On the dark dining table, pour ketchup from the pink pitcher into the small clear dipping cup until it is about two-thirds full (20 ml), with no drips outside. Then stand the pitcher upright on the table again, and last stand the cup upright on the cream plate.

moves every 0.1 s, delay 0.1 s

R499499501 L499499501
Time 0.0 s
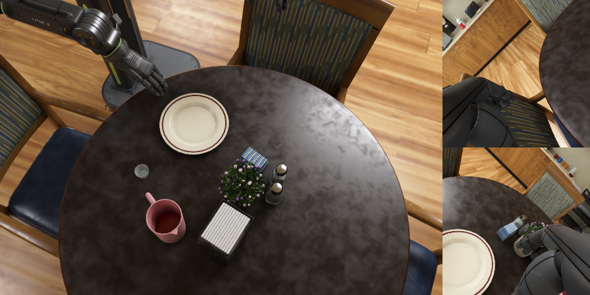C567 R448715389500600500593500464081t513490603i518589604m503590605r489590602l476588586e357660421 L530715454500600500407500536081t513510603i518411604m503410605r489410602l476412586e504660539

Rt500499500i500502500
Rt500493497i500508496m500505498r500502499
Rt499487493i500516491m500512493r500508496l500504497
R500499502t500483488i500521486m500514490r500512493l499510493 L500500502
Rt499485489i500515489m500514490r500518487l498515486
Rt499491492i500510491m500511492l498513488
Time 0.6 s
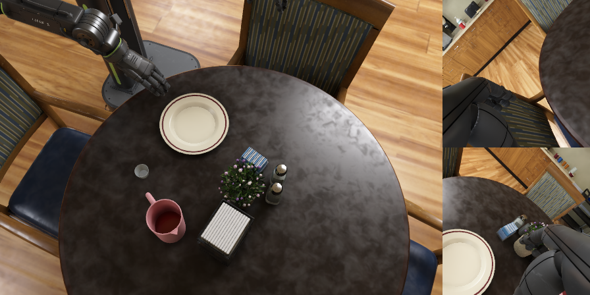C567 R448715389500600500593500464081t512475595i518604597m503601598r489599597l476592583e357660421 L530715454500600500407500536081t513510603i518411604m503410605r489410602l476412586e504660539

Rt500496496i500506494m500507495
Ri500505495m500504497r500504497
Rt501499499i500501498l499503496
R499499498499502500500
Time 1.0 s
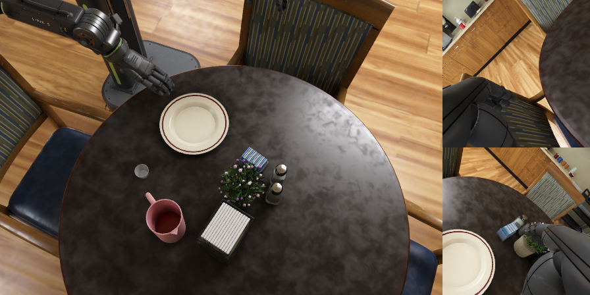C567 R448715389500600500593500464081t512469589i518612590m503610591r489611588l475601574e357660421 L531715455500600500407500536081t513510603i518411604m503410605r489410602l476412586e504660539

R498499494499505499500l499503496
R498499487498511499500
R497499479498517499500
R497499474497521499500l499503496
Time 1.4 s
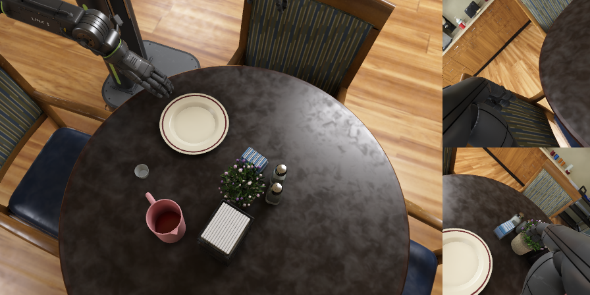C567 R448715386501600499590499457081t512469589i518610590m503611591r489611588l475602573e358658422 L531715455500600500407500536081t513510603i518411604m503410605r489410602l476412586e504660539

R497499471497523498500
R497500470497523498500
R497501469496523498500e515491495
R497504470496523498500e515496491
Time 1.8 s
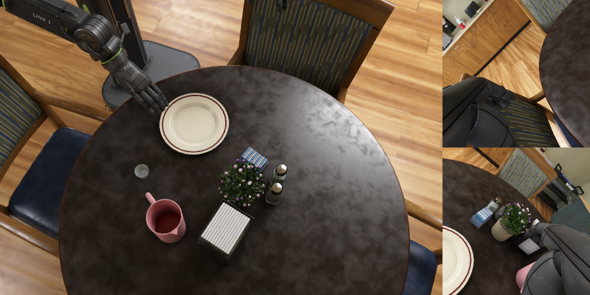C567 R447715376502600496576496435081t512469589i518610590m503611591r489611588l474604572e363652422 L531715455500600500407500536081t513510603i518411604m503410605r489410602l476412586e504660539

R497507470496524498500 L499499501
R496511470496524498500
R496515469496524499500
R497519469496524498500
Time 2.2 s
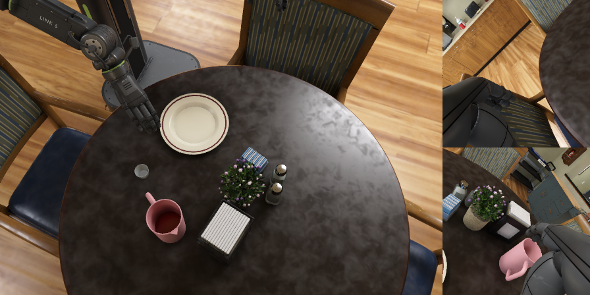C567 R446718365502600492556492417081t512469589i518610590m503611591r489611588l474604571e368651419 L530715454500600500407500536081t513510603i518411604m503410605r489410602l476412586e504660539

R497524470497524498500
R497528470497524498500
R496532470496524499500
R497536469496524499500
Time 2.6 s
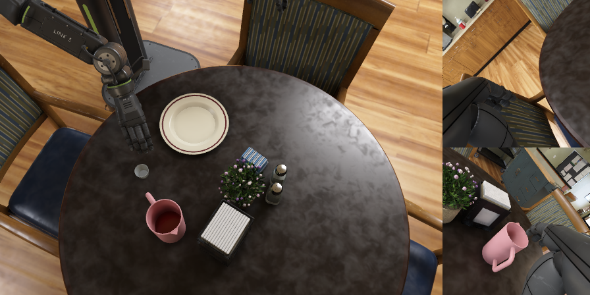C567 R445726354501599489531489406081t512469589i518610590m503611591r489611588l474604571e375657411 L530715454500600500407500536081t513510603i518411604m503410605r489410602l476412586e504660539

R497538469496524499500
R497540470496524499500
R497540470496524498500e520546474
R497536474496521498500e518543479
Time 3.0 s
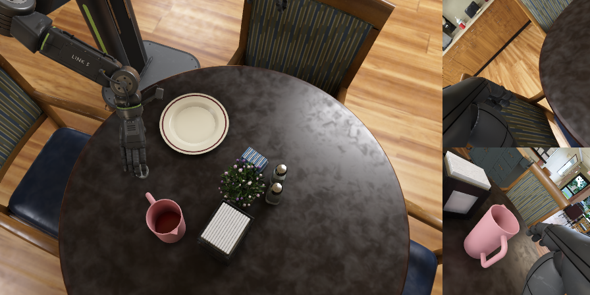C567 R445739343499599485504486401081t512469589i518610590m503611591r489611588l474605571e381670401 L531715454500600500407500536081t513510603i518411604m503410605r489410602l476412586e504660539

R497529479497517499500 L499499502
R497519487498511499500
Rl500501499
R498502499499502500500
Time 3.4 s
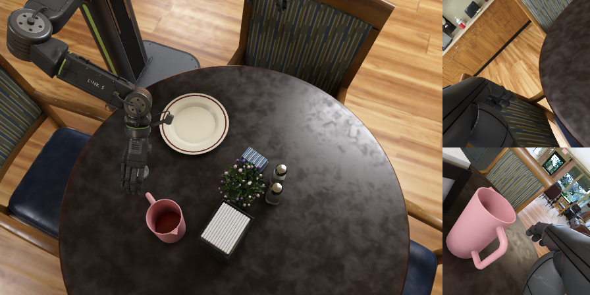C567 R444748336497599483485483403081t512469589i518610590m503611591r489611588l474605571e384680397 L531715454500600500407500536081t513510603i518411604m503410605r489410602l476412586e504660539

hold
R499499502
hold
R499501501
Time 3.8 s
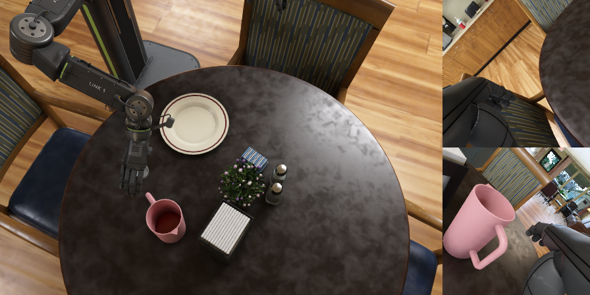C567 R444749336497598483484483403081t512469589i518610590m503611591r489611588l474605570e384681397 L530715455500600500407500536081t513510603i518411604m503410605r489410602l476412586e504660539

R499505499
R499512496
R500522491
R501530490
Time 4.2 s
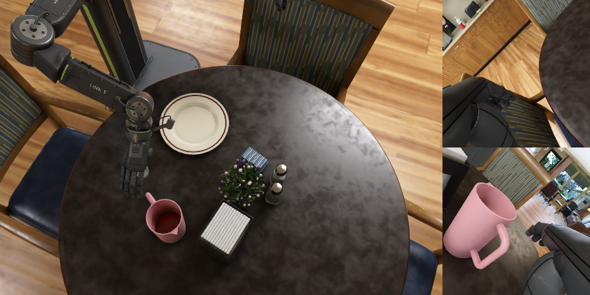C567 R444751335497598483485483403081t512469589i518610590m503611591r489611588l474605570e385686396 L530715455500600500407500536081t513510603i518411604m503410605r489410602l476412586e504660539

R507528496e496577500
R514521505
R524511515
R530504521e518534501
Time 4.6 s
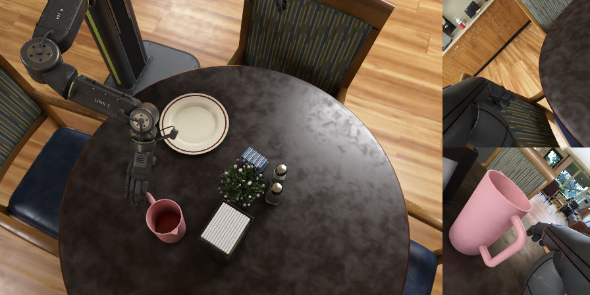C567 R447760333497599483484483403081t512469589i517610590m503611591r489611588l474605570e384709396 L530715454500600500407500536081t513510603i518411604m503410605r489410602l476412586e504660539

R533501521e523506496
R533500517e528487492
R532499512e529483492
R532499508i501498501e533485493
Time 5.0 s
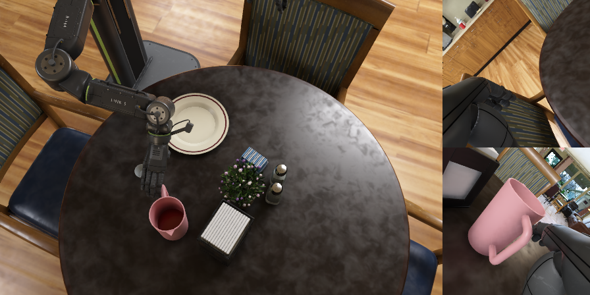C567 R458761340497598483484482403081t512469589i517611589m503611591r489611588l474605570e393709395 L531715455500600500407500536081t513510603i518411604m503410605r489410602l476412586e504660539

R534497504i502498501e535490495
R534494500e536494497
R525480499e526483497
R510464501e510468497 Le500501497
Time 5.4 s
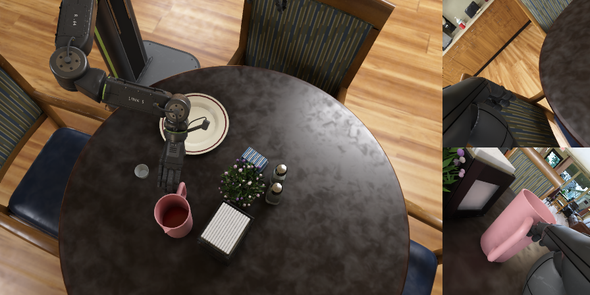C567 R469761340497599483484483403081t512469589i518609590m503611591r489611588l474605570e403705393 L530715454500600500407500536081t513510603i518411604m503410605r489410602l476412586e504660539

R499456502i500501499e499461498 Le500501499
R494459502e497464499 Le500501499
R495473501e500477500
R498485500i499501500e503488500
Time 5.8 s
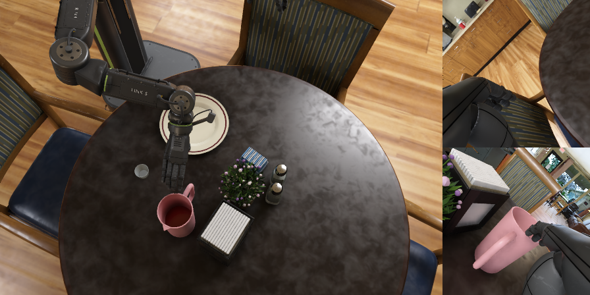C567 R470748340497598483485482403081t512469589i518609590m503611591r489611588l474605570e403693393 L530715455500600500407500536081t513510603i518411604m503410605r489410602l476412586e504660539

Re503496500
R500498501
hold
hold
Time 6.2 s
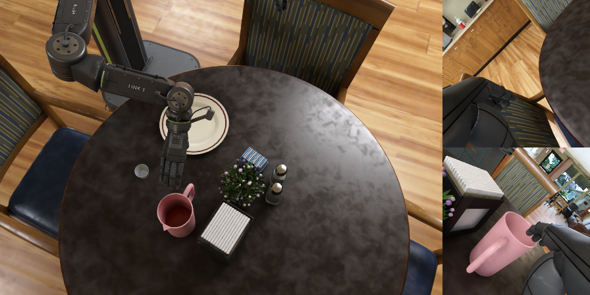C567 R470746340497598483485483403081t512469589i518610590m503611591r489611588l474605570e403692393 L530715454500600500407500536081t513510603i518411604m503410605r489410602l476412586e504660539

hold
hold
R499498502
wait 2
R499498502
hold
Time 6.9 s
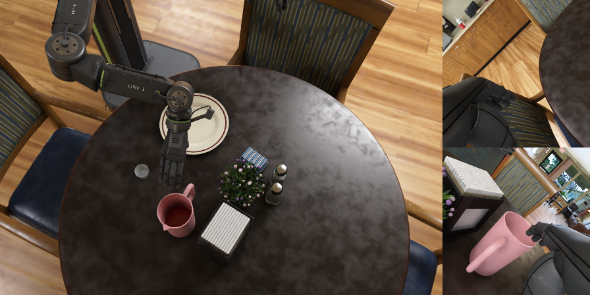C567 R470746341497598483485483403081t512469589i518610590m503611591r489611588l474605570e402692393 L530715455500600500407500536081t513510603i518411604m503410605r489410602l476412586e504660539

hold
R496498502500499497500
R491497503500498493500
R483495504500497487500
R476494505500496482500
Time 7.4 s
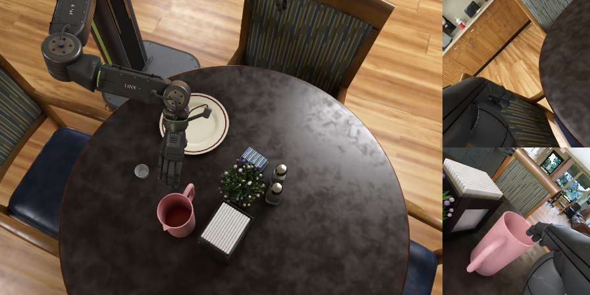C567 R468745341504598483485484402081t512469589i518610590m503611591r489611588l474605570e397694393 L531715454499600500407500536081t513510603i518411604m503410605r489410602l476412586e504660539

R472494506501495479500
R471494507501495477500
R471494507501495477500
R471494507501495477500e447524523
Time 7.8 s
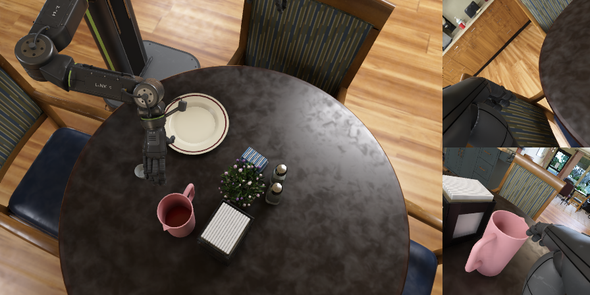C567 R460743343529594484487488402081t512469589i517610590m503611591r489611588l474605570e377699398 L530715455500600500407500536081t513510603i518411604m503410605r489410602l476412586e504660539

R471494506501494477500
R471495506501494477500
R471495506501494477500
R472495506501494477500
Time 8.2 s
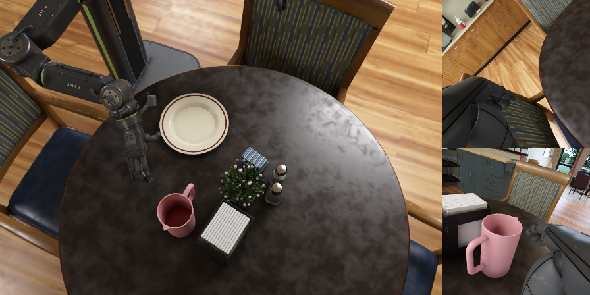C567 R451741345553584488491492401081t512469589i517610590m503611591r489611588l474605570e361707407 L530715455500600500407500536081t513510603i518411604m503410605r489410602l476412586e504660539

R472495506501495477500
R473497504500495477500
R476500498500496476500
R479504491500498476500
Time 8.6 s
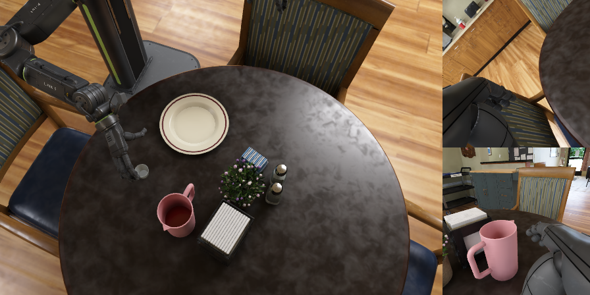C567 R443740346574567492495494400081t512469589i517610590m503611591r489611588l474605570e350713418 L530715455500600500407500536081t513510603i518411604m503410605r489410602l476412586e504660539

R484509482500500476500
R489513474500502477500
R495519464500504477500
R500522459500505478500
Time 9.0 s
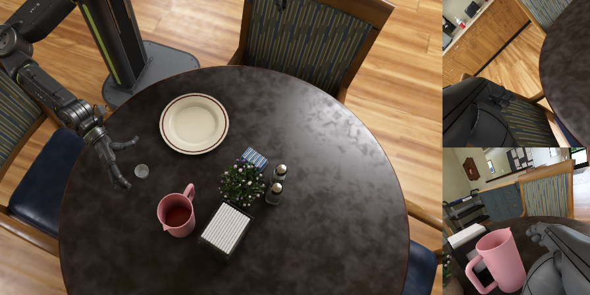C567 R439743338589544492493496400081t512469589i517610590m503611591r489611588l474605570e350716418 L530715455500600500407500536081t513510603i518411604m503410605r489410602l476412586e504660539

R502520464500505483500
R502514474500505488500
R501509482500504492500
R501507485500503494500
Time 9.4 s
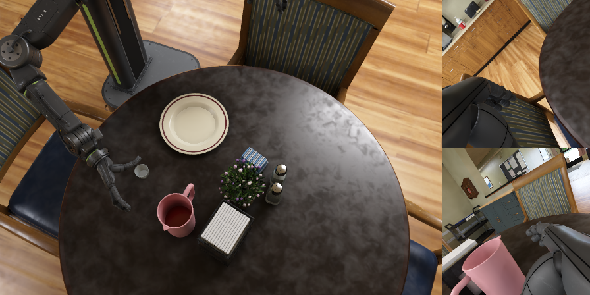C567 R440749328595529488488497401081t512469589i517610590m503611591r489611588l474605570e356717413 L531715454500600500407500536081t513510603i518411604m503410605r489410602l476412586e504660539

R501507486500503494500
R500504486500501495500e518478480
R501505486500502494500e530453469
R502508484500503494500e545447461
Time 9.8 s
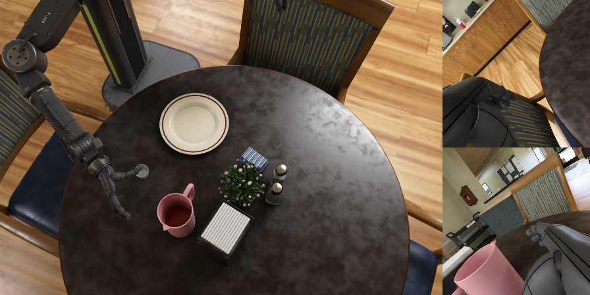C567 R440751322597521486486499401081t512469589i517610590m503611591r489611588l474605570e363712407 L530715454500600500407500536081t513510603i518411604m503410605r489410602l476412586e504660539

R503513481500505493500e556461465
R504511485500504494500e547481476
Re530493487
hold
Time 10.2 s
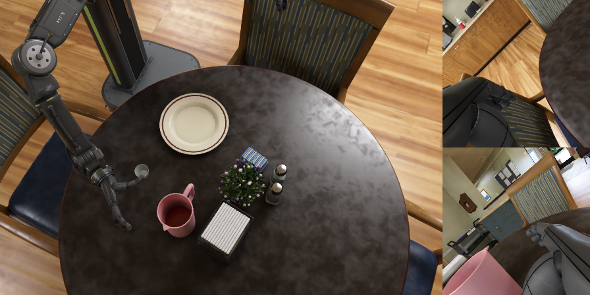C567 R442754316597514483482500402081t512469589i517610590m503611591r489611588l474605570e378702398 L531715454500600500407500536081t513510603i518411604m503410605r489410602l476412586e504660539

hold
hold
hold
R504500499t500501500i500499500m500499500r500499500
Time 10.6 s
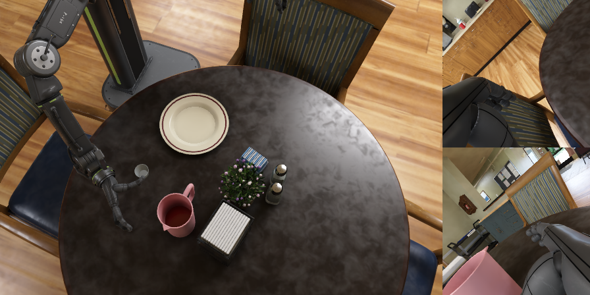C567 R442754316597514482482500402081t512469589i517610590m503611591r489611588l474605570e378702398 L530715455500600500407500536081t513510603i518411604m503410605r489410602l476412586e504660539

R510502498500501500500t500502502i500497502m500497502r500497502l501498502
R520505495t500504503i500497502m500498501
R528507493500502500500t500501502m500498502l501498502e538505491
R532508493t500503503r500497502l501498502e538509492
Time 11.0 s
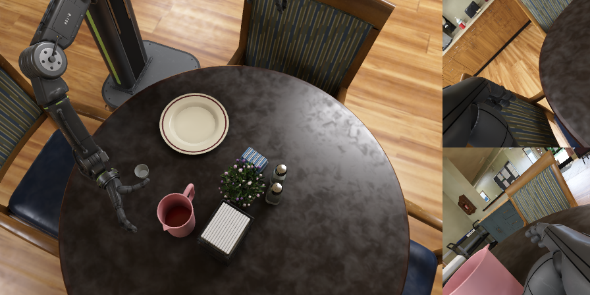C567 R447756314597514481481500402081t512471591i517607592m503609592r489608590l475603572e386702395 L530715455500600500407500536081t513510603i518411604m503410605r489410602l476412586e504660539

R533508493t500509506i500495503m500497502r500496504l501497504e535513495
R531506495t500503502i500496503m500496503l500499502e530513497
R529504496t500502501i500496503m500495504r500496504l501498502e527513498
R527503496t500499500i500498503m500496504r500497502l501497503e523514500
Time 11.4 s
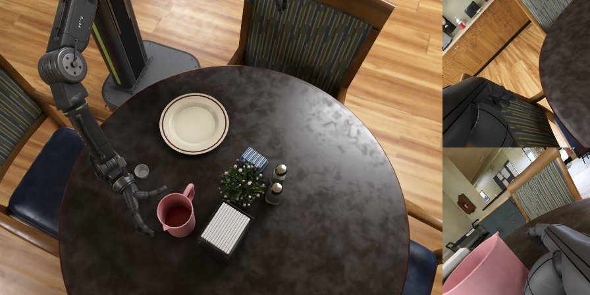C567 R458759312597514481481500402081t513476595i517603595m503605596r489604594l475601575e396706394 L530715454500600500407500536081t513510603i518411604m503410605r489410602l476412586e504660539

R525503496t500501501i500497503m500496503r500497502l501497503
R521502497t500502501r500498501
R515501499t500503502i500497502
R508500500t500507504i500494503m500497501l500499501
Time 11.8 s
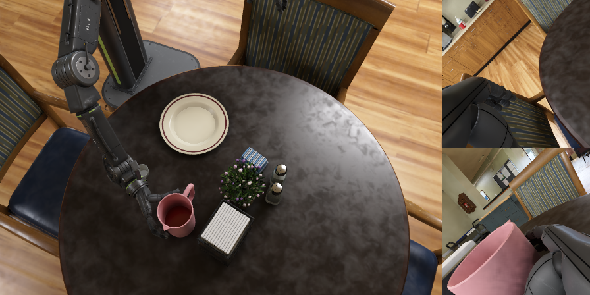C567 R466760310597514481480500402081t513477596i517601597m503601598r490602595l476598577e402710394 L531715454500600500407500536081t513510603i518411604m503410605r489410602l476412586e504660539

Rt500499499i501500500m500499500
Rt500499499i500499500m500499500
R500498502t500498499i500498501m500499501r500497502l500498502
Rt500506504i500491505m500493505r500491505l500493506
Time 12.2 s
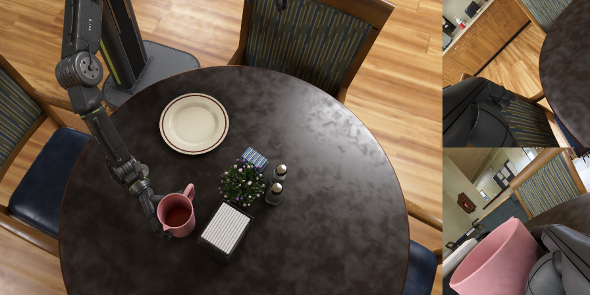C567 R466760310597514480480500402081t513479597i518599598m503600599r490601595l476598578e403710394 L530715455500600500407500536081t513510603i518411604m503410605r489410602l476412586e504660539

Rt500511506i500490506m500489506r500488506l500490508
Rt500511506i500490505m500489505r500488505l500490507
Rt500505503i500503498m500488503r500489503l500491506
Rt501495497m500490501r500490501l501491505
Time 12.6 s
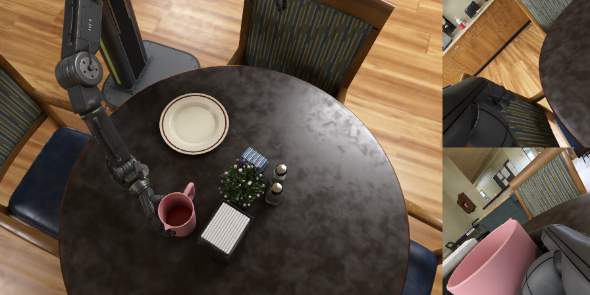C567 R466760310597514480480500402081t511484601i518593602m503589605r490588602l476586587e403710394 L530715454500600500407500536081t513510603i518411604m503410605r489410602l476412586e504660539

Rt501510503i500494502m500497501r500499500l500498501
Rt502530506i500485505m500494501r500497501
Rt501547505i499477507m500493501r500496501l500503498
Rt502546502i499479504m500487500r500493501l501500500
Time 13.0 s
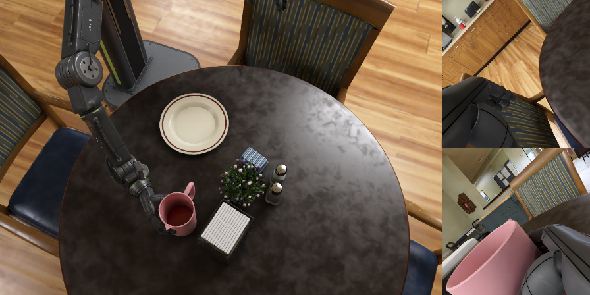C567 R466760310597514480480500402081t512489603i518590603m503588605r489588602l476584588e403710394 L530715455500600500407500536081t513510603i518411604m503410605r489410602l476412586e504660539

Rt501543501i499477504m500485500l500503498
Rt501542501r501492502l500503498
Rr501491502l500502499
Rt501543501l500503498
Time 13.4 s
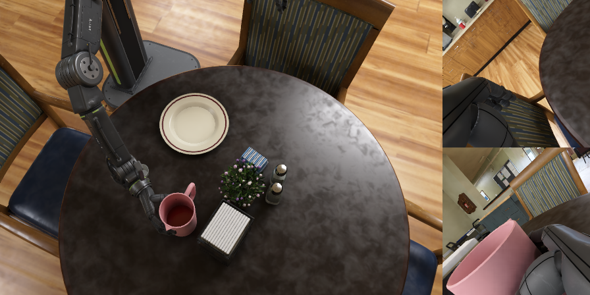C567 R466760310597514480480500402081t512489603i517589604m503588605r489588602l476586586e403710394 L530715455500600500407500536081t513510603i518411604m503410605r489410602l476412586e504660539

Ri500479504r500493501
Rl500501500
hold
hold
R499493503
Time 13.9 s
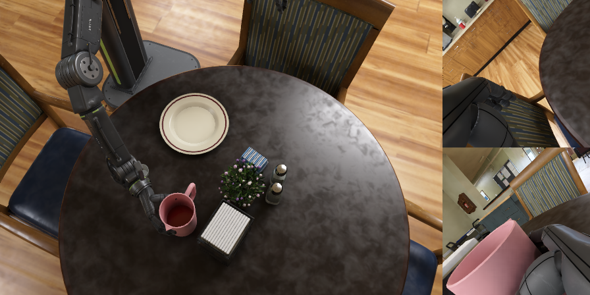C567 R466760310597514480480500402081t512489603i517590603m503588605r489588602l476588585e403710394 L530715455500600500407500536081t513510603i518411604m503410605r489410602l476412586e504660539

R498487505t500543501r501492502
R496476513501501500500e469485499
R493469523501501499500
R490470539503501498500
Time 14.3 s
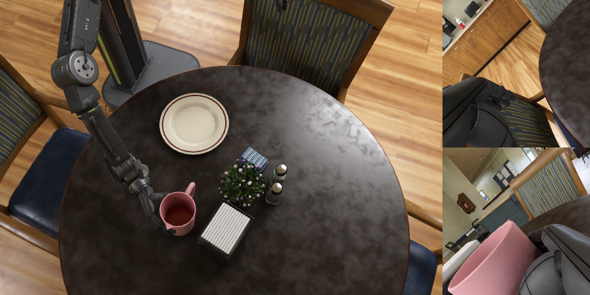C567 R466757311597515479479501402081t510489603i518590603m502589605r489589602l476588586e395706394 L531715454499600500407499536081t513510603i518411604m503410605r489410602l476412586e504660539

R488476553504500497500
R486485563506501496500
R486489567506501496500
R485491568507501495500t504542501m501484501l500499500
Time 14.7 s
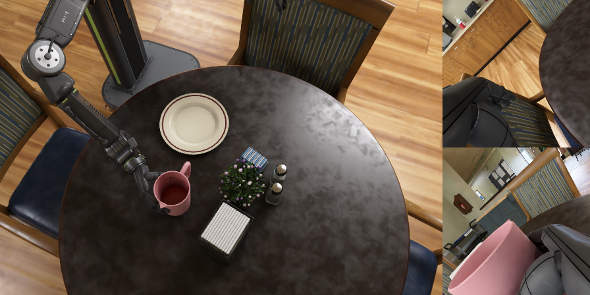C567 R462750328597513478477507403081t510489603i518590603m503589605r489589602l476588586e377699398 L530715455500600500407500536081t513510603i518411604m503410605r489410602l476412586e504660539

R485492568508501495500e464490517
R484495568510501493500e467492516
R483498565513501492500t504541501l500502499e470493517
R483502555516501490500e475495515
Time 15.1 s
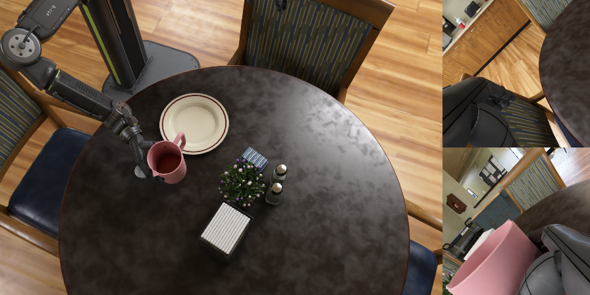C567 R457748350597509477475517405081t511489603i518590603m503589605r489589602l477587586e365696404 L530715454500600500407499536081t513510603i518411604m503410605r489410602l476412586e504660539

R485505543519501489500
R487508528520500488500
R488510517521500488500
R488512509521500487500
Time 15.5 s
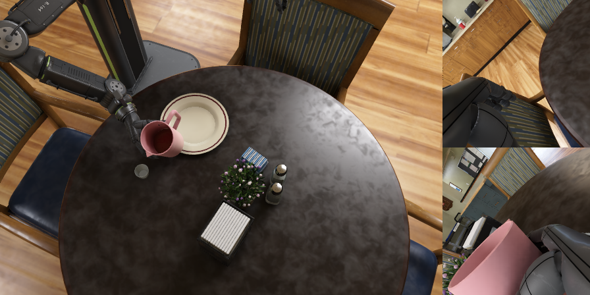C567 R452750364597503476477540411081t511489603i518590603m503589605r489589602l477589585e359695408 L530715455500600500407500536081t513510603i518411604m503410605r489410602l476412586e504660539

R488512506521501487500
R487512505520501488500
R487511504520501489500t504540501i498477504
R489509503517500491500
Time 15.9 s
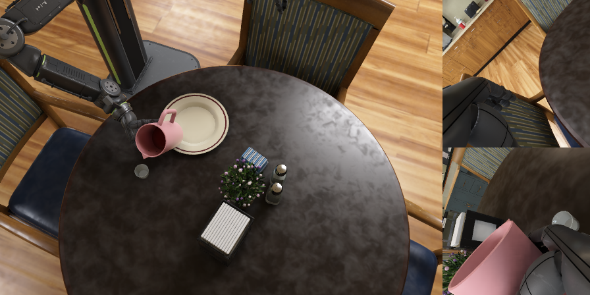C567 R449754365597495475483560422081t511489603i518590603m503589605r490589602l477589585e357695409 L530715454500600500407500536081t513510603i518411604m503410605r489410602l476412586e504660539

R492507502513500493500
R495503501508500496500
hold
hold
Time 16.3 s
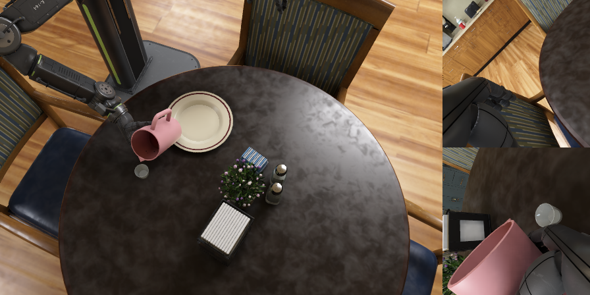C567 R445757365596490474489574433081t513490603i517591603m503589605r490589602l477589585e354696411 L530715454500600500407500536081t513510603i518411604m503410605r489410602l476412586e504660539

Rt501539502m501483501
hold
hold
hold
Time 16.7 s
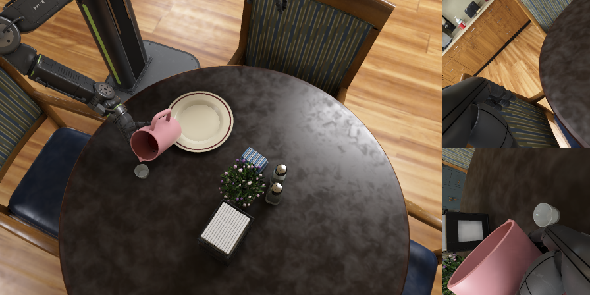C567 R445757365596490474489574434081t512489603i517590603m503589605r490589602l477589585e354696411 L530715454500600500407500536081t513510603i518411604m503410605r489410602l476412586e504660539

hold
hold
hold
hold
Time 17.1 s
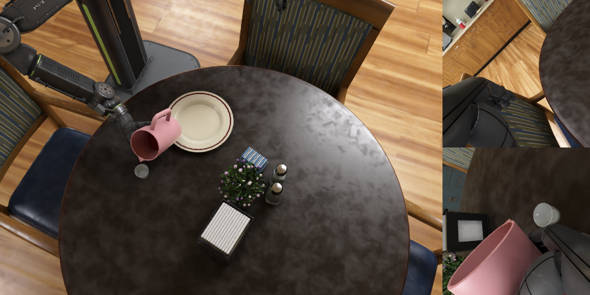C567 R445757365596490474489574434081t512489603i517590603m503589605r490589602l477589585e354696411 L530715454500600500407500536081t513510603i518411604m503410605r489410602l476412586e504660539

hold
hold
hold
hold
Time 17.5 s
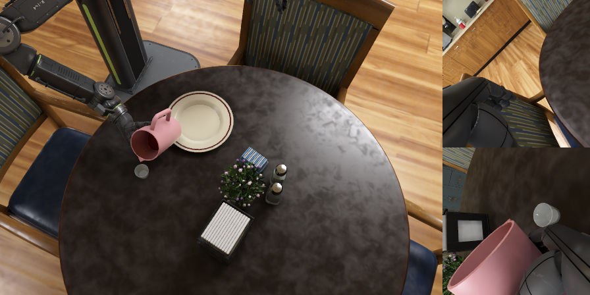C567 R445757365596490474489574434081t512489603i517590603m503589605r490589602l477589585e354696411 L530715454500600500407500536081t513510603i518411604m503410605r489410602l476412586e504660539

hold
hold
hold
hold
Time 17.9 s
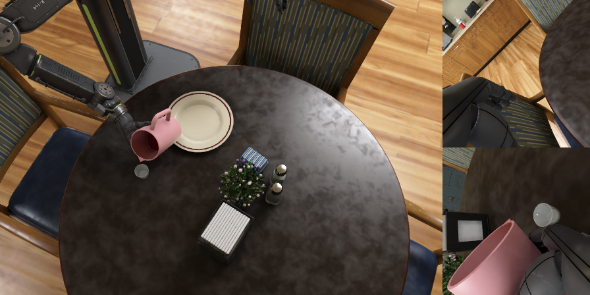C567 R445757365596490474489574434081t512489603i517590603m503589605r490589602l477589585e354696411 L530715454500600500407500536081t513510603i518411604m503410605r489410602l476412586e504660539

hold
hold
Rt501539502i500477505r500491502
hold
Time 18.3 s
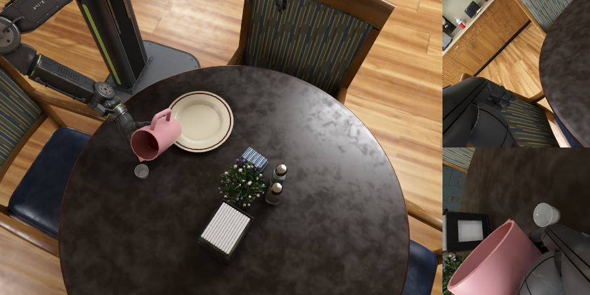C567 R445757365596490474489574434081t512489603i517590603m503589605r490589602l477589585e354696411 L530715454500600500407500536081t513510603i518411604m503410605r489410602l476412586e504660539

hold
R500499502
hold
hold
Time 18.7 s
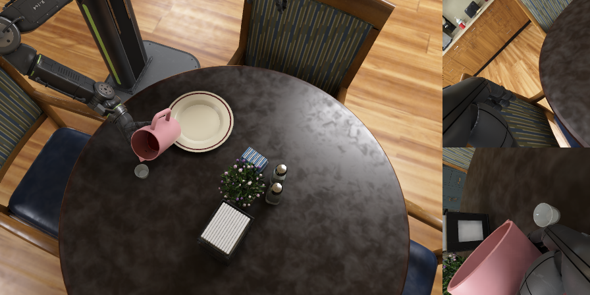C567 R445757366596490474489574434081t511489603i518591603m503589605r489589602l477589585e354696411 L530715454500600500407500536081t513510603i518411604m503410605r489410602l476412586e504660539

hold
hold
Rt503538502i498475504
hold
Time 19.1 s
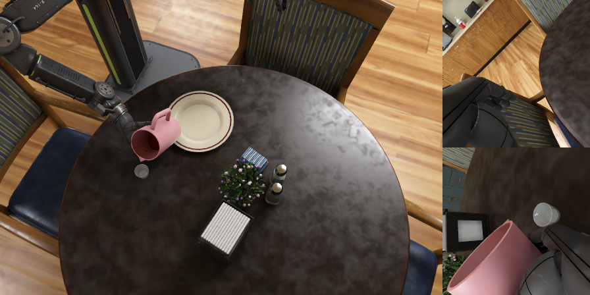C567 R445757366596490474489574434081t511489603i518591603m503589605r489589602l477589585e354696411 L530715454500600500407500536081t513510603i518411604m503410605r489410602l476412586e504660539

hold
hold
hold
hold
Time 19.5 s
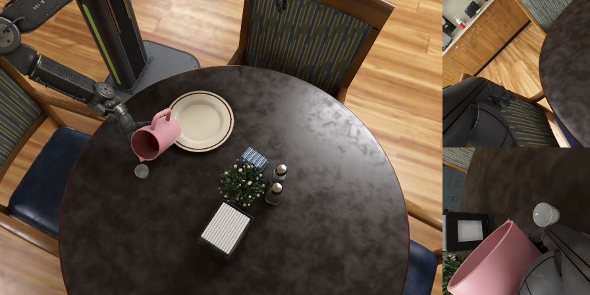C567 R445757366596490474489574434081t512489603i517590603m503589605r489588602l477589585e354696411 L530715454500600500407500536081t513510603i518411604m503410605r489410602l476412586e504660539

R499498501500500499500
hold
hold
R500498501
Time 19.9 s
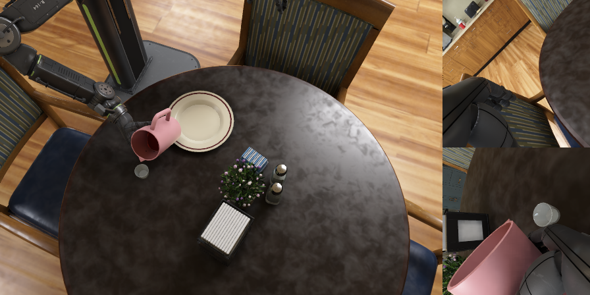C567 R445757366596490474490574434081t512489603i517590603m503589605r489588602l477589585e354696411 L530715454500600500407500536081t513510603i518411604m503410605r489410602l476412586e504660539

hold
hold
hold
hold
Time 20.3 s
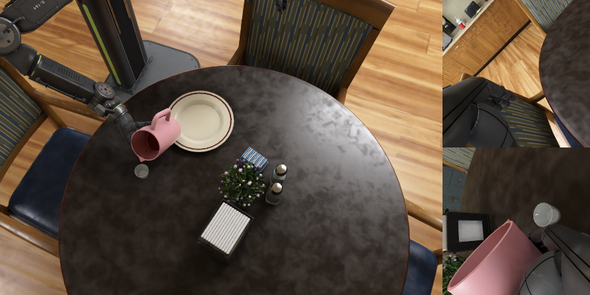C567 R445757365596490474490574434081t511489603i517590603m503589605r489588602l477589585e354696411 L530715454500600500407500536081t513510603i518411604m503410605r489410602l476412586e504660539

hold
hold
hold
hold
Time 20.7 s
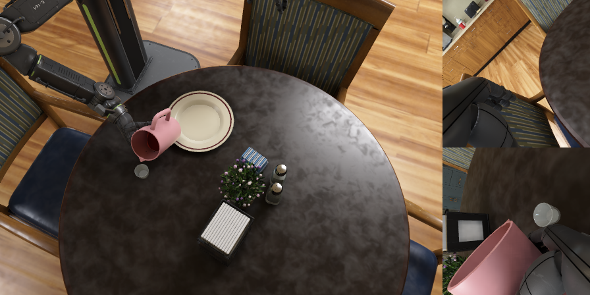C567 R445757365596490474490574434081t511489603i517590603m503589605r489588602l477589585e354696411 L530715454500600500407500536081t513510603i518411604m503410605r489410602l476412586e504660539

hold
hold
hold
hold
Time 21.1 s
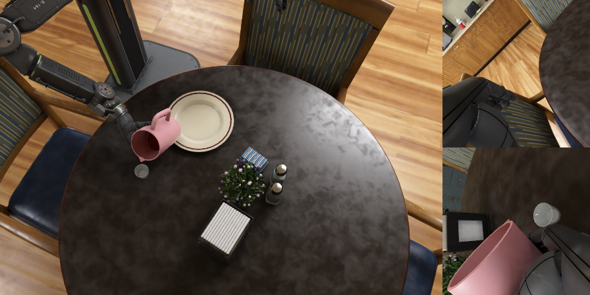C567 R445757365596490474490574434081t511489603i517590603m503589605r489588602l477589585e354696411 L530715454500600500407500536081t513510603i518411604m503410605r489410602l476412586e504660539

hold
Rt502537502r501490502
hold
hold
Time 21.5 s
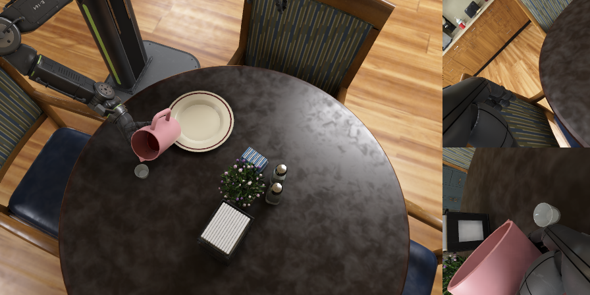C567 R445757365596490474490574434081t511489603i517590603m503589605r489588602l477589585e354696411 L530715454500600500407500536081t513510603i518411604m503410605r489410602l476412586e504660539

hold
hold
hold
hold
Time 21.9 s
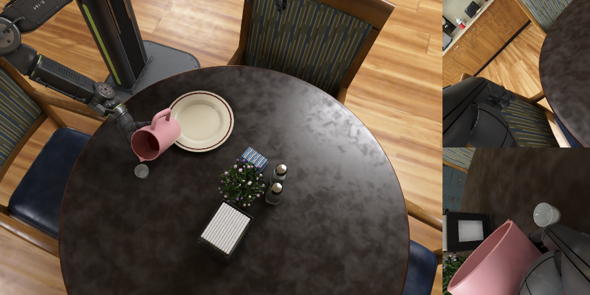C567 R445757365596490474490574434081t511489603i517590603m503589605r489588602l477589585e354696411 L530715454500600500407500536081t513510603i518411604m503410605r489410602l476412586e504660539

hold
hold
hold
hold
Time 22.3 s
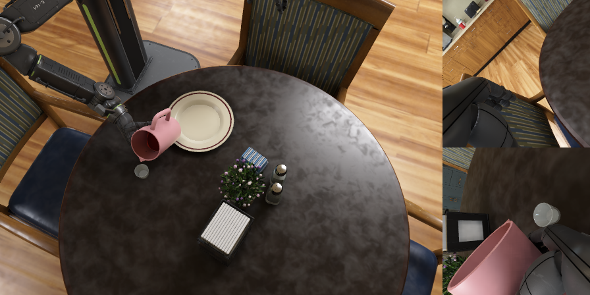C567 R445757365596490474490574434081t511489603i517590603m503589605r489588602l477589585e354696411 L530715454500600500407500536081t513510603i518411604m503410605r489410602l476412586e504660539

hold
hold
hold
hold
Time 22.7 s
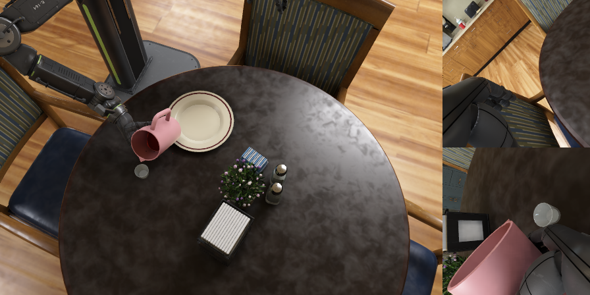C567 R445757365596490474490574434081t511489603i517590603m503589605r489588602l477589585e354696411 L530715454500600500407500536081t513510603i518411604m503410605r489410602l476412586e504660539

hold
R494492501502497498500e489503509
R489486501503494496500t502536502e479506519 Le500502498
R486487501505491495500
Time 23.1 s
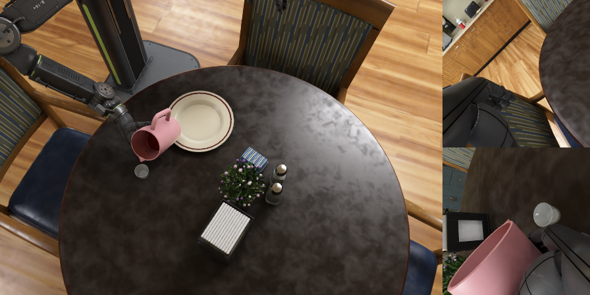C567 R445756365596489475491575434081t511489603i517590603m503589605r489589602l477589585e351697414 L531715454500600500407500536081t513510603i518411604m503410605r489410602l476412586e504661539

R486490501506488495500e468544541
R487498499507488497500e472584557
R489505499508489498500e487614568
R491512501509490498500
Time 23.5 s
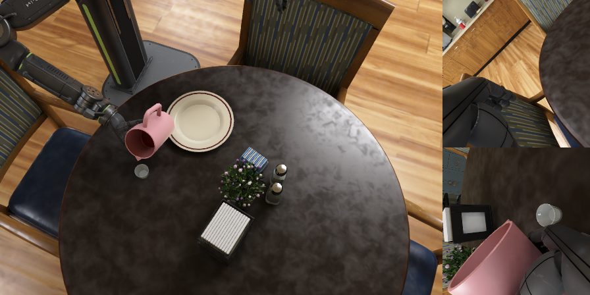C567 R441752366598485486503578438081t511489603i517590603m503589605r489589602l477589585e343707424 L530715455500600500407500536081t513510603i518411604m503410605r489410602l476412586e504661539

R495512503509490497500
R495509502509488497500e512529507
R493510499511487497500e510511494
R492511497513488496500t503545501i499477505m500483500r500494501e509504489
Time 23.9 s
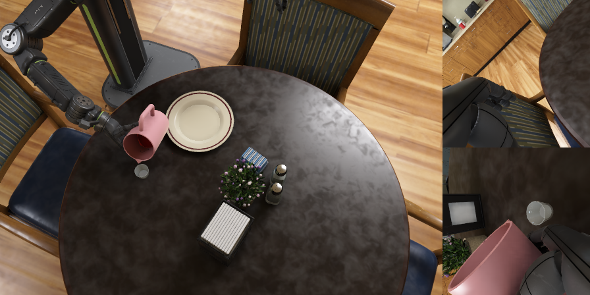C567 R439757366599484498513584448081t511489603i518590603m503589605r489589602l477589585e346734438 L531715455500600500407500536081t513510603i518411604m503410605r489410602l476412586e504661539

R493510497513491496500t503547501i499475505
R496507498510494497500
R498503500506497499500
hold
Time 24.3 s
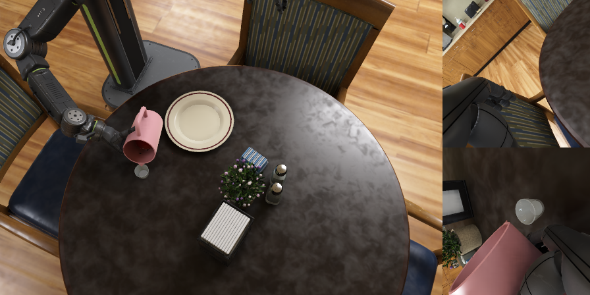C567 R436761365598479506521590461081t509489603i518591603m502589605r489589602l477589585e348736435 L530715454500600500407500536081t513510603i518411604m503410605r489410602l476412586e504660539

hold
hold
hold
hold
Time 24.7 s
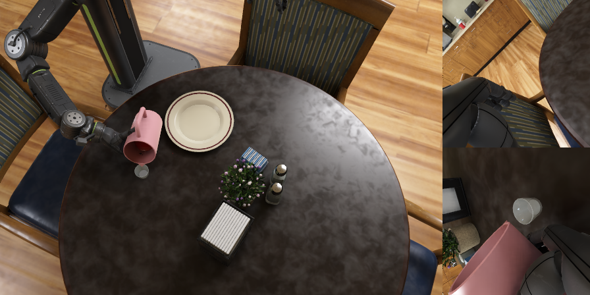C567 R436761365598480506521590462081t509489603i518591603m502589605r489589602l477589585e348735435 L530715454500600500407500536081t513510603i518411604m503410605r489410602l476412586e504660539

hold
hold
hold
hold
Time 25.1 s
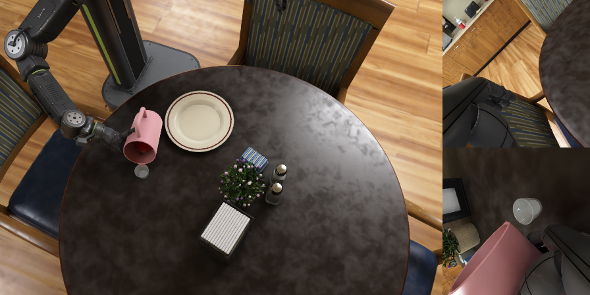C567 R436761365598480506521590462081t509489603i518591603m502589605r489589602l477589585e348735435 L530715454500600500407500536081t513510603i518411604m503410605r489410602l476412586e504660539

hold
hold
hold
hold
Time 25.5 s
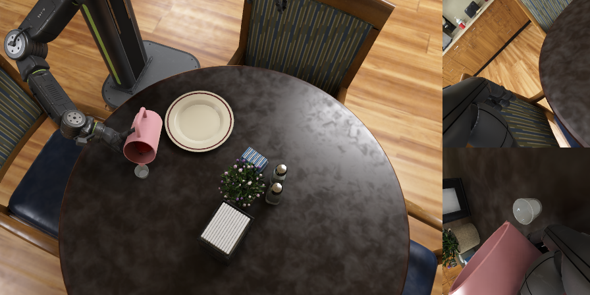C567 R436761365598480506521590462081t509489603i518591603m502589605r489589602l477589585e348735435 L530715454500600500407500536081t513510603i518411604m503410605r489410602l476412586e504660539

hold
R499499500506503499500
R498500499511505499500
R498501498514507498500
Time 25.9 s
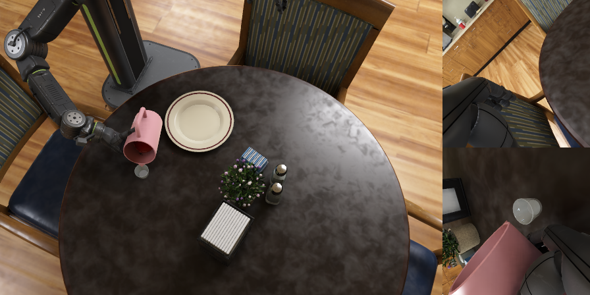C567 R436761365598479505521591463081t509489603i518591603m502589605r489589602l477589585e348735434 L530715454500600500407500536081t513510603i518411604m503410605r489410602l476412586e504660539

R498500497515507498500
R498497496517505497500
R498493494519502497500
R499490493521501497500
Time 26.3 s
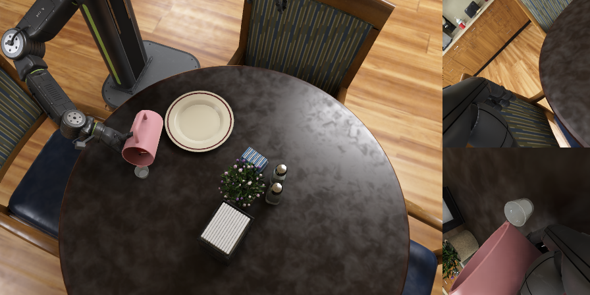C567 R436761363597477493521596480081t509489603i518591603m502589605r489589602l477589585e347732432 L530715454500600500407500536081t513510603i518411604m503410605r489410602l476412586e504660539

R499490493519500497500
R500495498508500499500
R500500504495500501500
R500504507486500502500
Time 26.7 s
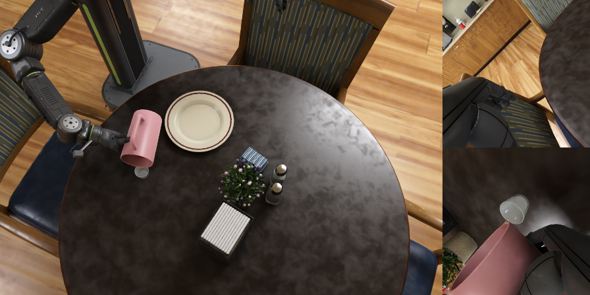C567 R436759360596476489524597496081t509489603i518591603m503589605r489589602l477589585e348730430 L530715454500600500407500536081t513510603i518411604m503410605r489410602l476412586e504660539

R500504506485500502500
R500504505486500502500
R500504505488500502500
R500503505492500501500
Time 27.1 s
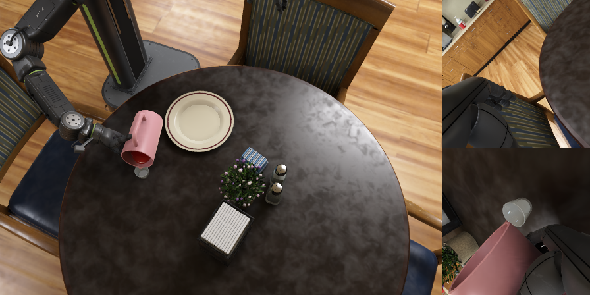C567 R436761362597477493521596479081t509489603i518591603m503589605r489589602l477589585e347732433 L530715455500600500407500536081t513510603i518411604m503410605r489410602l476412586e504660539

hold
hold
hold
R500498501500500500500
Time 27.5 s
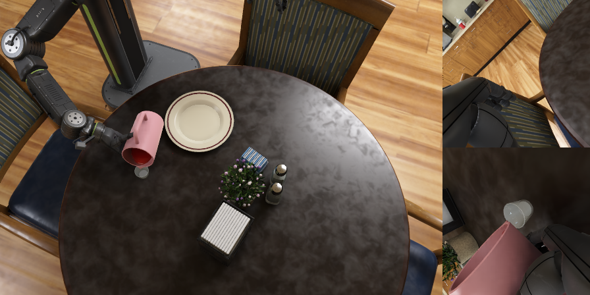C567 R436762363597478494520595474081t509489603i518591603m503589605r489589602l477589585e347733434 L530715454500600500407500536081t513510603i518411604m503410605r489410602l476412586e504660539

hold
hold
hold
hold
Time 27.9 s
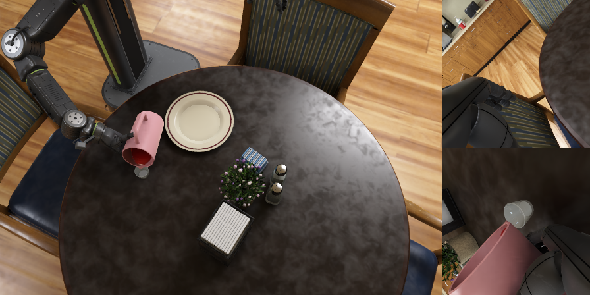C567 R436762363597478494520594474081t509489603i518591603m503589605r489589602l477589585e347733434 L530715454500600500407500536081t513510603i518411604m503410605r489410602l476412586e504660539

hold
hold
R499495500506500499500
R499492499511499498500
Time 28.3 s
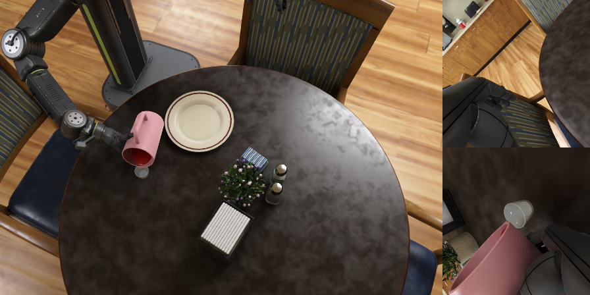C567 R436762363597478494520594474081t509489603i518591603m503589605r489589602l477589585e347733434 L530715454500600500407500536081t513510603i518411604m503410605r489410602l476412586e504660539

R498490496516499497500
R498490495518500497500
R498490493519500497500
R499491493517500497500
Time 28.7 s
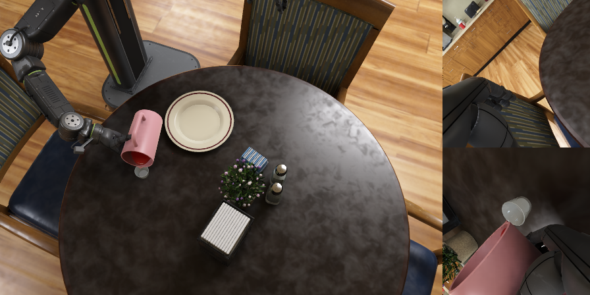C567 R435760361597476491523597491081t510489603i518591603m503589605r489589602l477589585e348729430 L530715454500600500407500536081t513510603i518411604m503410605r489410602l476412586e504660539

R499495498507500499500
R500500504495500501500
R500504508486500502500
R501505508482500502500
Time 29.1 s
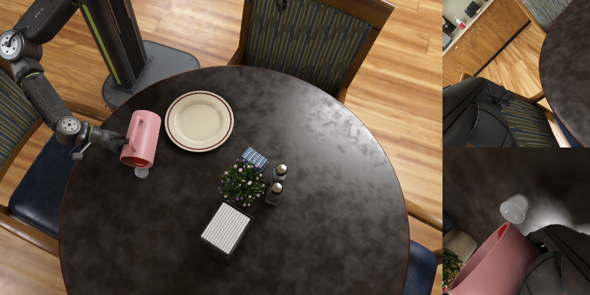C567 R435759360597476490524597497081t510489603i518591603m503589605r489589602l477589585e348729429 L530715454500600500407500536081t513510603i518411604m503410605r489410602l476412586e504660539

R501506508482500502500
R501506507483500503500
R500504506489500502500
hold
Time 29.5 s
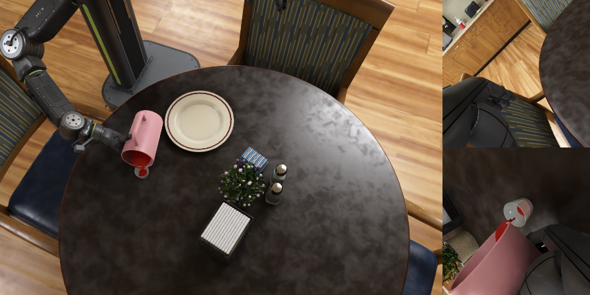C567 R436761362597477494521595479081t510489603i518591603m502589605r489589602l477589585e347732432 L530715454500600500407500536081t513510603i518411604m503410605r489410602l476412586e504660539

hold
hold
hold
hold
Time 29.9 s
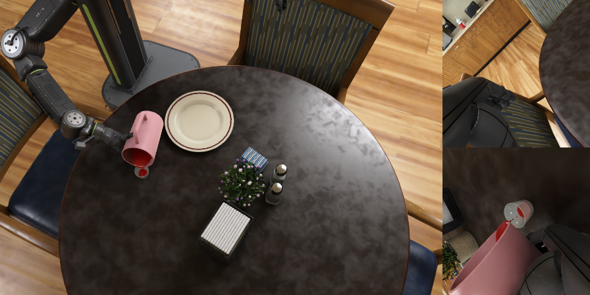C567 R436762363597478495520594474081t510489603i518591603m502589605r489589602l477589585e347733433 L530715454500600500407500536081t513510603i518411604m503410605r489410602l476412586e504660539

R500498501500500500500
hold
hold
R500495500506501499500
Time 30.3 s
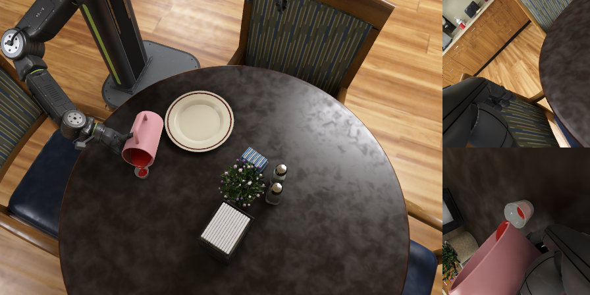C567 R436762363597478495520594474081t510489603i518591603m502589605r489589602l477589585e347733433 L530715454500600500407500536081t513510603i518411604m503410605r489410602l476412586e504660539

R500492499512502498500
R499490497517502498500
R499490496518501498500
R498490494519501497500e504492487
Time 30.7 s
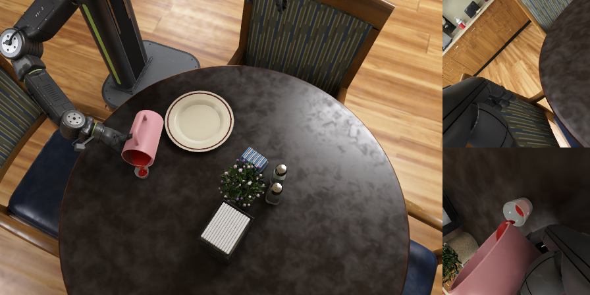C567 R436760362597477490521597486081t510489603i518591603m502589605r489589602l477589585e347729430 L530715454500600500407500536081t513510603i518411604m503410605r489410602l476412586e504660539

R498490493519500497500e506494487
R499492495514500497500
R499496498507500499500
R500500503496500500500
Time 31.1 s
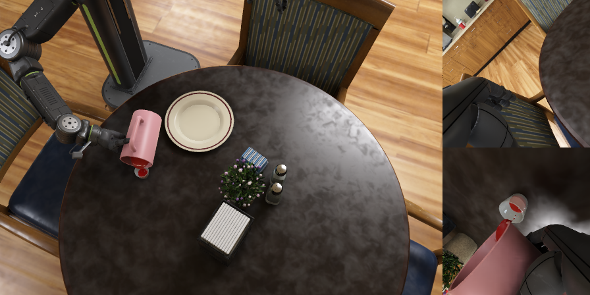C567 R435758359596477486524597505081t510489603i518591603m503589605r489589602l477589585e348728428 L530715454500600500407500536081t513510603i518411604m503410605r489410602l476412586e504660539

R501503507487500502500
R501505509482500503500
R501506509481500503500
R500507508482500503500
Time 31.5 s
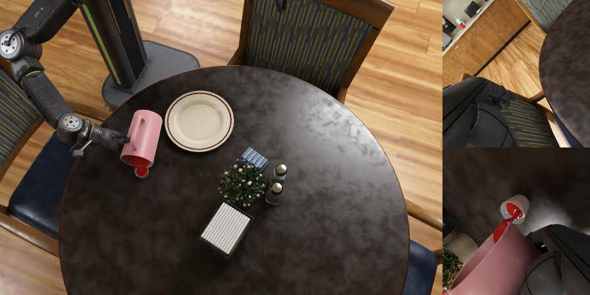C567 R436760361597477489522597491081t510489603i518591603m503589605r489589602l477589585e347730431 L530715454500600500407500536081t513510603i518411604m503410605r489410602l476412586e504660539

R500506507483500502500
R500504506488500502500
hold
hold
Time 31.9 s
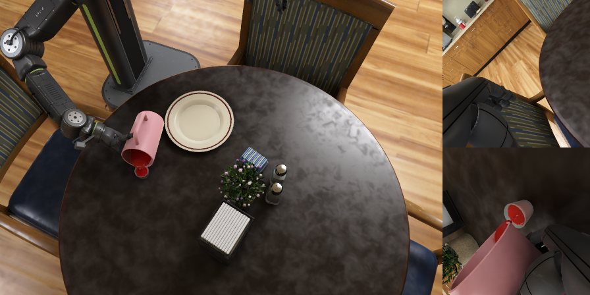C567 R436762363597478493519595474081t510489603i518591603m502589605r489589602l477589585e347733434 L530715454500600500407500536081t513510603i518411604m503410605r489410602l476412586e504660539

hold
hold
hold
hold
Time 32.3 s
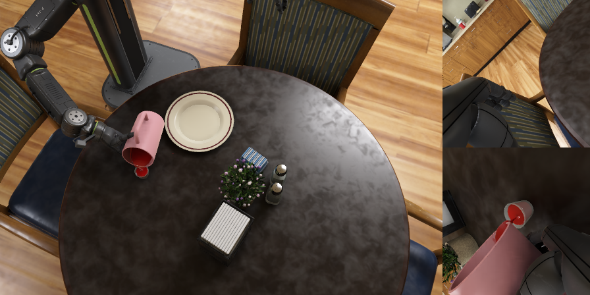C567 R436762363597479493519594473081t510489603i518591603m502589605r489589602l477589585e347733434 L530715454500600500407500536081t513510603i518411604m503410605r489410602l476412586e504660539

hold
R500494502494500500500
R500490503487500501500
R500486504482500502500e495499506
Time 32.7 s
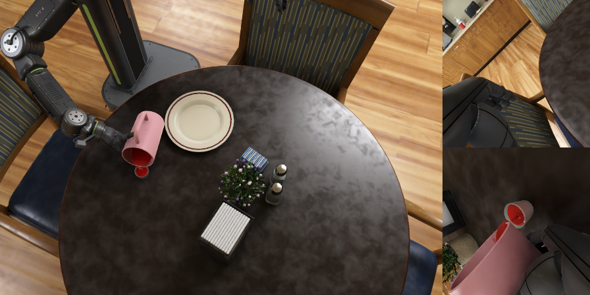C567 R436762363598479493518594472081t510489603i518591603m502589605r489589602l477589585e347733434 L530715454500600500407500536081t513510603i518411604m503410605r489410602l476412586e504660539

R500484505480500503500e493494505
R500484504480500503500e494494504
R500484504480500503500e495495504
R500487503481500503500e496496503
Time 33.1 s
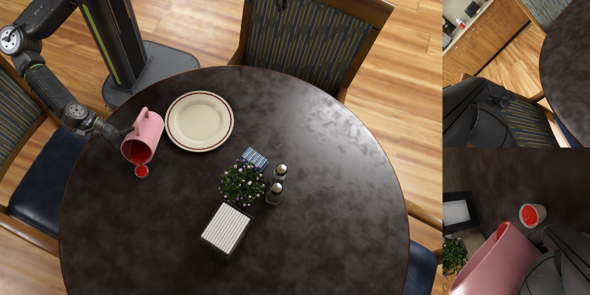C567 R436757364598482498515585449081t510489603i518591603m502589605r489589602l477589585e344731437 L530715455500600500407500536081t513510603i518411604m503410605r489410602l476412586e504661539

R500489503484500502500e497498504
R500492503487500502500e499501504
R500493503490500501500e500504504
Re500504503
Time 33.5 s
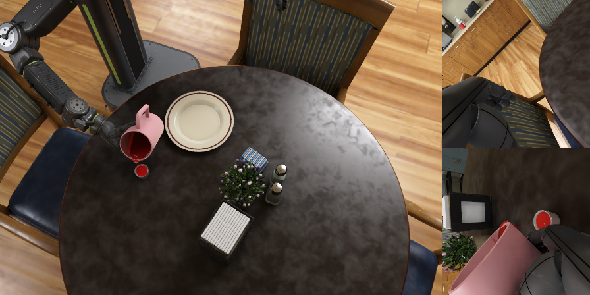C567 R436754365599485502512574434081t509489603i518591603m502589605r489589602l477589585e343731438 L530715454500600500407500536081t513510603i518411604m503410605r489410602l476412586e504660539

R499497502497500500500
hold
R499498501
hold
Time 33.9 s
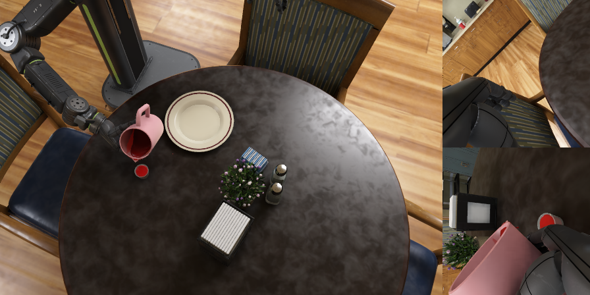C567 R436754365599485502512571431081t509489603i518591603m502589605r489589602l477589585e343732439 L530715454500600500407500536081t513510603i518411604m503410605r489410602l476412586e504661539

hold
hold
hold
hold
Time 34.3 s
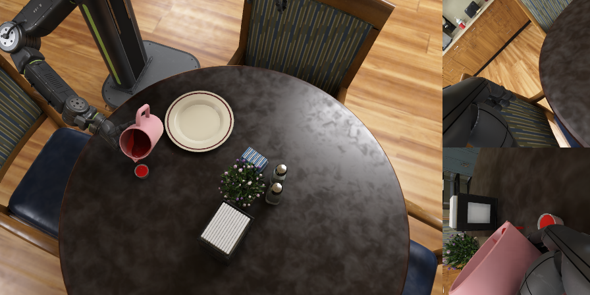C567 R436754365599485502512571431081t509489603i518591603m502589605r489589602l477589585e344732439 L530715454500600500407500536081t513510603i518411604m503410605r489410602l476412586e504661539

hold
hold
hold
hold
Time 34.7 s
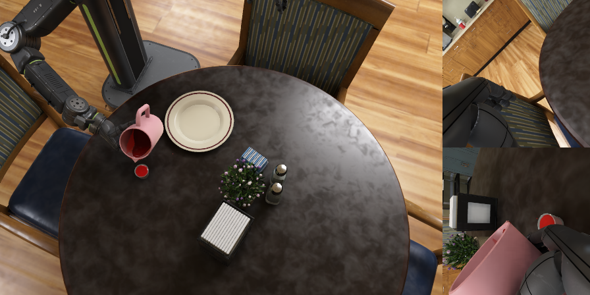C567 R436754365599485502512571431081t509489603i518591603m502589605r489589602l477589585e344732439 L530715454500600500407500536081t513510603i518411604m503410605r489410602l476412586e504661539

hold
hold
hold
hold
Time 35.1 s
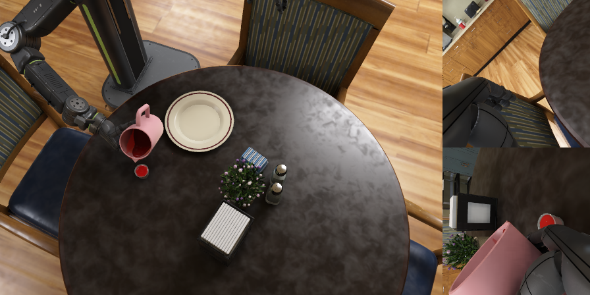C567 R436754365599485502512571431081t509489603i518591603m502589605r489589602l477589585e344732439 L530715454500600500407500536081t513510603i518411604m503410605r489410602l476412586e504661539

hold
hold
hold
hold
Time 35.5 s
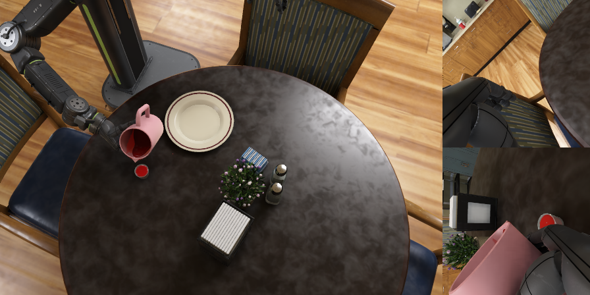C567 R436754365599485502512571431081t509489603i518591603m502589605r489589602l477589585e344732439 L530715454500600500407500536081t513510603i518411604m503410605r489410602l476412586e504661539

hold
hold
hold
hold
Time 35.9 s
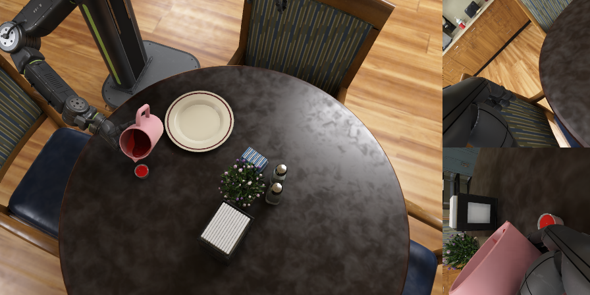C567 R436754365599485502512571431081t509489603i518591603m502589605r489589602l477589585e344732439 L530715454500600500407500536081t513510603i518411604m503410605r489410602l476412586e504661539

hold
hold
hold
hold
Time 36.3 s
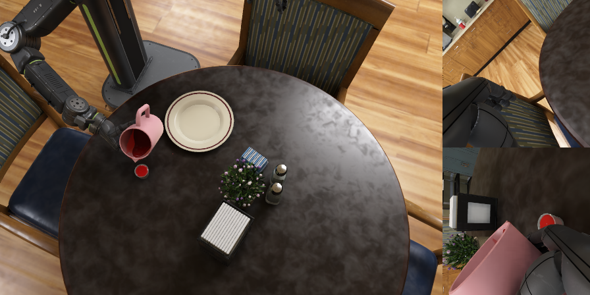C567 R436754365599485502512571431081t509489603i518591603m502589605r489589602l477589585e344732439 L530715454500600500407500536081t513510603i518411604m503410605r489410602l476412586e504661539

hold
hold
hold
hold
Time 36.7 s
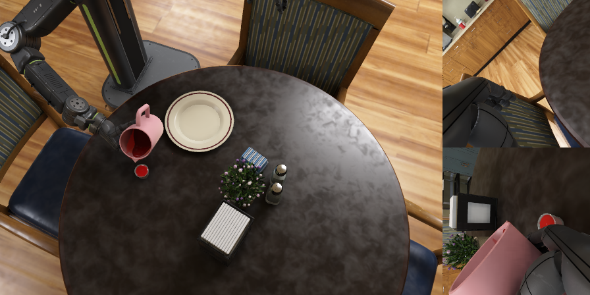C567 R436754365599485502512571431081t509489603i518591603m502589605r489589602l477589585e344732439 L530715454500600500407500536081t513510603i518411604m503410605r489410602l476412586e504661539

hold
hold
hold
hold
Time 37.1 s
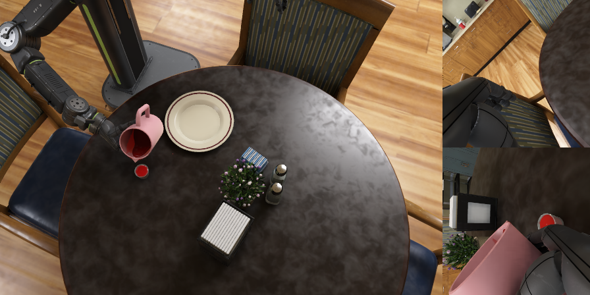C567 R436754365599485502512571431081t509489603i518591603m502589605r489589602l477589585e344732439 L530715454500600500407500536081t513510603i518411604m503410605r489410602l476412586e504661539

hold
hold
hold
hold
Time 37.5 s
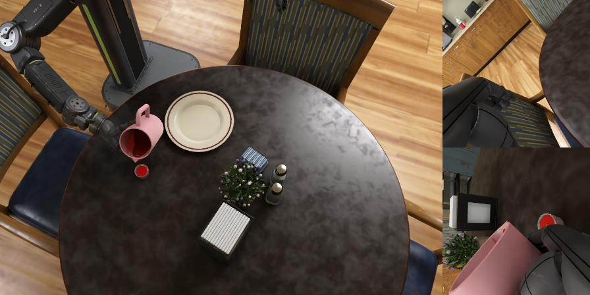C567 R436754365599485502512571431081t509489603i518591603m502589605r489589602l477589585e344732439 L530715454500600500407500536081t513510603i518411604m503410605r489410602l476412586e504661539

hold
hold
hold
hold
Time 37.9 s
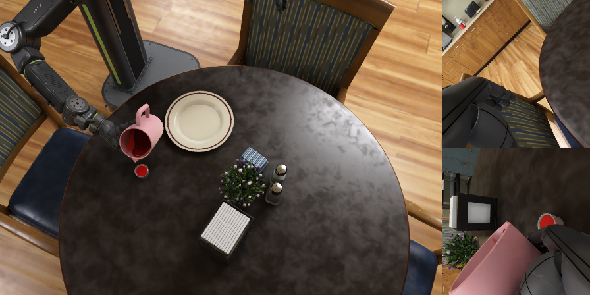C567 R436754365599485502512571431081t509489603i518591603m502589605r489589602l477589585e344732439 L530715454500600500407500536081t513510603i518411604m503410605r489410602l476412586e504661539

hold
hold
hold
hold
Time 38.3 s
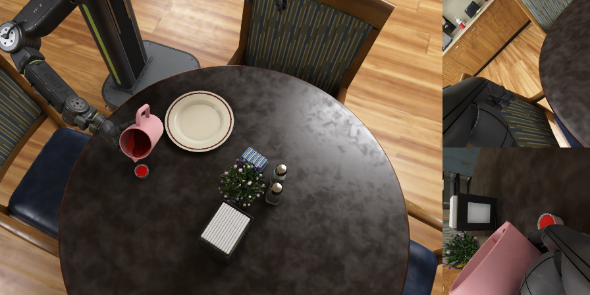C567 R436754365599485502512571431081t509489603i518591603m502589605r489589602l477589585e344732439 L530715454500600500407500536081t513510603i518411604m503410605r489410602l476412586e504661539

hold
hold
hold
hold
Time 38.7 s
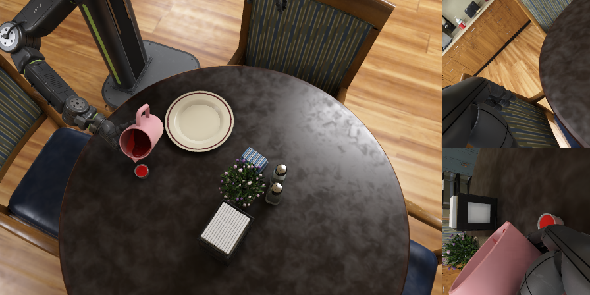C567 R436754365599485502512571431081t509489603i518591603m502589605r489589602l477589585e344732439 L530715454500600500407500536081t513510603i518411604m503410605r489410602l476412586e504661539

hold
hold
hold
hold
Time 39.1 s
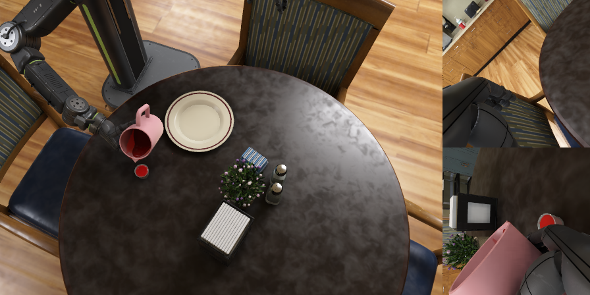C567 R436754365599485502512571431081t509489603i518591603m502589605r489589602l477589585e344732439 L530715454500600500407500536081t513510603i518411604m503410605r489410602l476412586e504661539

hold
hold
hold
hold
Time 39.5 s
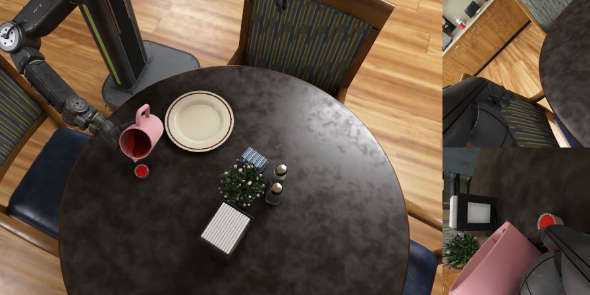C567 R436754365599485502512571431081t509489603i518591603m502589605r489589602l477589585e344732439 L530715454500600500407500536081t513510603i518411604m503410605r489410602l476412586e504661539

hold
hold
hold
hold
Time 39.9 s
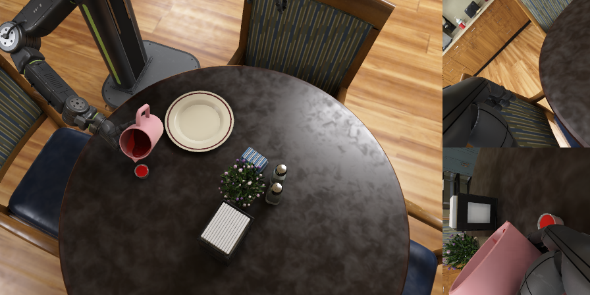C567 R436754365599485502512571431081t509489603i518591603m502589605r489589602l477589585e344732439 L530715454500600500407500536081t513510603i518411604m503410605r489410602l476412586e504661539

hold
hold
hold
hold
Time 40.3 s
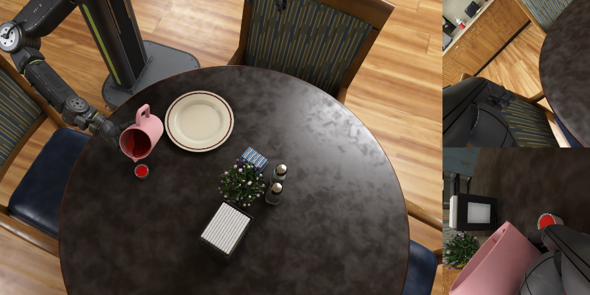C567 R436754365599485502512571431081t509489603i518591603m502589605r489589602l477589585e344732439 L530715454500600500407500536081t513510603i518411604m503410605r489410602l476412586e504661539

hold
hold
hold
hold
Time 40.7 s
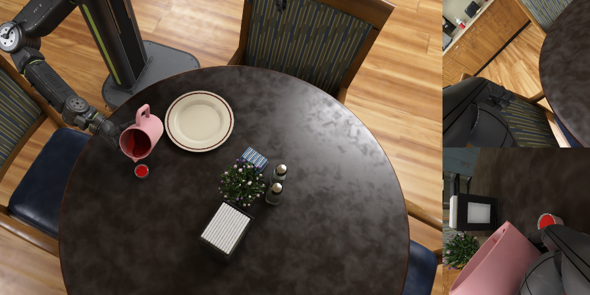C567 R436754365599485502512571431081t509489603i518591603m502589605r489589602l477589585e344732439 L530715454500600500407500536081t513510603i518411604m503410605r489410602l476412586e504661539

hold
hold
hold
hold
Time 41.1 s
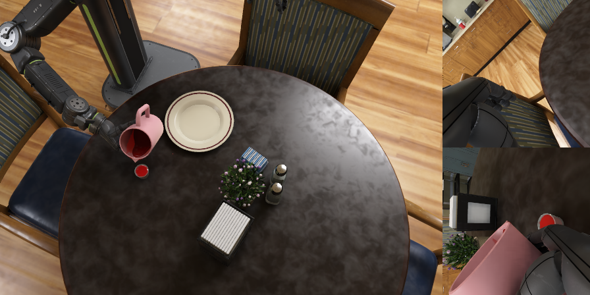C567 R436754365599485502512571431081t509489603i518591603m502589605r489589602l477589585e344732439 L530715454500600500407500536081t513510603i518411604m503410605r489410602l476412586e504661539

hold
hold
hold
hold
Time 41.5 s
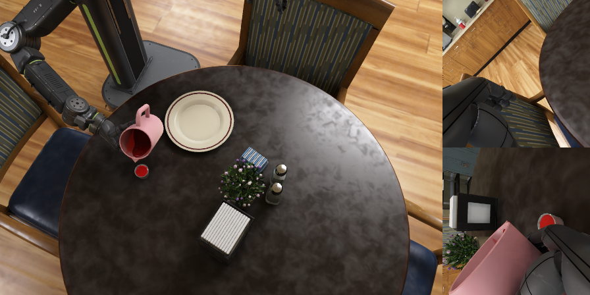C567 R436754365599485502512571431081t509489603i518591603m502589605r489589602l477589585e344732439 L530715454500600500407500536081t513510603i518411604m503410605r489410602l476412586e504661539

hold
hold
hold
hold
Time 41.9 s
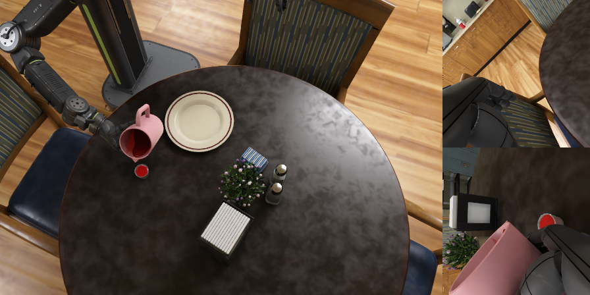C567 R436754365599485502512571431081t509489603i518591603m502589605r489589602l477589585e344732439 L530715454500600500407500536081t513510603i518411604m503410605r489410602l476412586e504661539

hold
hold
hold
hold
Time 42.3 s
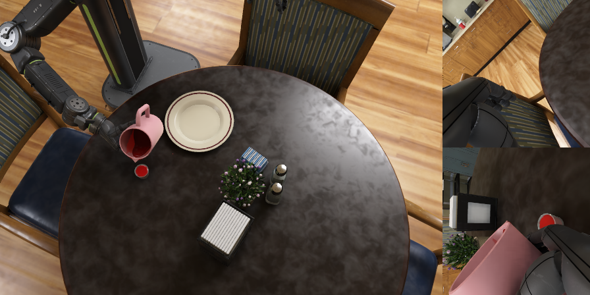C567 R436754365599485502512571431081t509489603i518591603m502589605r489589602l477589585e344732439 L530715454500600500407500536081t513510603i518411604m503410605r489410602l476412586e504661539

hold
hold
hold
hold
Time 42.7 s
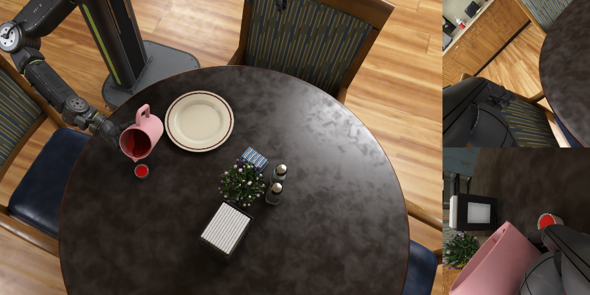C567 R436754365599485502512571431081t509489603i518591603m502589605r489589602l477589585e344732439 L530715454500600500407500536081t513510603i518411604m503410605r489410602l476412586e504661539

hold
hold
hold
hold
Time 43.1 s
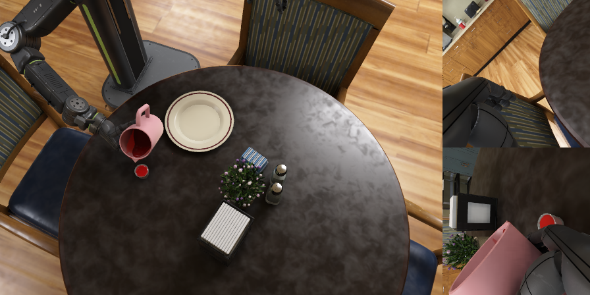C567 R436754365599485502512571431081t509489603i518591603m502589605r489589602l477589585e344732439 L530715454500600500407500536081t513510603i518411604m503410605r489410602l476412586e504661539

hold
hold
hold
hold
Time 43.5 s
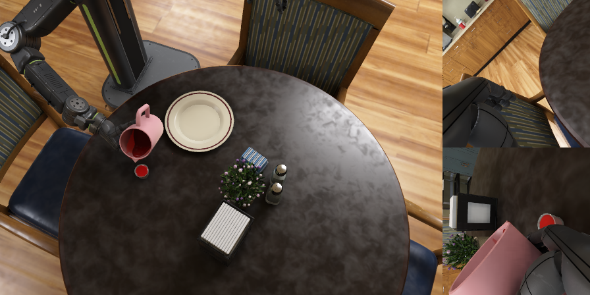C567 R436754365599485502512571431081t509489603i518591603m502589605r489589602l477589585e344732439 L530715454500600500407500536081t513510603i518411604m503410605r489410602l476412586e504661539

hold
hold
hold
hold
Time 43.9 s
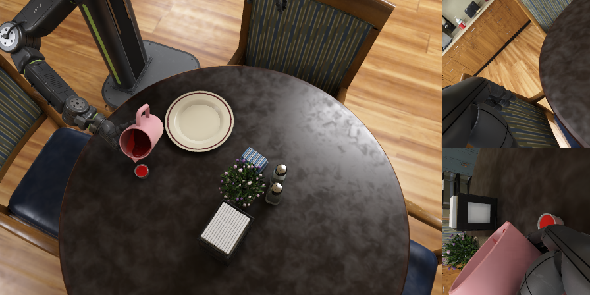C567 R436754365599485502512571431081t509489603i518591603m502589605r489589602l477589585e344732439 L530715454500600500407500536081t513510603i518411604m503410605r489410602l476412586e504661539

hold
hold
hold
hold
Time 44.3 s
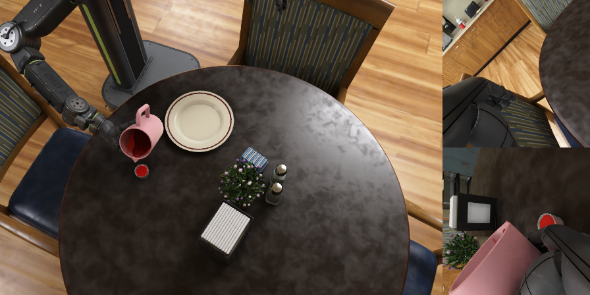C567 R436754365599485502512571431081t509489603i518591603m502589605r489589602l477589585e344732439 L530715454500600500407500536081t513510603i518411604m503410605r489410602l476412586e504661539

hold
hold
hold
hold
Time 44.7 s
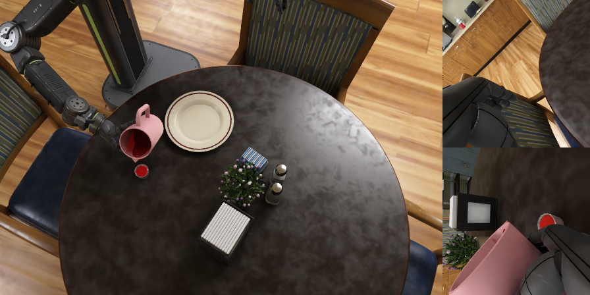C567 R436754365599485502512571431081t509489603i518591603m502589605r489589602l477589585e344732439 L530715454500600500407500536081t513510603i518411604m503410605r489410602l476412586e504661539

hold
hold
hold
hold
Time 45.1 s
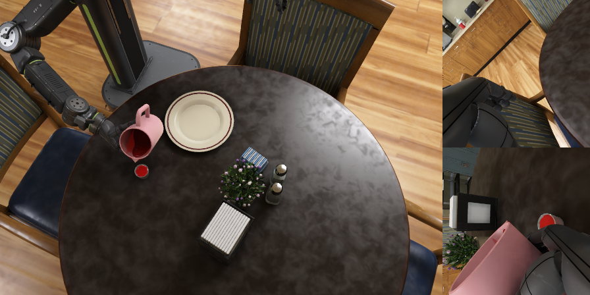C567 R436754365599485502512571431081t509489603i518591603m502589605r489589602l477589585e344732439 L530715454500600500407500536081t513510603i518411604m503410605r489410602l476412586e504661539

hold
hold
hold
hold
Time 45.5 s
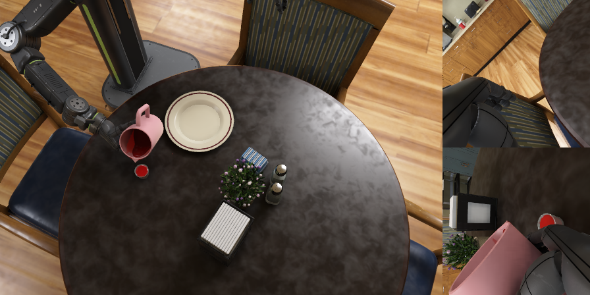C567 R436754365599485502512571431081t509489603i518591603m502589605r489589602l477589585e344732439 L530715454500600500407500536081t513510603i518411604m503410605r489410602l476412586e504661539

hold
hold
hold
hold
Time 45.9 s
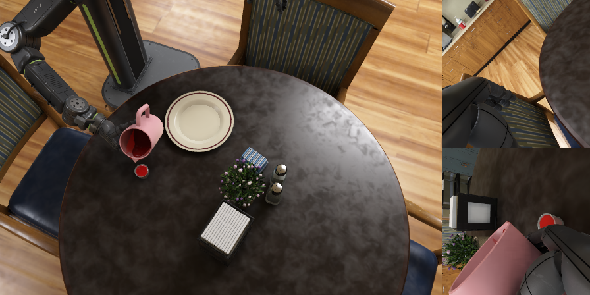C567 R436754365599485502512571431081t509489603i518591603m502589605r489589602l477589585e344732439 L530715454500600500407500536081t513510603i518411604m503410605r489410602l476412586e504661539

hold
hold
hold
hold
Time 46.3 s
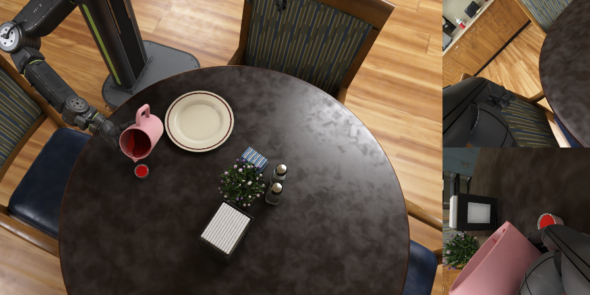C567 R436754365599485502512571431081t509489603i518591603m502589605r489589602l477589585e344732439 L530715454500600500407500536081t513510603i518411604m503410605r489410602l476412586e504661539

R500498501500500500500
R502497500497501500500
R505496498493502501500
R509494495488503503500
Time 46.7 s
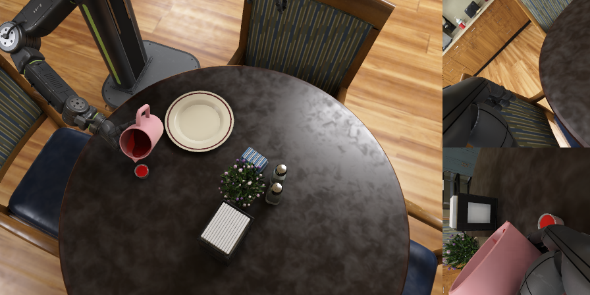C567 R437754365599486502512570429081t509489603i518591603m502589605r489589602l477589585e344732438 L530715454500600500407500536081t513510603i518411604m503410605r489410602l476412586e504661539

R513493492483504504500
R515492489480505505500
R516491487479506505500
R517492485479507505500
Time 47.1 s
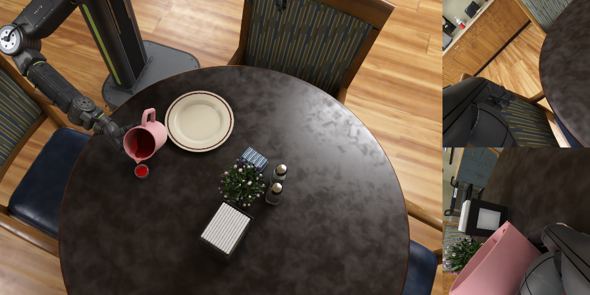C567 R440752362599490500506558419081t509489603i518591603m502589605r489589602l477589585e345731435 L530715454500600500407500536081t513510603i518411604m503410605r489410602l476412586e504661539

R518492483479507505500e512466460
R523495477480509505500e522462451
R527498471482511506500e534463446
R531502464484514507500e548462441
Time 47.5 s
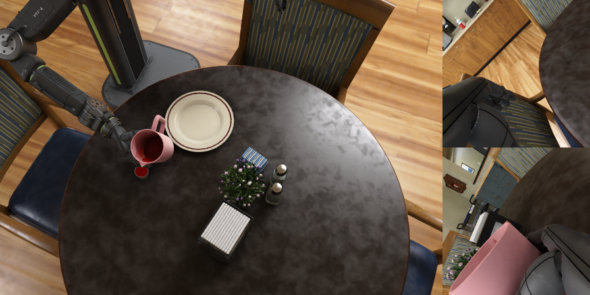C567 R448750354600496493495534406081t509489603i518591603m502589605r489589602l477589585e351719419 L530715454500600500407500536081t513510603i518411604m503410605r489410602l476412586e504661539

R532503460486516508500e564452438
R532503459486516508500
R532504461487516507500
R530507465488514506500
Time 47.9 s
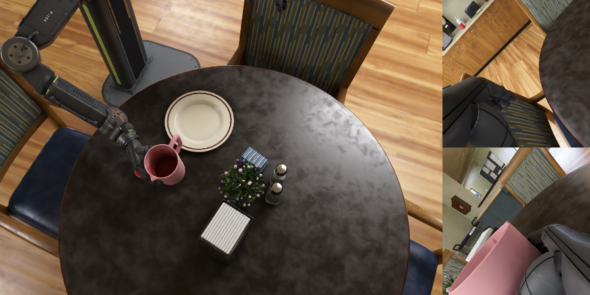C567 R458752340597501476476516404081t509489603i517591603m502589605r489589602l477589585e373704400 L530715454500600500407500536081t513510603i518411604m503410605r489410602l476412586e504660539

R525510472491512505500
R516513483494508503500e553499488
R508514492e535506494
R502511498e518507498
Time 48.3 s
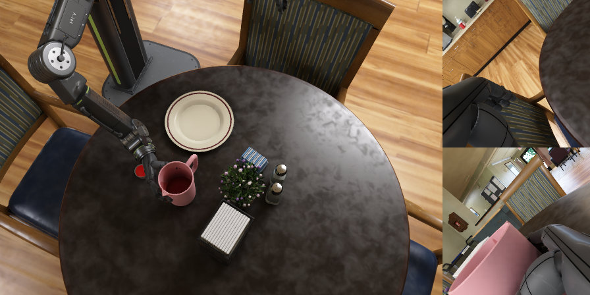C567 R466756331594503465465505406081t509489603i517591603m502589605r489589602l477589585e391700394 L531715454500600500407500536081t513510603i518411604m503410605r489410602l476412586e504660539

R500508500t504544502i500475505m501484501
R499504501t503531504i500485503m501493499r501500499l499504497
Rt504505502i500504497m501508494r501508496l499510492
Rt505486492i500513492m501518489r501518490l499513489
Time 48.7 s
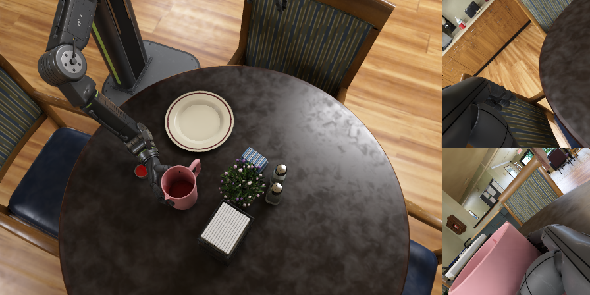C567 R466759330593503464464504407081t510489603i518591603m502589605r489590601l476591584e395702394 L530715454500600500407500536081t513510603i518411604m503410605r489410602l476412586e504660539

Rt506480487i500516489m501517489l500509492
Rt501479484i500514489m501513492l499506494
Rt498490490i500507494r500505496
Rt498499498i500502498m500502499
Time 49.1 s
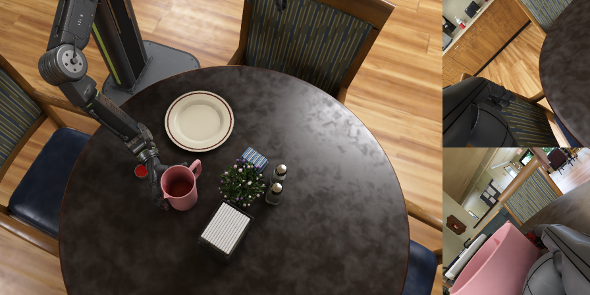C567 R466759330593503464464504407081t514470590i518607592m503608593r490607592l475602573e395702394 L530715455500600500407500536081t513510603i518411604m503410605r489410602l476412586e504660539

Ri500500501l500501499
R499499502
Rt500501502
Rt500501501
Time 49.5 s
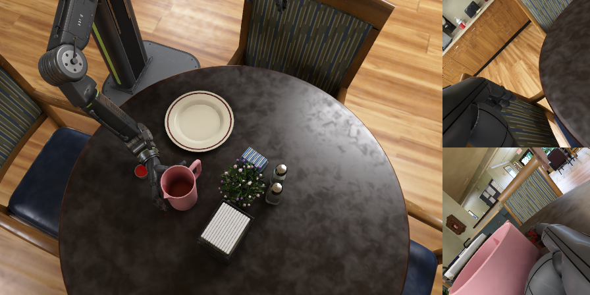C567 R466759330593503464464504407081t513470590i518608592m503609592r490609590l475604572e395702394 L530715455500600500407500536081t513510603i518411604m503410605r489410602l476412586e504660539

hold
hold
hold
R493497504
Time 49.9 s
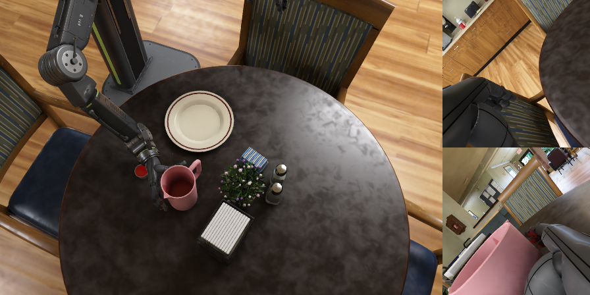C567 R466760330593503464464504407081t513471591i518608592m503609592r490609590l475604572e395702394 L530715454500600500407500536081t513510603i518411604m503410605r489410602l476412586e504660539

R485495507
R472491512
R461488516i500499500r500499500
R453487520500499502500t500500501m500499501e444494516 Le500502498
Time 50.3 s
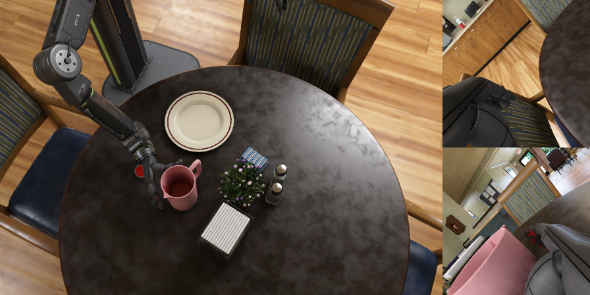C567 R461758332593503463463504407081t513471591i518608592m503609593r490609590l475604572e385702395 L531715454500600500407500536081t513510603i518411604m503410605r489410602l476412586e504660539

R450488521501499505500t500502502i500497502m500497502r500497502l501498502e446489517
R455493520502499511500t500503502m500499500r500494505l501495505
R463498519504499516500t500510506i500494504m500497501
R470505519506499519500t500503502i500497502m500496503r500498502l501498502
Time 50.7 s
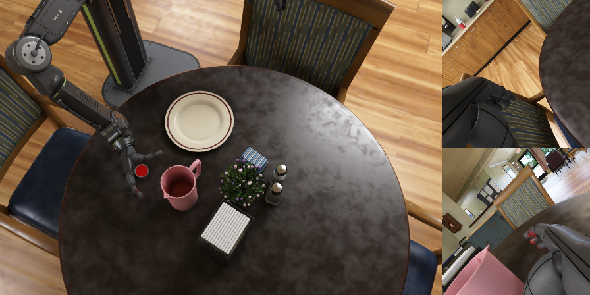C567 R445756339592511464463503407081t513473593i518605594m503607594r490604593l476600575e368698402 L530715455500600500407500536081t513510603i518411604m503410605r489410602l476412586e504661539

R474509519507499521500t500504503i500497502m500498502r500498501l501499502
R476510518507499521500t500496498i500500501m500500501r500499501
R477510518507499521500t500501501i500497503m500496504r500497502l500497503
R477510517507499521500i500496503r500497502
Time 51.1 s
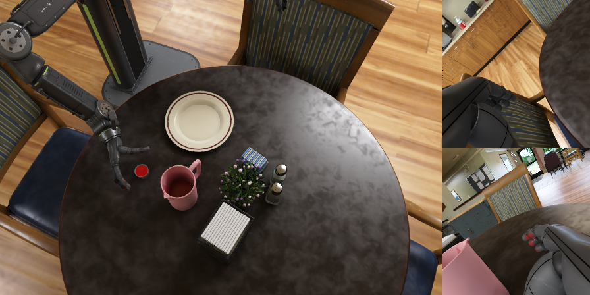C567 R436760345587536466463502407081t513476595i518602596m503605596r490602595l476598578e360692407 L530715455500600500407500536081t513510603i518411604m503410605r489410602l476412586e504661539

R477510517507499522500t500503503i500494504m500495504r500496503l500497503
R477510517507499522500t500503502m500495503
R478509516507499521500t500503502i500497502m500495503r500497502l500498502e509469499
R481507513506499517500t500504502i500498501e524462492
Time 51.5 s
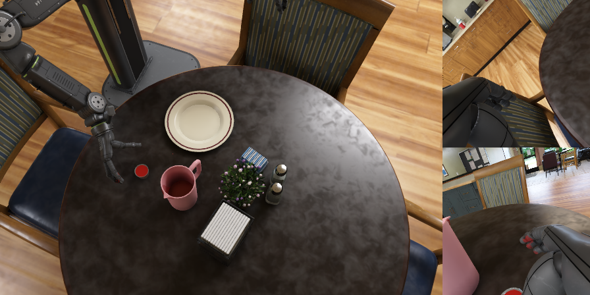C567 R429764349577556470463501407081t513479598i518597600m503599600r490598598l476595581e358687409 L530715455500600500407500536081t513510603i518411604m503410605r489410602l476412586e504661539

R487506511505499513500t500505502i500496501m500498500e534465487
R494505507t500513504i500492503m500496501e528477489
Rt500501500i501500500m500499500e515490494
R498500502500500501500t500504501i500498501m500498501
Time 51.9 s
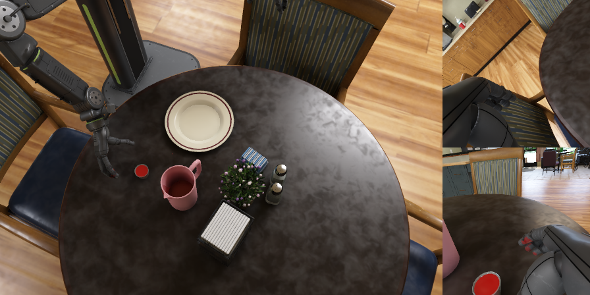C567 R424767353567570474464500407081t513485601i517592602m503595602r490596599l476593582e366676406 L531715455500600500407500536081t513510603i518411604m503410605r489410602l476412586e504661539

Rt500495498i500504498m500502499
Ri500503499m500502500
Rt500496499
hold
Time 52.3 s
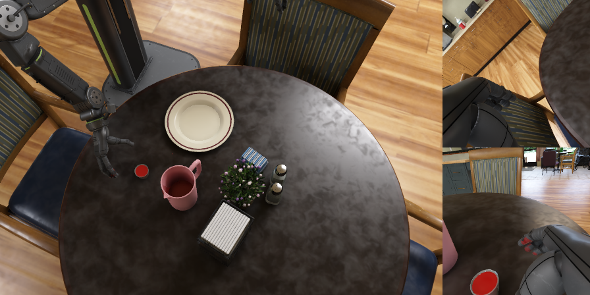C567 R423767353566571474464500407081t513485600i518595601m503595602r490596599l476593582e368675406 L530715455500600500407500536081t513510603i518411604m503410605r489410602l476412586e504661539

hold
Rt500501501i500499501m500499500r500497501
Rt500503502i501497502m501498501r499478502l501489506
Rt500505503i502495503m501496502r500448488l503462506
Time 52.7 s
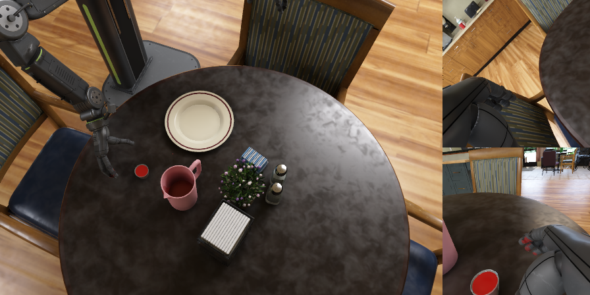C567 R423767353566571474464500407081t513484600i518595601m503596602r490595599l476593582e368675406 L530715455500600500407500536081t513510603i518411604m503410605r489410602l476412586e504661539

Rt500505503i502495503m502495503r501444466l506442486
Rr502460459l505452466
Rm501497501r502486470l503476463
Rl501496480
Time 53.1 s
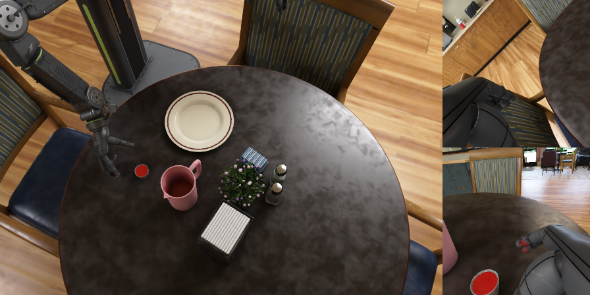C567 R423767353566571474464500407081t513489603i520590604m505591605r491534566l482533565e368675406 L530715455500600500407500536081t513510603i518411604m503410605r489410602l476412586e504661539

hold
Rr500500496l500500497
Rl500500497
Rr500500498l500500498
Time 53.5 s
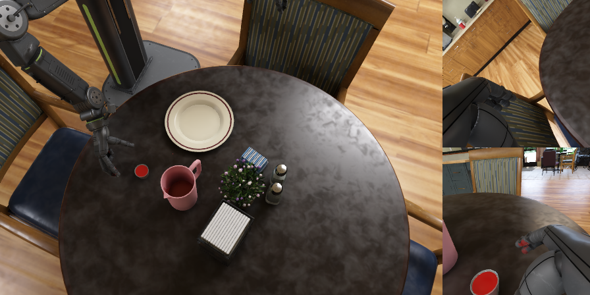C567 R423767353566571474464500407081t513490603i520589604m505589605r492534557l482533552e368675406 L530715455500600500407500536081t513510603i518411604m503410605r489410602l476412586e504661539

Rr500500499
hold
hold
hold
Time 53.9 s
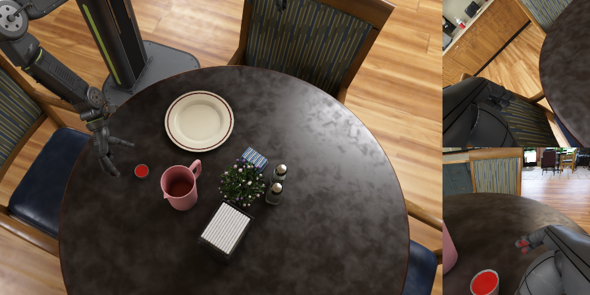C567 R423767353566571474464500407081t513490603i520589604m505589605r492534556l482533550e368675406 L530715455500600500407500536081t513510603i518411604m503410605r489410602l476412586e504661539

hold
hold
hold
hold
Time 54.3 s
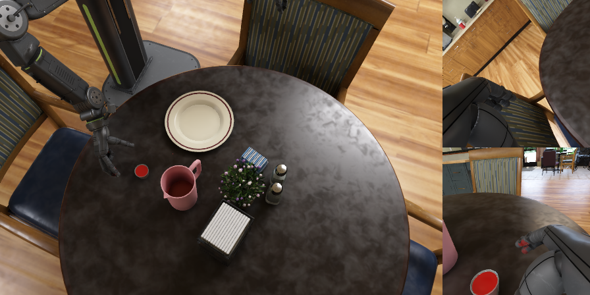C567 R423767353566571474464500407081t513490603i520589604m505589605r492534556l482533550e368675406 L530715455500600500407500536081t513510603i518411604m503410605r489410602l476412586e504661539

hold
hold
hold
hold
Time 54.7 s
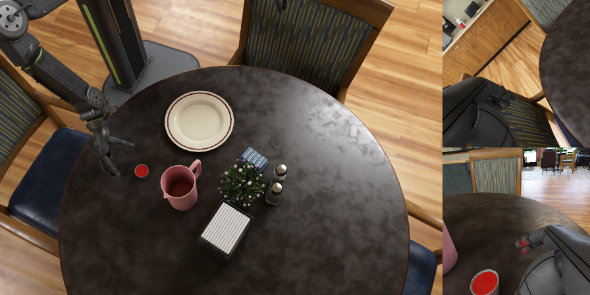C567 R423767353566571474464500407081t513490603i520589604m505589605r492534556l482533550e368675406 L530715455500600500407500536081t513510603i518411604m503410605r489410602l476412586e504661539

hold
hold
hold
hold
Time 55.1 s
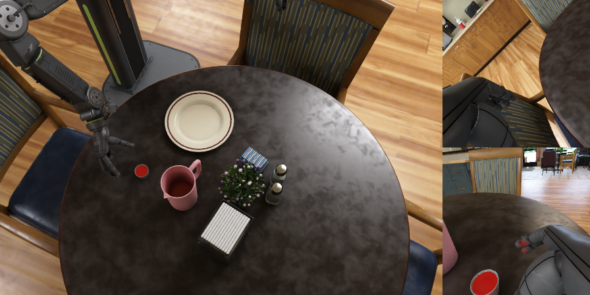C567 R423767353566571474464500407081t513490603i520589604m505589605r492534556l482533550e368675406 L530715455500600500407500536081t513510603i518411604m503410605r489410602l476412586e504661539

hold
hold
hold
hold
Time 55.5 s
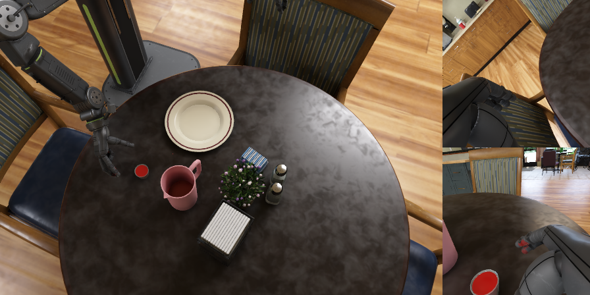C567 R423767353566571474464500407081t513490603i520589604m505589605r492534556l482533550e368675406 L530715455500600500407500536081t513510603i518411604m503410605r489410602l476412586e504661539

hold
hold
hold
hold
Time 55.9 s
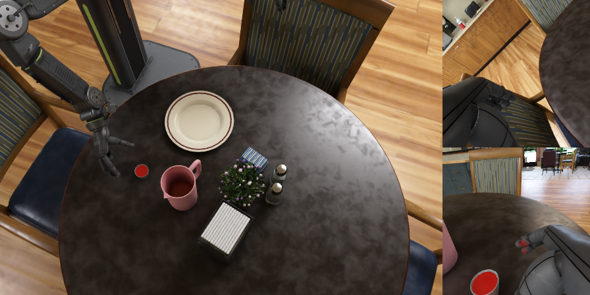C567 R423767353566571474464500407081t513490603i520589604m505589605r492534556l482533550e368675406 L530715455500600500407500536081t513510603i518411604m503410605r489410602l476412586e504661539

hold
hold
hold
hold
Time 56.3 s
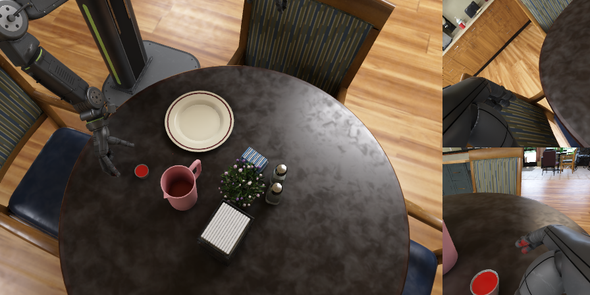C567 R423767353566571474464500407081t513490603i520589604m505589605r492534556l482533550e368675406 L530715455500600500407500536081t513510603i518411604m503410605r489410602l476412586e504661539

hold
hold
hold
hold
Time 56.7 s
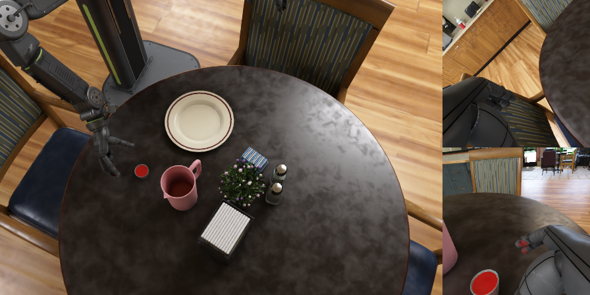C567 R423767353566571474464500407081t513490603i520589604m505589605r492534556l482533550e368675406 L530715455500600500407500536081t513510603i518411604m503410605r489410602l476412586e504661539

hold
hold
hold
hold
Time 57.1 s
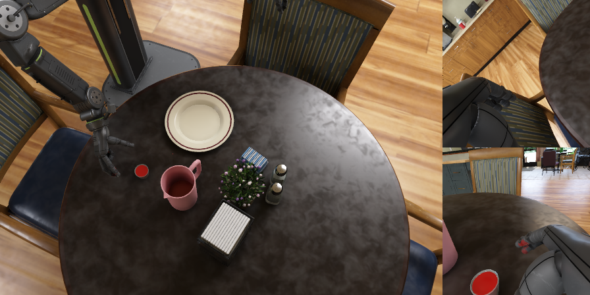C567 R423767353566571474464500407081t513490603i520589604m505589605r492534556l482533550e368675406 L530715455500600500407500536081t513510603i518411604m503410605r489410602l476412586e504661539

hold
hold
hold
hold
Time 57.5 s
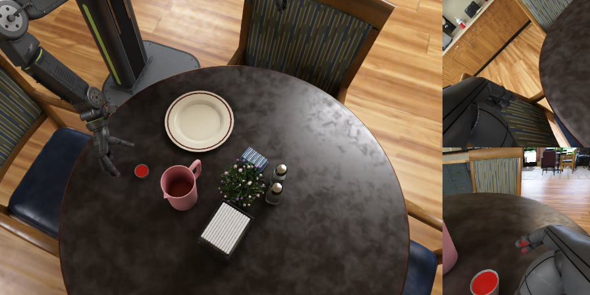C567 R423767353566571474464500407081t513490603i520589604m505589605r492534556l482533550e368675406 L530715455500600500407500536081t513510603i518411604m503410605r489410602l476412586e504661539

hold
hold
hold
hold
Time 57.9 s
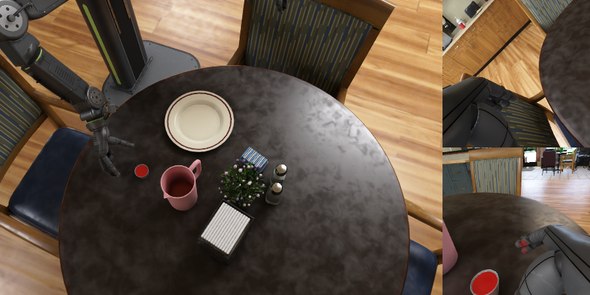C567 R423767353566571474464500407081t513490603i520589604m505589605r492534556l482533550e368675406 L530715455500600500407500536081t513510603i518411604m503410605r489410602l476412586e504661539

hold
hold
hold
hold
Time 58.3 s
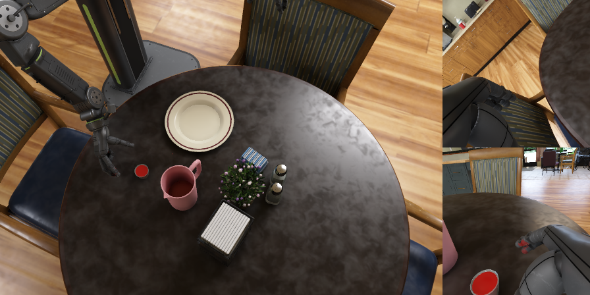C567 R423767353566571474464500407081t513490603i520589604m505589605r492534556l482533550e368675406 L530715455500600500407500536081t513510603i518411604m503410605r489410602l476412586e504661539

hold
hold
hold
hold
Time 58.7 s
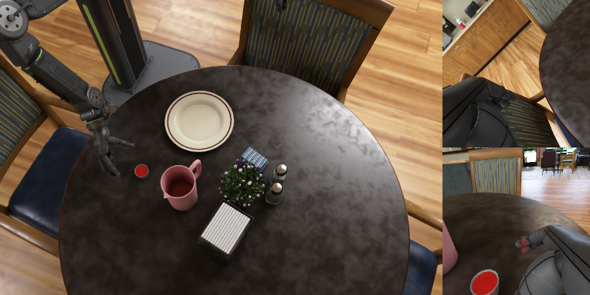C567 R423767353566571474464500407081t513490603i520589604m505589605r492534556l482533550e368675406 L530715455500600500407500536081t513510603i518411604m503410605r489410602l476412586e504661539

hold
hold
hold
hold
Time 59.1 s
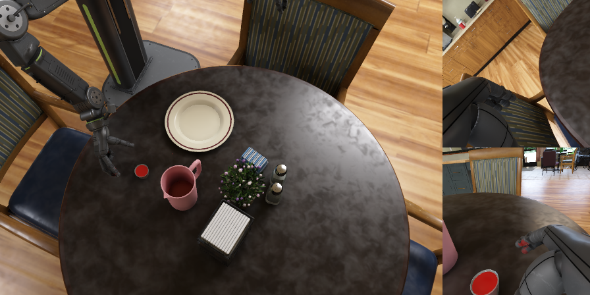C567 R423767353566571474464500407081t513490603i520589604m505589605r492534556l482533550e368675406 L530715455500600500407500536081t513510603i518411604m503410605r489410602l476412586e504661539

hold
hold
hold
hold
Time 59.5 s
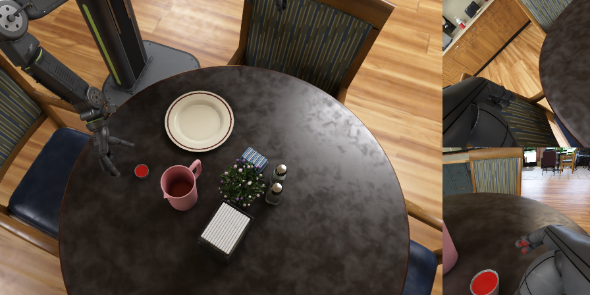C567 R423767353566571474464500407081t513490603i520589604m505589605r492534556l482533550e368675406 L530715455500600500407500536081t513510603i518411604m503410605r489410602l476412586e504661539

hold
hold
hold
hold
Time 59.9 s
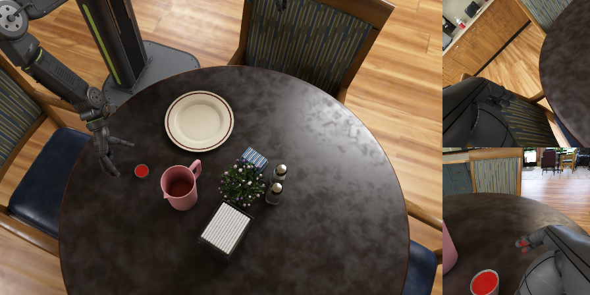C567 R423767353566571474464500407081t513490603i520589604m505589605r492534556l482533550e368675406 L530715455500600500407500536081t513510603i518411604m503410605r489410602l476412586e504661539

hold
hold
hold
hold
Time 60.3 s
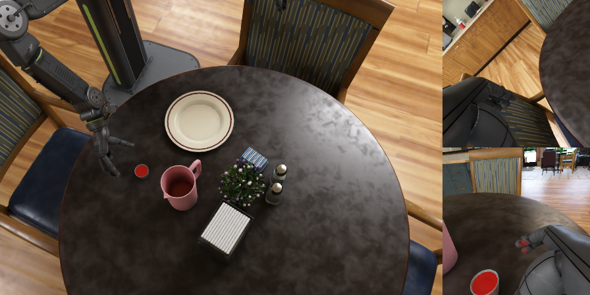C567 R423767353566571474464500407081t513490603i520589604m505589605r492534556l482533550e368675406 L530715455500600500407500536081t513510603i518411604m503410605r489410602l476412586e504661539

hold
hold
hold
hold
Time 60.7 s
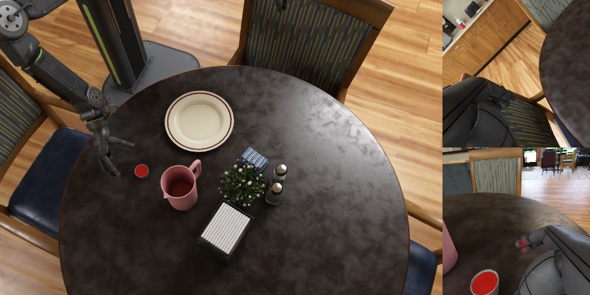C567 R423767353566571474464500407081t513490603i520589604m505589605r492534556l482533550e368675406 L530715455500600500407500536081t513510603i518411604m503410605r489410602l476412586e504661539

hold
hold
hold
hold
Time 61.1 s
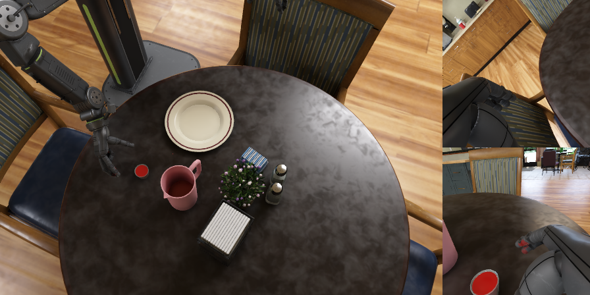C567 R423767353566571474464500407081t513490603i520589604m505589605r492534556l482533550e368675406 L530715455500600500407500536081t513510603i518411604m503410605r489410602l476412586e504661539

hold
hold
hold
hold
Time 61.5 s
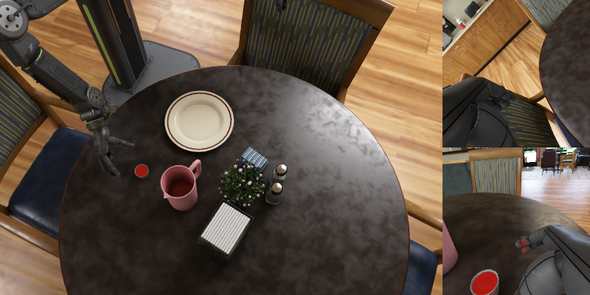C567 R423767353566571474464500407081t513490603i520589604m505589605r492534556l482533550e368675406 L530715455500600500407500536081t513510603i518411604m503410605r489410602l476412586e504661539

R501501501t500502501i500497501m500498500
R503504500t500503501m500497500
R507509498e510506492
R510512497t500504501i500496501m500497500e518509488
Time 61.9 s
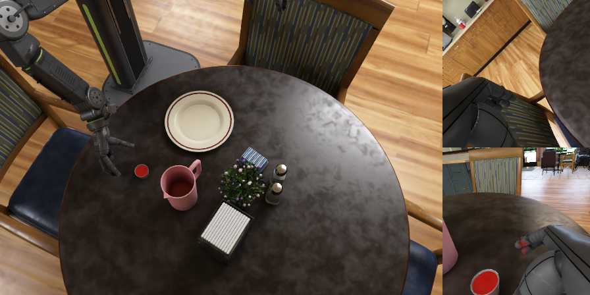C567 R424768353566571474464500407081t513491604i520587605m505587605r492534556l482533550e368676405 L530715455500600500407500536081t513510603i518411604m503410605r489410602l476412586e504661539

R512514496t500505501e523509486
R513515496t500508502i500496501m500497501r500500498l500500498e525509486
R513515496t500503500i500497500m500496500r500500499l501500500e528510486
R513515496t500503500i500499500m500497500l500500499e530508487
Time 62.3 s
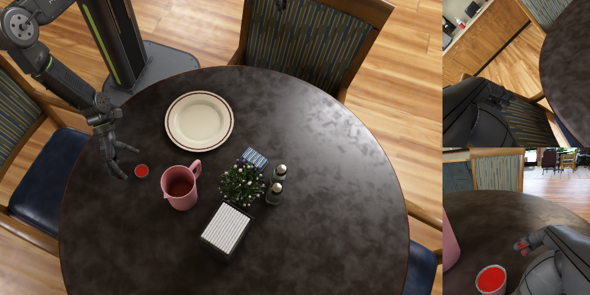C567 R428773351566571475464500407074t513498605i520583606m505584605r492534555l482533550e377679400 L530715454500600500407500536081t513510603i518411604m503410605r489410602l476412586e504661539

R513514496t500498499m500499500r500500501l500500501e535508487
R513513496t500502499i500497499m500495500e538507488
R510511497e533503491
R508509499i500496500m500496500e529504493
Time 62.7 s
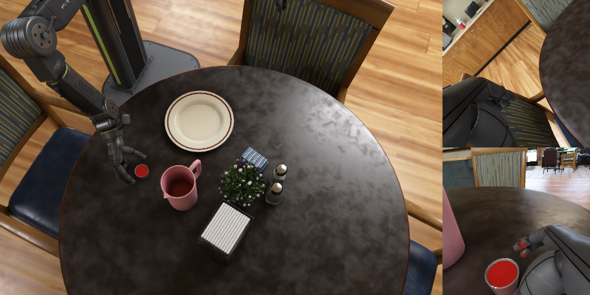C567 R433778349566571474464500407069t513499605i520580605m505580605r492534555l482533550e388680396 L530715455500600500407500536081t513510603i518411604m503410605r489410602l476412586e504661539

Rt500505500m500498500
Rt499501500
hold
R499499501t500503500i500498500m500497500
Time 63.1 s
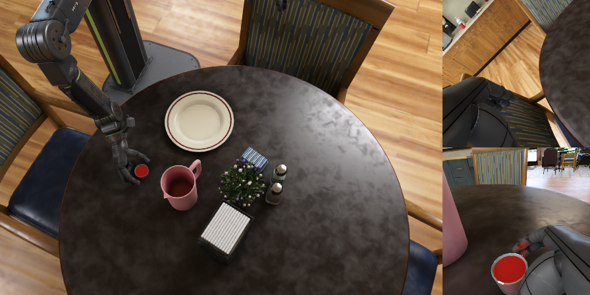C567 R435780349566571474464500407063t513502604i520578606m505577605r492534555l482533550e393681395 L530715454500600500407500536081t513510603i518411604m503410605r489410602l476412586e504660539

Rt500509500i500493500m500492500
Rt500513500i500489500m500488500
Rt500512500i500489500m500488500
Rt500511500i500489500m500488500
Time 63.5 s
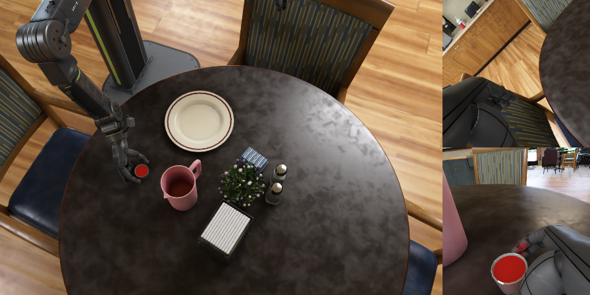C567 R435780349566571475464500407045t513511604i520569606m505568605r492534555l482533550e392681395 L530715455500600500407500536081t513510603i518411604m503410605r489410602l476412586e504660539

Rt500504500m500495500
Rt500497500i500494500m500499500
Rt500503499i500499499m500499499l500500499
Rt501508499i500498499m500496499r500500498l501500498
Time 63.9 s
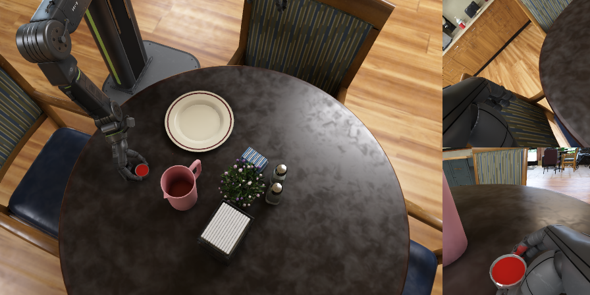C567 R435780349566571474464500407036t513514605i520562606m505562606r492534556l482533550e392681395 L530715455500600500407500536081t513510603i518411604m503410605r489410602l476412586e504660539

Ri500500499m500497499
Rt501506500i500498500r500500497l501500498
Rt500505499l500500498
R499498501i499496500m500497499r500500498
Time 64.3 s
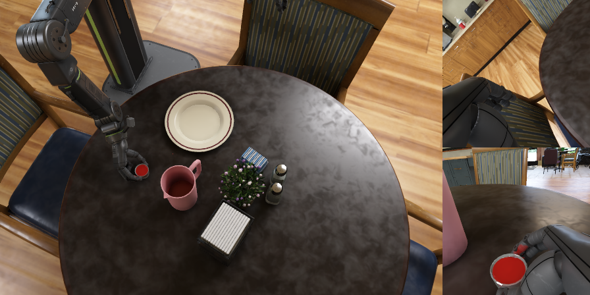C567 R435780349566571475464500407034t513516605i520563605m505562605r492533553l483533548e392681395 L530715455500600500407500536081t513510603i518411604m503410605r489410602l476412586e504660539

R500495501r500500498l500501498
R500490501r500501498e510490501
R500483501t500506499i500498499e515480503
R499477501l500501499e519476504
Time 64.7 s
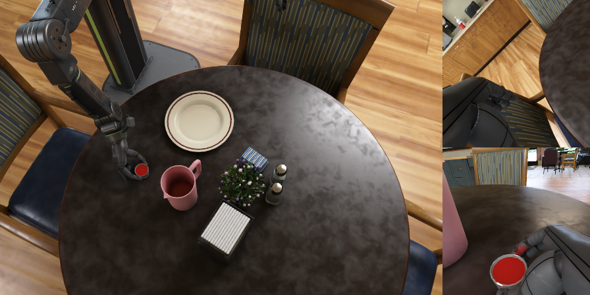C567 R435778349566571474464500407034t513516604i520562606m505561605r492534551l482534546e395678396 L530715454500600500407500536081t513510603i518411604m503410605r489410602l476412586e504661539

R499477501r500501499
R499482501i500497500
R499489501m500497499r500501499
Rt501506499
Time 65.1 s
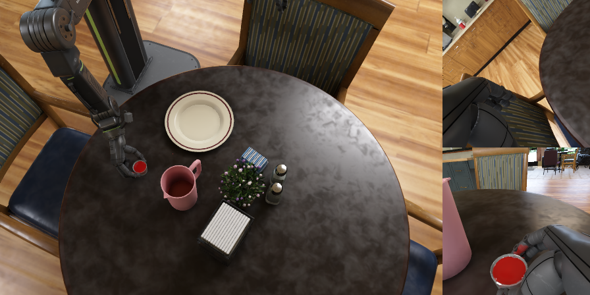C567 R434772349566571474464500407034t513516604i520563605m505561605r492535550l482534545e399671397 L531715455500600500407500536081t513510603i518411604m503410605r489410602l476412586e504660539

Rl500500499
Rt501507499r500500499
hold
Rm500496499
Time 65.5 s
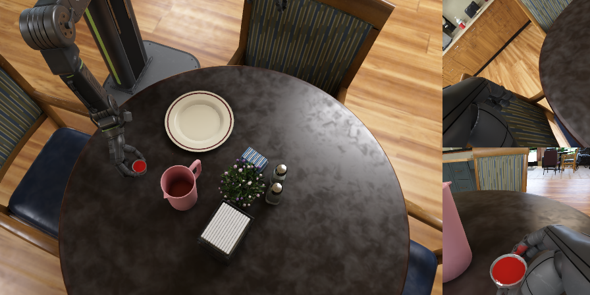C567 R434771349566571475464500407033t513516604i520563605m505561605r492535549l482534544e399671397 L530715454500600500407500536081t513510603i518411604m503410605r489410602l476412586e504660539

hold
hold
hold
hold
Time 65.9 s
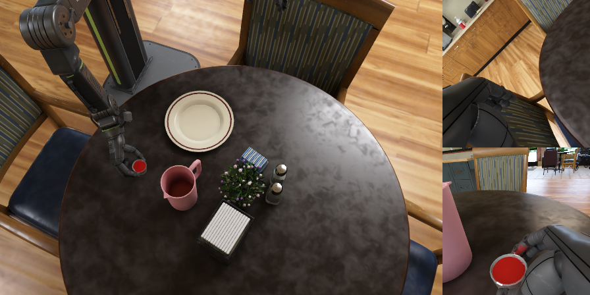C567 R434771349566571474464500407033t513516604i520563605m505561605r492535549l482534544e399671397 L530715455500600500407500536081t513510603i518411604m503410605r489410602l476412586e504660539

R501491500500498500500
R502481499500496500500
R504465498500493500500
R505453497500490500500
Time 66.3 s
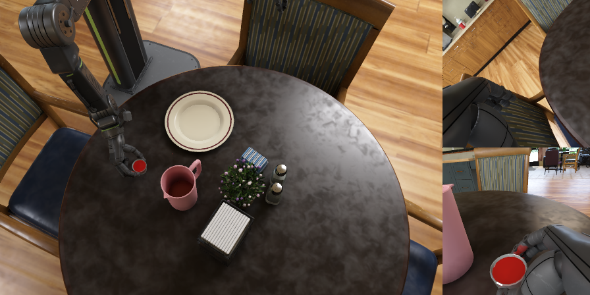C567 R435768349567571476467500406033t513516604i520563605m505561605r492535549l482534544e399667399 L530715454500600500407500536081t513510603i518411604m503410605r489410602l476412586e504660539

R506445496500489500500
R507443494500488500500
R512446490500487500500
R518451486500486500500e481481516
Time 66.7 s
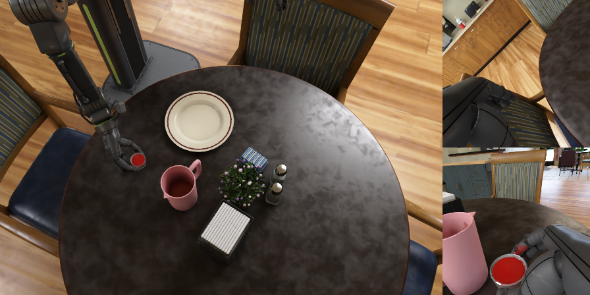C567 R438750347569571485479500402033t513516604i520563605m505561605r492535549l482534544e396653406 L530715455500600500407500536081t513510603i518411604m503410605r489410602l476412586e504660539

R527463480500486500500
R534475475500487500500
R539488471499488500500
R540496470499490500500
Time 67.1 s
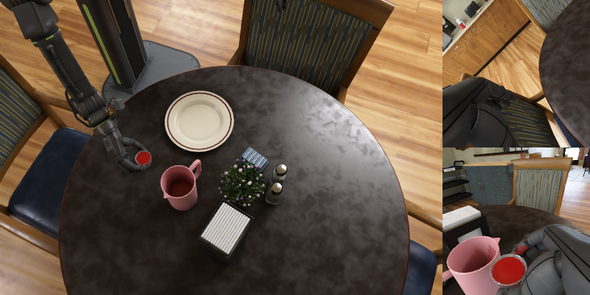C567 R447739340570571497495501400033t513516604i520563605m505561605r492535549l482534544e390655406 L530715455500600500407500536081t513510603i518411604m503410605r489410602l476412586e504661539

R540501471499491501500
R536501474499493502500
R524499483499495507500
R512496492499498512500
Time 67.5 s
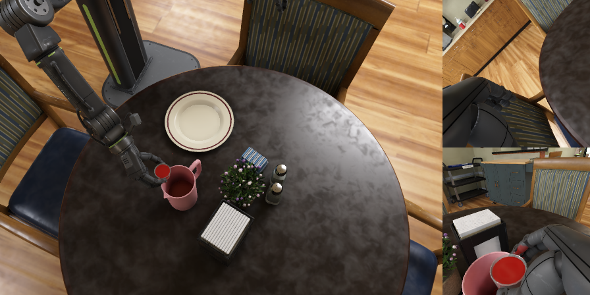C567 R460739331569573504505500400033t513516604i520563605m505561605r492535549l482534544e388668400 L530715454500600500407500536081t513510603i518411604m503410605r489410602l476412586e504660539

R504494499498499515500
R502494502498500516500t500507499i499495499
R501495502498500516500
R501495502499500516500
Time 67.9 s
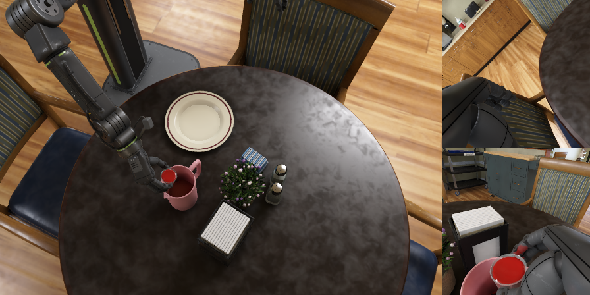C567 R462738329557582504507500400033t513516604i520562605m505561605r492535549l482534544e395663401 L530715455500600500407500536081t513510603i518411604m503410605r489410602l476412586e504660539

R501496501499500516500
R501496502499500515500
R501496502499500515500
R501496502499500514500
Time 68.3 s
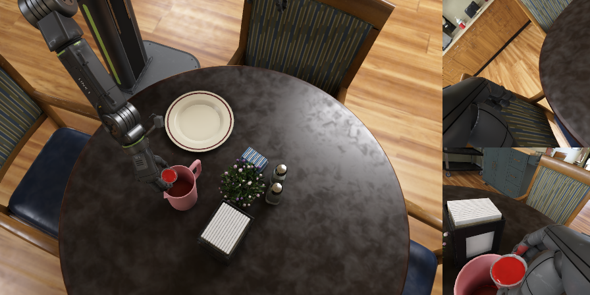C567 R462738329539592503507500400033t513516604i520562605m505561605r492535549l482534544e406657403 L530715454500600500407500536081t513510603i518411604m503410605r489410602l476412586e504660539

R501496502499500512500
R501496502499500509500
hold
hold
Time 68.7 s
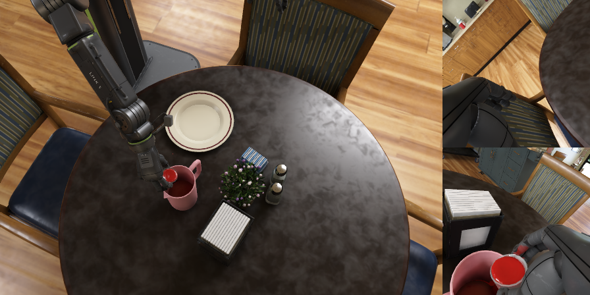C567 R462737329527596502507500400033t513516604i520562605m505561605r492535549l482534544e411655405 L531715455500600500407500536081t513510603i518411604m503410605r489410602l476412586e504660539

hold
R499499501
hold
hold
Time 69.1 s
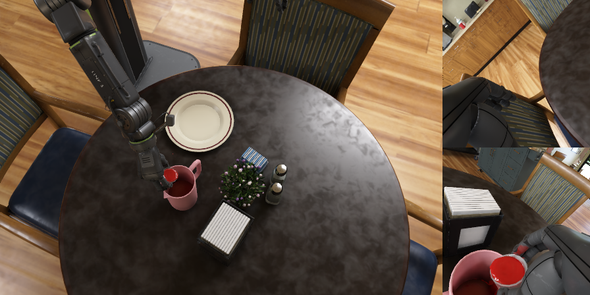C567 R462737329526597502507500400033t513516604i520562605m505561605r492535549l482534544e411655405 L530715455500600500407500536081t513510603i518411604m503410605r489410602l476412586e504660539

hold
hold
hold
hold
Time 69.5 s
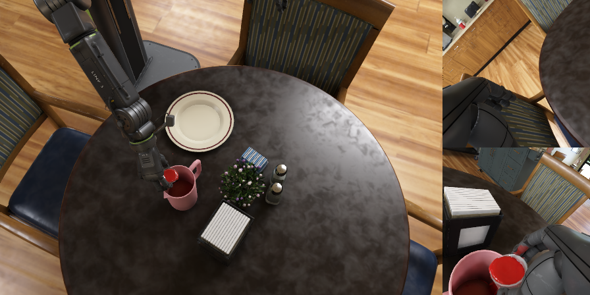C567 R462737329526597502507500400033t513516604i520562605m505561605r492535549l482534544e411655405 L530715455500600500407500536081t513510603i518411604m503410605r489410602l476412586e504660539

hold
hold
R500498502500500505500
R501498502499500509500
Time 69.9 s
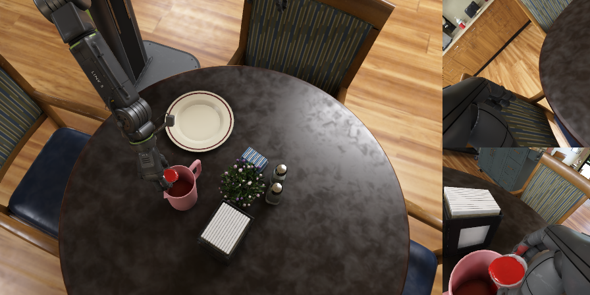C567 R462737329526597502507500400033t513516604i520562605m505561605r492535549l482534544e411655405 L530715455500600500407500536081t513510603i518411604m503410605r489410602l476412586e504660539

R502497502499500512500
R502497502499500512500
R501498502499500509500
hold
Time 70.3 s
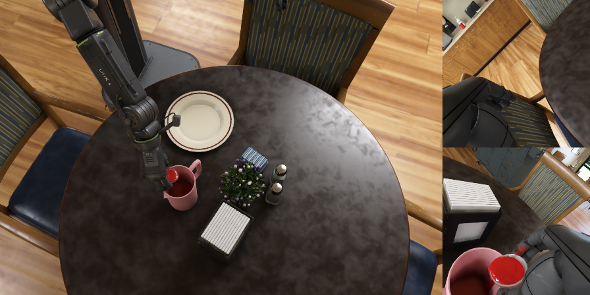C567 R462736329513599501507500400033t513516604i520562605m505561605r492535549l482534544e417655406 L531715455500600500407500536081t513510603i518411604m503410605r489410602l476412586e504660539

hold
hold
hold
hold
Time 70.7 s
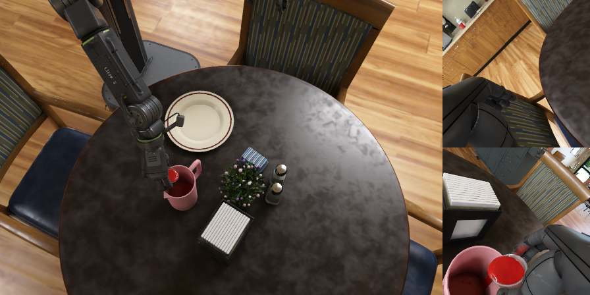C567 R462736329510599501507500400033t513516604i520562605m505561605r492535549l482534544e417655406 L530715454500600500407500536081t513510603i518411604m503410605r489410602l476412586e504660539

hold
hold
R500498502500500503500
R501498502500500506500
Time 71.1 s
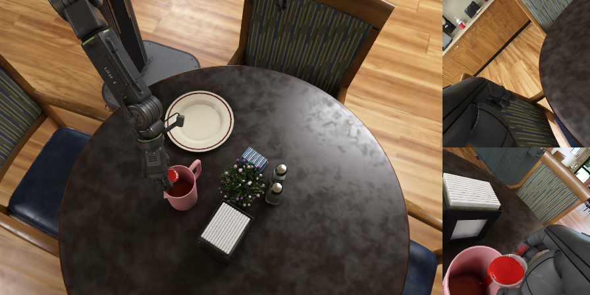C567 R462736329510599501507500400033t513516604i520562605m505561605r492535549l482534544e418655406 L530715455500600500407500536081t513510603i518411604m503410605r489410602l476412586e504660539

R502498502499500509500e508505499
R502498502499500509500
R501498502499500507500
hold
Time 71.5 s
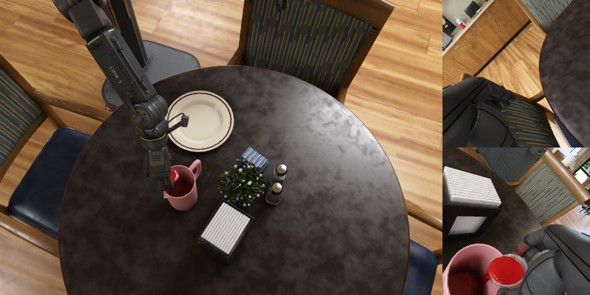C567 R463736329501600500507500400033t513516604i520562605m505561605r492535549l482534544e420656406 L531715455500600500407500536081t513510603i518411604m503410605r489410602l476412586e504660539

hold
hold
hold
hold
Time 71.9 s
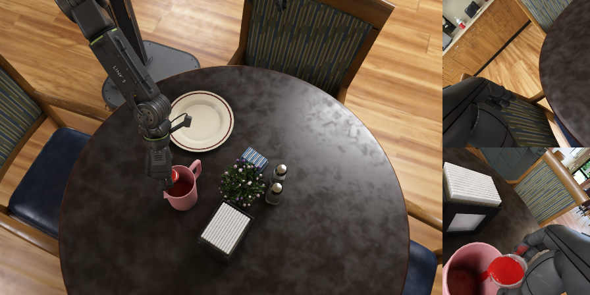C567 R462736330499600500507500400033t513516604i520562605m505561605r492535549l482534544e421656406 L530715455500600500407500536081t513510603i518411604m503410605r489410602l476412586e504660539

hold
hold
R500498501500500502500
R500498501500500503500e501505497
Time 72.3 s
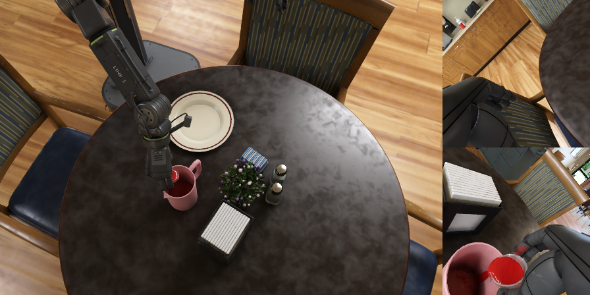C567 R463736330499600500507500400033t513516604i520562605m505561605r492535549l482534544e421656406 L530715454500600500407500536081t513510603i518411604m503410605r489410602l476412586e504660539

R500498501500500505500e502506497
R500499501499500505500e501506497
hold
hold
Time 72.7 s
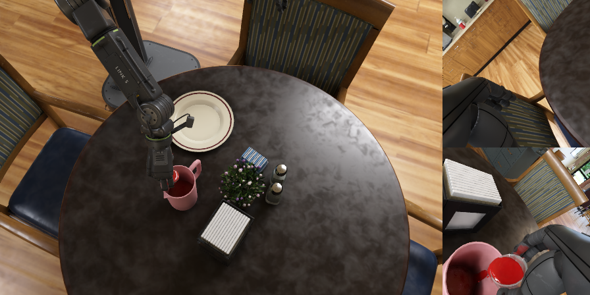C567 R463736329493600500507500400033t513516604i520562605m505561605r492535549l482534544e421657405 L530715454500600500407500536081t513510603i518411604m503410605r489410602l476412586e504660539

hold
hold
hold
hold
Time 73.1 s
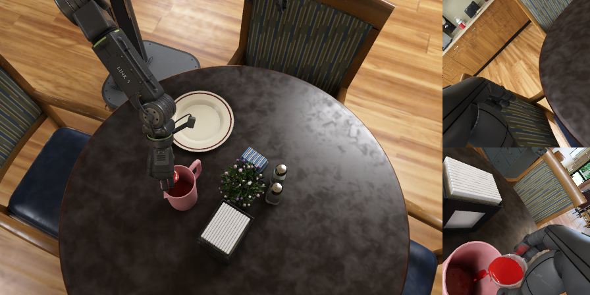C567 R463736329493600499507500400033t513516604i520562605m505561605r492535549l482534544e421657405 L530715455500600500407500536081t513510603i518411604m503410605r489410602l476412586e504660539

hold
R498498502500500497500
R497499502501500493500e486503495
R496499501501500487500e473505492
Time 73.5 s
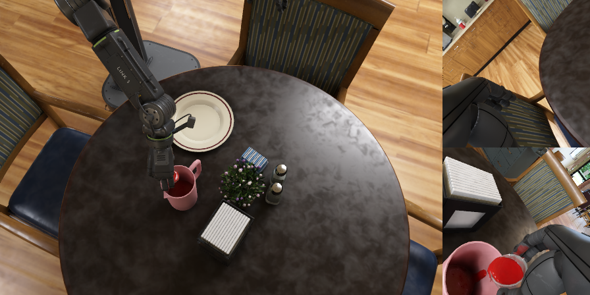C567 R463736329493600499507500400033t513516604i520562605m505561605r492535549l482534544e421657405 L530715454500600500407500536081t513510603i518411604m503410605r489410602l476412586e504660539

R496500501501500482500
R495500501501500479500
R495501502502500477500
R495502502502500477500
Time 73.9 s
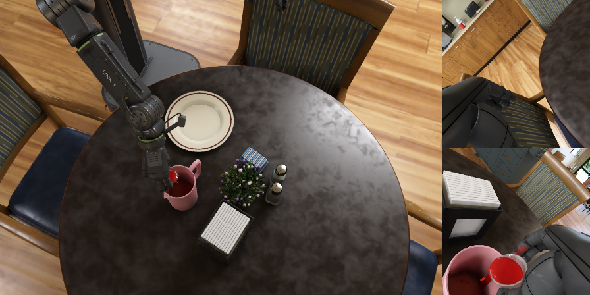C567 R462736329511599500507500400033t513516604i520562605m505561605r492535549l482534544e411658403 L530715454500600500407500536081t513510603i518411604m503410605r489410602l476412586e504661539

R496502502502500477500
R497503502501500478500
R497503502501500479500
R498504502501500480500
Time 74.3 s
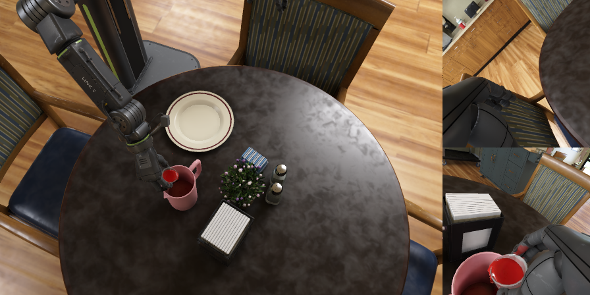C567 R462737329539592503507500400033t513516604i520562605m505561605r492535549l482534544e398661401 L530715455500600500407500536081t513510603i518411604m503410605r489410602l476412586e504661539

R498504502502500480500e479517494
R497504501502500480500e477521494
R497504501501500480500e474525494
R498503501501500483500e476526495
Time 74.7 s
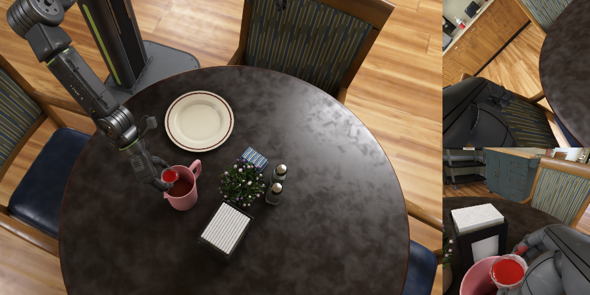C567 R462739329560580504507500400033t513516604i520562605m505561605r492535549l482534544e391667400 L530715455500600500407500536081t513510603i518411604m503410605r489410602l476412586e504661539

R499502502501500487500
hold
hold
hold
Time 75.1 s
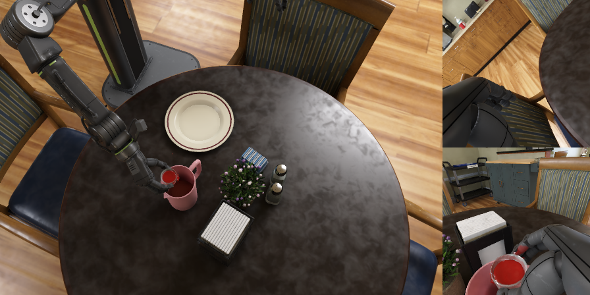C567 R462739329570571505507500400033t513516604i520562605m505561605r492535549l482534544e385672399 L530715454500600500407500536081t513510603i518411604m503410605r489410602l476412586e504660539

hold
hold
hold
hold
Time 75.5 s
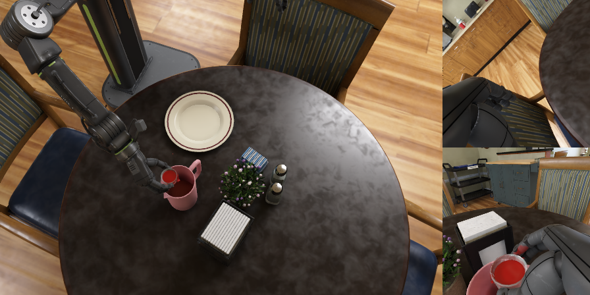C567 R462739329570571505507500400033t513516604i520562605m505561605r492535549l482534544e385672399 L530715455500600500407500536081t513510603i518411604m503410605r489410602l476412586e504660539

hold
hold
hold
hold
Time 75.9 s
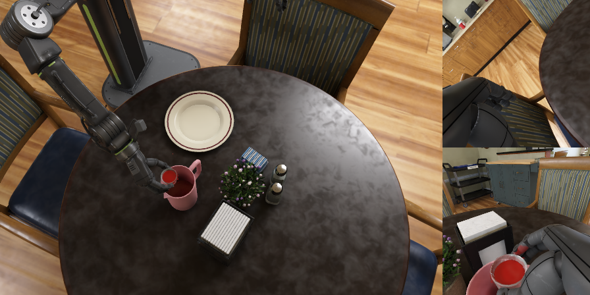C567 R462739329570571505507500400033t513516604i520562605m505561605r492535549l482534544e385672399 L530715455500600500407500536081t513510603i518411604m503410605r489410602l476412586e504660539

hold
hold
hold
hold
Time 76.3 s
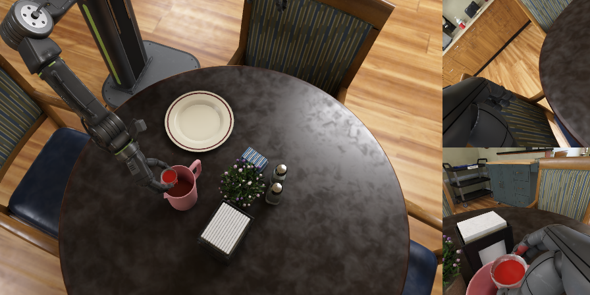C567 R462739329570571505507500400033t513516604i520562605m505561605r492535549l482534544e385672399 L530715455500600500407500536081t513510603i518411604m503410605r489410602l476412586e504660539

hold
hold
hold
hold
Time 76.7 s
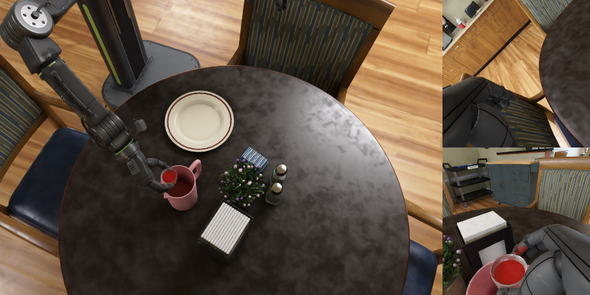C567 R462739329570571505507500400033t513516604i520562605m505561605r492535549l482534544e385672399 L530715455500600500407500536081t513510603i518411604m503410605r489410602l476412586e504660539

hold
hold
hold
hold
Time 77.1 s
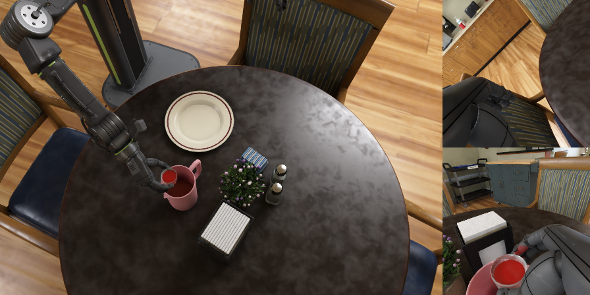C567 R462739329570571505507500400033t513516604i520562605m505561605r492535549l482534544e385672399 L530715455500600500407500536081t513510603i518411604m503410605r489410602l476412586e504660539

hold
hold
hold
hold
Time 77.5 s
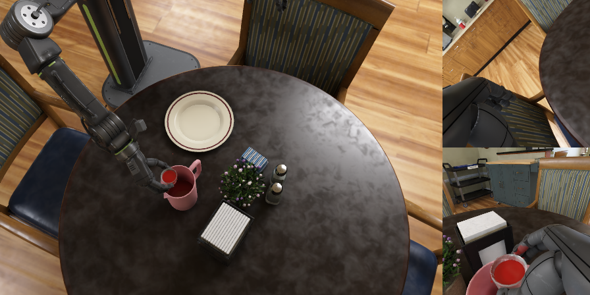C567 R462739329570571505507500400033t513516604i520562605m505561605r492535549l482534544e385672399 L530715455500600500407500536081t513510603i518411604m503410605r489410602l476412586e504660539

hold
hold
hold
hold
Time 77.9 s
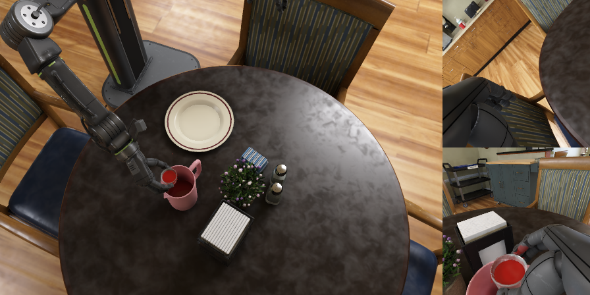C567 R462739329570571505507500400033t513516604i520562605m505561605r492535549l482534544e385672399 L530715455500600500407500536081t513510603i518411604m503410605r489410602l476412586e504660539

R501497509
R503495518499499500500
R507494532499497500500
R510494543500496500500
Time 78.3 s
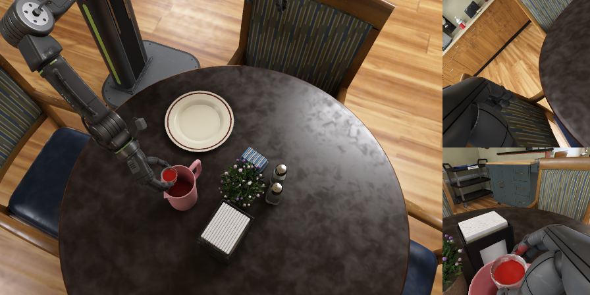C567 R463739332570571505507500400033t513516604i520562605m505561605r492535549l482534544e390665401 L530715454500600500407500536081t513510603i518411604m503410605r489410602l476412586e504660539

R512494551500495500500
R512496554501496500500
R512499555500495500500
R512503555501495500500
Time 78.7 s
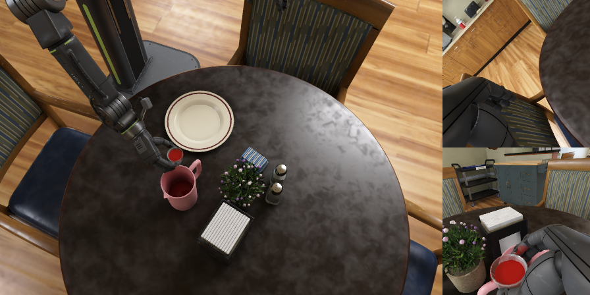C567 R467737348570571508512500401033t513516604i520562605m505561605r492535549l482534544e401652407 L530715455500600500407500536081t513510603i518411604m503410605r489410602l476412586e504660539

R512510554500495500500
R511518553501495500500e522496503
R511529550e519509494
R510537547501496500500e520519488
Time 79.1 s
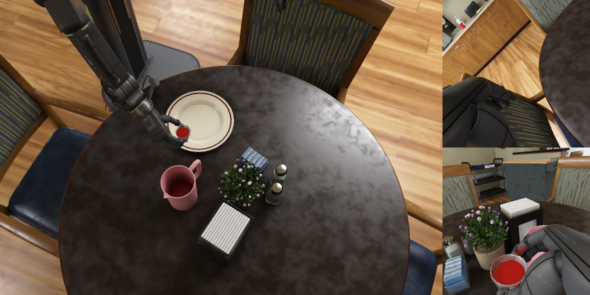C567 R471741366569571512517500401033t513516604i520562605m505561605r492535549l482534544e409648409 L530715455500600500407500536081t513510603i518411604m503410605r489410602l476412586e504660539

R509543545500496500500
R509545543500496500500
R509544543500497500500
R508543541500497500500
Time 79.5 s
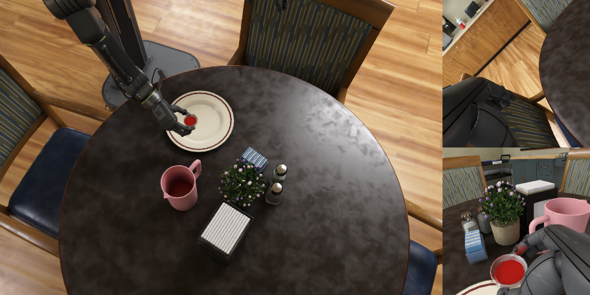C567 R474756381569571515521500402033t513516604i520562605m505561605r492535549l482534544e418658404 L530715454500600500407500536081t513510603i518411604m503410605r489410602l476412586e504660539

R507540535e511542482
R505537527e504542483
R502531516501499499500e500537486
R500527508
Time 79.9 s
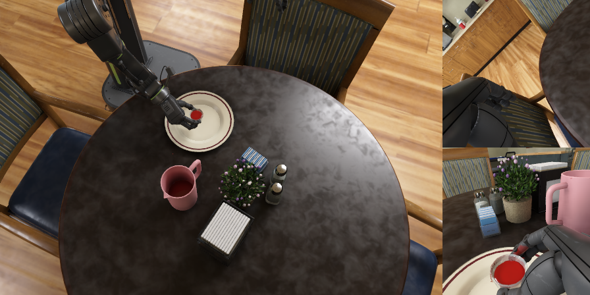C567 R477770392568571516523500403033t513516604i520562605m505561605r492535549l482534544e421672399 L530715455500600500407500536081t513510603i518411604m503410605r489410602l476412586e504660539

R499521503
R499517502
R499511501
R500506501t501506500i500497500m500497500
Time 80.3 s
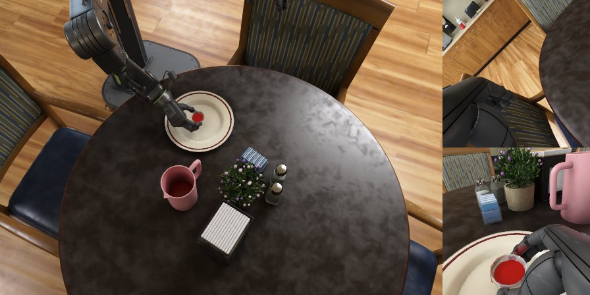C567 R477777393569571517524500403033t513516604i520562605m505561605r492535549l482534544e421679397 L530715455500600500407500536081t513510603i518411604m503410605r489410602l476412586e504660539

R500502501t500502500i500499500m500499500
Rt500499500i500501500m500501500
Ri500501500m500502500
Rt500498500i500502500m500502500
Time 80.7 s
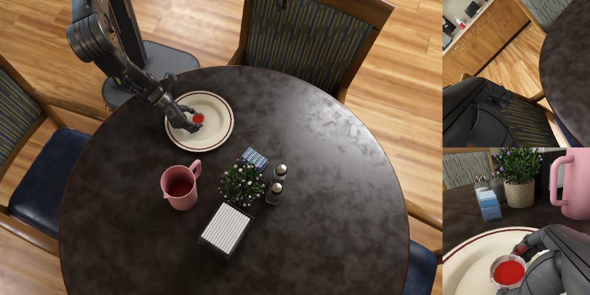C567 R477779393569571517524500403035t512514604i520563605m505562605r492535549l482534544e422679396 L530715455500600500407500536081t513510603i518411604m503410605r489410602l476412586e504660539

Rt500498500i500503500m500503500
Rt500495500i500506500m500506500r500500501l500500501
Rt500490500i500511500m500512500r500499504l500500502
Rt500485500i500514500m500516500l500500503
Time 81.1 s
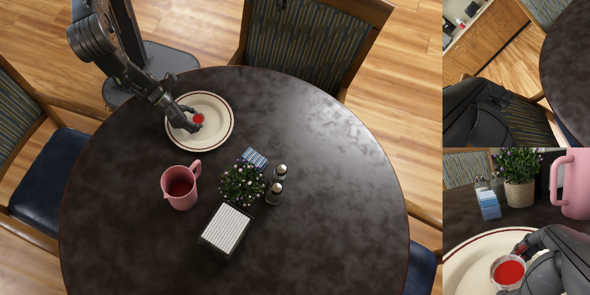C567 R477779393569571517524500403043t512511604i520567605m505566605r492535549l482534545e422679396 L530715455500600500407500536081t513510603i518411604m503410605r489410602l476412586e504660539

Rt500488500i500511500m500512500r500500503
Rr500500503l501498503
Rm500502500l500499503
hold
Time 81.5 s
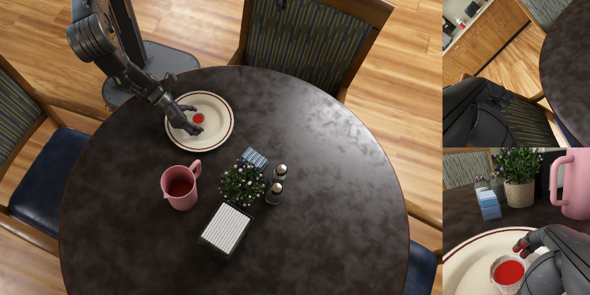C567 R477779393569571517524500403069t512498605i520580605m505580605r492534553l482534547e422679396 L530715455500600500407500536081t513510603i518411604m503410605r489410602l476412586e504660539

Rr500500501l500500501
hold
hold
R498496501
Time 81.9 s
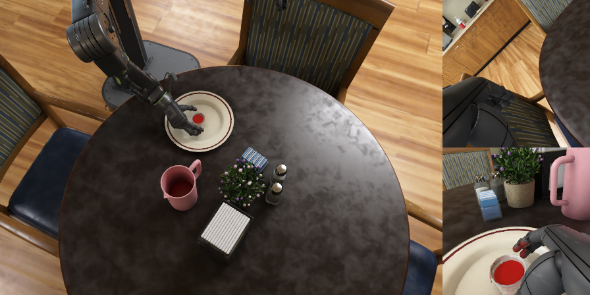C567 R477779393569571517524500403070t512498604i520580605m505580605r492534555l482533550e422679396 L530715455500600500407500536081t513510603i518411604m503410605r489410602l476412586e504660539

R497491500
R494484500
R491476499t500499500i500502500m500502500
R487466498e487466508
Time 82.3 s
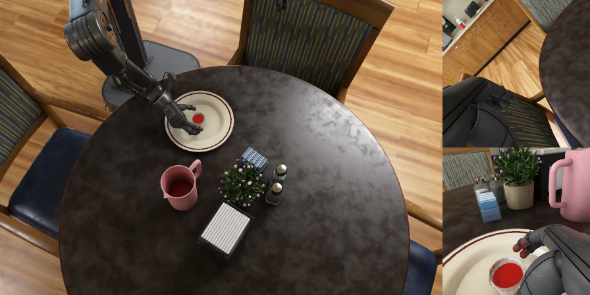C567 R476775393569571517524500403070t512498604i520580605m505580605r492534555l482533550e419675397 L530715454500600500407500536081t513510603i518411604m503410605r489410602l476412586e504660539

R484457497t500498500i500503500m500503500e487457514
R482451497t500497500i500503500m500503500
R481451496m500503500
R483458497t500498500i500502500
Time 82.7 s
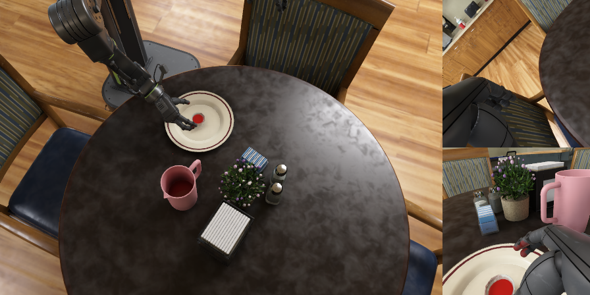C567 R471762391569571517524500403077t512495604i520584605m505584605r492534555l482533550e414660402 L530715455499600500407499536081t513510603i518411604m503410605r489410602l476412586e504660539

R487469498
R492482499m500501500
hold
hold
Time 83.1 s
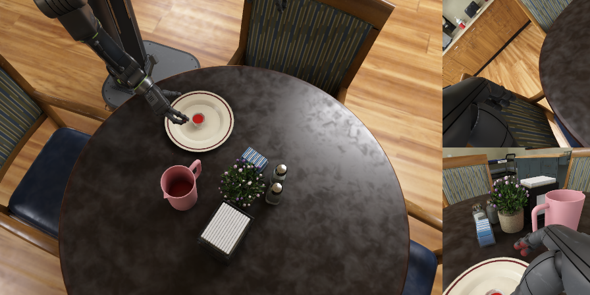C567 R467752390569571517524500403080t512493604i520586605m505585605r492534555l482533550e409652407 L530715455500600500407500536081t513510603i518411604m503410605r489410602l476412586e504661539

hold
hold
hold
hold
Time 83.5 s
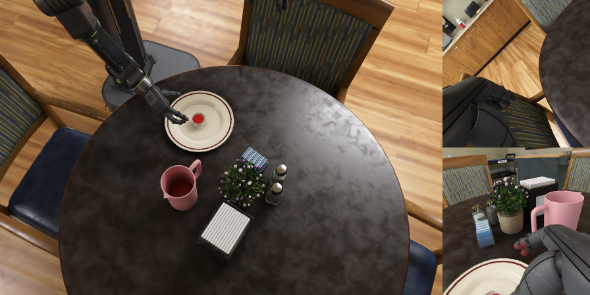C567 R467752390569571517524500403080t512493604i520586605m505586605r492534555l482533550e409652407 L530715454500600500407500536081t513510603i518411604m503410605r489410602l476412586e504660539

hold
hold
hold
hold
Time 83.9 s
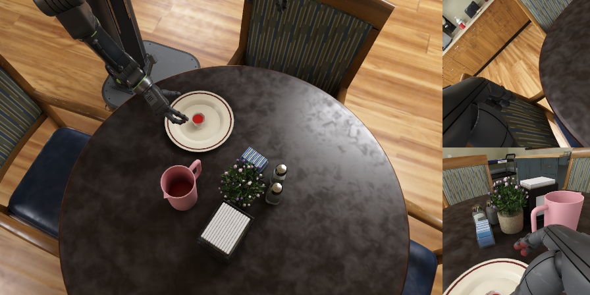C567 R467752390569571517524500403080t512493604i520586605m505586605r492534555l482533550e409652407 L530715455500600500407500536081t513510603i518411604m503410605r489410602l476412586e504660539

hold
hold
hold
hold
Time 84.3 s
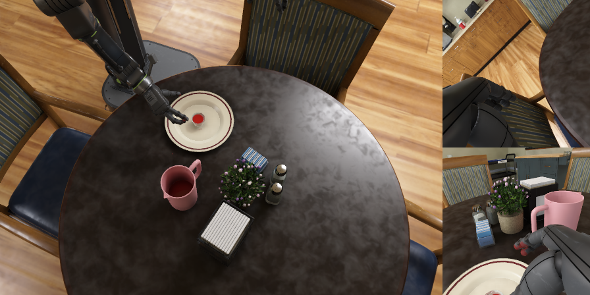C567 R467752390569571517524500403080t512493604i520586605m505586605r492534555l482533550e409652407 L530715455500600500407500536081t513510603i518411604m503410605r489410602l476412586e504660539

hold
hold
hold
hold
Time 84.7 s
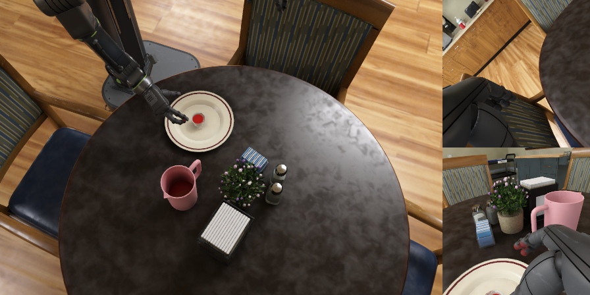C567 R467752390569571517524500403080t512493604i520586605m505586605r492534555l482533550e409652407 L530715455500600500407500536081t513510603i518411604m503410605r489410602l476412586e504660539

done
